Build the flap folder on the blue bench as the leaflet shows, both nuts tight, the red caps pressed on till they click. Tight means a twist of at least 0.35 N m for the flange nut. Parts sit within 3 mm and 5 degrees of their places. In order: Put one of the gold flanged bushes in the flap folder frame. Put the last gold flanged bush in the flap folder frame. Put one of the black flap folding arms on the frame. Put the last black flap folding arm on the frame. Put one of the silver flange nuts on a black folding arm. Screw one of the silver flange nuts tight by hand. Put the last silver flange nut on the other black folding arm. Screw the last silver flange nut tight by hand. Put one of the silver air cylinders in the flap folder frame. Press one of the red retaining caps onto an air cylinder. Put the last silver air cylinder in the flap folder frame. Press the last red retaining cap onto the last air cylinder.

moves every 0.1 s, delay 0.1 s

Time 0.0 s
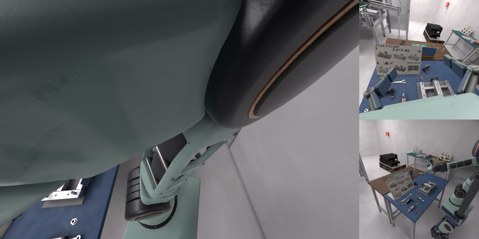C547 R370561251411543517497457590138e508503275 E421548

hold
E500494
E500478
E500455
E500428
E500401
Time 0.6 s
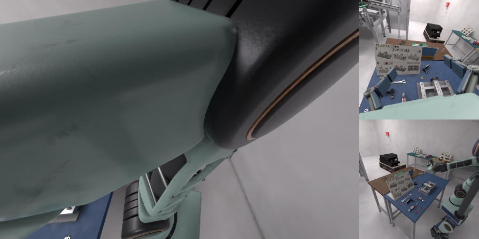C540 R370563249411543517497457590138e507505273 E421541

E546424
E597456
E640484
E662495
E670499
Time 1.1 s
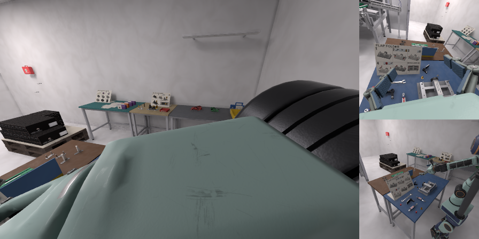C523 R388570296426543551533457584138e524512263 E444523

E671500
E664500
E643511
E590547
E544572
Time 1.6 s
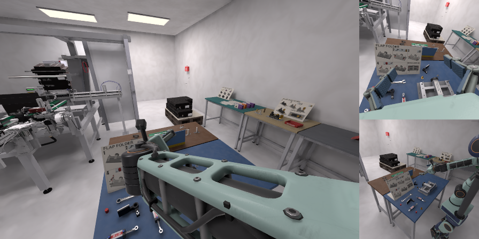C526 R485568357496543590587457525138e541510229 E497526

E515576
E504559
hold
hold
hold
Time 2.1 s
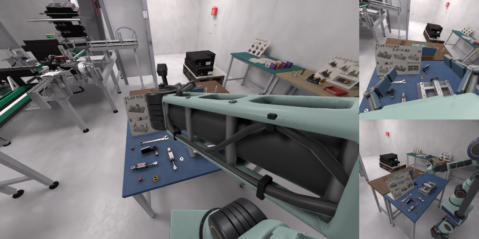C542 R492562360500543590588457520138e541504230 E500543

hold
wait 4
R501500500500501501500
R502500501499502504500
R503501502498505508500
R505501503497508511500
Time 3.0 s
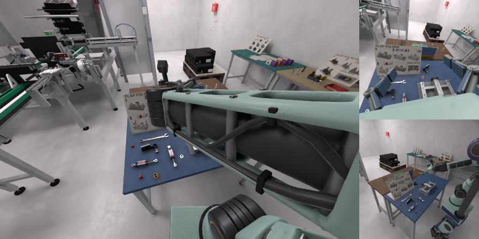C543 R492562361501544590589460519138e541504230 E500543

R506502504495510514500
R507503505494512518500e503498509
R508504505494514522500e504497510
R509505504493517525500e502497510
R508506504491520528500e501497511
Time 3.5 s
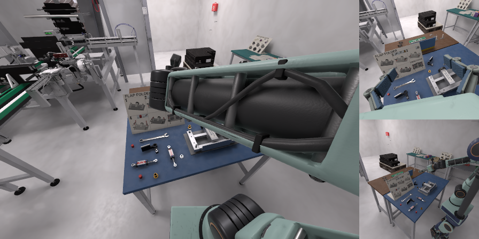C543 R496564363504552585600490501138e542503233 E500543

R506507504490522530500e500497513
R504508503490524532500e500497514
R502508502489527534500e500496515
R498507501487528535500e499497516
R494506501486529536500e498497516
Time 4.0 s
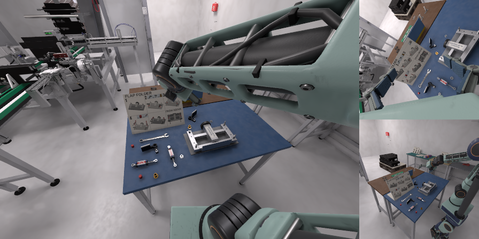C543 R498568364503569572579542456138e542501240 E500543

R490503501485531537500e497497517
R485499501483532539500e497497517
R480495503483532539500e496498517
R476491505482533539500e495498518
R472486507481533539500e494498518
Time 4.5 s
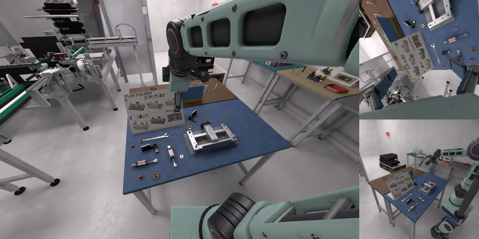C543 R492568365485584552498552415138e540500249 E500543

R471481512481533540500
R471483522481535540500
R480498534486535533500
R494519538493529521500
R508534532499520508500
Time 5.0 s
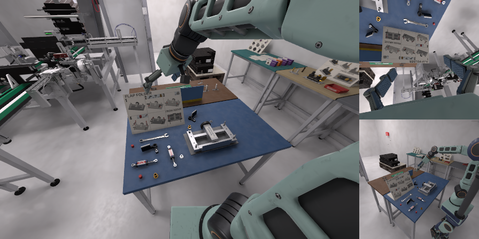C543 R477562376456578544424494435138e534499260 E500543

R516538525503514501500
R518538520504512499500
R519538516504511498500
R519536513504510499500e498501511
R520532510503510500500e502502511
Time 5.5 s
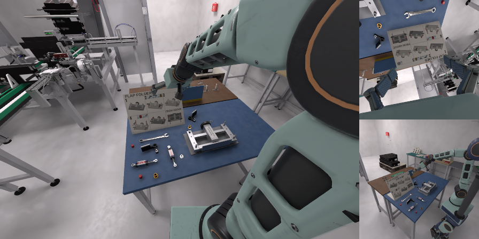C543 R484581389466574558409489461138e529500268 E500543

R525532510503513502500e504502512
R527531509503515504500e505501510
R529524506503517506500
R529513501502517508500
R531508498502519510500
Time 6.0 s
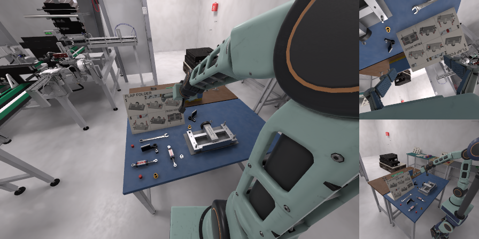C543 R496595393477570568403485482138e530500273 E500543

R535506497502521511500
R536504495501521511500
R536503493501520510500
R533503493502518508500
R529503493502515507500
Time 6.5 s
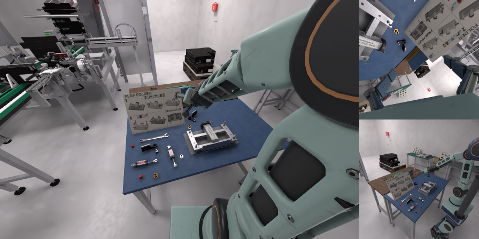C543 R514598391491565576408466519138e531499268 E500543

R523503494501513505500
R516502495500509503500
R509502497500505502500
hold
R501501500
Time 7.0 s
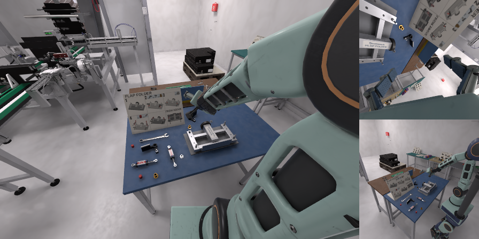C543 R525599388502563578418457537138e531499265 E500543

hold
hold
hold
R499500502
R497499506501502502500
R495499513502506506500
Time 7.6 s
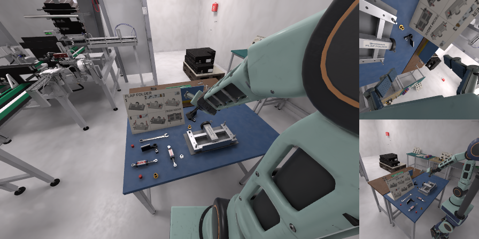C543 R525599389502563578417457537138e531499266 E500543

R492499520503508509500
R490499526504511512500
R488500529505514515500e508506530
R487501531505516519500e512508535
R490502533505519522500e515510538
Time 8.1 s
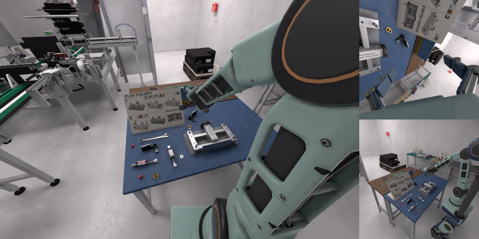C543 R520599400505559581435440547138e533501278 E500543

R488504532504522525500e518514540
R491506528503525528500e522517539
R495507524502528531500e526520538
R499508519500530532500e529523536
R501510514498531534500e533526533
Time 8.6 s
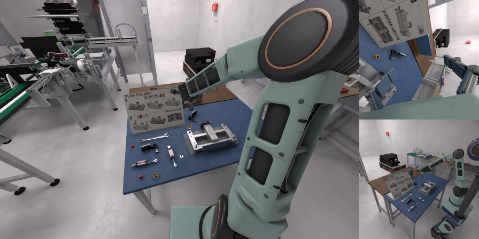C543 R516602417515560579506420559138e547512303 E500543

R503510508496531534500e534527528
R506508502493531533500e535528524
R506506497491530532500e535529519
R506504494490528529500e533528515
R506502492490525527500e530527511
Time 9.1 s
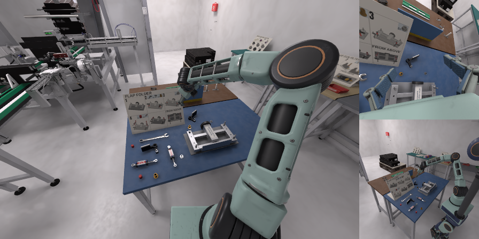C543 R517606420515576563575450543138e562524313 E500543

R505499491490522524500e527524508
R505497491490518520500e522521505
R504496492492514516500e518517503
R503497494494509511500e513513502
R501498497496505506500e506507502
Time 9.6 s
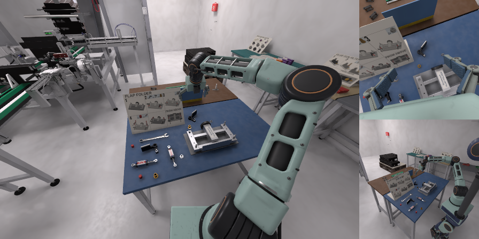C543 R520604415500590544599494512138e576537317 E500543

R500499499
hold
R500500500500500500500
hold
R500501500
R500503500
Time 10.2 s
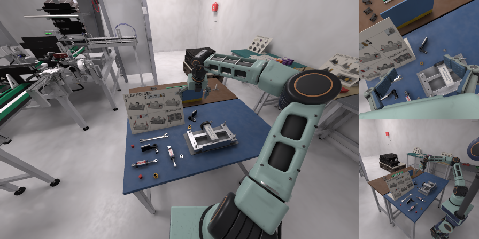C543 R521604414497591540600500507138e578539317 E500543

R500508500e501509500
R500514500e501516499
R500519500e500519499
R500524500e501521500
R500524500e501521500
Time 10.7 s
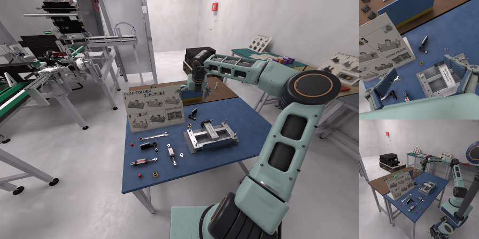C543 R521604414497591540600500507138e578539317 E500543

R500523500e501521500
R500519500e500520499
R500520500e500521499
R500521500e500521500
R500521500e501520500
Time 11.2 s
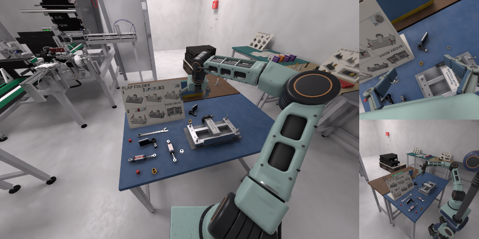C543 R521606414497591541600500507138e578539318 E500543

R500519500e500519500
R500518500e500519499
R500519500e500520499
R500521500e500521500
R500521500e500521500
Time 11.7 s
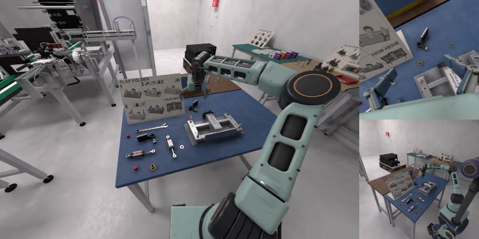C543 R520606414497591541600500507138e578539318 E500543

R500520500e500520500
R500516500e500519499
R500511500e500516499
hold
hold
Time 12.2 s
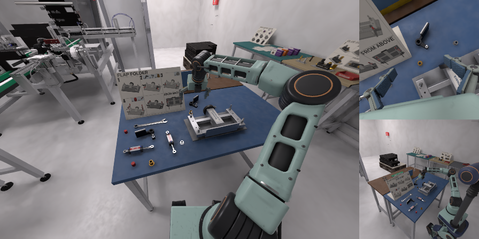C543 R520604414497591541600500507138e578539317 E500543

hold
hold
hold
R500508501500500500460
R499515501500500500460
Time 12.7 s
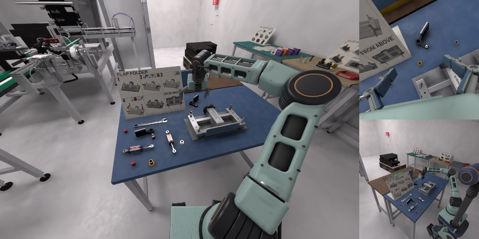C543 R521604414497591541600500507138e578539317 E500543

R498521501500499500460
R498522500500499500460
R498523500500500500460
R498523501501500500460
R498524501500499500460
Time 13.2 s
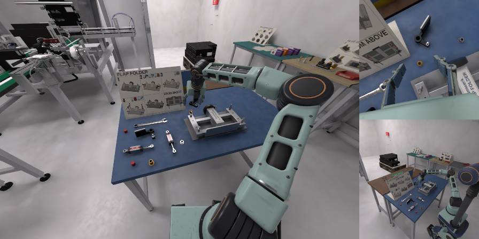C543 R520615414497591540600500508083e579542320 E500543

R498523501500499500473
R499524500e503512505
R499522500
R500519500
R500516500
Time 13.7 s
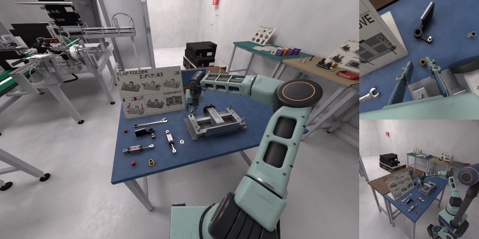C543 R519627415497591541600500509042e579547322 E500543

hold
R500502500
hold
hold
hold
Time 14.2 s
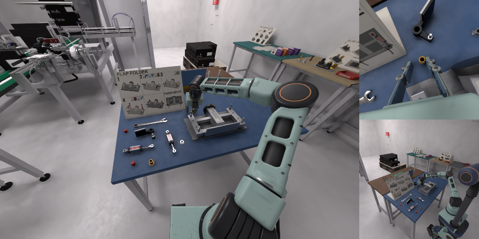C543 R519631415497591541600500509042e580548323 E500543

R500494500
R500487500
R500479499
R499476500
R500481500
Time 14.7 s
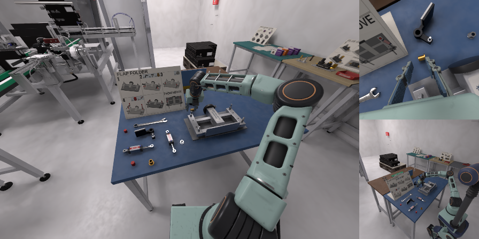C543 R519624415497591541600500509041e579546322 E500543

R500490500
R500495500
R500498500
hold
hold
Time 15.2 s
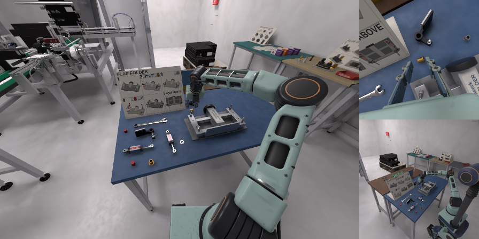C543 R519620415497591541600500509041e579543321 E500543

hold
R499500501497495499491
R498500501494488499500
R496500503489480497500
R495499503485473495500e484524525
R493500503484469493500e473523529
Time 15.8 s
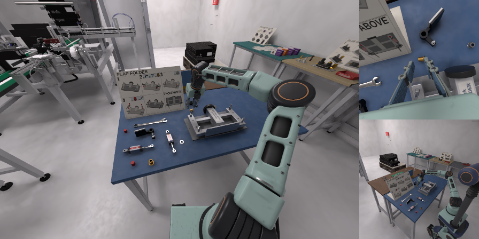C543 R518619416492596528595499531032e577548325 E500543

R495502502485468490500e463518529
R495501502487468488500e455514527
R495501503487468487500
R496502503489469486500
R497502503492469484500
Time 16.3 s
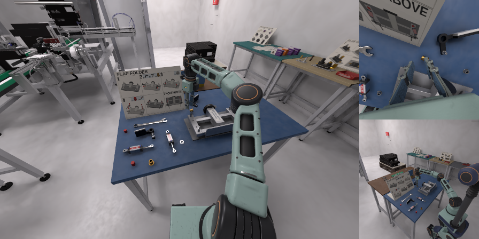C543 R515620417503600498560500580032e556558340 E500543

R497502503494468482500
R497502504495468482500
R498502504497471483500
R498503504499475485500
R498502503500483490500
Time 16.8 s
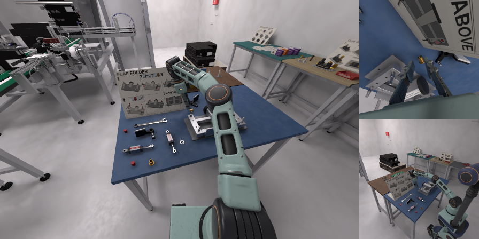C543 R514622418535594498506499600032e535561344 E500543

R499501502500490494500
R500501501500495497500
R499500500500498499500
hold
R500500500
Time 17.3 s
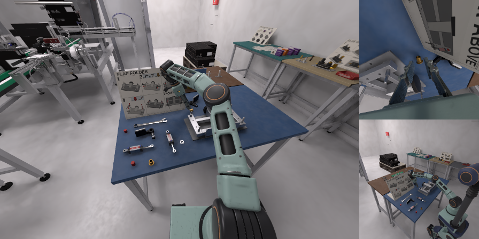C543 R513622419543590504492500600032e533560344 E500543

hold
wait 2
R503507500
R506515500500500499500
R507518500
R506517501
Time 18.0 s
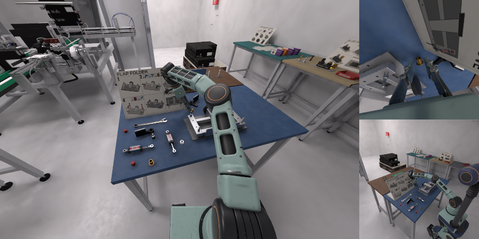C543 R515627419543590504492500600032e535561344 E500543

R505514501
R504511500
R503506500
hold
hold
R502504500
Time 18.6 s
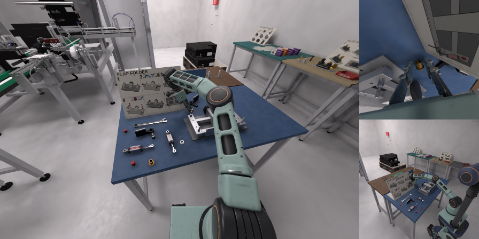C543 R517632419543590504492500600032e537563345 E500543

R504505500
hold
hold
hold
R503505501500500499490
R504505501500500499490
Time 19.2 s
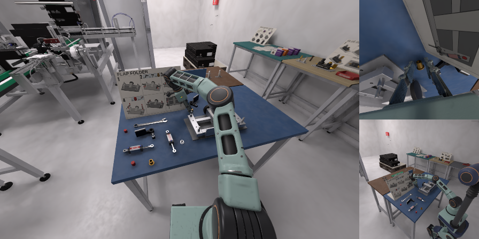C543 R517632419543590504492500600032e538563345 E500543

R503505501500500499490
R503505502501500500475
hold
hold
hold
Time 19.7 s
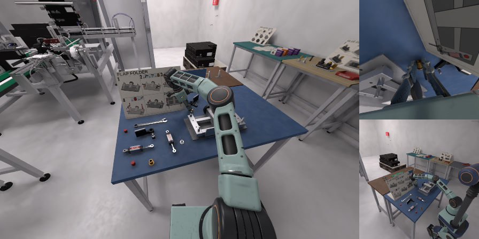C543 R518632419543590504492500600017e538563345 E500543

R500505501500499500500
R500500501
R500491501
R503477496500502503500
R506463487499506509500
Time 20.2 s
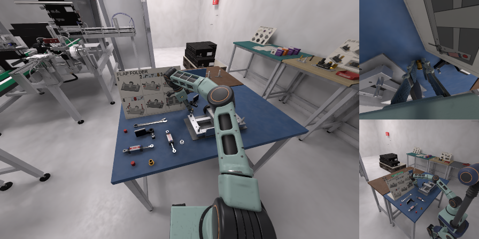C543 R518631419543590504491500600016e538562344 E500543

R513460479499510515500e539477486
R521464473499513520500e557479480
R530470470500515524500
R535477470501517527500
R538481470503518529500
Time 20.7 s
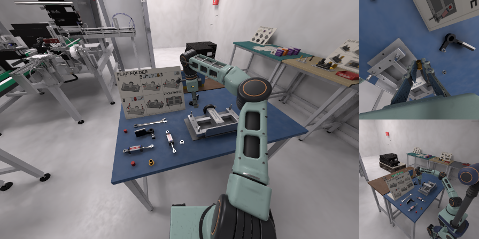C543 R528611406511599499514499599016e571549329 E500543

R540484471505518530500
R542488472508519530500
R544491473510520531500e573532425
R545493474512519530500e564544419
R545495477515518528500e551553416
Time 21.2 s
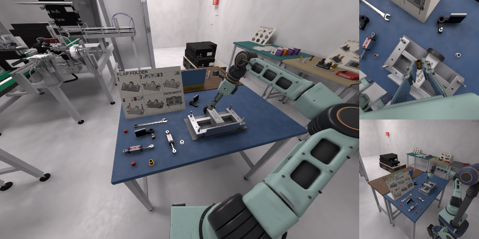C543 R548604392464592517545501589016e605556300 E500543

R546497478517518526500
R547499479518518524500
R548502482519517521500
R549506484519515518500
R547510488517513515500
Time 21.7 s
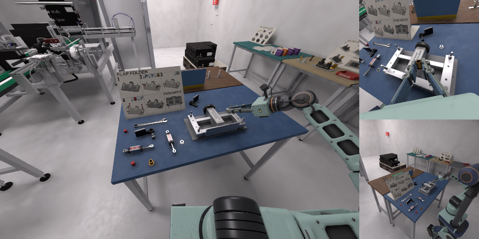C543 R574602380442555560572501569016e622589254 E500543

R543513493515511512500e486552464
R532514498511508508500e489530477
R520511501506505504500e494514488
R510507502503503502500e497505494
R504503501e500497496
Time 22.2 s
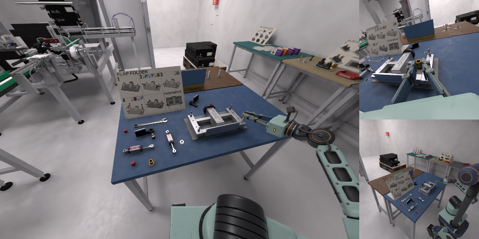C543 R594608377446525581583501555016e616613237 E500543

Re501494498
R500500500
hold
hold
hold
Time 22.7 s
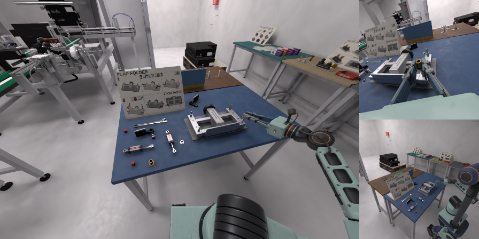C543 R595609377447524581584501554016e616612236 E500543

R500504501500501499500
R500508502
R500509502
R500510501
R500513500e500498497
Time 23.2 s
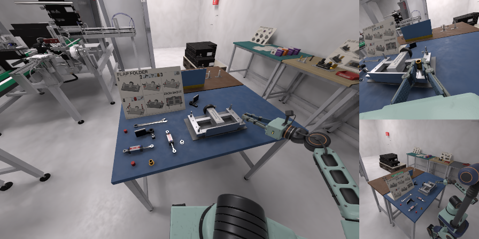C543 R595613378448525582585501553016e616614236 E500543

R500515500e501494497
R500515499
R500517500499500499500
R500512500
R500508501
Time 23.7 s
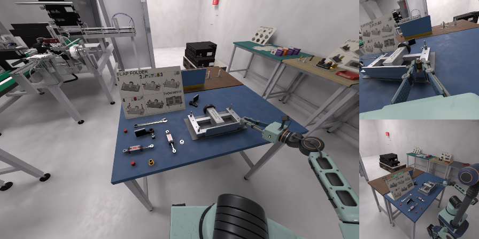C543 R595619378448525582585500553016e615614235 E500543

R500505501
hold
hold
R500503501499500500517
hold
hold
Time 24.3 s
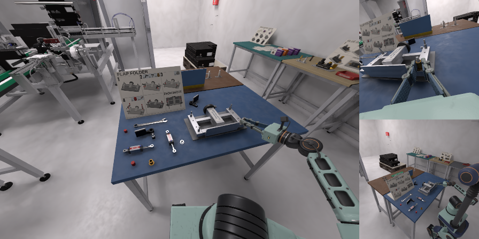C543 R595620378448525582585500553018e615615235 E500543

hold
hold
hold
R499497500
R499489500
R496475499499500499500
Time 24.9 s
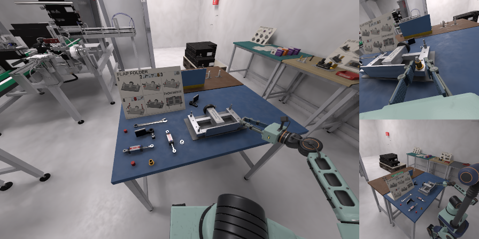C543 R595620378448525582585501553033e615614235 E500543

R489462496497499498500
R478460492495498496500
R466468488494498495500
R458479486494499496500
R452489484493498496500
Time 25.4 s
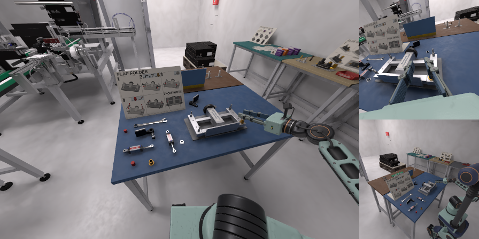C543 R586603375448533579584500555034e618595233 E500543

R454500484494498496500e496461493
R459507486495498497500e495466496
R467509488497498498500e496477497
R479509493498499499500e498489499
R490506496499499499500
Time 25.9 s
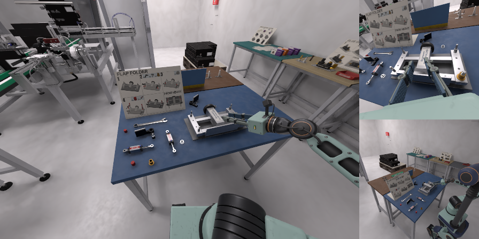C543 R561603366449545573582500557034e616574229 E500543

hold
R500500500
hold
hold
B498498500
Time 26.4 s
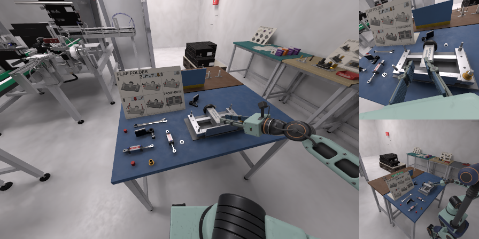C543 R560604366449546573582500558034e616573230 E500543

B491491500
B484483500
B479478500
B480479500
B485484500
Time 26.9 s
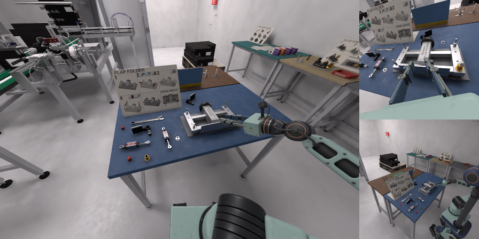C543 R560604366449546573582500558034e615574231 E500543

B493493500
hold
hold
hold
hold
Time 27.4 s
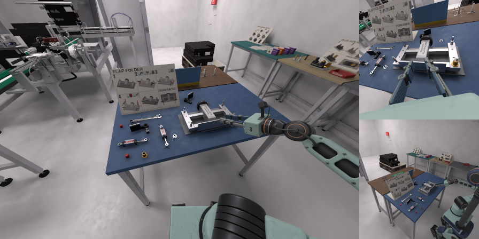C543 R560604366449546573582500558034e616574230 E500543

hold
R496493504499500499500
R490486508498499499500
R473483505497499498500
R459484499496498497500
R449487494495498495500
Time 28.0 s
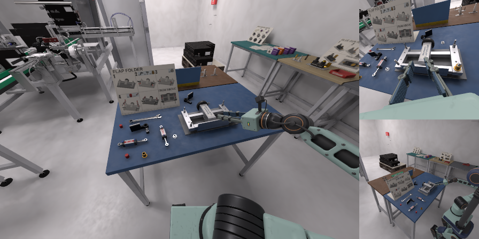C543 R554599368449549571581500558034e615565234 E500543

R449491491494498495500e478443517
R447494487493497495500e474446517
R449497486493497495500e472453518
R449499486494497495500e470457519
R448500484493496495500e468460520
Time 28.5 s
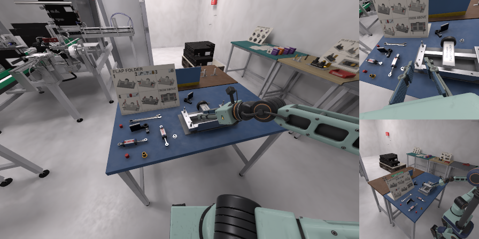C543 R523595362452564561578499562034e598529247 E500543

R450501483493496495500
R449503483493497494500e469471524
R449505482492497494500e471476529
R450506481492496494500e473481532
R452507481493496494500e474485533
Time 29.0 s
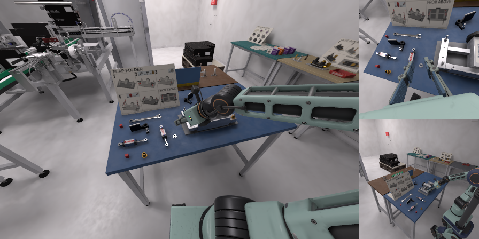C543 R497596354457576549575500566034e583515258 E500543

R451509480494496494500e468484532
R452512479494497494500e463485529
R453514479494497495500e458486526
R456518478494497495500e455488522
R458522477495497495500e453489519
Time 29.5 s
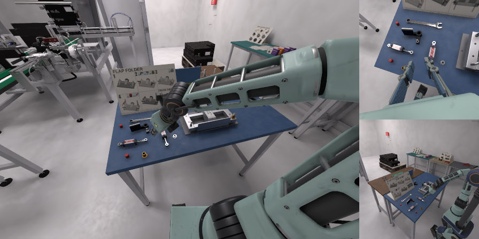C543 R471602342464586536571500571034e563506274 E500543

R466525478496498496500e458493515
R476527481497498498500e464495509
R486521486498498499500e475498505
R494513492498499499500e489500505
R499507497e498502507
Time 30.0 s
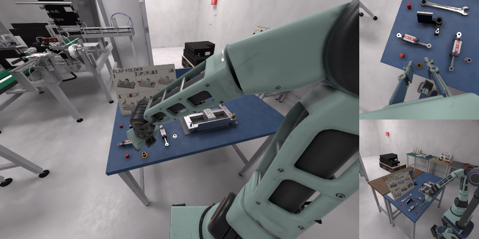C543 R455615332470591529568499573034e541502280 E500543

R500503499e502502506
R500501499e503501504
hold
hold
hold
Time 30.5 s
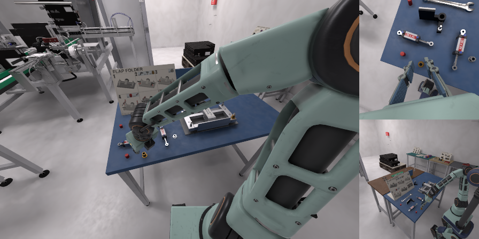C543 R454617331470591528568500573034e541503282 E500543

R501508500500500500508
R502516499
R501520498
R501521498
R501518499
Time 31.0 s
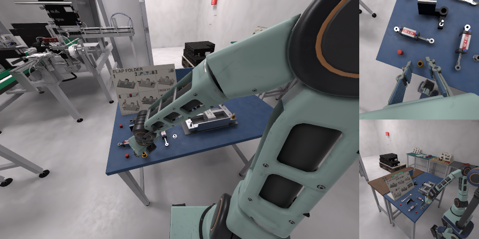C543 R455626330470592527568500573042e535503284 E500543

R500513500
R500507500
hold
hold
hold
R500500500500500500460
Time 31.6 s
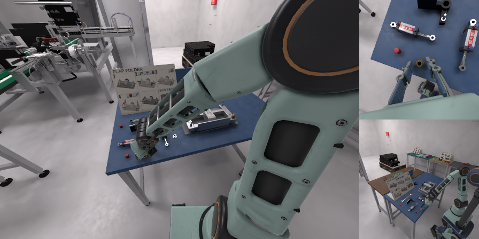C543 R455629330470592527568500573042e532503285 E500543

R500500500500500500460
R500500500500500500460
hold
hold
hold
R500500500500500500460
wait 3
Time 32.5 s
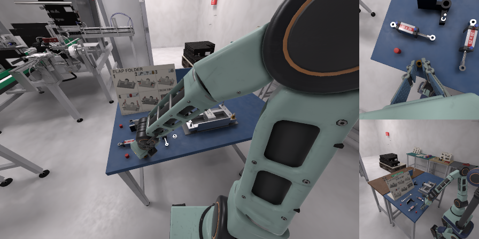C543 R455629330470592527568500573017e532503285 E500543

R500495500
R501487500
R504479503500502500500
R509476506500505500500
R512474508500506500500e527501495
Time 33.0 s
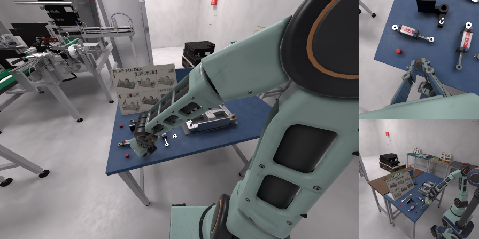C543 R455624330471591528569500572017e535502282 E500543

R517474512500507500500e539507508
R527472520500510500500e544509508
R535473525500512500500e541509501
R539478527500513500500e532507496
R541483529500514500500e525506493
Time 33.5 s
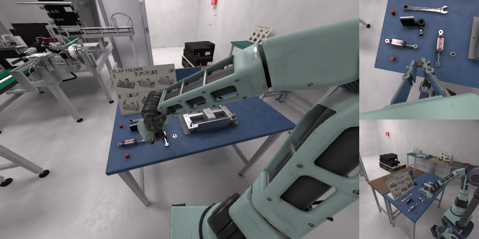C543 R468609339475591533580500560017e555505281 E500543

R542487530500515500500
R544491531500515499500
R543493531501515499500
R543495531501515499500
R544498531501514500500e504501494
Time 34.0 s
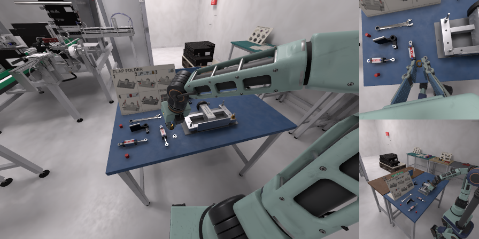C543 R493602357486591538594501534017e568508277 E500543

R543501530500512500500e502501496
R538504526500509499500e501501500
R531506521501507499500
R519506514501505499500
R511505507
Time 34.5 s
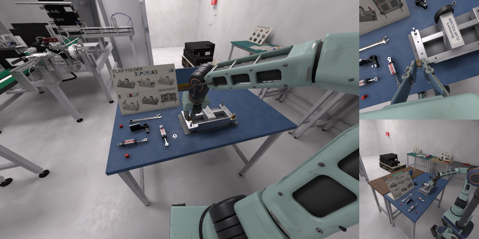C543 R512603370492591540598501517017e569509277 E500543

R504503503501501500500
R501501501
hold
hold
R500500500
hold
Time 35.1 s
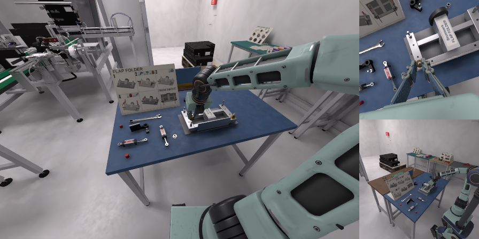C543 R515604372494591541599500515017e569509277 E500543

hold
R500505499499501499500
R499510498
R498511498499500499500
R500510498
R500512500
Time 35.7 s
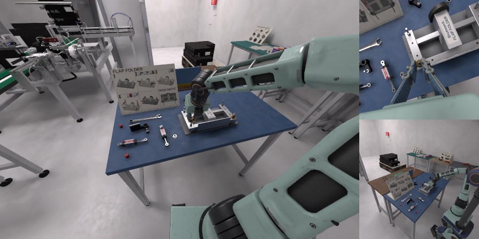C543 R515608371495592540599499514017e567509279 E500543

R500515500
R499516500
R500515500
R500513500
R500508500
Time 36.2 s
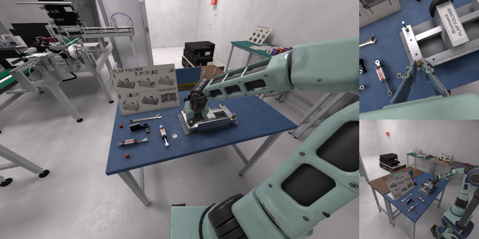C543 R515617371495592540599499514017e564509283 E500543

R500504500
hold
hold
R500501500500500500517
hold
hold
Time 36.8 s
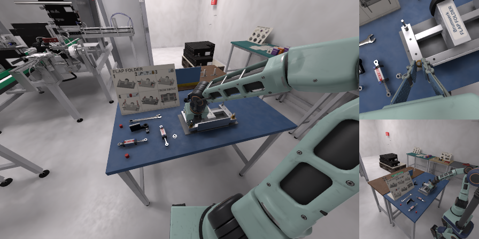C543 R515618371495591540599499514017e564509283 E500543

hold
hold
hold
R500496500
R500488500500499500500
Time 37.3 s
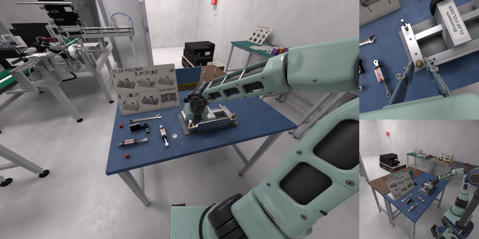C543 R515618371495592540599499514034e564509283 E500543

R501481503498490499500
R502478507495477498500
R503480513493467498500
R503485516493464497500
R503490517494464496500
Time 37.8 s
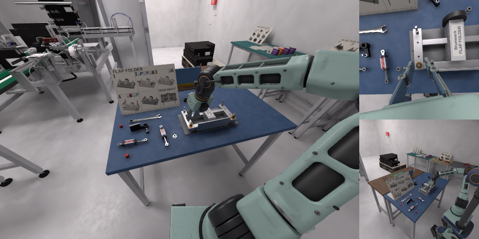C543 R516607376483595528583499555034e583523291 E500543

R503493517495463496500
R504495517495463495500
R504496518496463494500
R503498519497464493500
R504499520499464493500
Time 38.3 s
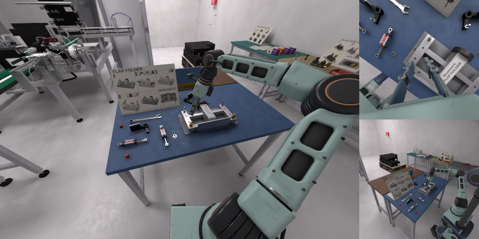C543 R518604386481598505528500596034e585540312 E500543

R504500520500466494500
R505502520500470494500
R504504517500475495500
R502505511501484496500
R502503506501491498500
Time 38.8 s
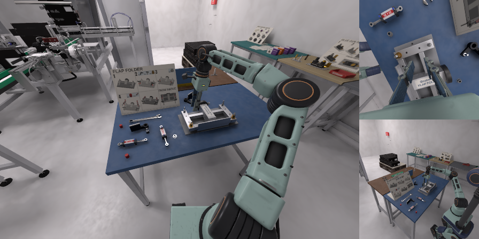C543 R521605394489599497479501598034e577546323 E500543

hold
hold
R500500500
hold
B504500500
B515501500
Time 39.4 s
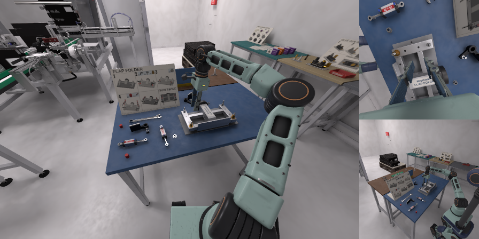C543 R521606396490599497474500596034e576547325 E500543

B531503500
B545504500
B552505501
B553505501
B549504500
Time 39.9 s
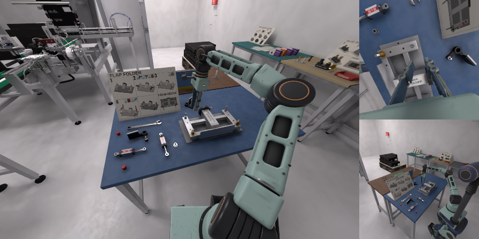C543 R521606396490599497474500597034e576547325 E500543

B540503500
B527503500
hold
hold
hold
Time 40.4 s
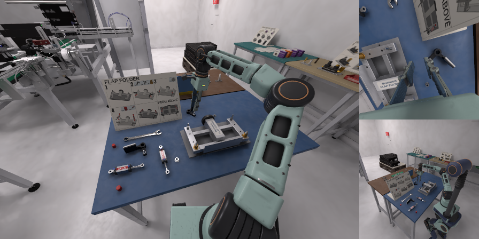C543 R521606395490599497474501596034e576547324 E500543

hold
hold
hold
R500497506500497500500
R500496514500494499500
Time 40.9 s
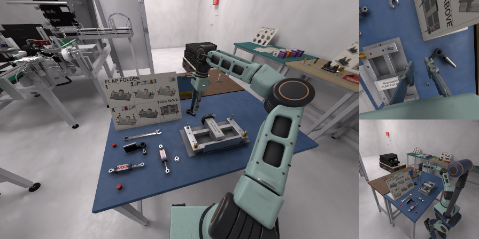C543 R521606396490599497474500597034e576547325 E500543

R500500523501490498500
R500504529501486497500
R501507531501484497500
R501510529502483497500
R501513528503483497500
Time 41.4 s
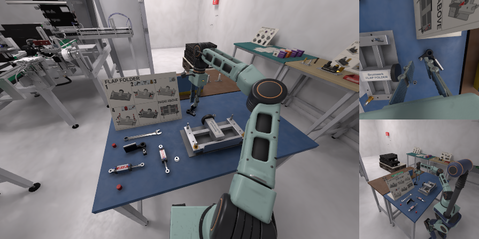C543 R521606408494600496454501589034e565552334 E500543

R501515527503483497500
R500517524503485497500
R500518520503487497500
R501515515502491498500
R501510508502495499500
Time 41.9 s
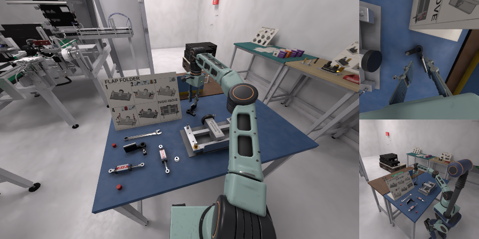C543 R522615422499600498430500571034e553559341 E500543

R500505504
R500502501501499500500
R500501501
hold
hold
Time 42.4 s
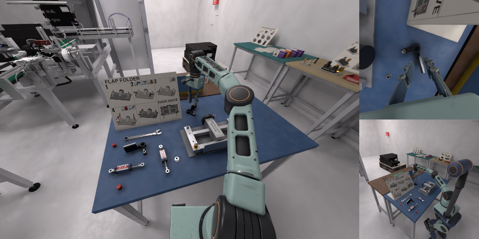C543 R522618424500600500426500568034e552561342 E500543

R501507502500500500503
R502514505500499500500
R502519506
R501520504500499500500
R500517502
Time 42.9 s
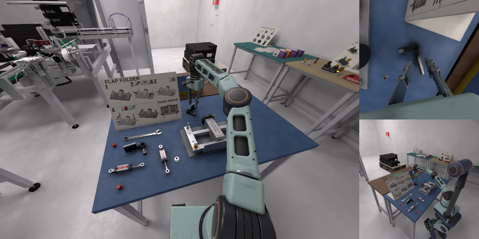C543 R522623426500600500426500567037e551564343 E500543

R500513500
R500506500
hold
hold
R500500500500500500463
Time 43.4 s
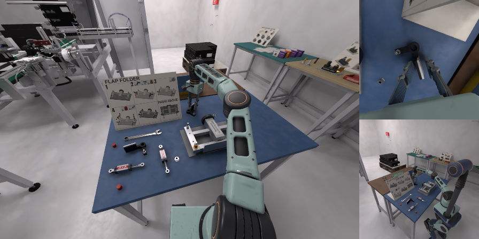C543 R522629426500600500425500567037e552566344 E500543

hold
hold
hold
hold
hold
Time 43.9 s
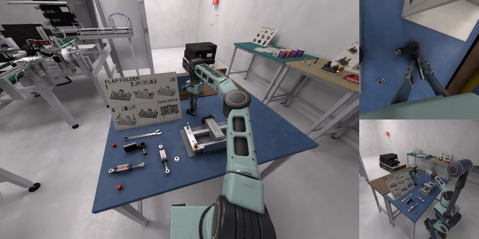C543 R523629426500600500425500567012e552566344 E500543

R500498500
R500490500500501500500
R500480498500504500500
R501466493500512500500
R502455485500520500500
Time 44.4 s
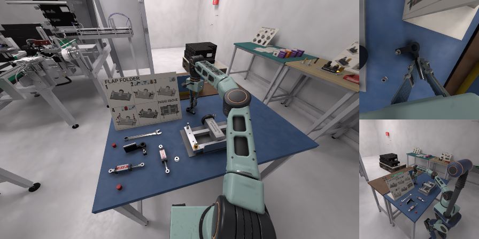C543 R523623425500600500429500570012e552564343 E500543

R502454475500525500500
R504459467500528500500
R505468460499530501500
R505474453499532501500
R506481450499531501500e534474467
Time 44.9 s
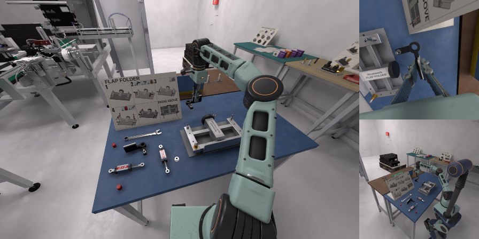C543 R524601409500600501473499596012e562548333 E500543

R505488449499529501500e532477466
R505496451498525501500
R504502457498520501500
R503506470499513501500
R502507482499507500500
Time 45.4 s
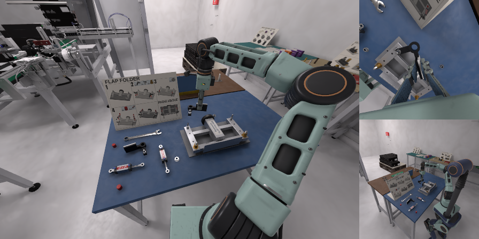C543 R527598384500600501519499598012e578535314 E500543

R501504493499503500500
R500501498
hold
R500500500
B498500500
B491502500
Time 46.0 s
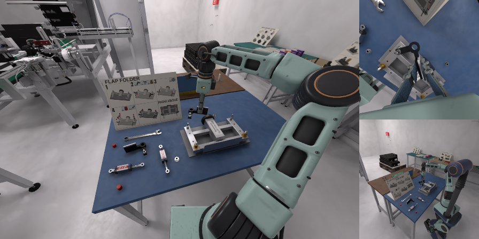C543 R527599380500600500523500597012e580534311 E500543

B478505500
B464508500
B453510500
B447511500
B446512500
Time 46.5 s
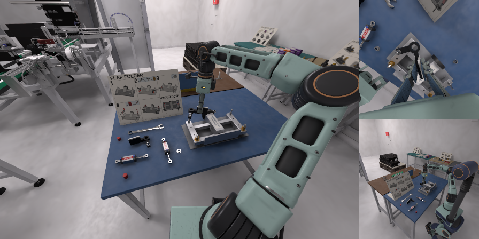C543 R527600380500600500523500597012e580534311 E500543

B450511500
B458509500
B471506500
B487503500
hold
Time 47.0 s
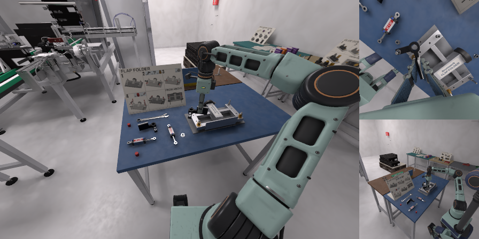C543 R527599381500600501523499597012e581534311 E500543

hold
hold
hold
hold
R501498497500505500500
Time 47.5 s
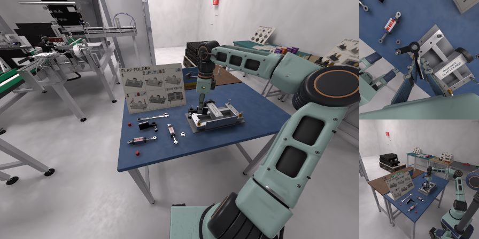C543 R527600380500600500523500597012e580534311 E500543

R502497493500511500500
R503498487500520500500
R503500484500528500500
R503501483500531501500
R504503483500533501500
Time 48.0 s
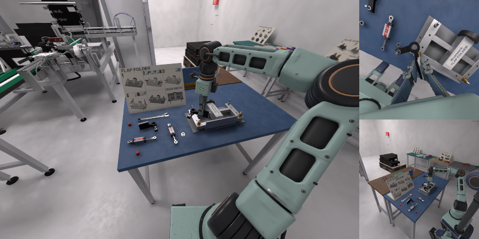C543 R528599375500600500555500583012e580529305 E500543

R504505484500533500500
R503506485500532500500
R503507486500529500500
R503508488500524501500
R502507492500516501500
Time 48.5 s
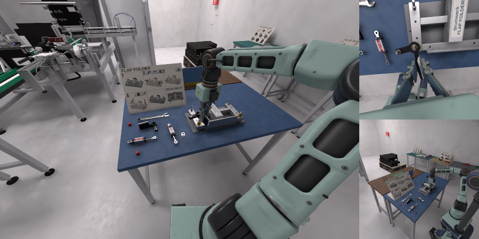C543 R530603366500600500592500538012e578520294 E500543

R502504496499509500500
R501502498499504500500
R500501499500502500500
hold
hold
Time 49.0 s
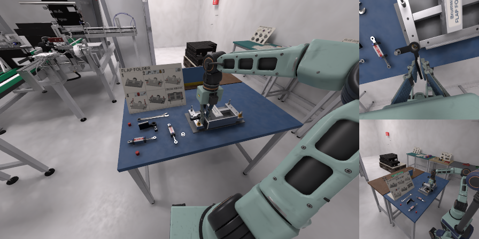C543 R530605364499600500597501526012e576518291 E500543

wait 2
R500504500500500501500
R499508499
R500509499500500501500
R500509500
R500511500e505506505
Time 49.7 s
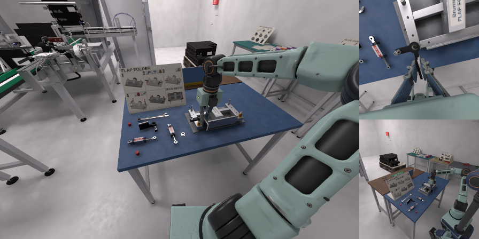C543 R530608364498600500597502526012e578519292 E500543

R500514500e505506506
R500514500
R499513500
R500511500
R500507500
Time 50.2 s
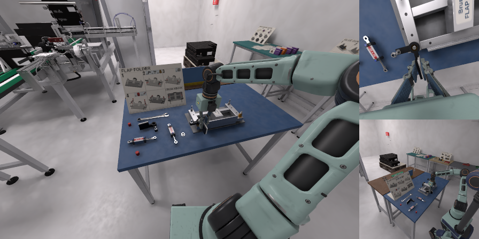C543 R530615364498600499597502526012e579521294 E500543

R500503500
hold
hold
R500501500499500500524
hold
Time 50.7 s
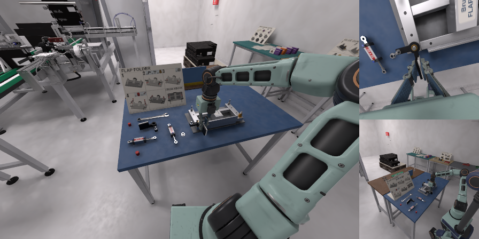C543 R530617364498600500597502526013e579522295 E500543

hold
hold
hold
hold
R500495500
R500486500500501500500
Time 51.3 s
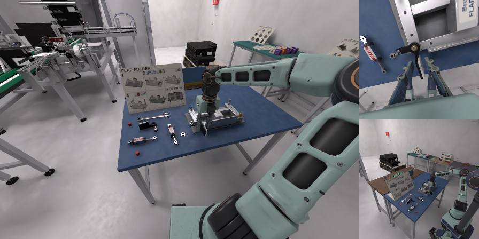C543 R530617364498600499597502526036e579522295 E500543

R495477504501505500500
R484469509502512500500
R469471510502517500500
R456482509502520500500
R450493508503522500500
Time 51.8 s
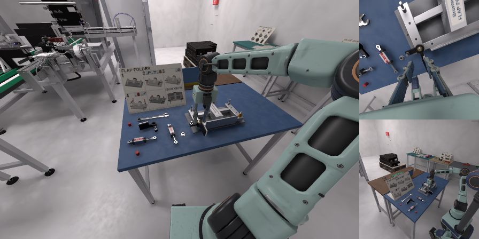C543 R521604368498600502600502506036e568516296 E500543

R448499507503524500500
R447502505503526500500
R447505505503527499500
R448507505504527499500
R448508505504527499500
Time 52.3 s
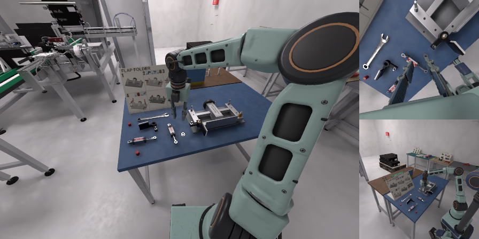C543 R495604371502600505593500463036e551514304 E500543

R449509505503526499500
R448511506503526499500
R449513506503525499500
R449513506502523499500
R453514508502520499500
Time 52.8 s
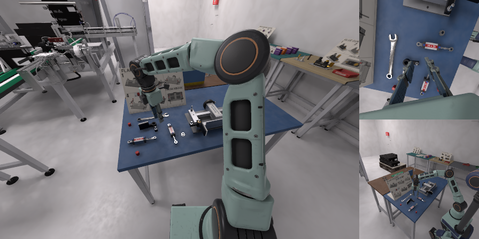C543 R464611374510599507561499420036e523523319 E500543

R458515509502517499500
R467512508501513500500
R480508506501507500500
R491504504501503500500
R495502503
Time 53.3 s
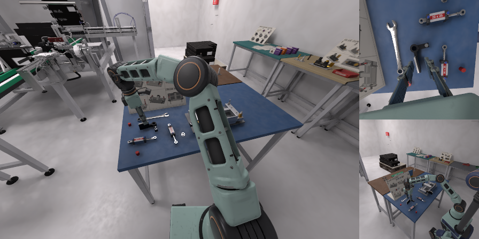C543 R446617378514599505539499408036e508533325 E500543

hold
hold
hold
hold
hold
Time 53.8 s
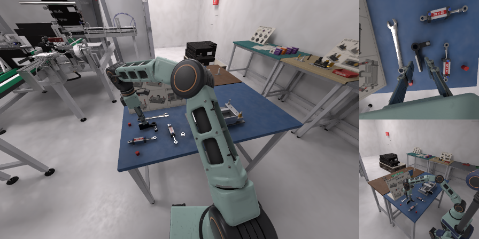C543 R446617379514599506539500408036e507534325 E500543

R501507501
R502515502
R503520502
R502521502e503508507
R501518501
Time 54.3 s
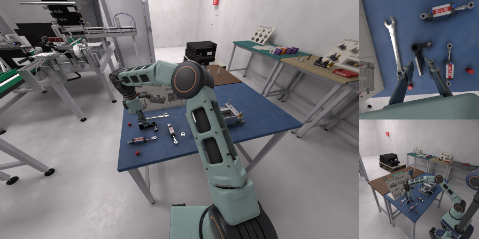C543 R446624380514599506539500408036e508535327 E500543

R500513500
R500506500
R500502500
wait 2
R500500500500500500464
hold
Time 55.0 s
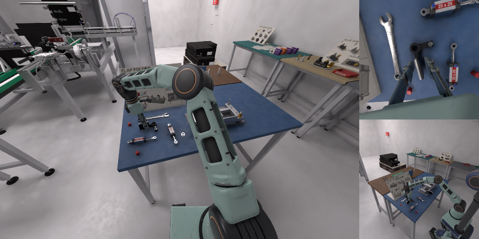C543 R447629380514599506539500408036e508537329 E500543

hold
hold
hold
hold
R500495500
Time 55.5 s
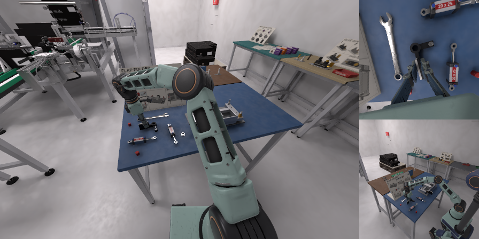C543 R447629380514599506539500408012e508537329 E500543

R501486500500499500500
R511475500500496500500
R526468500500493500500
R539468501500491500500
R546474501500489500500
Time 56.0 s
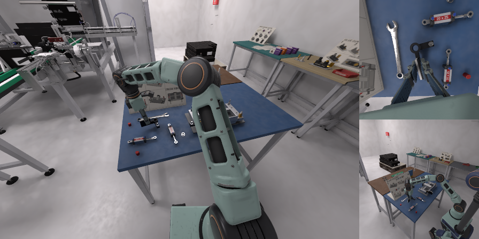C543 R452619380513599507544500410012e514531325 E500543

R549481501499488499500
R552485501499487499500
R552487501499486499500
R553488501499485499500
R553490501500485499500e535487478
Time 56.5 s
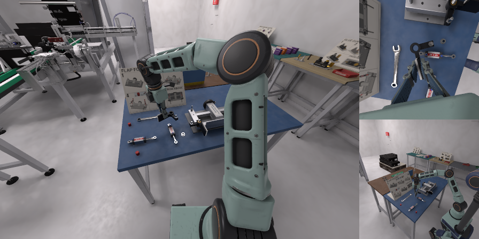C543 R479609380511599510565501424012e534518315 E500543

R554492501500485499500
R554493501499484499500
R553493501499484499500
R553494501500484499500
R554495501500483499500
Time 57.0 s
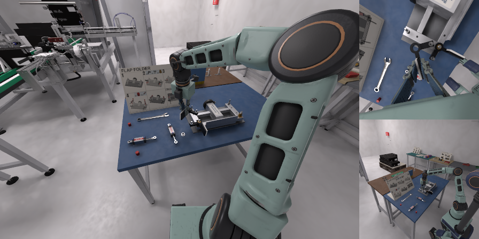C543 R512604381507599513586500449012e554511298 E500543

R554496501499483499500e529501482
R554496501499484499500
R554497501499484500500
R553498501499484500500
R554499501500484499500
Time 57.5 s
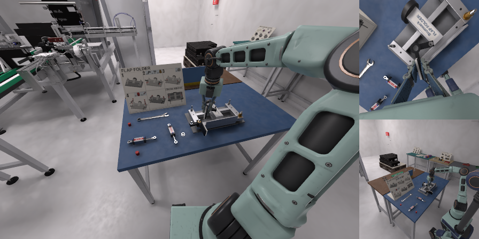C543 R542601381503599515598501479012e570513289 E500543

R553499501500485499500
R554499501499485499500
R554501501499486500500
R554502501500487500500
R553502500500488499500
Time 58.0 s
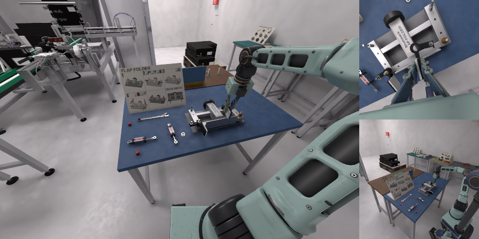C543 R568601382499599514600501505012e582519285 E500543

R550503501500489499500
R547505501500491499500
R537506500500494500500
R523505500500496499500
R512503500500498499500
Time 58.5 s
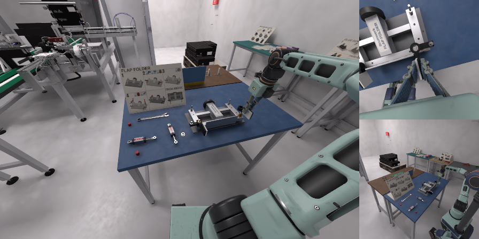C543 R594604382496599514597501523012e594529284 E500543

R504500501
R502500500
R500500500500499500500
hold
hold
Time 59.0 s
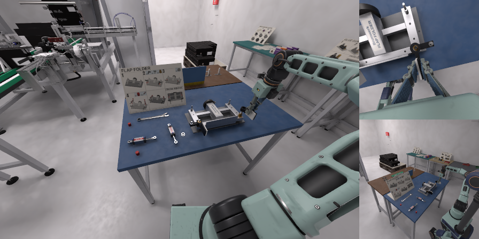C543 R598605382496599514597500526012e595530285 E500543

hold
R500504501501500500500
R499508501
R499509500
R500509500501499500500
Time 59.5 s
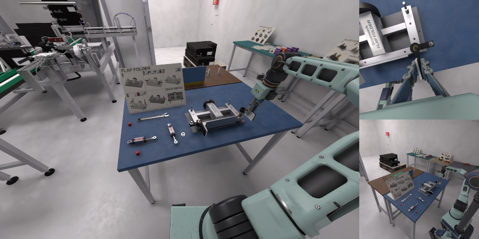C543 R597607382496599514597500526012e595531284 E500543

R500511500
R500513500
R500514500
R500513499
R500511500
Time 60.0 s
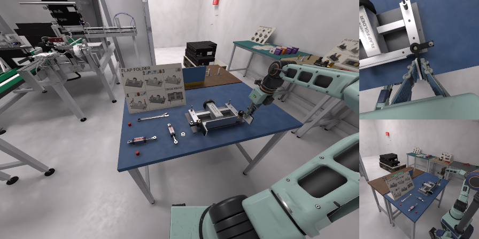C543 R597614382496599515596500527012e597532284 E500543

R500508500
R500504500
hold
hold
R500501500499500500524
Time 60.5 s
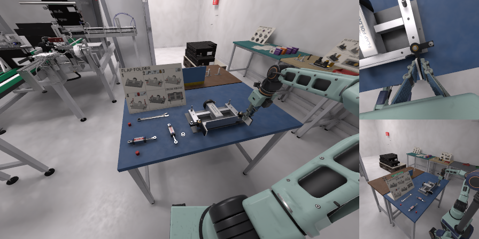C543 R598616382496599516596500527012e598533284 E500543

hold
hold
hold
hold
hold
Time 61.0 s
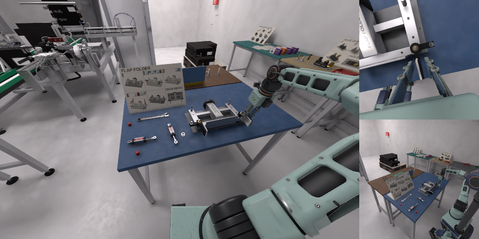C543 R598617382496599515596500527036e598534285 E500543

R499496500
R499488501e500499499
R496479508501501501500
R490473521503502501500
R483473533504503501500
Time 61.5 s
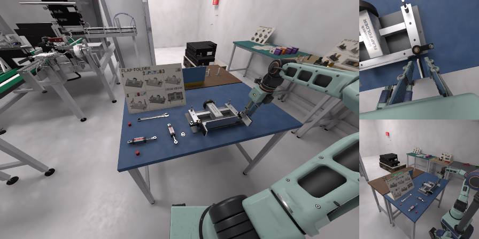C543 R596610385495599516597501526036e597533285 E500543

R479481541504503501500
R478489545505503501500
R477494546507504501500
R478497545507504501500
R477501547507504501500
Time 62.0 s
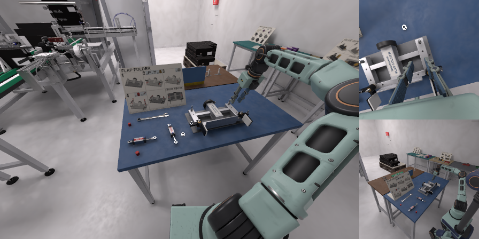C543 R585602408494596526598501520036e591535301 E500543

R478506547507505500500
R478509545508504500500
R478514544508504501500
R480520542507504501500
R483526537506503500500
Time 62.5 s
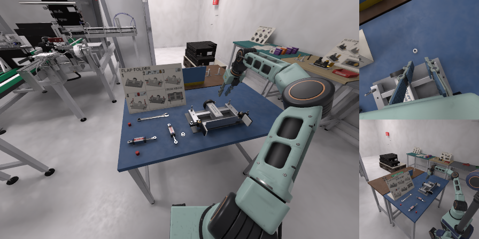C543 R572607433495593537599501512036e582543318 E500543

R487529529505503500500
R491525519504502500500
R495518511503501500500
R499510504
R500504501
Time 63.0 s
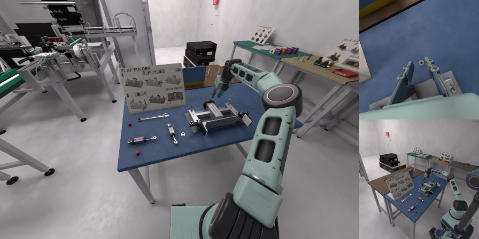C543 R567620445496590543600501508036e578553327 E500543

hold
R501501500
hold
hold
R500500500
hold
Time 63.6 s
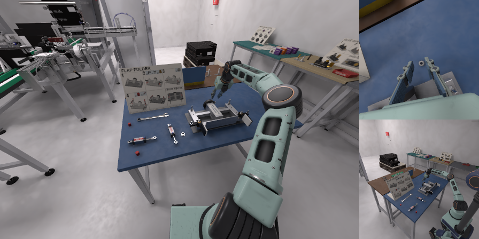C543 R567621445496590543600500508036e578553327 E500543

hold
R501507501500501500500
R502515501500503500500
R502522501
R502522501501502499500
R501519500
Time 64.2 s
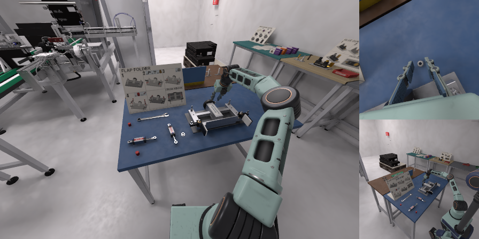C543 R568629445498590543600500505036e578555328 E500543

R500513500500500500500
R500507500
hold
hold
R501503500500500500464
hold
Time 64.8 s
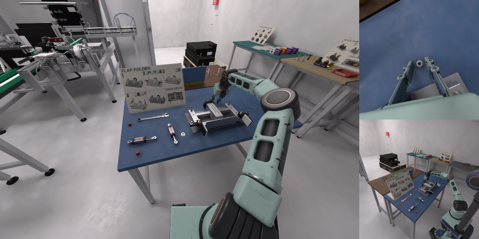C543 R568632445498590544600500505036e579556328 E500543

hold
hold
hold
hold
R500497500
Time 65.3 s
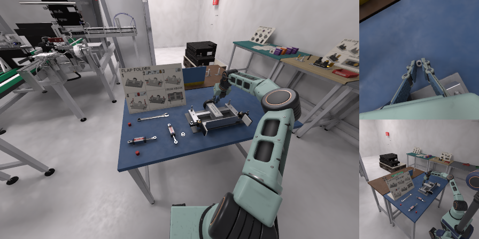C543 R568632445498590544600500505016e579556328 E500543

R501489500499501500500
R502474496500503500500
R504460490500506500500
R509455481500508500500
R514460472499509500500
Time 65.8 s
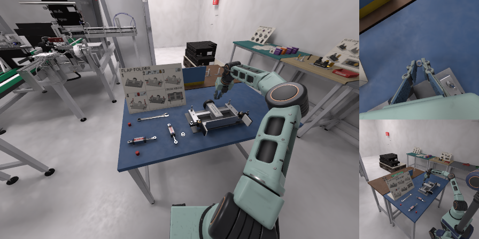C543 R570616441502590544600500496016e579546323 E500543

R518468464499510500500
R520474458500511501500
R522482455499512501500
R524489454499512501500
R524495453499511500500
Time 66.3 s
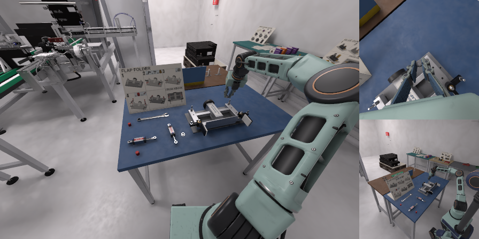C543 R580604421510590543597501477016e582531306 E500543

R524499453499510500500
R523504454499510501500
R521508459499508501500
R516510468499506500500
R509508482499503500500
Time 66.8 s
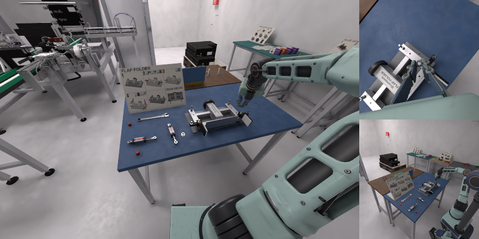C543 R592605397517590541592501460016e581518285 E500543

R504506491
R502503496
hold
R500500500500501500500
hold
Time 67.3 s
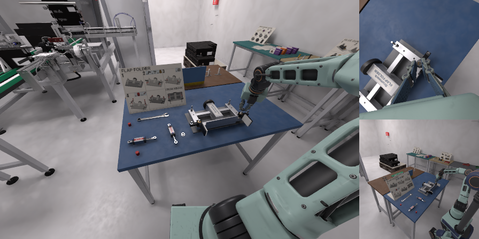C543 R594607393517590540591501459016e580516281 E500543

hold
hold
R500504500500500499500
R500508500
R500509501500500499500
R500507501500501499500
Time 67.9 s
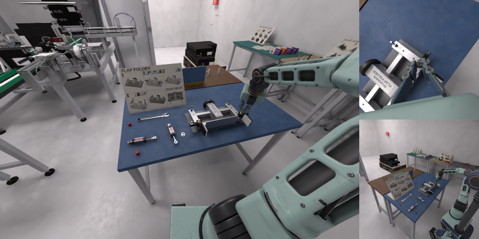C543 R594609393518590540591500458016e580516282 E500543

R500506500
R500506500
R500507500
R500505500
R500502500
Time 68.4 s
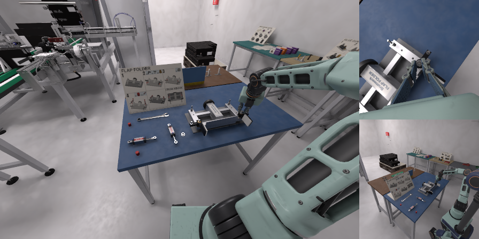C543 R594613393519590539590499457016e580517283 E500543

hold
hold
R500502500500500500510
R500502500500500500508
hold
hold
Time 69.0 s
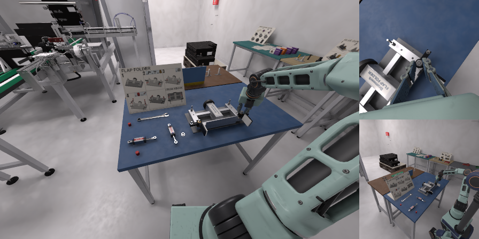C543 R594613393520590539590499457024e580517283 E500543

R501496501496500502500
R501490502489500506500
R501489502483488507500
R501490502480467505500
R501494502479454503500
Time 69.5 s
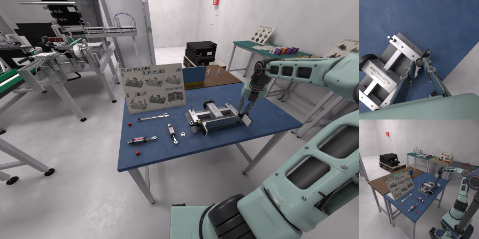C543 R594609393508597524596499471024e585523289 E500543

R500498503479449500500
R499500503484447498500
R499500501492447498500
R501500499498448499500
R501501499500449499500
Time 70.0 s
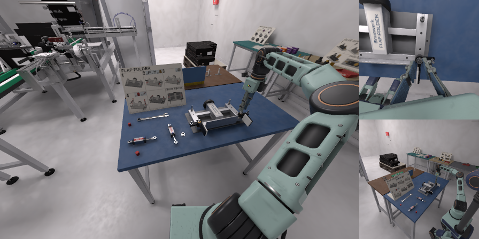C543 R594608394499600500577501564024e591540306 E500543

R500501500500449500500
R500500500499448500500
R500500500500448500500
R500500500500449500500
R500500500500448500500e507512502
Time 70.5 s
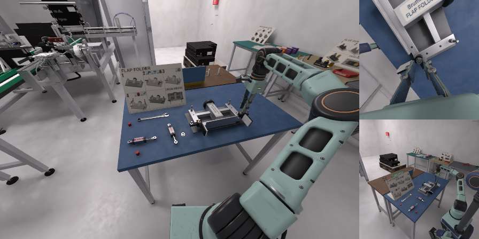C543 R594608394499600500490500600024e594545306 E500543

R500500501500448500500
R500501500499450500500
R500500500499453500500
R500500500500464500500
R500500500500480500500
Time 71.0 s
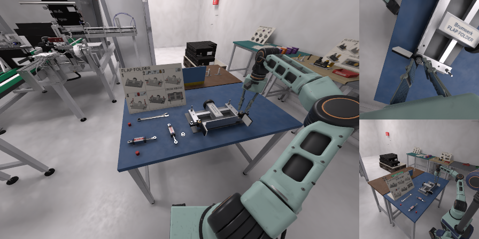C543 R594608394499600500415499552024e597550307 E500543

R500501500500492500500
R499501500500497500500
hold
R500499500
hold
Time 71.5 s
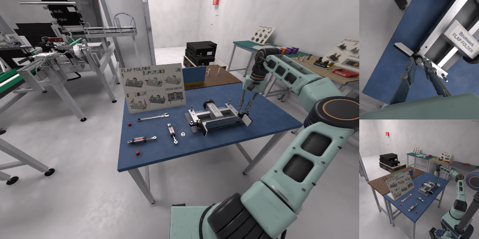C543 R594608394499600500408499540024e597551307 E500543

hold
hold
R501507500500501500497
R501513500500502500500
R501514501
R500511501500501500500
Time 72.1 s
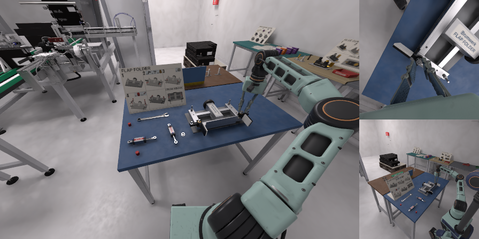C543 R595611394499600500409499542021e598552307 E500543

R500506500500501500500
R500503500
hold
hold
R500503500500500501490
R500503500500500501490
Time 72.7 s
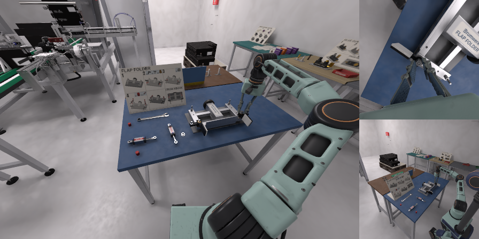C543 R595613395499600500410499543021e599553307 E500543

R500503500500500500490
R500503500500500500483
hold
hold
R500502500499513500500
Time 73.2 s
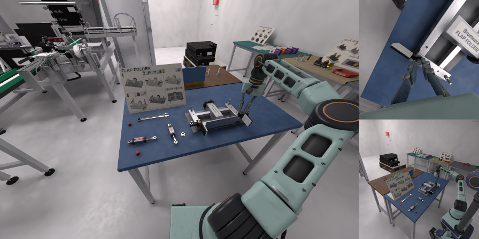C543 R595613395499600500410499543016e599553307 E500543

R500500500499536500500
R500499500500552500500
R500499500500557500500
R500499500500557500500
R500499500500557500500
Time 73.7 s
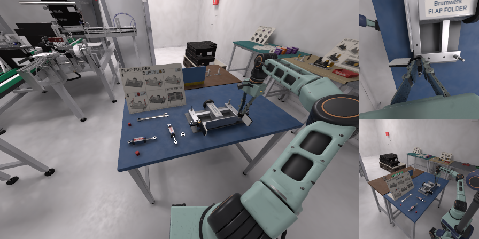C543 R595613394499600500468500595016e597549307 E500543

R500498501500556500500
R500498501500556500500e495493500
R500498501500558500500
R500498501500558499500
R500498501500557499500
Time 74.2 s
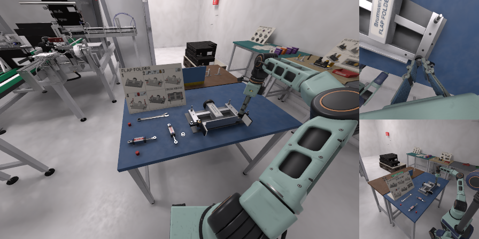C543 R595613394498600500569501573016e594544306 E500543

R500498502500558500500
R500498502500557500500
R500498502500556499500
R500498502501556499500
R501498502501558499500
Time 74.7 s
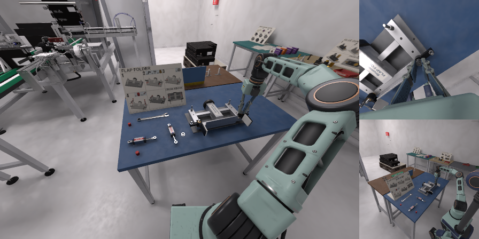C543 R595614394498600499596501473016e589539307 E500543

R501498502500558499500
R501498502500557499500
R501498502500557499500
R501498501500557499500
R501498501500557499500e491494501
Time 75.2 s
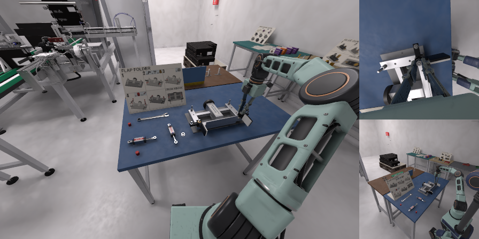C543 R594614394498600500520500402016e583534308 E500543

R501498501500557499500e497498501
R501498501500558499500e499500501
R501498501500556500500e499499501
R501498501500544500500
R501497500500521499500
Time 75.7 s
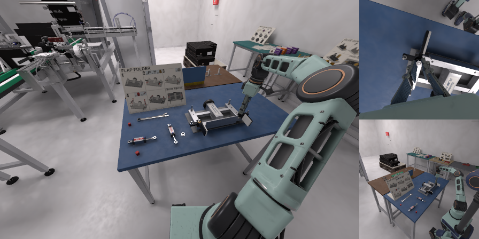C543 R595614394498600500424499435016e581532308 E500543

hold
hold
R501497500500499500510
R501497500500500500508
hold
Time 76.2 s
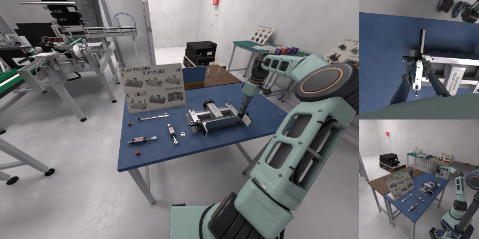C543 R595613394499600500418499443024e580532308 E500543

hold
R499501500500495500500
R499499500500475500500
R500498500500454500500
R500498499500445500500
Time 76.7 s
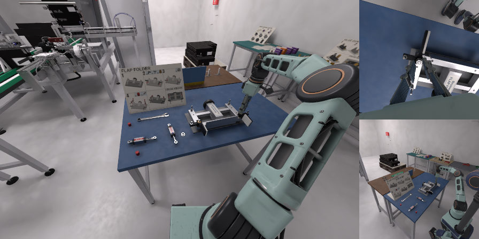C543 R595613395499600500435499424024e581532308 E500543

R500500499500443500500
R500501500500443500500e512511498
R500500500500443500500
R500500500500442500500
R500500500500443500500
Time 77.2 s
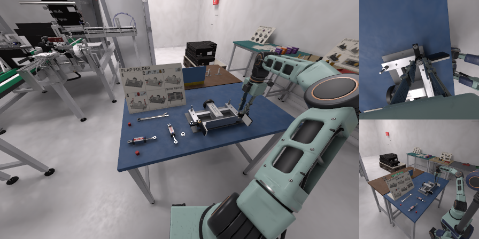C543 R595612394499600500537500407024e587536307 E500543

R500501500500444500500
R500500500500443500500
R500500500500443500500
R500500500500442500500
R500501500500443500500e510512500
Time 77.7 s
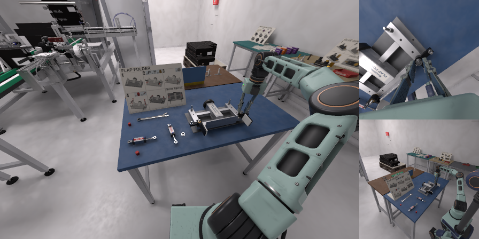C543 R595612394499600500599501490024e591541307 E500543

R500501500500444500500
R500501500500443500500
R499500500500443500500
R500500500500442500500
R501500500500443500500
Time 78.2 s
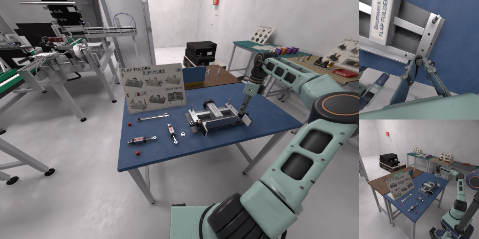C543 R595612394499600500555500583024e596547306 E500543

R500500500500443500500
R499500500500443500500
R500501500499444500500
R500502500499443500500e504513505
R500502501500443500500
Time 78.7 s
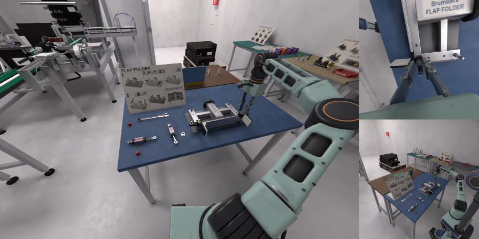C543 R595612394499600500442500582024e599553307 E500543

R500502500500447500500
R500501500500466500500
hold
hold
R500500500500500500500
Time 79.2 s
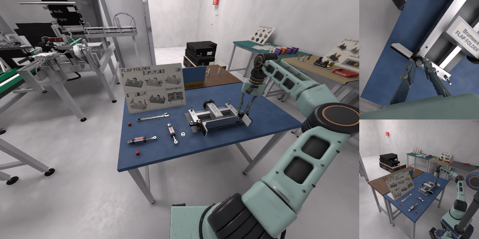C543 R595613394499600500410499543024e600556308 E500543

hold
hold
R500500500500500500476
hold
hold
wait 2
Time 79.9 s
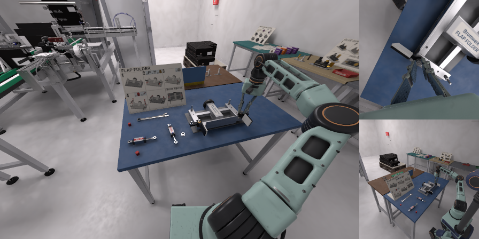C543 R595613394499600500410499543016e600556308 E500543

hold
R499499500500504500500
R499500500500525500500
R499500500500546500500
R499500500500555500500
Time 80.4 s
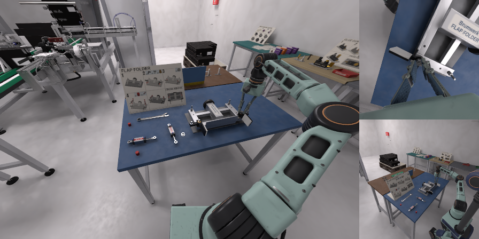C543 R595613394499600500424499565016e600555307 E500543

R499500500500557500500
R499500500500556500500e497494500
R499500500500557500500
R499500500500557500500
R499500501500556500500
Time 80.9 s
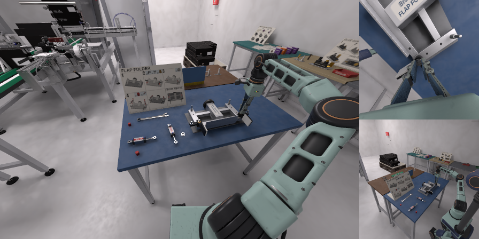C543 R595613394499600500521500598016e598551307 E500543

R499500501500558500500
R499500501500558500500
R499500501500557500500
R500500501500557500500
R500500501500557500500e494492500
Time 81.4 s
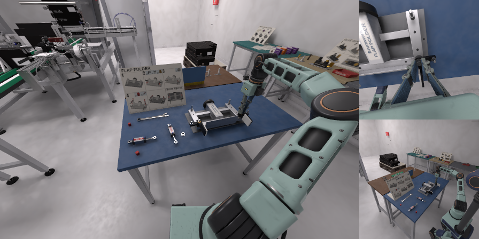C543 R595613394499600500597501526016e594545306 E500543

R500499501500557500500
R500499501500558500500
R500499501500557500500
R500499501500556500500
R500499501500558499500
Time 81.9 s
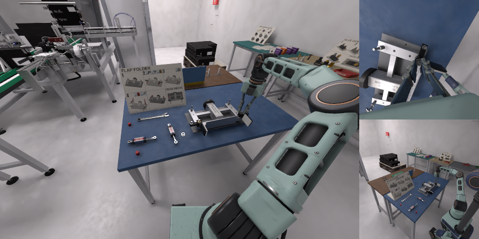C543 R594613394498600500560501420016e589538307 E500543

R500499501500557499500
R501499501500557500500
R501499501500558500500e492493502
R501499501500558500500
R501499500500557500500
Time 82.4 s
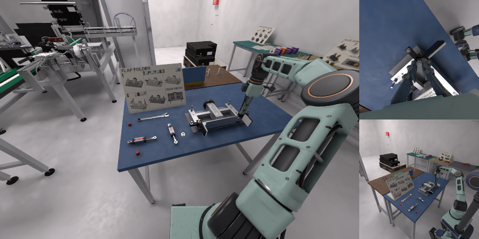C543 R595614394498600500466499406016e585535307 E500543

R500499500500553499500
R500499500500534499500
hold
R501499500500502500500
hold
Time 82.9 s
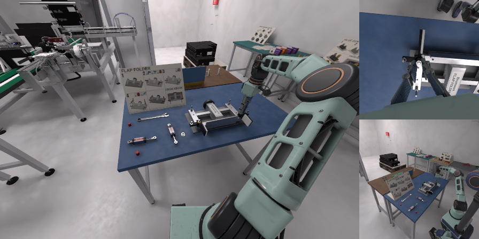C543 R594614394499600500418499443016e580531308 E500543

R500499500500500500510
R500499500500499500508
hold
R500500500
R500500500500496500500
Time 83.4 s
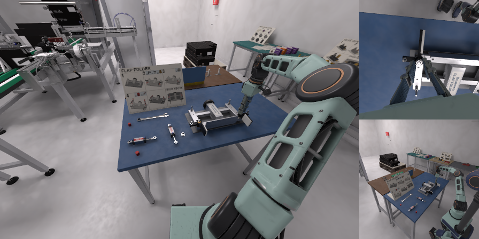C543 R595614394499600500418499443024e581532308 E500543

R500499500500476500500
R500498499500455500500
R500498499500445500500
R500499500500443500500
R500500501500442500500e512512499
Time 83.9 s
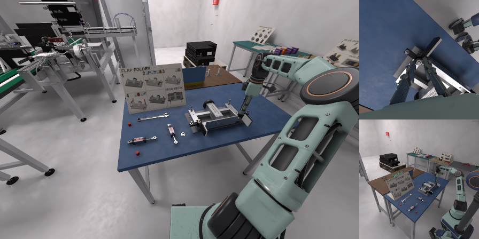C543 R594613394499600500472500404024e583533307 E500543

R500501500500443500500
R500501499500444500500
R500500500500443499500
R500500500500442499500
R500501500500443500500
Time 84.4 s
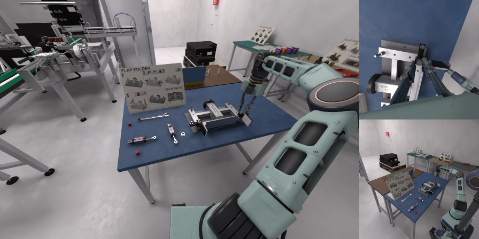C543 R595612394499600500573500431024e589538306 E500543

R500501500500443500500
R500500500500443500500
R500500500499444500500e509513501
R500500500500442500500
R500501500500443500500
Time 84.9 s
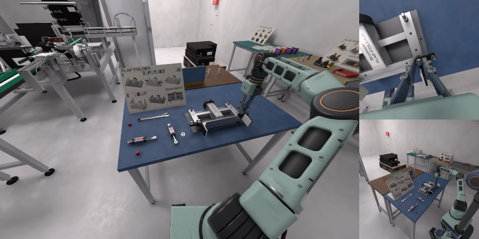C543 R595613394499600500595501532024e594544306 E500543

R499500500500443500500
R500500500499443500500
R501500500500444500500
R500500500500444500500
R499501500500443500500
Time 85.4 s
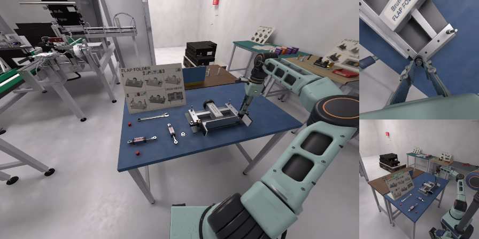C543 R595613394499600500515500599024e597549306 E500543

R499501500499443500500
R500502500499443500500e505514502
R500502501500443500500
R500502500500447500500
R499501500500467500500
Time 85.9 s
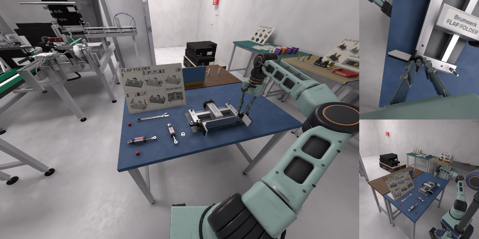C543 R595613394499600500420499559024e600555307 E500543

R500500500
hold
R500500500500500500500
hold
R500500500500500500476
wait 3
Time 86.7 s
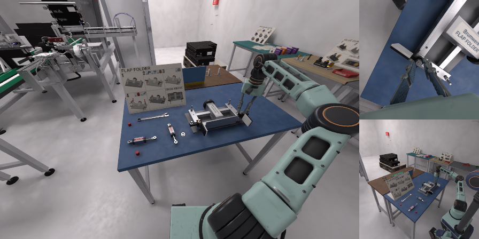C543 R595613394499600500410499543024e600556307 E500543

hold
hold
hold
hold
R499500500500504500500
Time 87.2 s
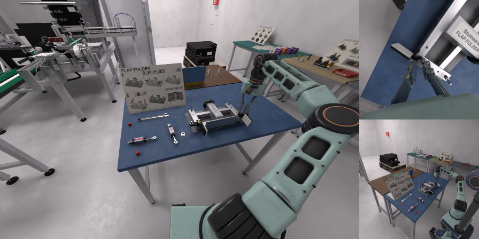C543 R595613394499600500410499543016e600556307 E500543

R499500500500524500500
R500500500500546500500
R500500500500556500500
R499500500500557500500
R499500500500558500500
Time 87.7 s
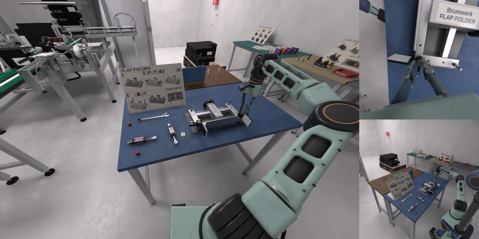C543 R595613394499600500447500585016e599553307 E500543

R499500500500557500500e497494499
R500500500500556500500
R500500500500557500500
R499500500500558500500
R499500500500558500500
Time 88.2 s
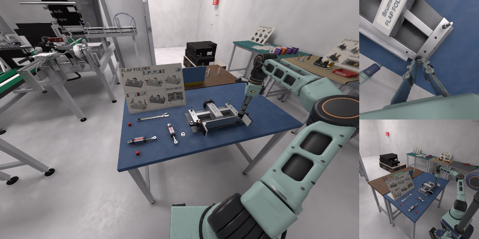C543 R595613394499600500561501580016e596548307 E500543

R499500500500557500500
R500500500500557500500
R500500500500557500500
R500500500500558500500
R500500500500557500500
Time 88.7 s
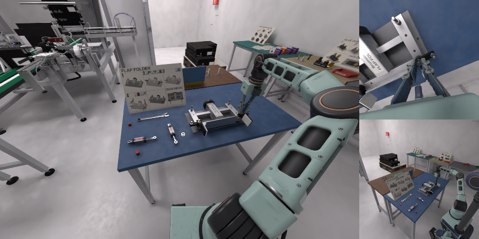C543 R595614394499600500599501483016e592542306 E500543

R500500500500557500500e493492501
R500500500500557500500
R500500500500557500500
R500500500500557500500
R500500500499558500500
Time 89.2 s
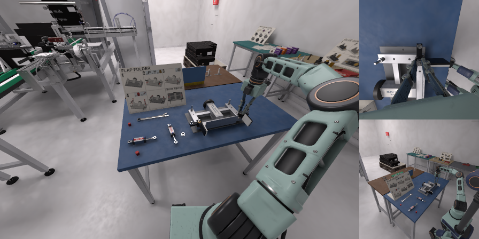C543 R595614394499600500541501409016e588538306 E500543

R500499500499557500500
R500499500500557500500
R500499500500557499500e491493502
R500499500499553500500
R500499500500532500500
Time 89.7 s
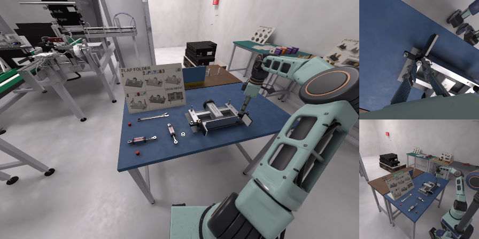C543 R595614394499600500437499422016e583533307 E500543

R500499500500512500500
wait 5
R500498501
hold
hold
R500498501500500500510
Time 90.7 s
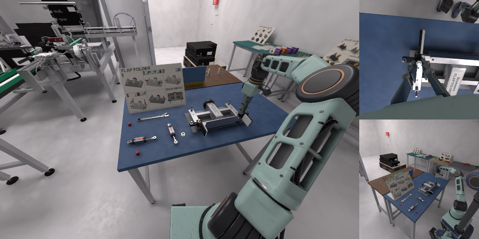C543 R595614394499600499417499444016e581532308 E500543

R500498501500500500508
hold
hold
R500500499500487500500
R500498499500463500500
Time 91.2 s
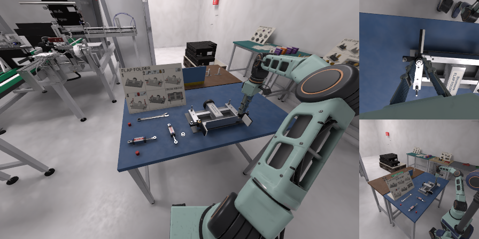C543 R595613395499600500419499442024e581532308 E500543

R500498500500448500500
R500500500500444500500
R500500500500443500500
R500500500500443500500
R500501500500443500500
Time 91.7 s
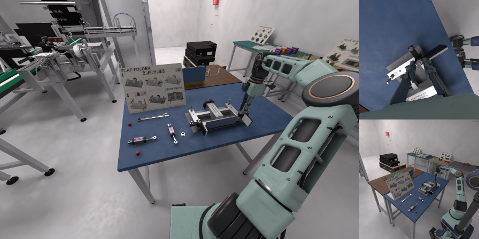C543 R595613394499600500516500401024e586536307 E500543

R500501500500444500500
R500500500500444500500e512511498
R500500500500444500500
R500500500500443500500
R499500500500443500500
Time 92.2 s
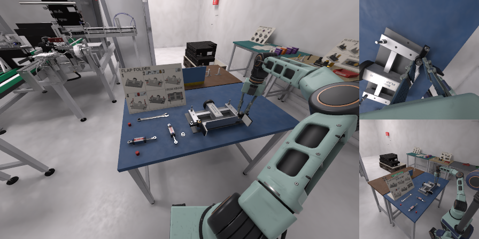C543 R595613394499600500591501458024e591541307 E500543

R500500500500442500500
R501501500500443500500
R500500500500443500500
R499500500500443500500
R500500500499443500500
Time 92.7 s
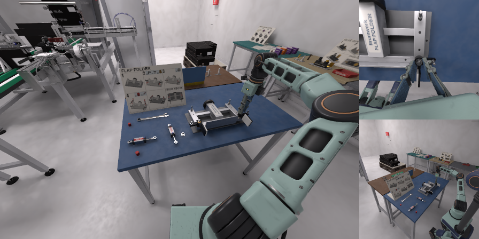C543 R595613394499600500579500561024e595546306 E500543

R500501500499443500500e506514502
R500501500500443500500
R500500500500443500500
R500500500500443500500
R500502500500443500500
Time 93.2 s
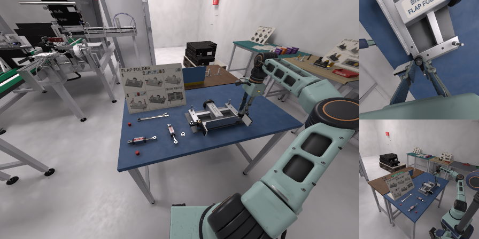C543 R595612394499600500483500598024e598551307 E500543

R500502500499442500500
R499502500499443500500
R499501500500457500500
R500500500500480500500
R500500500500495500500
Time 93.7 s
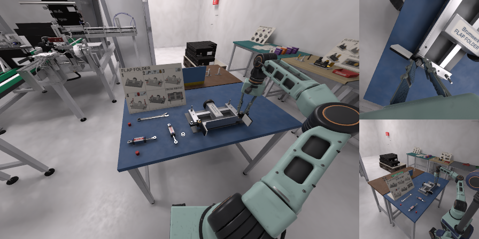C543 R595613394499600500410499543024e600556308 E500543

R500501500
hold
R500500500500501500476
hold
hold
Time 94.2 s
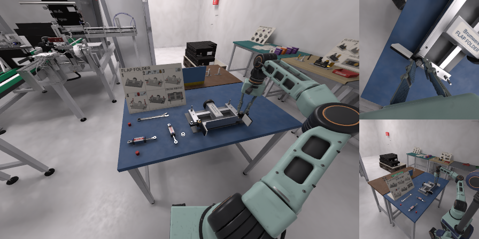C543 R595613394499600500410499543020e600556307 E500543

hold
hold
hold
R500500500500512500500
R500500500500536500500e499498500
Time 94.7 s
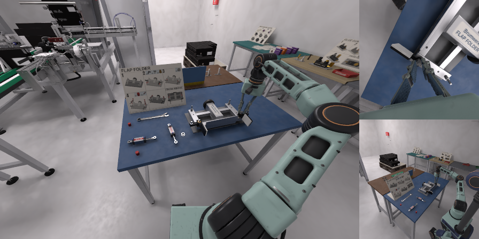C543 R595613394499600500413500550016e600555307 E500543

R500500500500552500500
R500500500500557500500
R500500500500557500500
R500500500500557500500
R500500500500557500500
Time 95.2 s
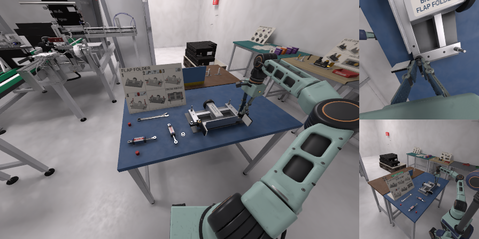C543 R595613394499600500489500599016e598552307 E500543

R500500501500557500500
R500500501500557500500e496493499
R500500501500556500500
R500500501500556500500
R500500501500557499500
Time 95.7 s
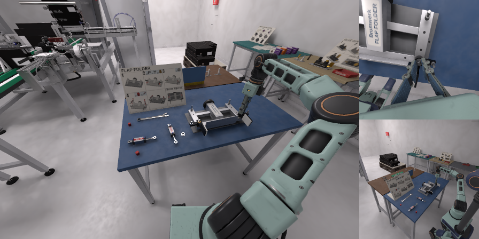C543 R595614394499600500583501556016e596547307 E500543

R500500501500558499500
R500500501500557500500
R500500501500558500500
R500500501500557499500
R500500501500557499500e493492500
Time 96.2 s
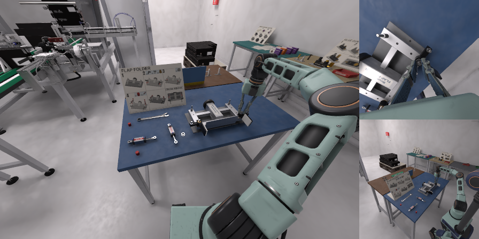C543 R595614394498600500588501452016e592542307 E500543

R500500501500557500500
R500500501500557500500
R500499501500557499500
R500499501500557499500
R500499501500557500500
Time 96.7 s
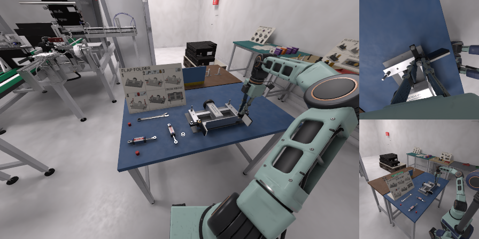C543 R595614394499600500498500400016e587537307 E500543

R500499501500556500500
R500499501500557500500
R500499501500544500500
R500499501500521500500
hold
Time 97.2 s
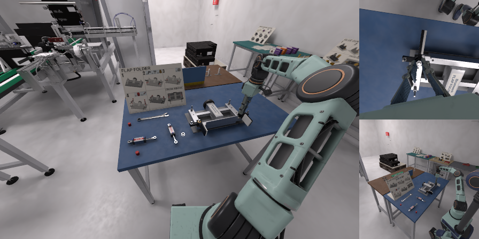C543 R595614394499600500418499442016e581532308 E500543

hold
R500499501500499500510
R500499501500499500508
hold
hold
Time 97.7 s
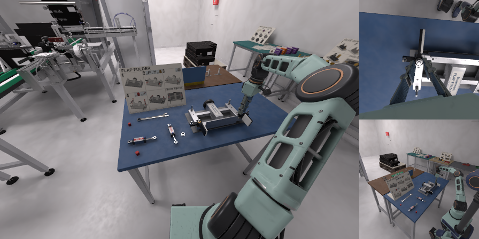C543 R595614395499600500418499443024e581532308 E500543

R500500499500496500500
R500499499500476500500
R500497499500454500500
R501498500500445499500e513509497
R500500500500443500500
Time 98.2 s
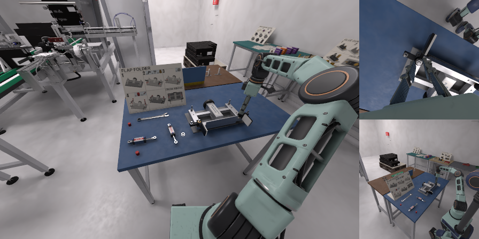C543 R595613394499600500462500407024e584534307 E500543

R500501500500444500500
R500500500500443500500
R500500500500443500500
R500501500500444500500
R500500500500443500500
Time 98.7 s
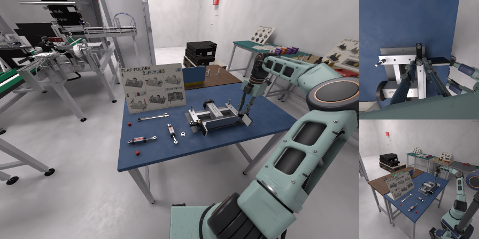C543 R595613394499600500556501417024e589538307 E500543

R500500500500443500500
R500500500500443500500
R500501500500442500500
R500500500500443500500e509513500
R500500500500443500500
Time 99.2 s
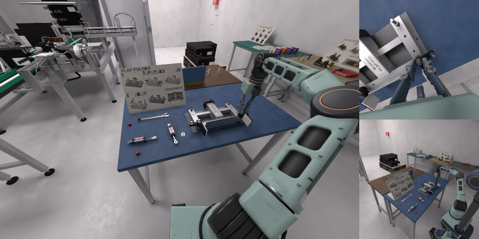C543 R595613394499600500599501511024e593543306 E500543

R500500500500443500500
R500500500500444500500
R500501500500443500500
R500501500500442500500
R500501500500443500500
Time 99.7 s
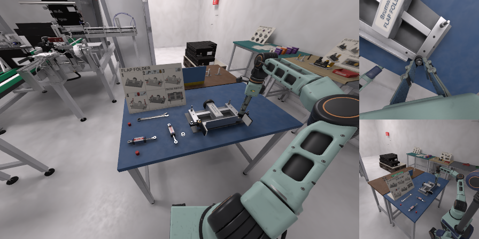C543 R595613394499600500536500593024e597549306 E500543

R500500500500443500500
R499501500499443500500
R499501501500443500500
R499502501500443500500e505512502
R501502499500447500500
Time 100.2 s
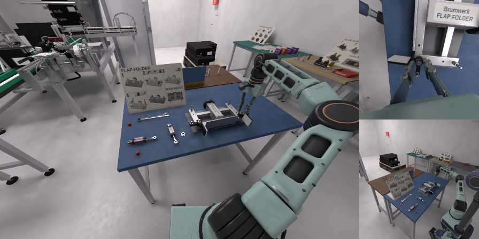C543 R595613394499600500434499575024e599554307 E500543

R500501500500467500500
R500500500
hold
hold
R500500500500500500500
R500500500500500500476
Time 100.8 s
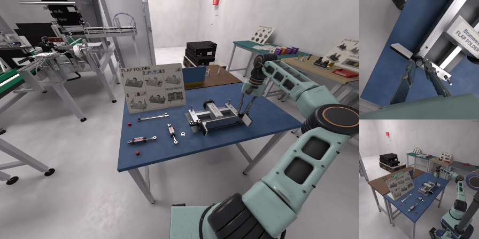C543 R595614394499600500410499543024e600557307 E500543

hold
hold
hold
hold
hold
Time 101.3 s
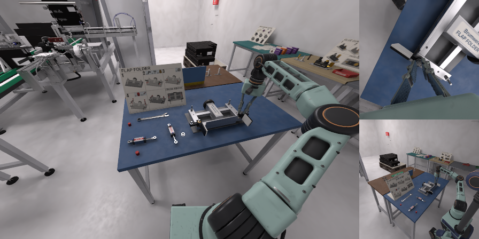C543 R595614394499600500410499543016e600557307 E500543

R500500500500504500500
R500500500500523500500
R500500500500544500500
R500500500500553500500
R500500500500554500500
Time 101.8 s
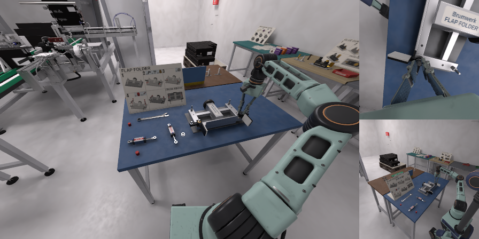C543 R595614394499600500437499578016e600555307 E500543

R500500500500555500500e497494500
R500500500500555500500
R500500500500556500500
R500500500500555500500
R500500501500554500500
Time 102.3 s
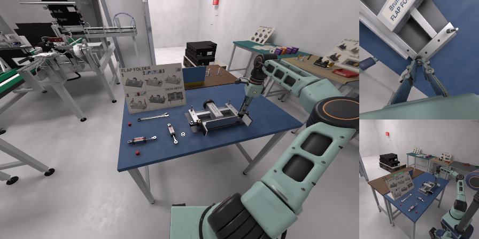C543 R595614394499600500547501588016e597549306 E500543

R500500501500554500500
R500500501500555500500
R500500501500554500500
R500500501500555500500e495492500
R500500501500556500500
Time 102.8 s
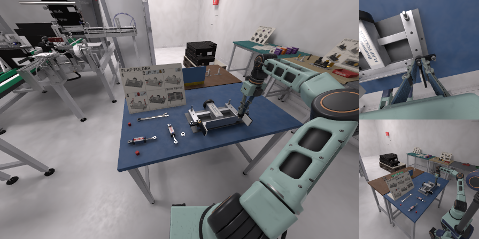C543 R595614394499600500599501515016e594545306 E500543

R500503501500555500500
R500507501500555500500
R500510501500556500500
R500512501499554500500
R500512501499547500500
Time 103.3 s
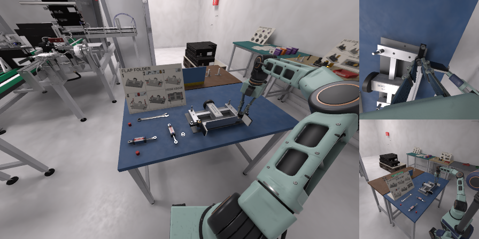C543 R595614395499600501562501422016e591540307 E500543

R500511501499541500500
R500510501499533500500e498500501
R500510501499527500500
R500510501500523500500
R500509501500522501500
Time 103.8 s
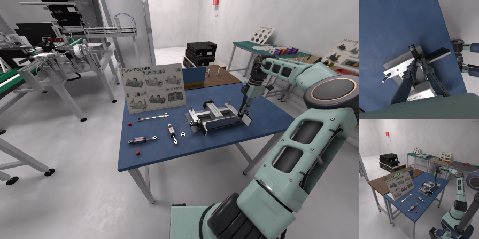C543 R595615395499600500501500400016e588537308 E500543

R500509501500520501500
R500508500499517500500
R500504500499511500500
R500500500
R500499500
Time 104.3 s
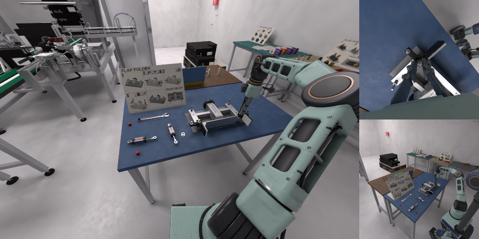C543 R595615394499600500473499404017e586535308 E500543

hold
hold
R500498500500500500510
R500498500500500500507
hold
hold
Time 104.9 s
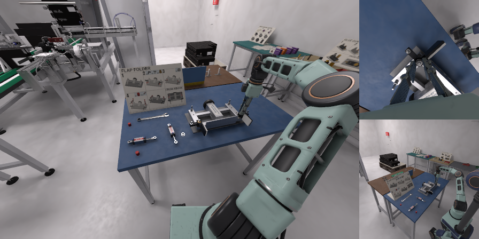C543 R595614394499600500473500404024e585535307 E500543

R500497500
R500488500
R495478495500497499500
R486470486500490498500
R476469479499484496500
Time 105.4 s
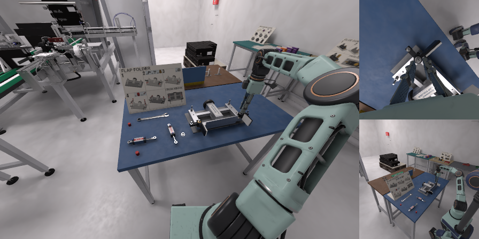C543 R593608393500600500477500403024e584533306 E500543

R467474476499480495500
R461482476499477495500
R459487476499475495500e484477475
R457492478500473494500e484479476
R455496480501472494500e482480476
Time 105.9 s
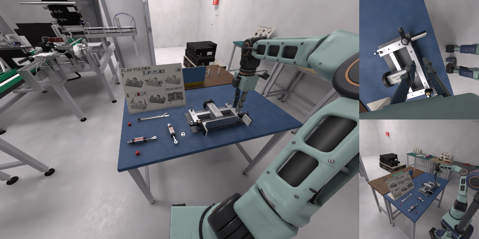C543 R573596380510599502519500402024e575518293 E500543

R454499481502471494500e481482476
R453502481502470494500e482484476
R453504482503469495500
R453507484504469496500
R453509485504470496500
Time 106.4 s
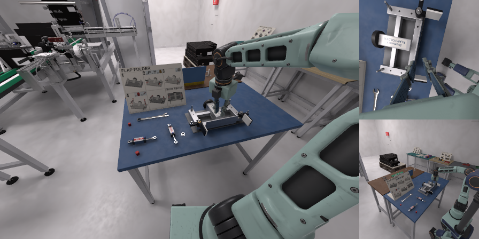C543 R547596370518597517570500429024e565508279 E500543

R453512487505470497500
R453515489505471498500
R454517490505473499500
R454521492505473500500
R456525495506474500500
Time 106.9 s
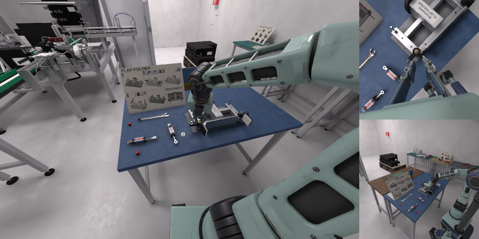C543 R521604363510593535597499476024e562505273 E500543

R461528498505478500500
R468529501504482501500
R478524504503487502500
R488515504501493501500
R494508503501497501500
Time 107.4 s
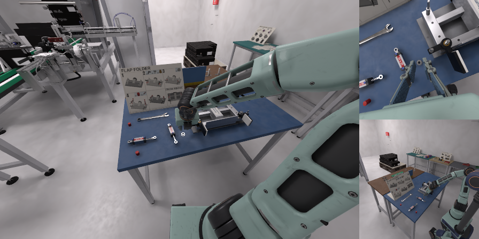C543 R504619363496590543599499511024e556505281 E500543

R498504502
hold
R500500501500500500500
hold
hold
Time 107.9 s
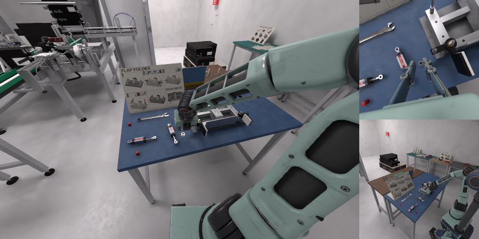C543 R503620364495590543599500512024e556505281 E500543

hold
hold
hold
R500501500
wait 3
R501507501500499500514
R502515502500498500500
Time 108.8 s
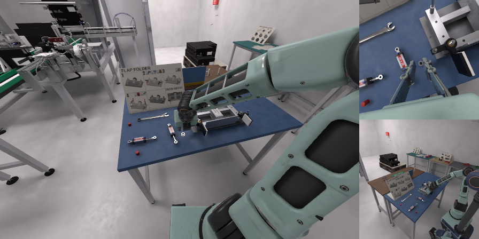C543 R503620364495590543599500512024e555505282 E500543

R501520502
R501521501500499500500
R500518500
R500512500
R500506499
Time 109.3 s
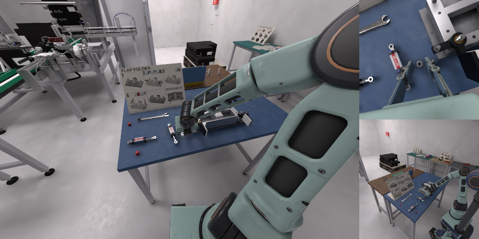C543 R504631364494590543599500514038e553507289 E500543

hold
hold
R501502500500500500462
hold
hold
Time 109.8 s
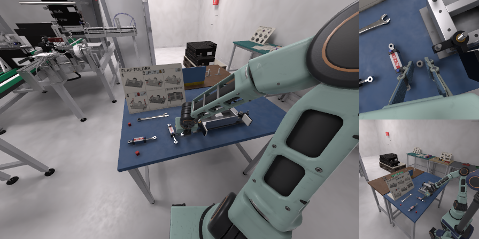C543 R503631364493590544599501514026e552507289 E500543

hold
hold
hold
R501500500
R501494500
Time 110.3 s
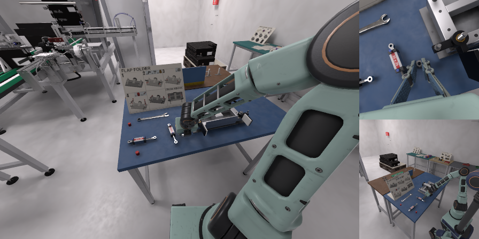C543 R503631364493590544599500514016e552507289 E500543

R501483501
R502468501499501500500e511496479
R505458502499503500500e519498476
R511454505500503500500e527502479
R517456508500503500500e531506484
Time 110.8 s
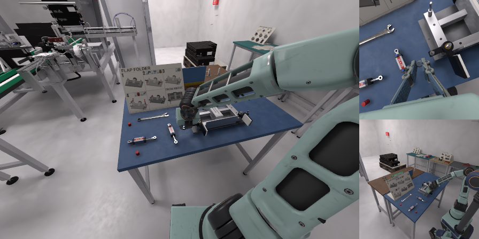C543 R505616365495590543599500511016e557505280 E500543

R528465513499504501500e530509489
R537477518499504501500e527510494
R538493519500503500500e521510499
R533506516e513507502
R523509510501502499500e506504502
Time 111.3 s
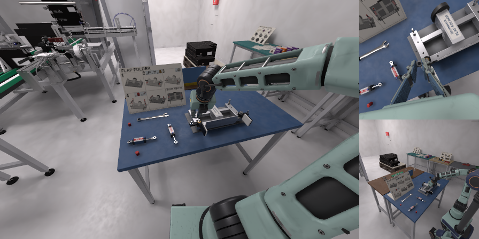C543 R522603373496590543600502506016e572510275 E500543

R513507506e502501502
R506504503e499500501
R502502501
hold
hold
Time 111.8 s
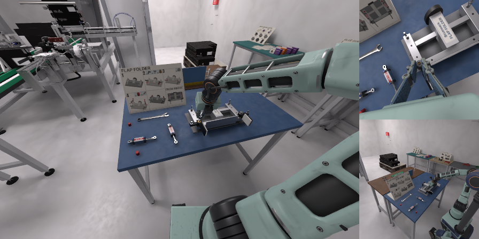C543 R528606375497590544600501504016e574511276 E500543

hold
R500504499
R499509498501501499500
R499510498
R499508499
R500507500
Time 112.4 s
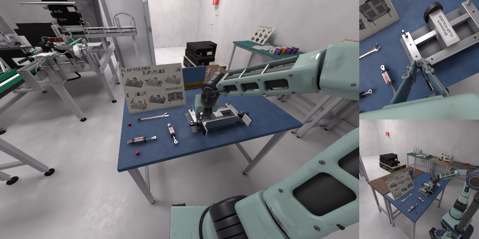C543 R527609375499590544600500503016e572510276 E500543

R500506500
R500507500501500500500
R500505500
R501503500
hold
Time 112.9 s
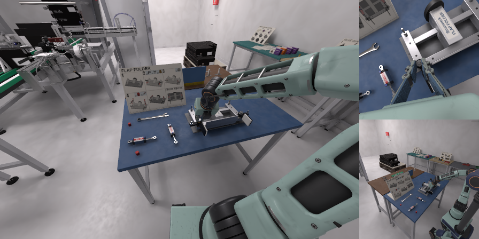C543 R527612375498589545600500504016e571510277 E500543

hold
R501503500499500499510
R501503500499500499508
hold
hold
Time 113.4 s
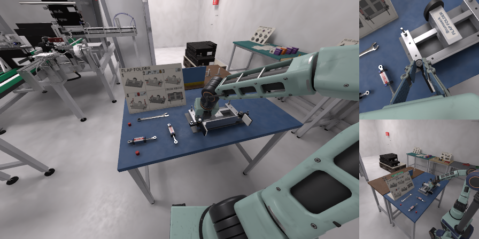C543 R527613374499589545600500503024e571510277 E500543

R500497501496500500500
R501490502488500500500
R501487502481489498500
R500490502479468495500
R500494503480454493500
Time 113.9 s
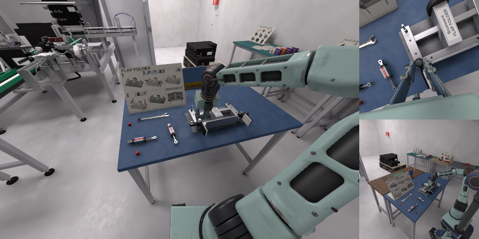C543 R528608375495598521597499526024e581520290 E500543

R499498503481450491500
R498500502487449491500
R499500501494448494500
R501500500499448498500
R500500500500450500500
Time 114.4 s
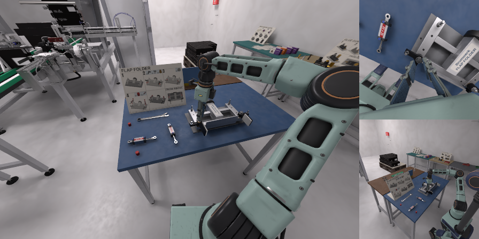C543 R527608376500600500541501591024e583533308 E500543

R500500500500450500500e511521510
R499500500500449500500
R500501500500449499500
R500500500500450499500
R499500500499449500500e506520510
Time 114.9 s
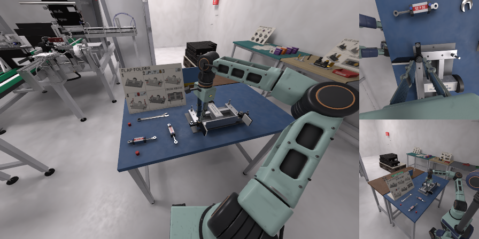C543 R527608376500600500440500580024e589545313 E500543

R500500500499450500500
R500501501500451500500
R500500500500454500500
R500500500500463499500e500504502
R500500500500480499500e498496499
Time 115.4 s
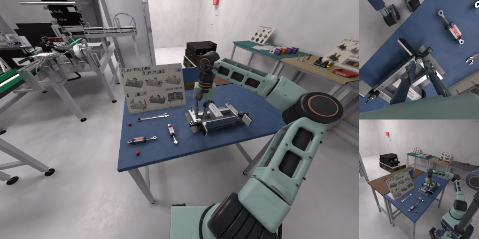C543 R527608376499600500401499512024e591553317 E500543

R499500500500492500500
hold
Re499497499
R500500500500500500500
hold
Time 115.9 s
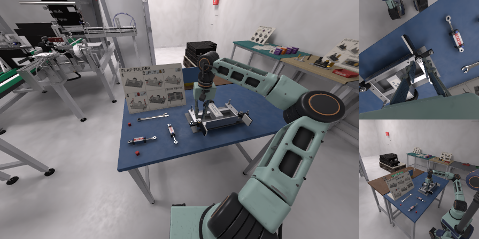C543 R527608376499600500400500499024e590552316 E500543

hold
R500507500499500500497
R500513500
R499514500
R499512500
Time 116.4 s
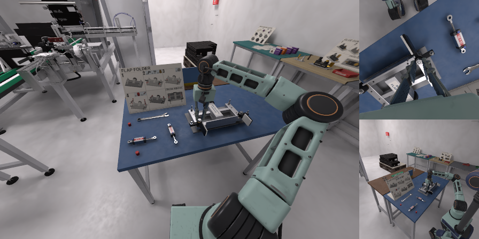C543 R527611376499600499400499499021e590553317 E500543

hold
R500504501500500501500
hold
hold
R500504501500500500490
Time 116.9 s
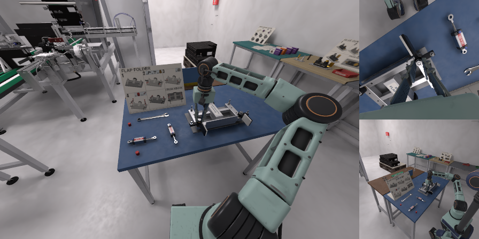C543 R527613377499600500400499499021e591554317 E500543

R500504501500500500490
R500504501500500500490
R500504500500500500483
hold
hold
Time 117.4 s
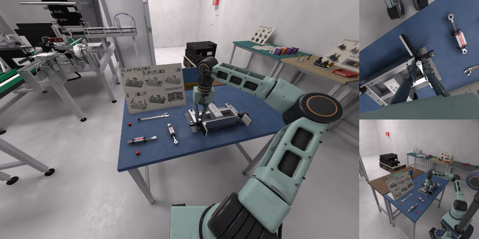C543 R527613376499600500400499499016e591554317 E500543

R500503501500513500500
R500500501500537500500
R500499501500552500500
R500499501500557500500e495481492
R500499501500558500500
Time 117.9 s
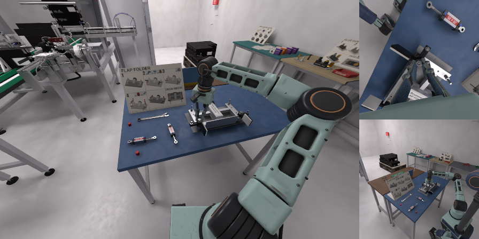C543 R527613376499600500416500554016e590549315 E500543

R500499501500557500500
R500499501500557500500
R500499501500557500500
R500499501500558500500e488480491
R500499501500557500500
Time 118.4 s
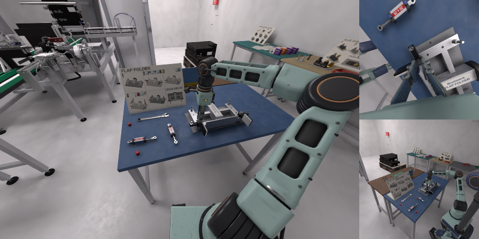C543 R527613376499600499509501600016e585537310 E500543

R500498501500557500500
R500498501500557499500
R500498501500557499500
R500498501500557499500
R500498501500558499500e480482492
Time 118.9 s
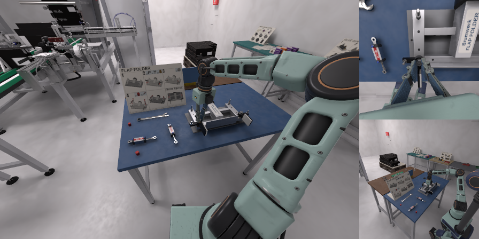C543 R527613376498600499592502538016e576526305 E500543

R500498502500557499500
R500498502500556499500
R500498502501557499500
R500498501501557499500
R501498501500558499500e487491496
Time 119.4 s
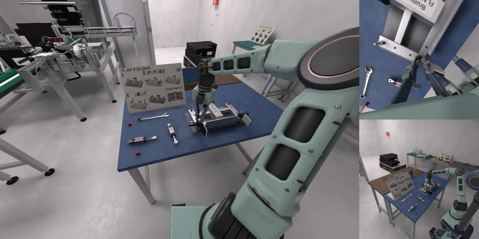C543 R527613376498600499568501427016e562515300 E500543

R501498501500556499500e494496498
R501498501500557499500e496498499
R501498501500558499500e499500500
R501498501500557500500
R501497501500544500500
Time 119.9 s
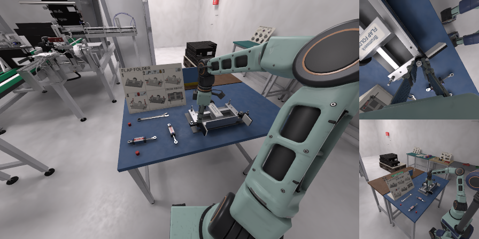C543 R527613376499600499478499402016e561514300 E500543

R501497501500521499500
hold
hold
R501497501500500500510
R501497501500500500508
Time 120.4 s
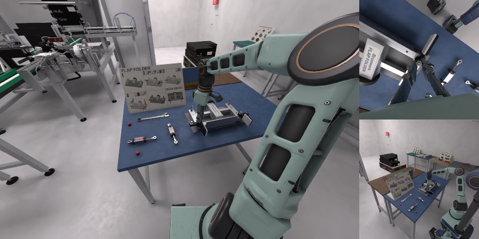C543 R527613376499600499450499413019e558513299 E500543

hold
hold
R499500499500495500500
R500499499500475500500e510504502
R500498499500454499500
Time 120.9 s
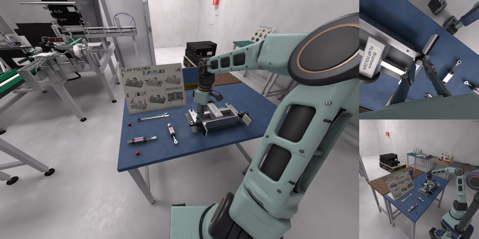C543 R527612376499600500457499410024e558513299 E500543

R500499500500445500500
R499500500500443500500e522514506
R501500500500443500500
R501500500500443500500
R500500500500443500500
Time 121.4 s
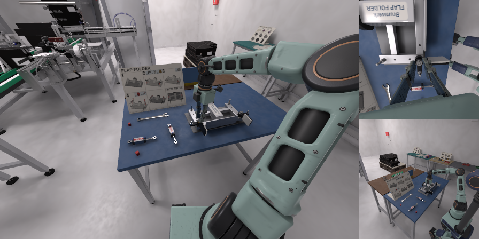C543 R527612376499600500558500418024e568519302 E500543

R499501500500443500500e521519509
R500501500500443500500
R500501500500443500500
R499500500500443500500
R500500500500444500500e517523510
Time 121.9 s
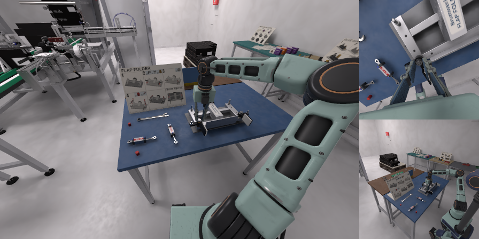C543 R527612376499600500597501524024e581531307 E500543

R501501500500444500500
R500501500500443500500
R499500500500443500500
R499500500500443500500e510523511
R500501500500444500500
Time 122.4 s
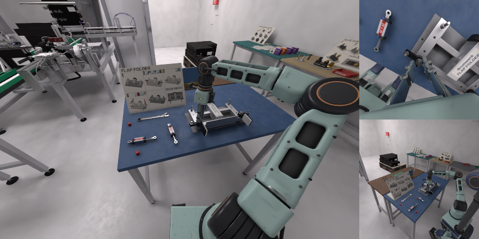C543 R527612376499600500524500597024e588543312 E500543

R500501500500443500500
R500500500500442500500
R500500500500443500500e504521510
R500501500500443500500
R500502500500443499500
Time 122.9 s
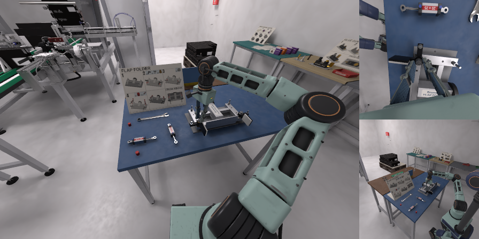C543 R527612376498600500433499574024e591552316 E500543

R500502500500443499500e500508505
R499502500500446500500
R500501500500467500500e500503501
hold
R500500500500499500500
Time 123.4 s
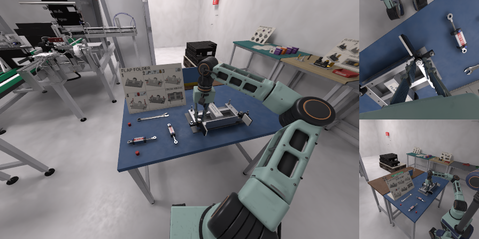C543 R527612376499600500400499499024e592558318 E500543

hold
R500500500500500500476
hold
hold
hold
R500500500500504500500
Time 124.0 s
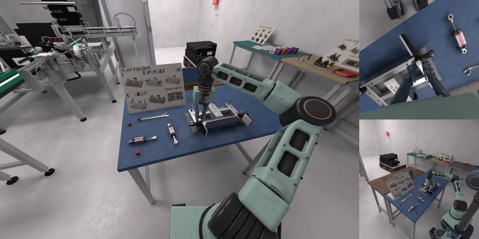C543 R527612376499600500400499499016e592557318 E500543

R500500500500524500500
R500500500500546500500
R500500500500555500500
R499500500500557500500e495482494
R499500500500557500500
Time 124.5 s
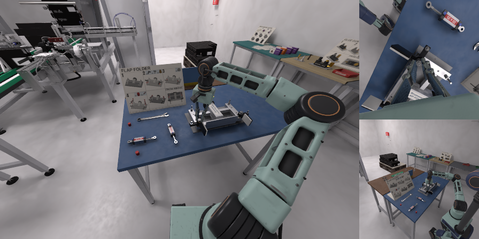C543 R527612376499600500416499554016e591551316 E500543

R499500500500556500500
R499500500500557500500
R499500500500558500500e491481492
R499500501500557500500
R499500501500557500500
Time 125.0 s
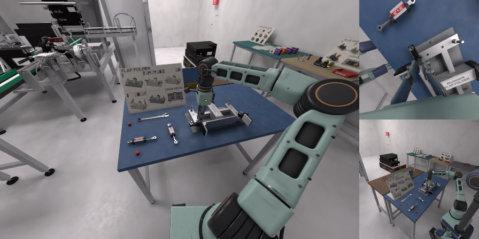C543 R527613376499600500509500600016e587541311 E500543

R499500501500557500500
R499500501500558500500
R499500501500556500500
R500500501500557500500e484481492
R500500501500556500500
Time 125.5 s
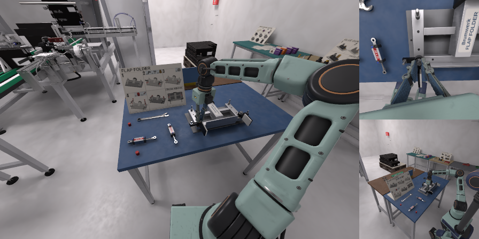C543 R527613376499600499593501538016e578528306 E500543

R500500501500557500500
R500500501500558499500
R500500501500558499500
R500499501500558499500e480486494
R500499501500557499500
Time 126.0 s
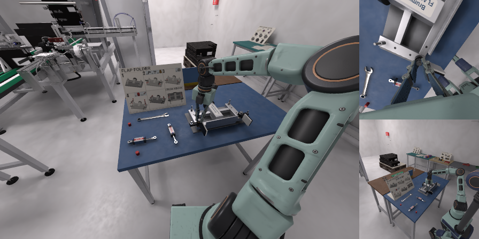C543 R527613376498600499576501435016e568519302 E500543

R501499501500557500500
R501499501500557500500e488494497
R501499501500557499500e497499500
R501499501500553499500
R501499501500533500500e495498500
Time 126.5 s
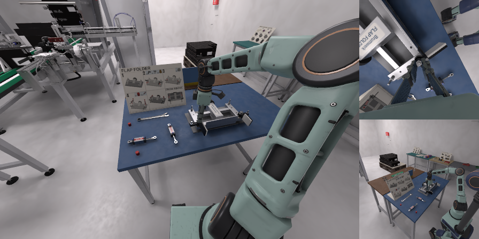C543 R527613376499600500478499402016e561514300 E500543

R501499500500511500500
hold
hold
R501499500500500500510
R501499500500500500508
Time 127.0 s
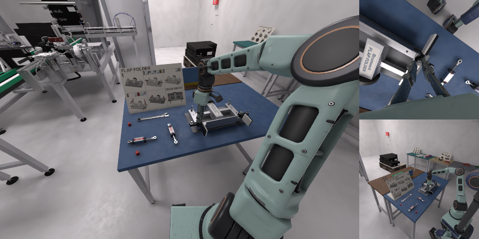C543 R527613376499600500451499413016e559514299 E500543

hold
hold
R499500500500487499500
R499498500500463499500
R500497500500448500500
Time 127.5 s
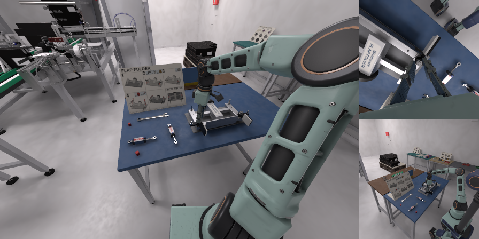C543 R527613376499600500465500406024e560514300 E500543

R501499500500444500500e523514507
R500500500500444500500
R500501500500442500500
R500501500500442500500
R500501500500443500500e521520510
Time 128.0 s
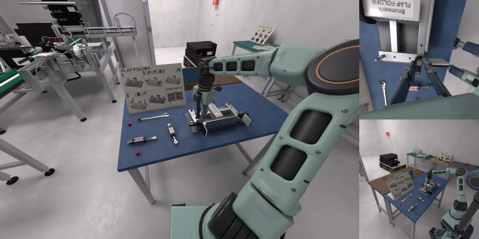C543 R527612376499600500574501432024e573523303 E500543

R500500500500443500500
R500500500500443500500
R500500500500444500500
R500501500500443500500e516523511
R500501500500443500500
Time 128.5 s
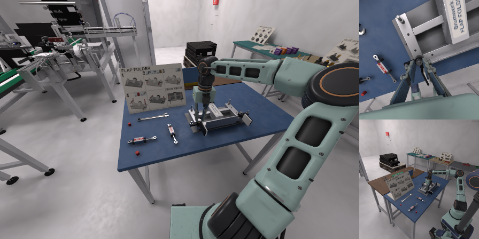C543 R527612376499600500594501534024e583534308 E500543

R499501500500443500500
R499500500500443500500e511522510
R500500500500443500500
R500501500500444500500
R500501500500443500500e507522509
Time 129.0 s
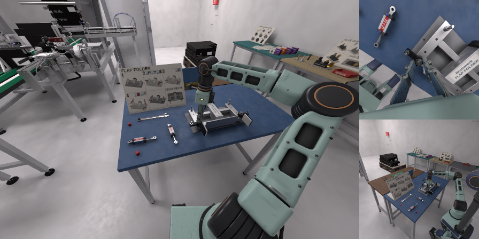C543 R527612376499600500524501597024e588544313 E500543

R500500500500443500500
R500500500500443500500
R500500500500443500500e503519509
R500502500500443500500
R500502500500443500500e501508504
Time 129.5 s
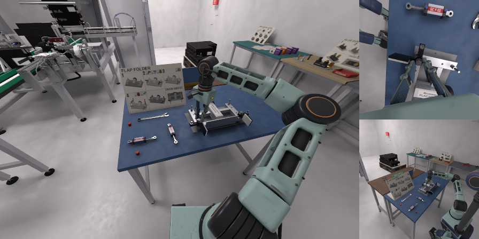C543 R527612376498600499425499566024e591555317 E500543

R499502500500444499500
R499501500500456500500
R500501500500479500500
hold
hold
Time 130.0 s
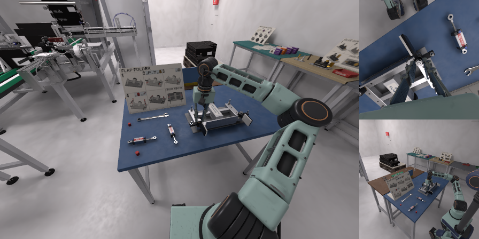C543 R527613376499600499400499499024e592559319 E500543

hold
R500500500500500500476
hold
hold
hold
hold
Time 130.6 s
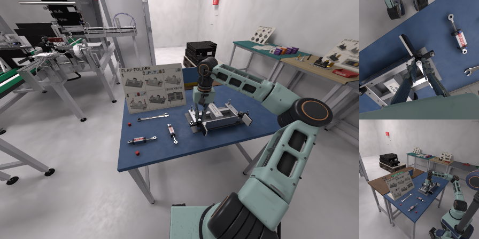C543 R527613376499600500400499499016e592559319 E500543

hold
R500500500500513500500
R500500500500536500500
R500500500500552500500
R499500500500557500500
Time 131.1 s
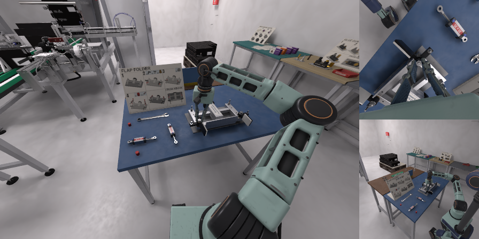C543 R527613376499600499406499535016e592557318 E500543

R499500500500557500500e496482492
R499500500500557500500
R499500500500556500500
R499500500500557500500
R499500500500557500500e492481492
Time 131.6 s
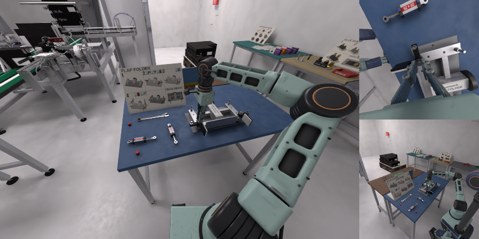C543 R527613376499600499487501599016e588545313 E500543

R499500500500557500500
R499500501500557500500
R499500501500557500500
R499500501500557500500
R499500501500556500500e485481492
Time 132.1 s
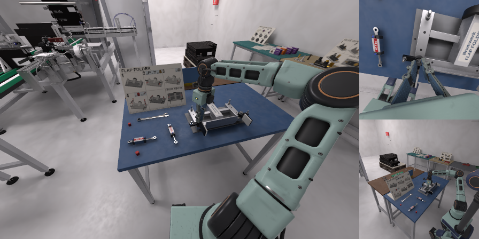C543 R527613376499600499582502557016e582534309 E500543

R500500501500557500500
R500500501500558500500
R500500501500557499500
R500500501500557499500e480483493
R500500501500556500500
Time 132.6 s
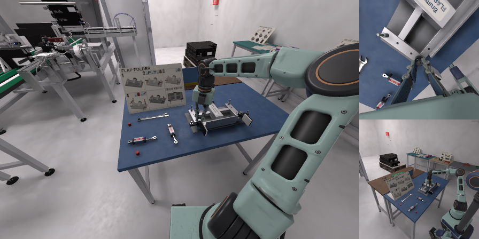C543 R527613376499600499589501454016e573522304 E500543

R500499501500557500500
R500499501500557499500
R500499501500557499500e480489495
R500499501500557500500e490495498
R500499501500557500500
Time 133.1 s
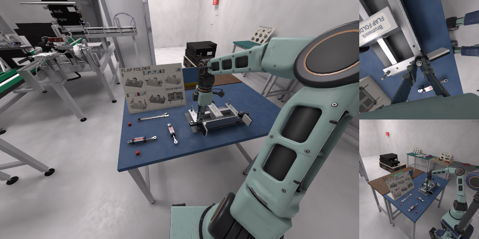C543 R527613376499600500499500400016e562515300 E500543

R500499501500543500500
R500499501500521500500
hold
hold
R500499501500499500510
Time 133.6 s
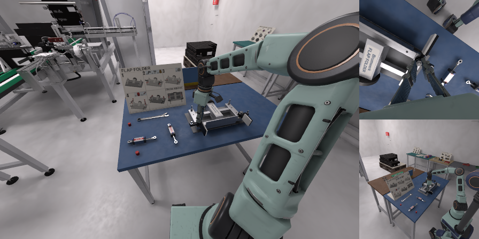C543 R527614376499600500450499413016e557513299 E500543

R500499501500499500508
hold
R500500499
R500500499500496500500
R500499499500476500500e511505503
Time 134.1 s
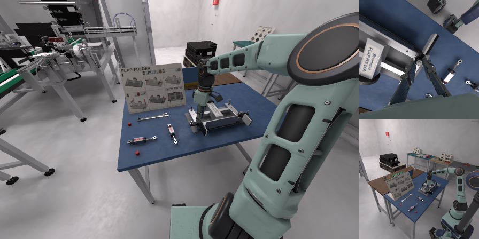C543 R527613376499600500451499413024e557513299 E500543

R501498500500454499500
R501498500500444500500
R499499500500442500500
R500500500500443500500e522515508
R500501500500442500500
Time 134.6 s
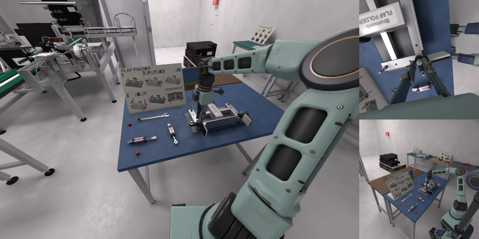C543 R527612376499600500548500412024e568519302 E500543

R501501500500443500500
R500501500500444500500e520519509
R500500500500444500500
R500500500500443500500
R499500500500443500500e518522510
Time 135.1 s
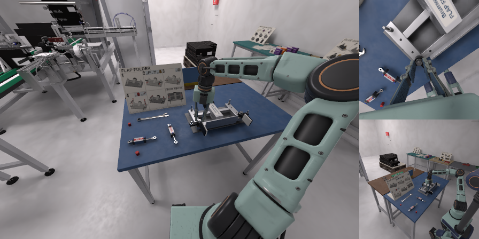C543 R527612376499600499600501491024e577527305 E500543

R500501500500443500500
R501501500500443500500
R500501500500444500500
R499501500500443500500e512523510
R499500500500442500500
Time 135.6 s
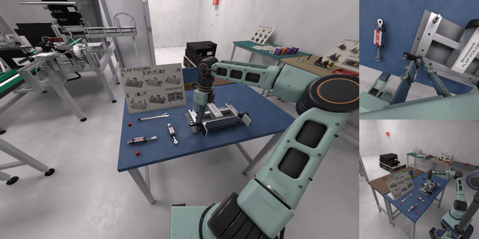C543 R527613376499600499554501584024e586538310 E500543

R500500500500443500500
R500500500500443500500e507522509
R500501500500443500500
R500501500500444500500
R500501500500443500500e504520509
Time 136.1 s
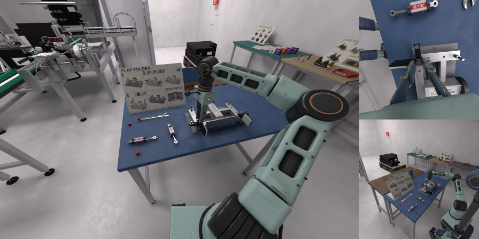C543 R527612376498600500450500587024e590550315 E500543

R500502500500442500500
R500502500500443500500
R499501499500447499500e499502502
R499501500500467499500
R500500500500488500500
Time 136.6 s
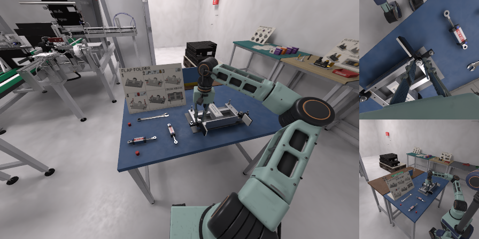C543 R527613376499600500400499503024e592558318 E500543

hold
hold
R500500500500501500476
hold
hold
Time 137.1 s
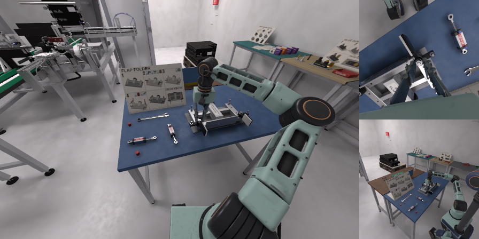C543 R527613376499600499400499499018e592558318 E500543

hold
hold
hold
R499500500500504500500
R499501500500524500500
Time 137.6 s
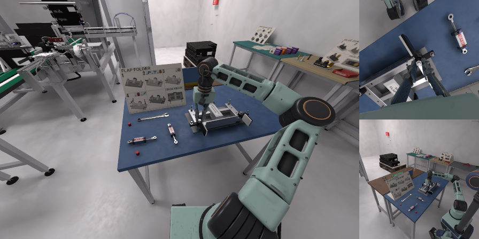C543 R527613376499600499400499500016e592558318 E500543

R500501500500545500500
R500501500500554500500
R500501500500558500500
R499501500500558500500e494482493
R499501500500557500500
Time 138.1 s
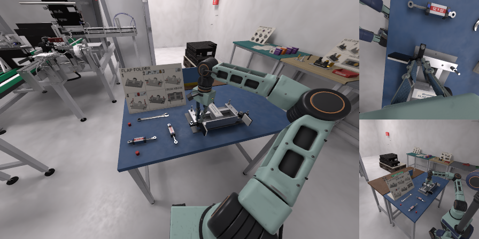C543 R527613376499600500447500585016e590548314 E500543

R499501500500557500500
R499501500500557500500
R499501500500557500500e490480493
R499501500500557500500
R499501501500557500500
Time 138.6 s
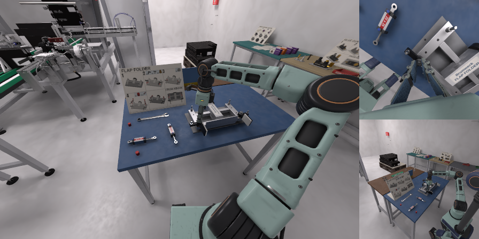C543 R527614376499600500540501592016e586538310 E500543

R499501501500558500500
R500500501500556500500
R500500501500557500500
R500500501500558500500e482483493
R500500501500557500500
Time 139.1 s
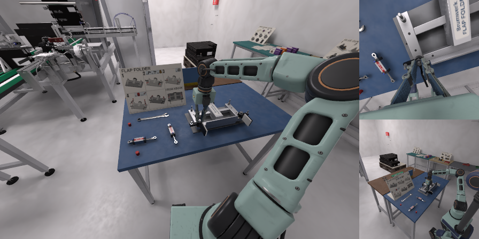C543 R527614376499600500600501506016e577526305 E500543

R500500501500557500500
R500500501500557500500
R500500501500557500500
R500500501499557499500
R500500501499557499500e482490497
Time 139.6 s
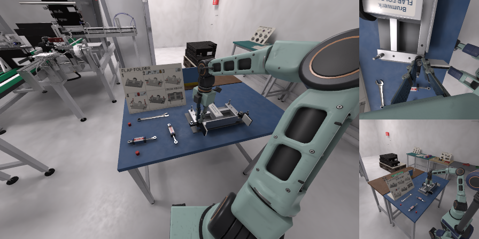C543 R527614376498600500552501415016e566517301 E500543

R500499501500558500500e491495497
R500499501500557500500e497498499
R500499500500553500500e496498499
R500499500500533500500
hold
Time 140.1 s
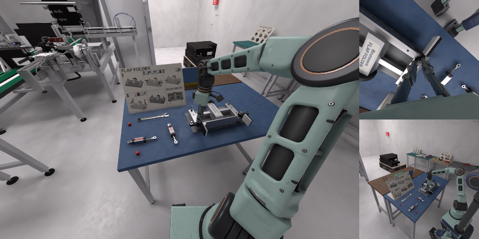C543 R527614376499600500454499411016e560514300 E500543

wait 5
R500498500
hold
hold
R500498500500500500510
R500498500500500500508
hold
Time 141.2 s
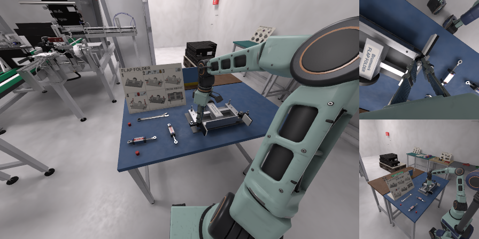C543 R527614376499600499451499413017e560514300 E500543

hold
R500500500500487500500
R500499500500464500500
R501498500500448500500
R500499500500444500500e521513506
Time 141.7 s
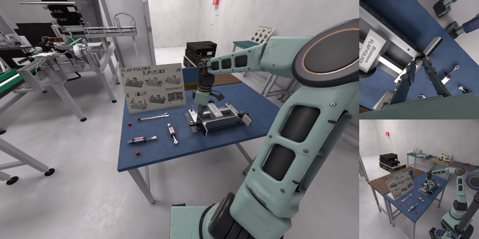C543 R527613376499600499474499403024e562515300 E500543

R500500500500444500500
R500501500500443500500
R500500500500442500500e522517508
R500500500500444500500
R500501500500443500500
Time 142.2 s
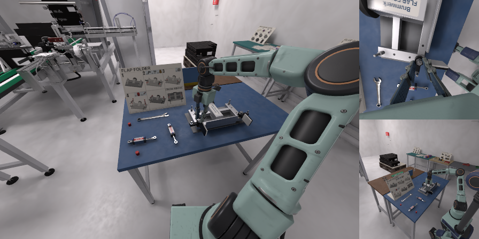C543 R527612376499600499573500432024e573523304 E500543

R500501500500444500500e519521509
R499500500500443500500
R500500500500443500500
R500501500500443500500
R500501500500443500500e514524509
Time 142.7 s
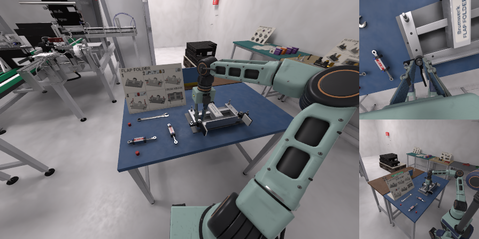C543 R527613376499600499594501534024e583534309 E500543

R500501500500442500500
R500500500500443500500
R499500500500443500500e509522509
R499501499500443500500
R500501500499443500500
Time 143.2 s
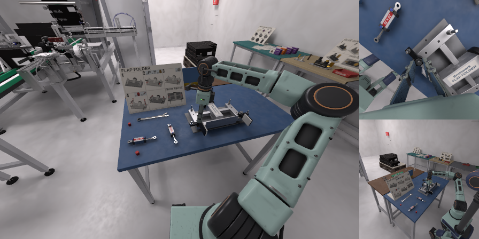C543 R527612376499600500502500600024e590548314 E500543

R500500500500443500500e505520509
R500500500500442500500
R500501500500443500500
R500502500500443500500
R500502500500443500500e500506503
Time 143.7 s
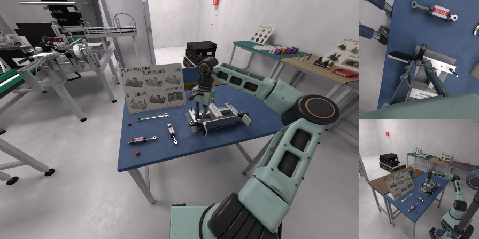C543 R527613376498600500418499558024e592556318 E500543

R500502500500456499500
R500501500500479499500
R500500500500495500500
hold
hold
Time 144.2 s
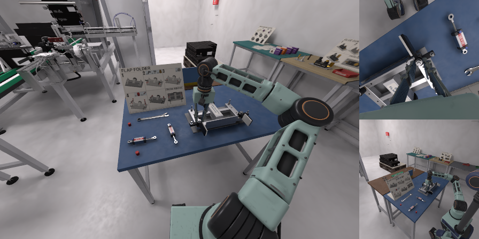C543 R527613376499600500400499499024e592559319 E500543

hold
hold
R500501500
hold
R500501500
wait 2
R500500500500500500476
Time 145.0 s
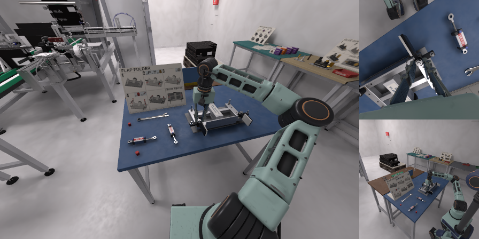C543 R527614376499600500400499499024e592559319 E500543

hold
hold
hold
R499500500500504500500
R500500500500523500500
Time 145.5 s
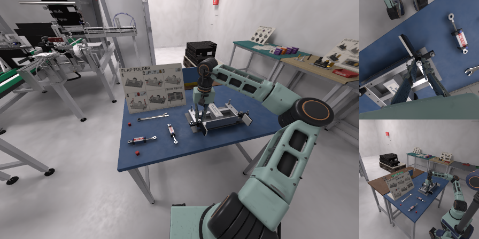C543 R527614376499600500400499500016e592559319 E500543

R500500500500544500500
R500500500500553500500
R499500500500555500500e497485494
R499500500500556500500
R499500500500555500500
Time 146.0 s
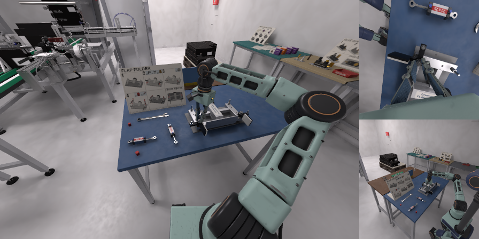C543 R527614376499600499444500583016e590550315 E500543

R499500500500555500500
R499500500500556500500
R499500500500555500500e492482492
R499500500500555500500
R499500500500554500500
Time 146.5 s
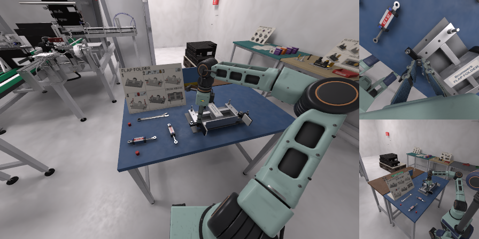C543 R527614376499600499535501594016e586540311 E500543

R499500501500554500500
R499500501500555500500
R500501501500556500500e485481492
R500503501500555500500
R500507501500554499500
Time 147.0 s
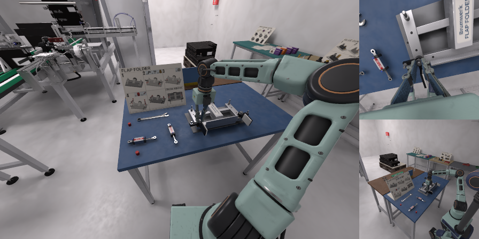C543 R527614376498600499599502516016e579529307 E500543

R500510501500555499500
R500512501500555500500e483487496
R500511501500548500500e486490498
R500511501499540500500e488492498
R500510501499533500500e490494499
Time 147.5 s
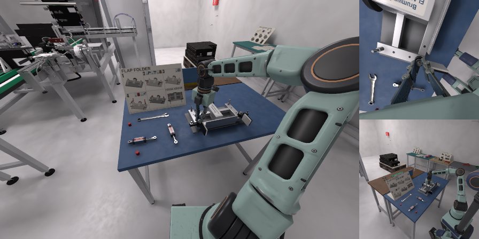C543 R527615377499600500569501427016e569520304 E500543

R500510501500528500500
R500510501500524500500
R500510501500521500500
R500510501500519500500
R500509501499518500500
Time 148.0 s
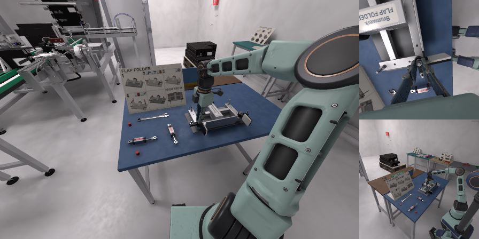C543 R527615377499600500529500404016e564516302 E500543

R500505501499512500500
R500500500
hold
R499499500
hold
hold
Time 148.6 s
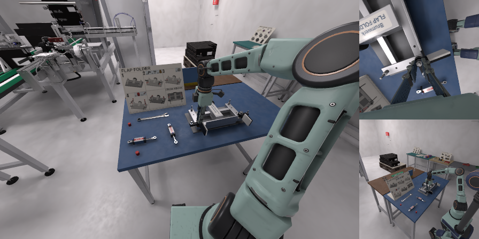C543 R527615376499600499516499401017e562515301 E500543

R500499500500500500510
R500499500500500500507
hold
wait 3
R500500500
hold
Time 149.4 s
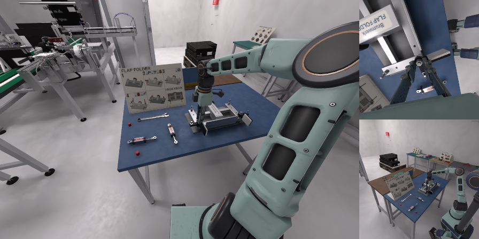C543 R527614376499600499516499401024e562515301 E500543

R500496500
R500487500
R491481497501493499500
R475481492501479497500
R464487489501468495500e490497501
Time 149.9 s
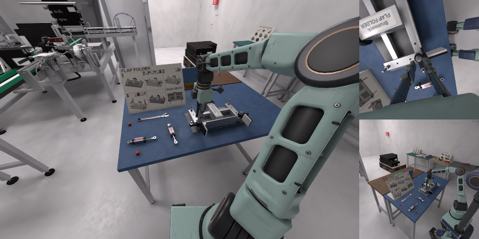C543 R524608375500600500524500403024e560514299 E500543

R462494489502463494500e491499503
R464498490504462494500e492499502
R466500491504463495500
R467501491504462496500
R469502492505462498500
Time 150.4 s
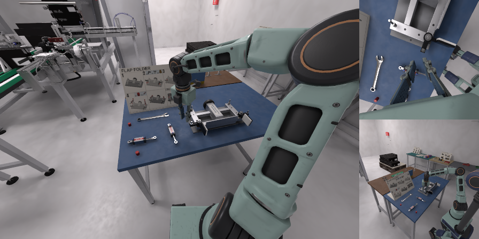C543 R504606370508599510581499442024e555512300 E500543

R470503492506463499500
R471503491506463499500
R470503492506463499500e511506505
R471503492506463501500
R471504492505462502500
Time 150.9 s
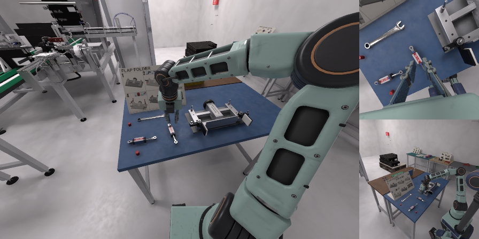C543 R487607365498597524599499511024e557513300 E500543

R471505492505462502500
R470506492505462503500
R469505491504463504500
R469506490504462505500
R468507491503462506500
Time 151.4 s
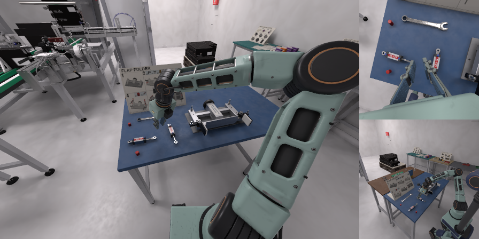C543 R471609360474594524567500574024e566523309 E500543

R467509490502462506500
R465510489502462506500
R465513489501464506500
R467515490500467506500
R473515491500474505500
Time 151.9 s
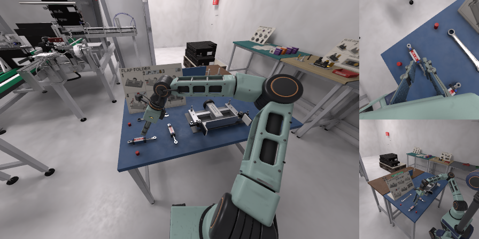C543 R452615355454589501503500600024e569545328 E500543

R484512494500484503500
R492507496500492502500
R496503499500496501500
hold
R500500500
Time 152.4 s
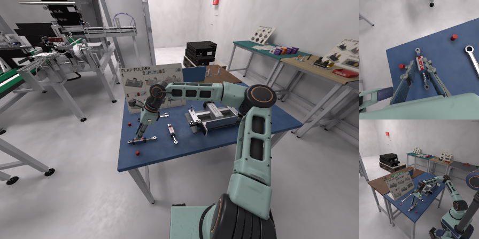C543 R445619353451587490480500598024e564558337 E500543

hold
hold
R501507501500499500524
R502514502
R501519502500499500500e502513504
R501521501
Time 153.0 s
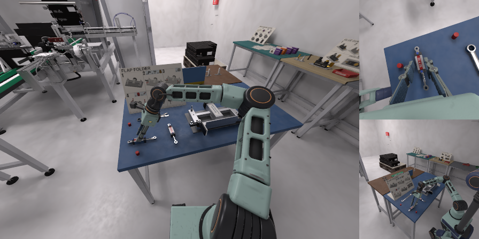C543 R446623353452587490479500598036e564559337 E500543

R500518501
R500512500
R500506500
hold
hold
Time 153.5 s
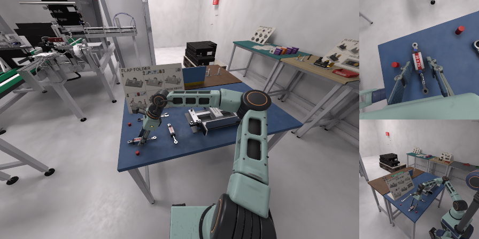C543 R446630353452587489479500598048e565564339 E500543

R500500500500500500460
R500500500500500500460
R500500500500500500460
R500500500500500500460
R500500500500500500469
hold
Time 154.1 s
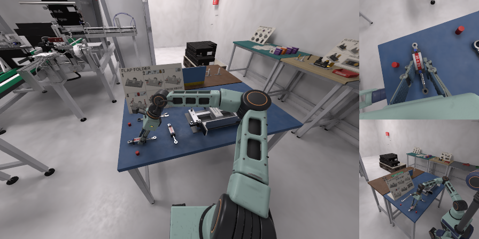C543 R446630353452587489479500598025e565564339 E500543

R500499500
R501492501500501500500
R502483502500504500500
R509471505500511501500
R518463509500519501500
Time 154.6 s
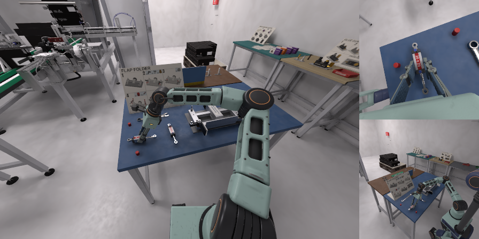C543 R447625354451587492484500599025e565562338 E500543

R528464514500524502500
R535471518500528502500
R539477521500531502500
R541481522500533502500
R543485523500534501500e513464457
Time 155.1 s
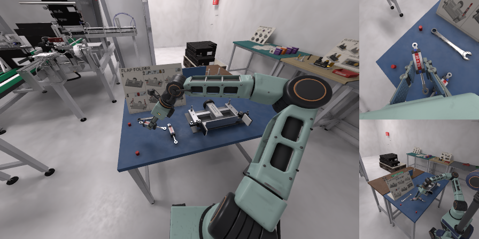C543 R466608364451585521541501591025e581539315 E500543

R544488523501535501500e504463457
R544491523501536501500
R544492522501535501500
R545494523502535501500
R545496524502534501500
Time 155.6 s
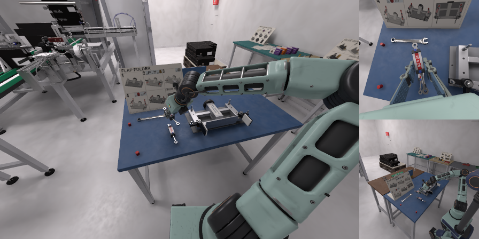C543 R491603377474583549589501546025e577519293 E500543

R545499523502531500500
R545501522502529500500
R540503520502525500500
R534504517501519500500
R523505512501512500500
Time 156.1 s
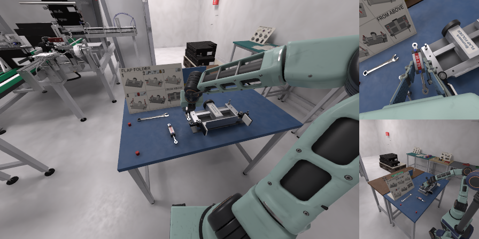C543 R514605388500582557600501497025e565510287 E500543

R513504506501506500500
R505502502500503499500
R502501501
hold
R500500500501500500500
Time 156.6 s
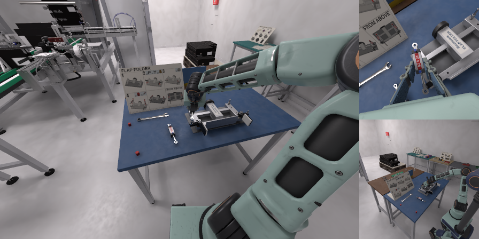C543 R517606390505582557600501491025e563510288 E500543

hold
R500499499500500500500
hold
hold
R499505500
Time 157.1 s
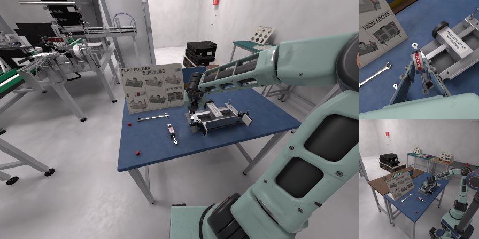C543 R517606390504582557600501491025e563510288 E500543

R499510499
R499510499
R499507500
R500506501499500501500
R501505501497500501500
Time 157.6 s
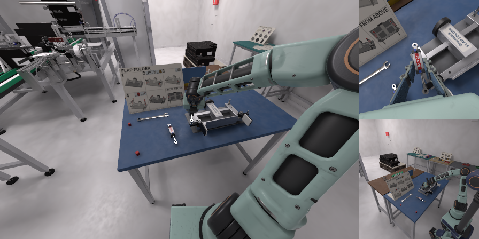C543 R517611390504582557600501491025e562510290 E500543

R501505502495500500500
R500505502494500500500
R500506501495500501500
R500506500497500501500
R500507500
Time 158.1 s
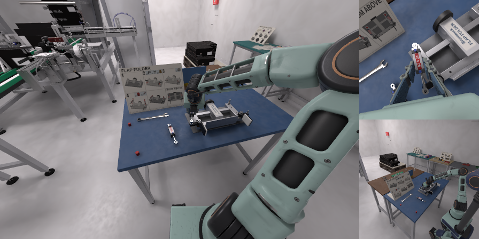C543 R517614391503587550600502491025e566514295 E500543

R500507500
R500504500500500500500
hold
hold
R500500500500500500518
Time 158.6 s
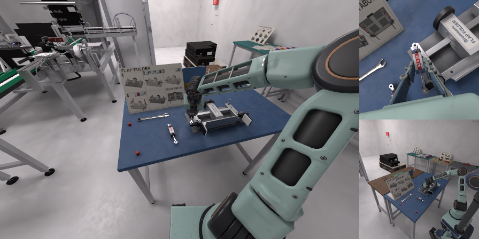C543 R517616391503587549600501491025e566515297 E500543

hold
hold
hold
hold
hold
R500495500
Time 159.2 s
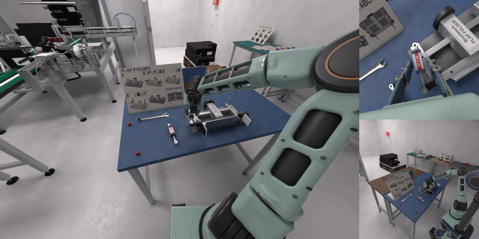C543 R517616391503587549600501491043e566515297 E500543

R499487500
R491478499500497500500e502498495
R478472498500494499500e500499497
R465473498500492499500
R454482498501490500500
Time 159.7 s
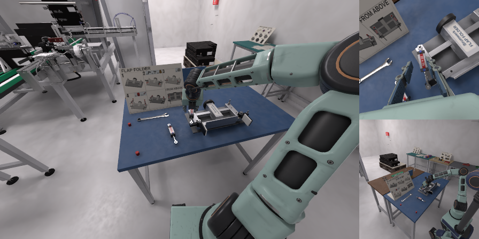C543 R513607391501587549600501495043e566514295 E500543

R449491497501489500500
R448497496501488500500
R447501497501487500500
R447503497501486501500
R448505497501486501500
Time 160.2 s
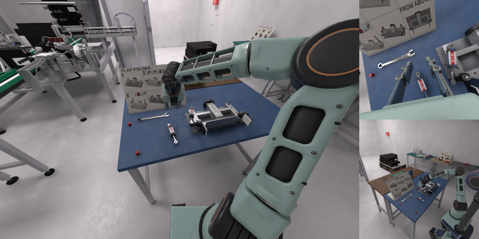C543 R482603389490586549598500519043e556516306 E500543

R449506497501486501500e485513525
R449508497501486500500e483515526
R449509496501486501500e481515524
R449510496502487501500e479515523
R449512497502487501500
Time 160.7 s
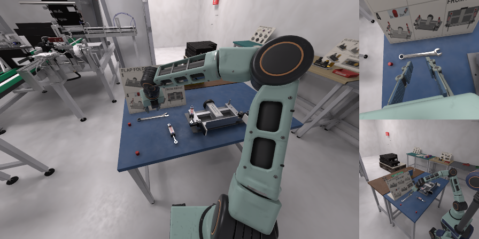C543 R454607387477586546590500544043e545524320 E500543

R450514497501487501500
R450514497501488501500
R454515497501490501500
R459517497501491501500
R469515498501494501500
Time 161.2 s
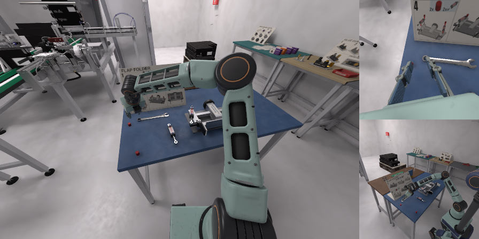C543 R429614386468585542579500561043e533533329 E500543

R481510499501497501500
R491505499500498501500
R497502500
hold
hold
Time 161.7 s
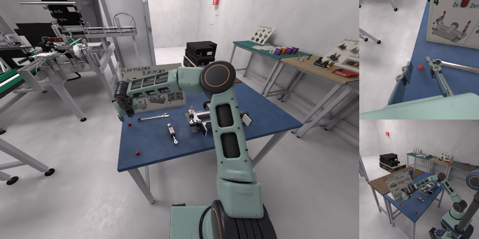C543 R419619385464584540575500567043e526538333 E500543

hold
R500500501
hold
hold
hold
R501507498500500500496
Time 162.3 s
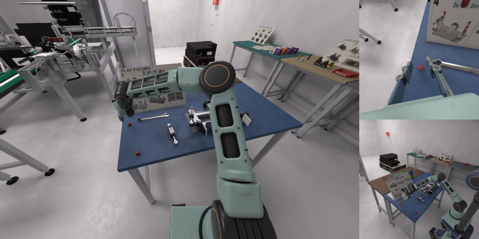C543 R419619385464584540575500567043e526538333 E500543

R502515497
R502520497
R501520498
R501518499e499508505
R500512499
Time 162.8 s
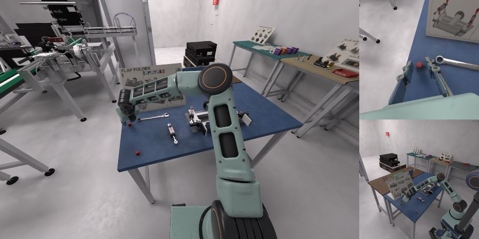C543 R420628384464584540575500566039e526540334 E500543

R500507500
hold
hold
hold
R500500500500500500460
hold
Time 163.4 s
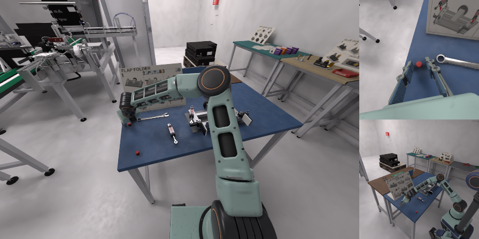C543 R420631384464584540575500567039e525542335 E500543

hold
hold
hold
hold
R501495500
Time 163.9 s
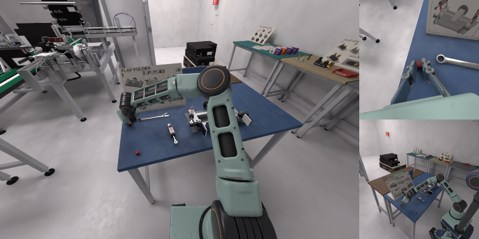C543 R420631384464584540575500567017e525542335 E500543

R501486500
R508474501500502500500
R520465504500505500500
R532464507500507500500
R540470510500508500500
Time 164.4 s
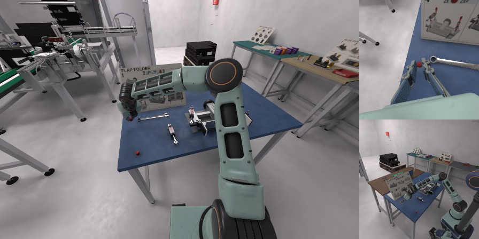C543 R426618385466584542578500563017e530536331 E500543

R546476511500509500500e531484485
R549481512499509500500e531486484
R551485512499510499500e528486482
R552488512500511499500e527487481
R551490512500511500500
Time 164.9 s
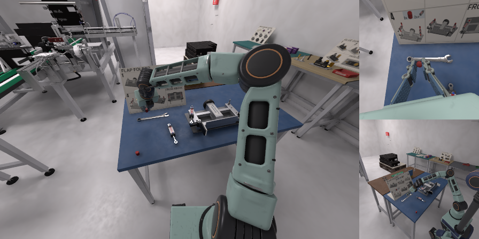C543 R453606391474584547588500548017e546526322 E500543

R551492512499511500500
R552493512499511499500
R553495512500510499500
R553496512500510500500
R554497512500510500500e521498485
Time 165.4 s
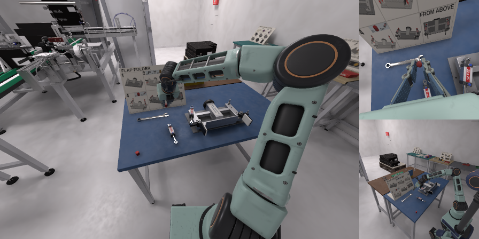C543 R485602398484584552596501528017e561520308 E500543

R553499512499510500500
R552502512499509499500
R551503512500508499500
R545505511500507500500
R536507509500505500500
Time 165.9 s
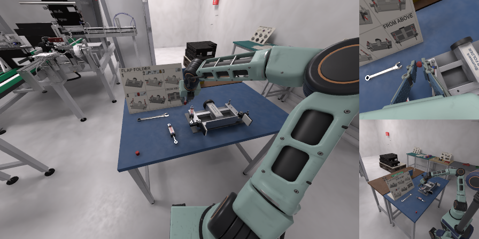C543 R510603404492585553599501513017e570520303 E500543

R523506505500503499500
R511504502
R505502501
R502501501500501500500
R500500500
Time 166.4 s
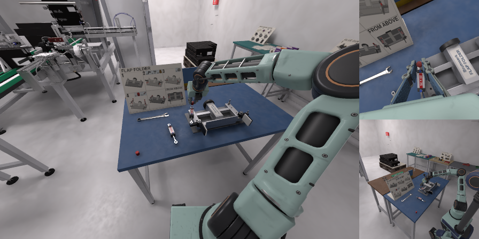C543 R519605406495585553600501509017e573521301 E500543

hold
hold
hold
R500505501
R499509501501501499500
R499510501
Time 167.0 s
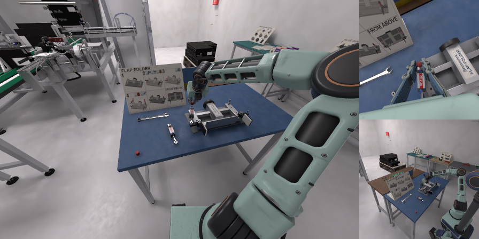C543 R519606406495585553600501509017e573522302 E500543

R499508500e501503504
R500508500
R500508500
R499507500
R500506500
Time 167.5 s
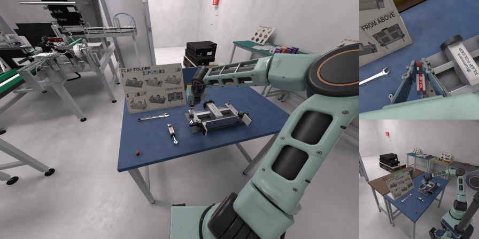C543 R519611406496584554600500508017e573522303 E500543

R500507500
R500509500
hold
hold
R500503500
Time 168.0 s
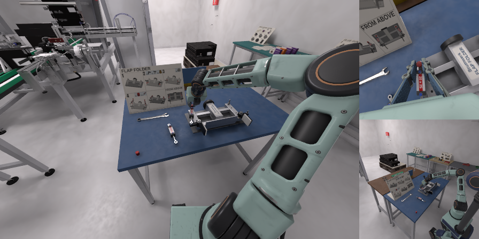C543 R519612407496584555600499508017e572522304 E500543

R500499500
R499498500
hold
hold
R499498500500500500521
hold
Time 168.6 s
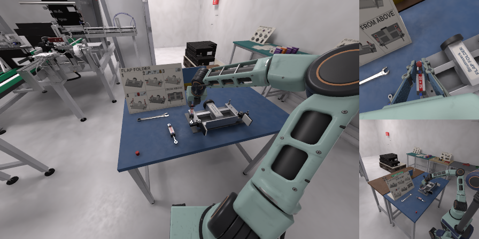C543 R519611406496584553600500508017e573522303 E500543

hold
R501500500
hold
hold
R500496499
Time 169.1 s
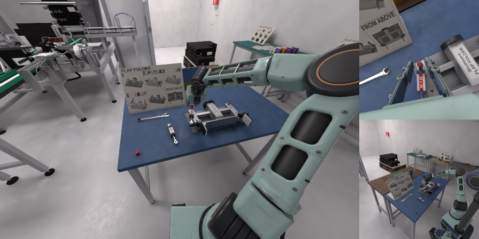C543 R518611406496584554600500508038e572522303 E500543

R498489497500499500500
R491486489499498500500
R481489475498497500500
R473494465497495500500
R470500461496494499500
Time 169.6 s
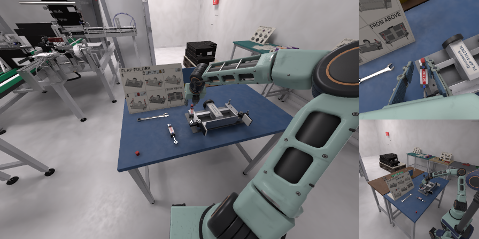C543 R514606401494585552599500511038e571519299 E500543

R469506461496493499500e495494493
R469510461496493500500
R471513462496493500500
R471516463496493499500
R472519465496493499500
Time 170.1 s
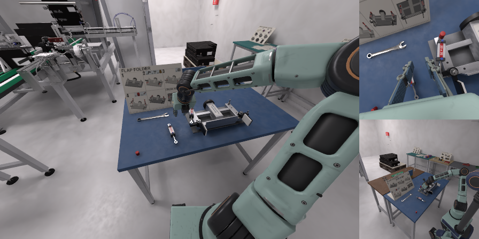C543 R498609380489588546597500523038e568515295 E500543

R478521471497495500500
R484520480497497500500
R491514489498498500500
R496508495
R499504497
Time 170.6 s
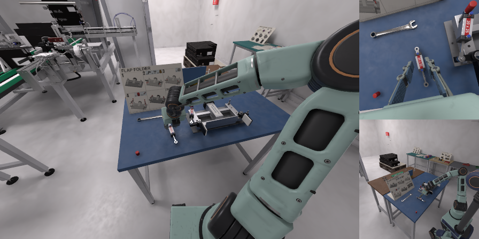C543 R487619366487590541595500531038e562513297 E500543

hold
hold
hold
hold
R501507501500499500510
R502514502
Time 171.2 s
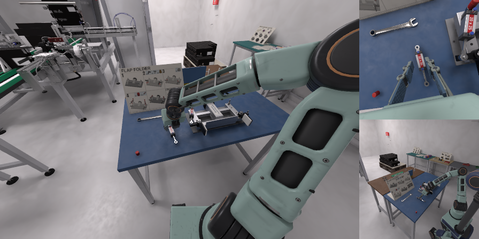C543 R487620365487590541595500531038e561513297 E500543

R503519502500499500500
R502520502
R501517501
R500512500
R500506499
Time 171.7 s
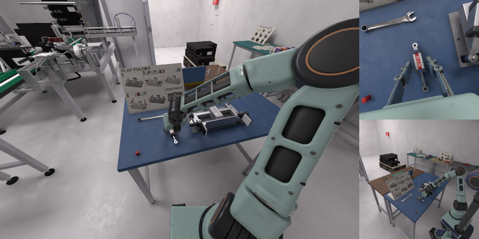C543 R487629366486591540595500532048e559515302 E500543

hold
hold
hold
R500500501500500500460
R500500501500500500460
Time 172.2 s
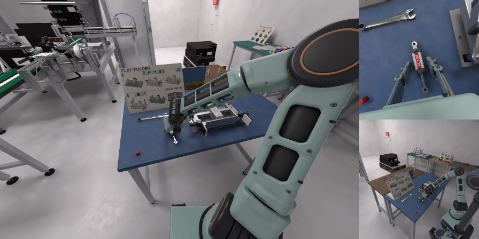C543 R487631366486590540595500532047e559515303 E500543

R500500500500500500460
R500500500500500500461
hold
R500500500
R501495500
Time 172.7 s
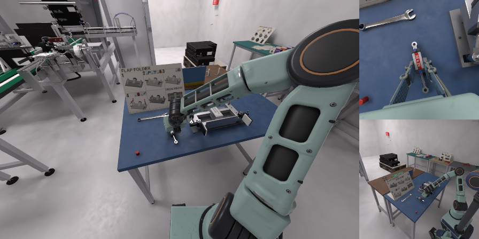C543 R487631366486591540595500532025e559515303 E500543

R501486500
R505474502500499500500e514498486
R512462505500498500500e524500481
R522458509501498500500e533503478
R531463513501497501500e537509481
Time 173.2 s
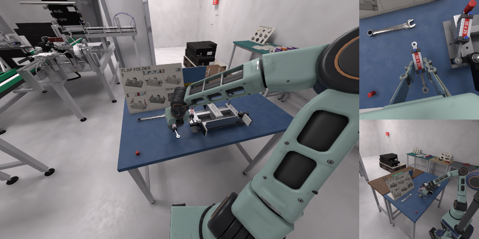C543 R491617368485590540594500534025e565514296 E500543

R538471516501497501500e538515484
R544476518501497500500
R546482519501497500500
R547486520501497500500
R549490521501497500500
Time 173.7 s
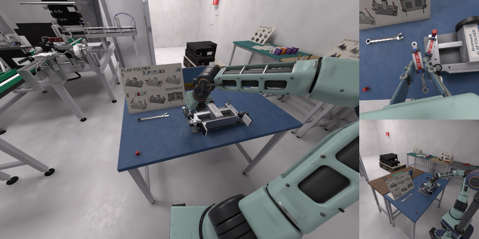C543 R514603377482589541592500540025e585522287 E500543

R548493520501497500500
R548495520501496500500
R548496520502496501500
R549497520502497501500
R549499520502497500500
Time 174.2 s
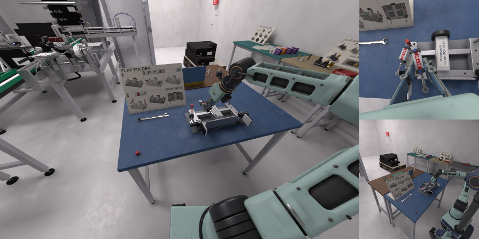C543 R541600388477588541588501547025e600536283 E500543

R548500520501497500500
R548502520501497500500
R549503521501497500500
R548503521502497500500
R548505520502497500500
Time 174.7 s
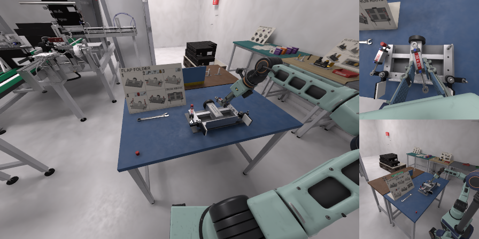C543 R568601399473587541585501553025e608549285 E500543

R548507520501497500500
R545508519501498500500
R540509517501499500500
R532508513
R520505509501499499500
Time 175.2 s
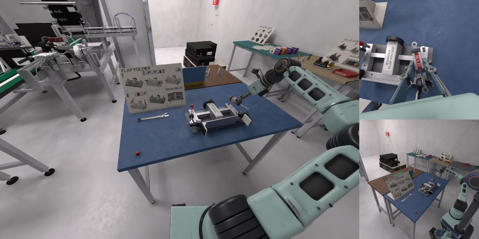C543 R592606409470586541582502557025e610560293 E500543

R509503504
R504501501
hold
R501499500
hold
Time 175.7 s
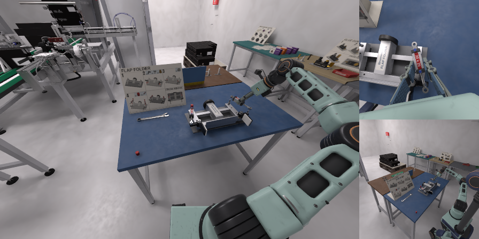C543 R597607411471586541582500557025e610562295 E500543

hold
R499504501501500501500
R500508502502500501500
R501509501502500501500
R500507500
R499505501499500500500
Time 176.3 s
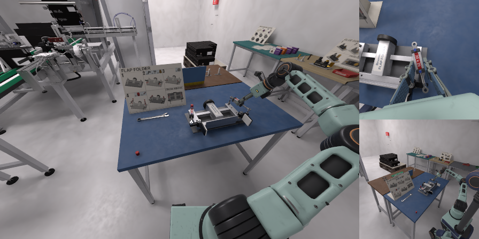C543 R597610411470585543582500557025e611564294 E500543

R499504502498500499500
R499504502496500497500
R499504501495500496500
R499505501496500496500
R500507501
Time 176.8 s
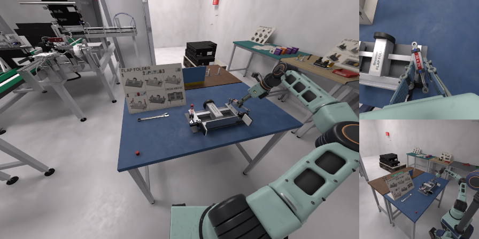C543 R596613412472588538582501557025e609563298 E500543

R500507501499500499500
R500507501
R500504500
hold
hold
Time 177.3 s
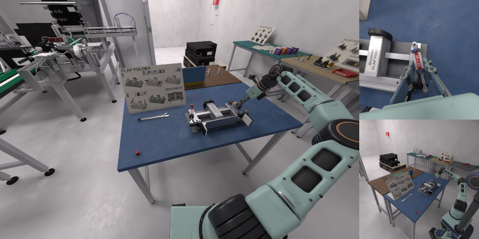C543 R596616412475590536582500558025e608563300 E500543

R500501501500501500518
hold
R500500500500500500500
hold
R500499500
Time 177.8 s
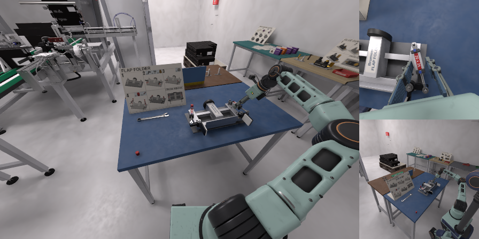C543 R596616412475590536582500557043e608563300 E500543

R499492500
R496483498
R484475491e500490494
R471474485500499500500e501485487
R459479479500498501500
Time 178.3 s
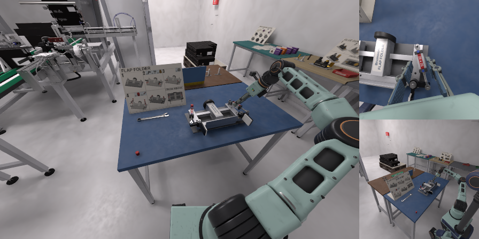C543 R591608410474590536582500557044e607559297 E500543

R456487477500498500500
R455494476499498500500
R454495476499497501500
R454497476500497501500
R454499476500498501500
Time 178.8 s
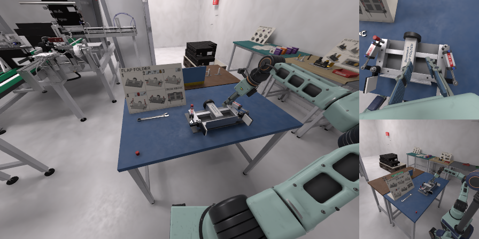C543 R569602399474590535580500560043e608551289 E500543

R454500475499498501500
R454501476499497501500
R454502477500497501500e496492497
R454502476500497501500e495492499
R455503476500497501500e493490501
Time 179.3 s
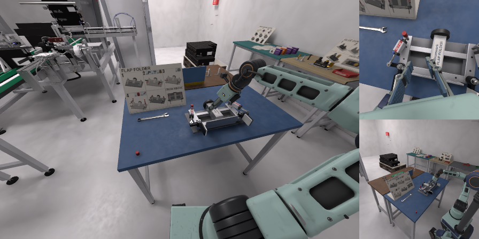C543 R543602385472589535577500563043e605544284 E500543

R453503476500497501500e491488503
R453504476500497500500
R454504476499497500500
R454505476499497501500
R453506476500497501500
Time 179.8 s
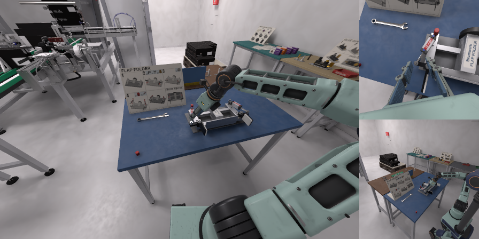C543 R518604372471590533574499567043e599536286 E500543

R454506476500497501500
R455505476500497501500
R455506476500497501500
R454507476500497501500
R453507476500497501500
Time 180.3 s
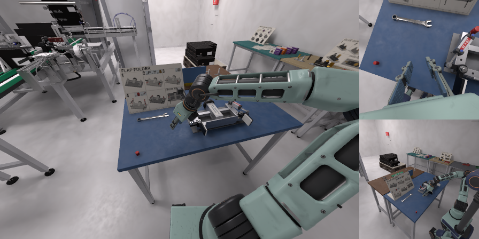C543 R492608359469589532571500571043e587526292 E500543

R455508477
R454508477500498500500
R454509476500497500500
R455509476500497501500
R456510477500498501500
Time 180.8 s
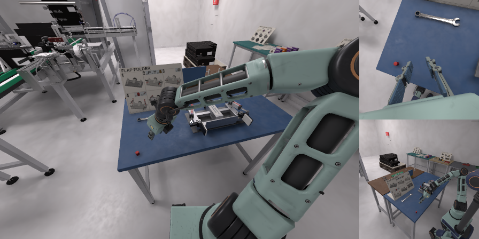C543 R467612346468589531568499574043e566515298 E500543

R459511479500498501500
R465510482
R476507487
R486505493
R494503497
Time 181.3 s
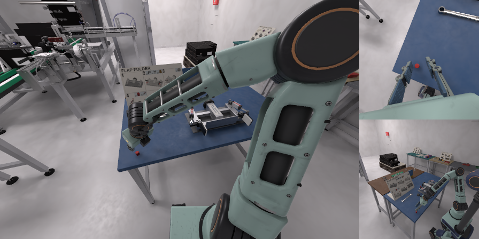C543 R447618335467589530566500575043e544510300 E500543

R498501499
hold
hold
hold
R501507498500499500496
R502514495
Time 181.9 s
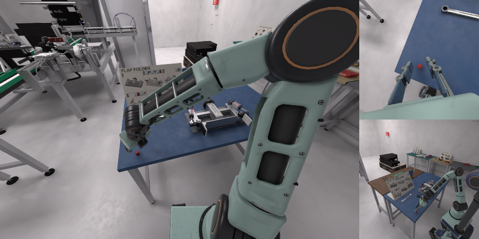C543 R445619334466589530566500575043e542510300 E500543

R501519495
R501521496500499500500
R501518498
R501513499
R500506499
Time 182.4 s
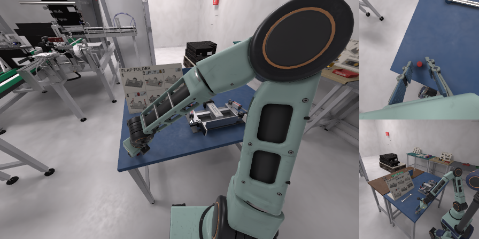C543 R446629332466589529565500576039e535510301 E500543

hold
hold
R500500501500500500460
hold
R500500500
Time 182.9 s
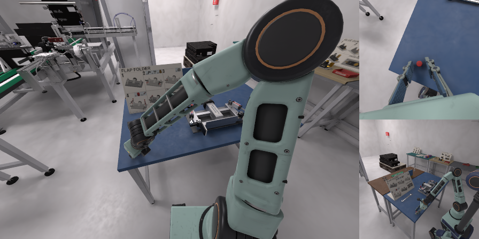C543 R446630332466589529565500576034e535510301 E500543

hold
hold
hold
R500499500
R501491501
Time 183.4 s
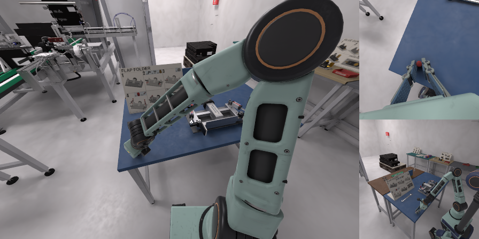C543 R446630332466589529565500576017e535510301 E500543

R504482503500501500500
R514475509500502500500
R525471516500503500500
R534473522500503500500
R539478526500503500500
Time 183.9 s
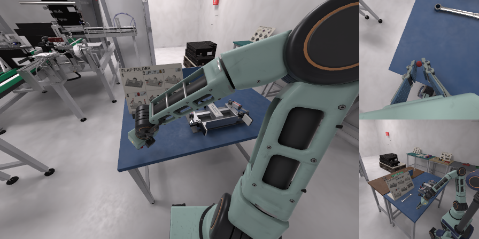C543 R453618337466589531567500574017e546508296 E500543

R541484527500504500500
R542487528500504499500
R543488529500504499500
R544489529500505500500
R544491528500505500500
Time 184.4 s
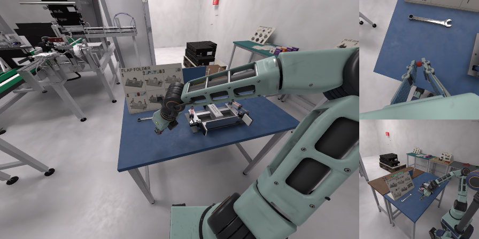C543 R479609354468589533573501569017e575518293 E500543

R544492529500505499500
R543494529500505499500
R544494529500506499500
R543494529500506500500
R543495529501506500500
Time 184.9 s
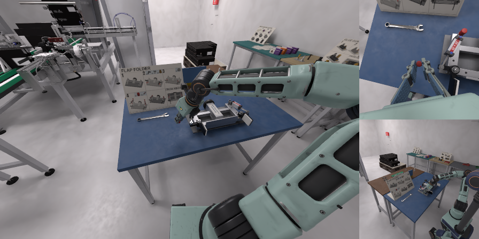C543 R501605368471589535578501562017e587525290 E500543

R543496528501505499500
R544496529500505499500
R543496529500505500500
R544497529500506499500
R543497528501506499500
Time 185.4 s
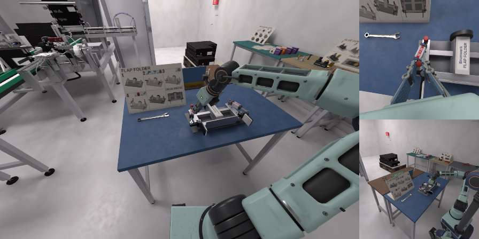C543 R525603384474589538584501554017e595532288 E500543

R543498529501505500500
R544499529501505500500
R543499529500505499500
R543499528500505499500
R544499529501505499500
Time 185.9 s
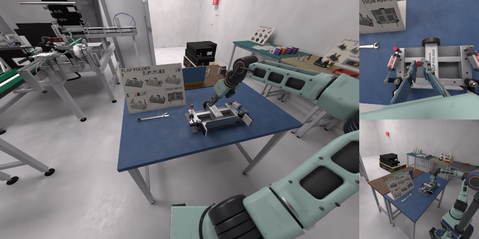C543 R551602401479589540589501546017e600540292 E500543

R544500529501505500500
R543501529501505500500
R543502529501504499500
R543503528501504499500
R539504526501504499500
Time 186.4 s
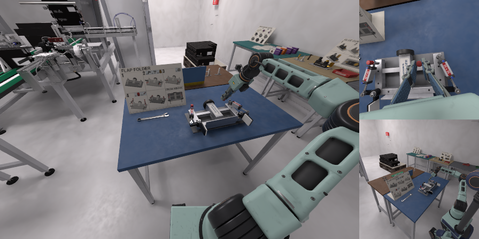C543 R573603415481589541592501539017e601547299 E500543

R533505523501503499500
R522504515
R513503509
R506501504
R502500502500501500500
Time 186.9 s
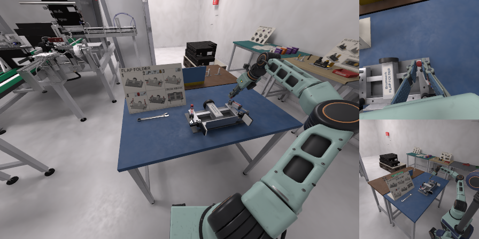C543 R587605424483589542593500536017e599553307 E500543

hold
hold
hold
R499505501
R499509501499500500500
R499510501
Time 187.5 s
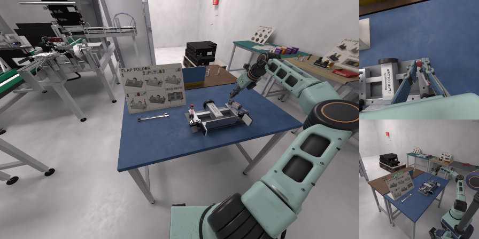C543 R587606425484589542593500535017e599554308 E500543

R499508500
R499508500
R500509500
R500511500
R500513500
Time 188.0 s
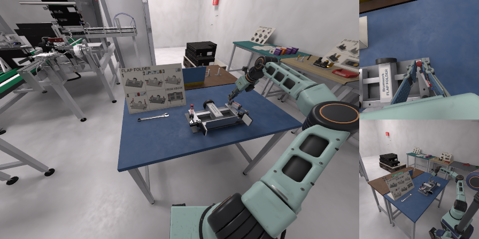C543 R587609425484589543594500535017e599555308 E500543

R500508501
R500507501
hold
R500508501
hold
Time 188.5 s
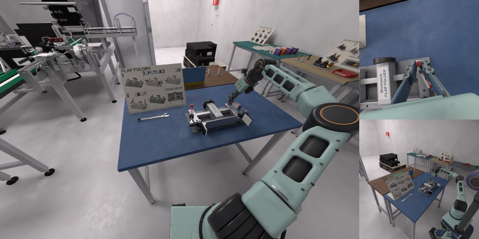C543 R587611425484589543594500535017e600556308 E500543

hold
R500503501
R500499501
R500498501
hold
hold
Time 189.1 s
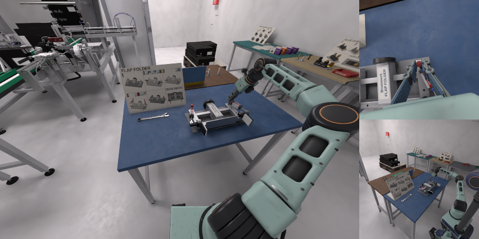C543 R587611425484590541594501535017e600555308 E500543

R500498501500500500540
R500498501500500500540
R500498500500500500540
R500499500500500500537
hold
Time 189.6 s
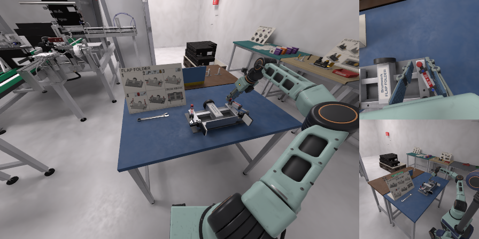C543 R587611425484590541593501535047e599555308 E500543

hold
hold
hold
R500496500
R500489500
R499477498
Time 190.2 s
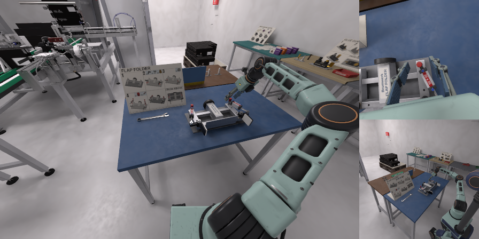C543 R587609425484590541593501535064e599555308 E500543

R499463496
R497455491
R495454485e496482490
R493461480
R492472476
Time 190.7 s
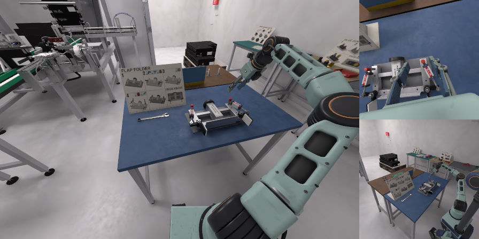C543 R585588420484589542594500535064e596547306 E500543

R492483477
R495494482
R497500491
R498501497
hold
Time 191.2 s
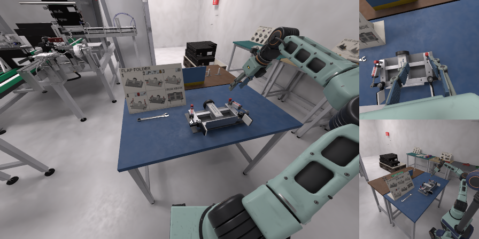C543 R582582411484589542594500535064e598541296 E500543

hold
hold
hold
hold
hold
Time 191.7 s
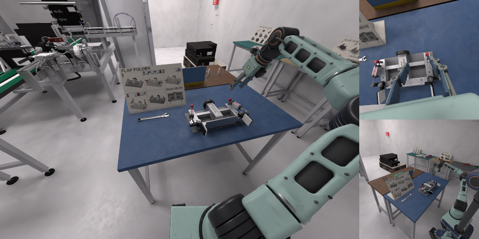C543 R582582411484590541593501536064e598541296 E500543

hold
hold
hold
hold
hold
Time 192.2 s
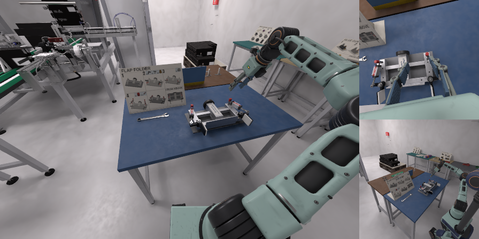C543 R582582411484590541593501536064e598541296 E500543

done
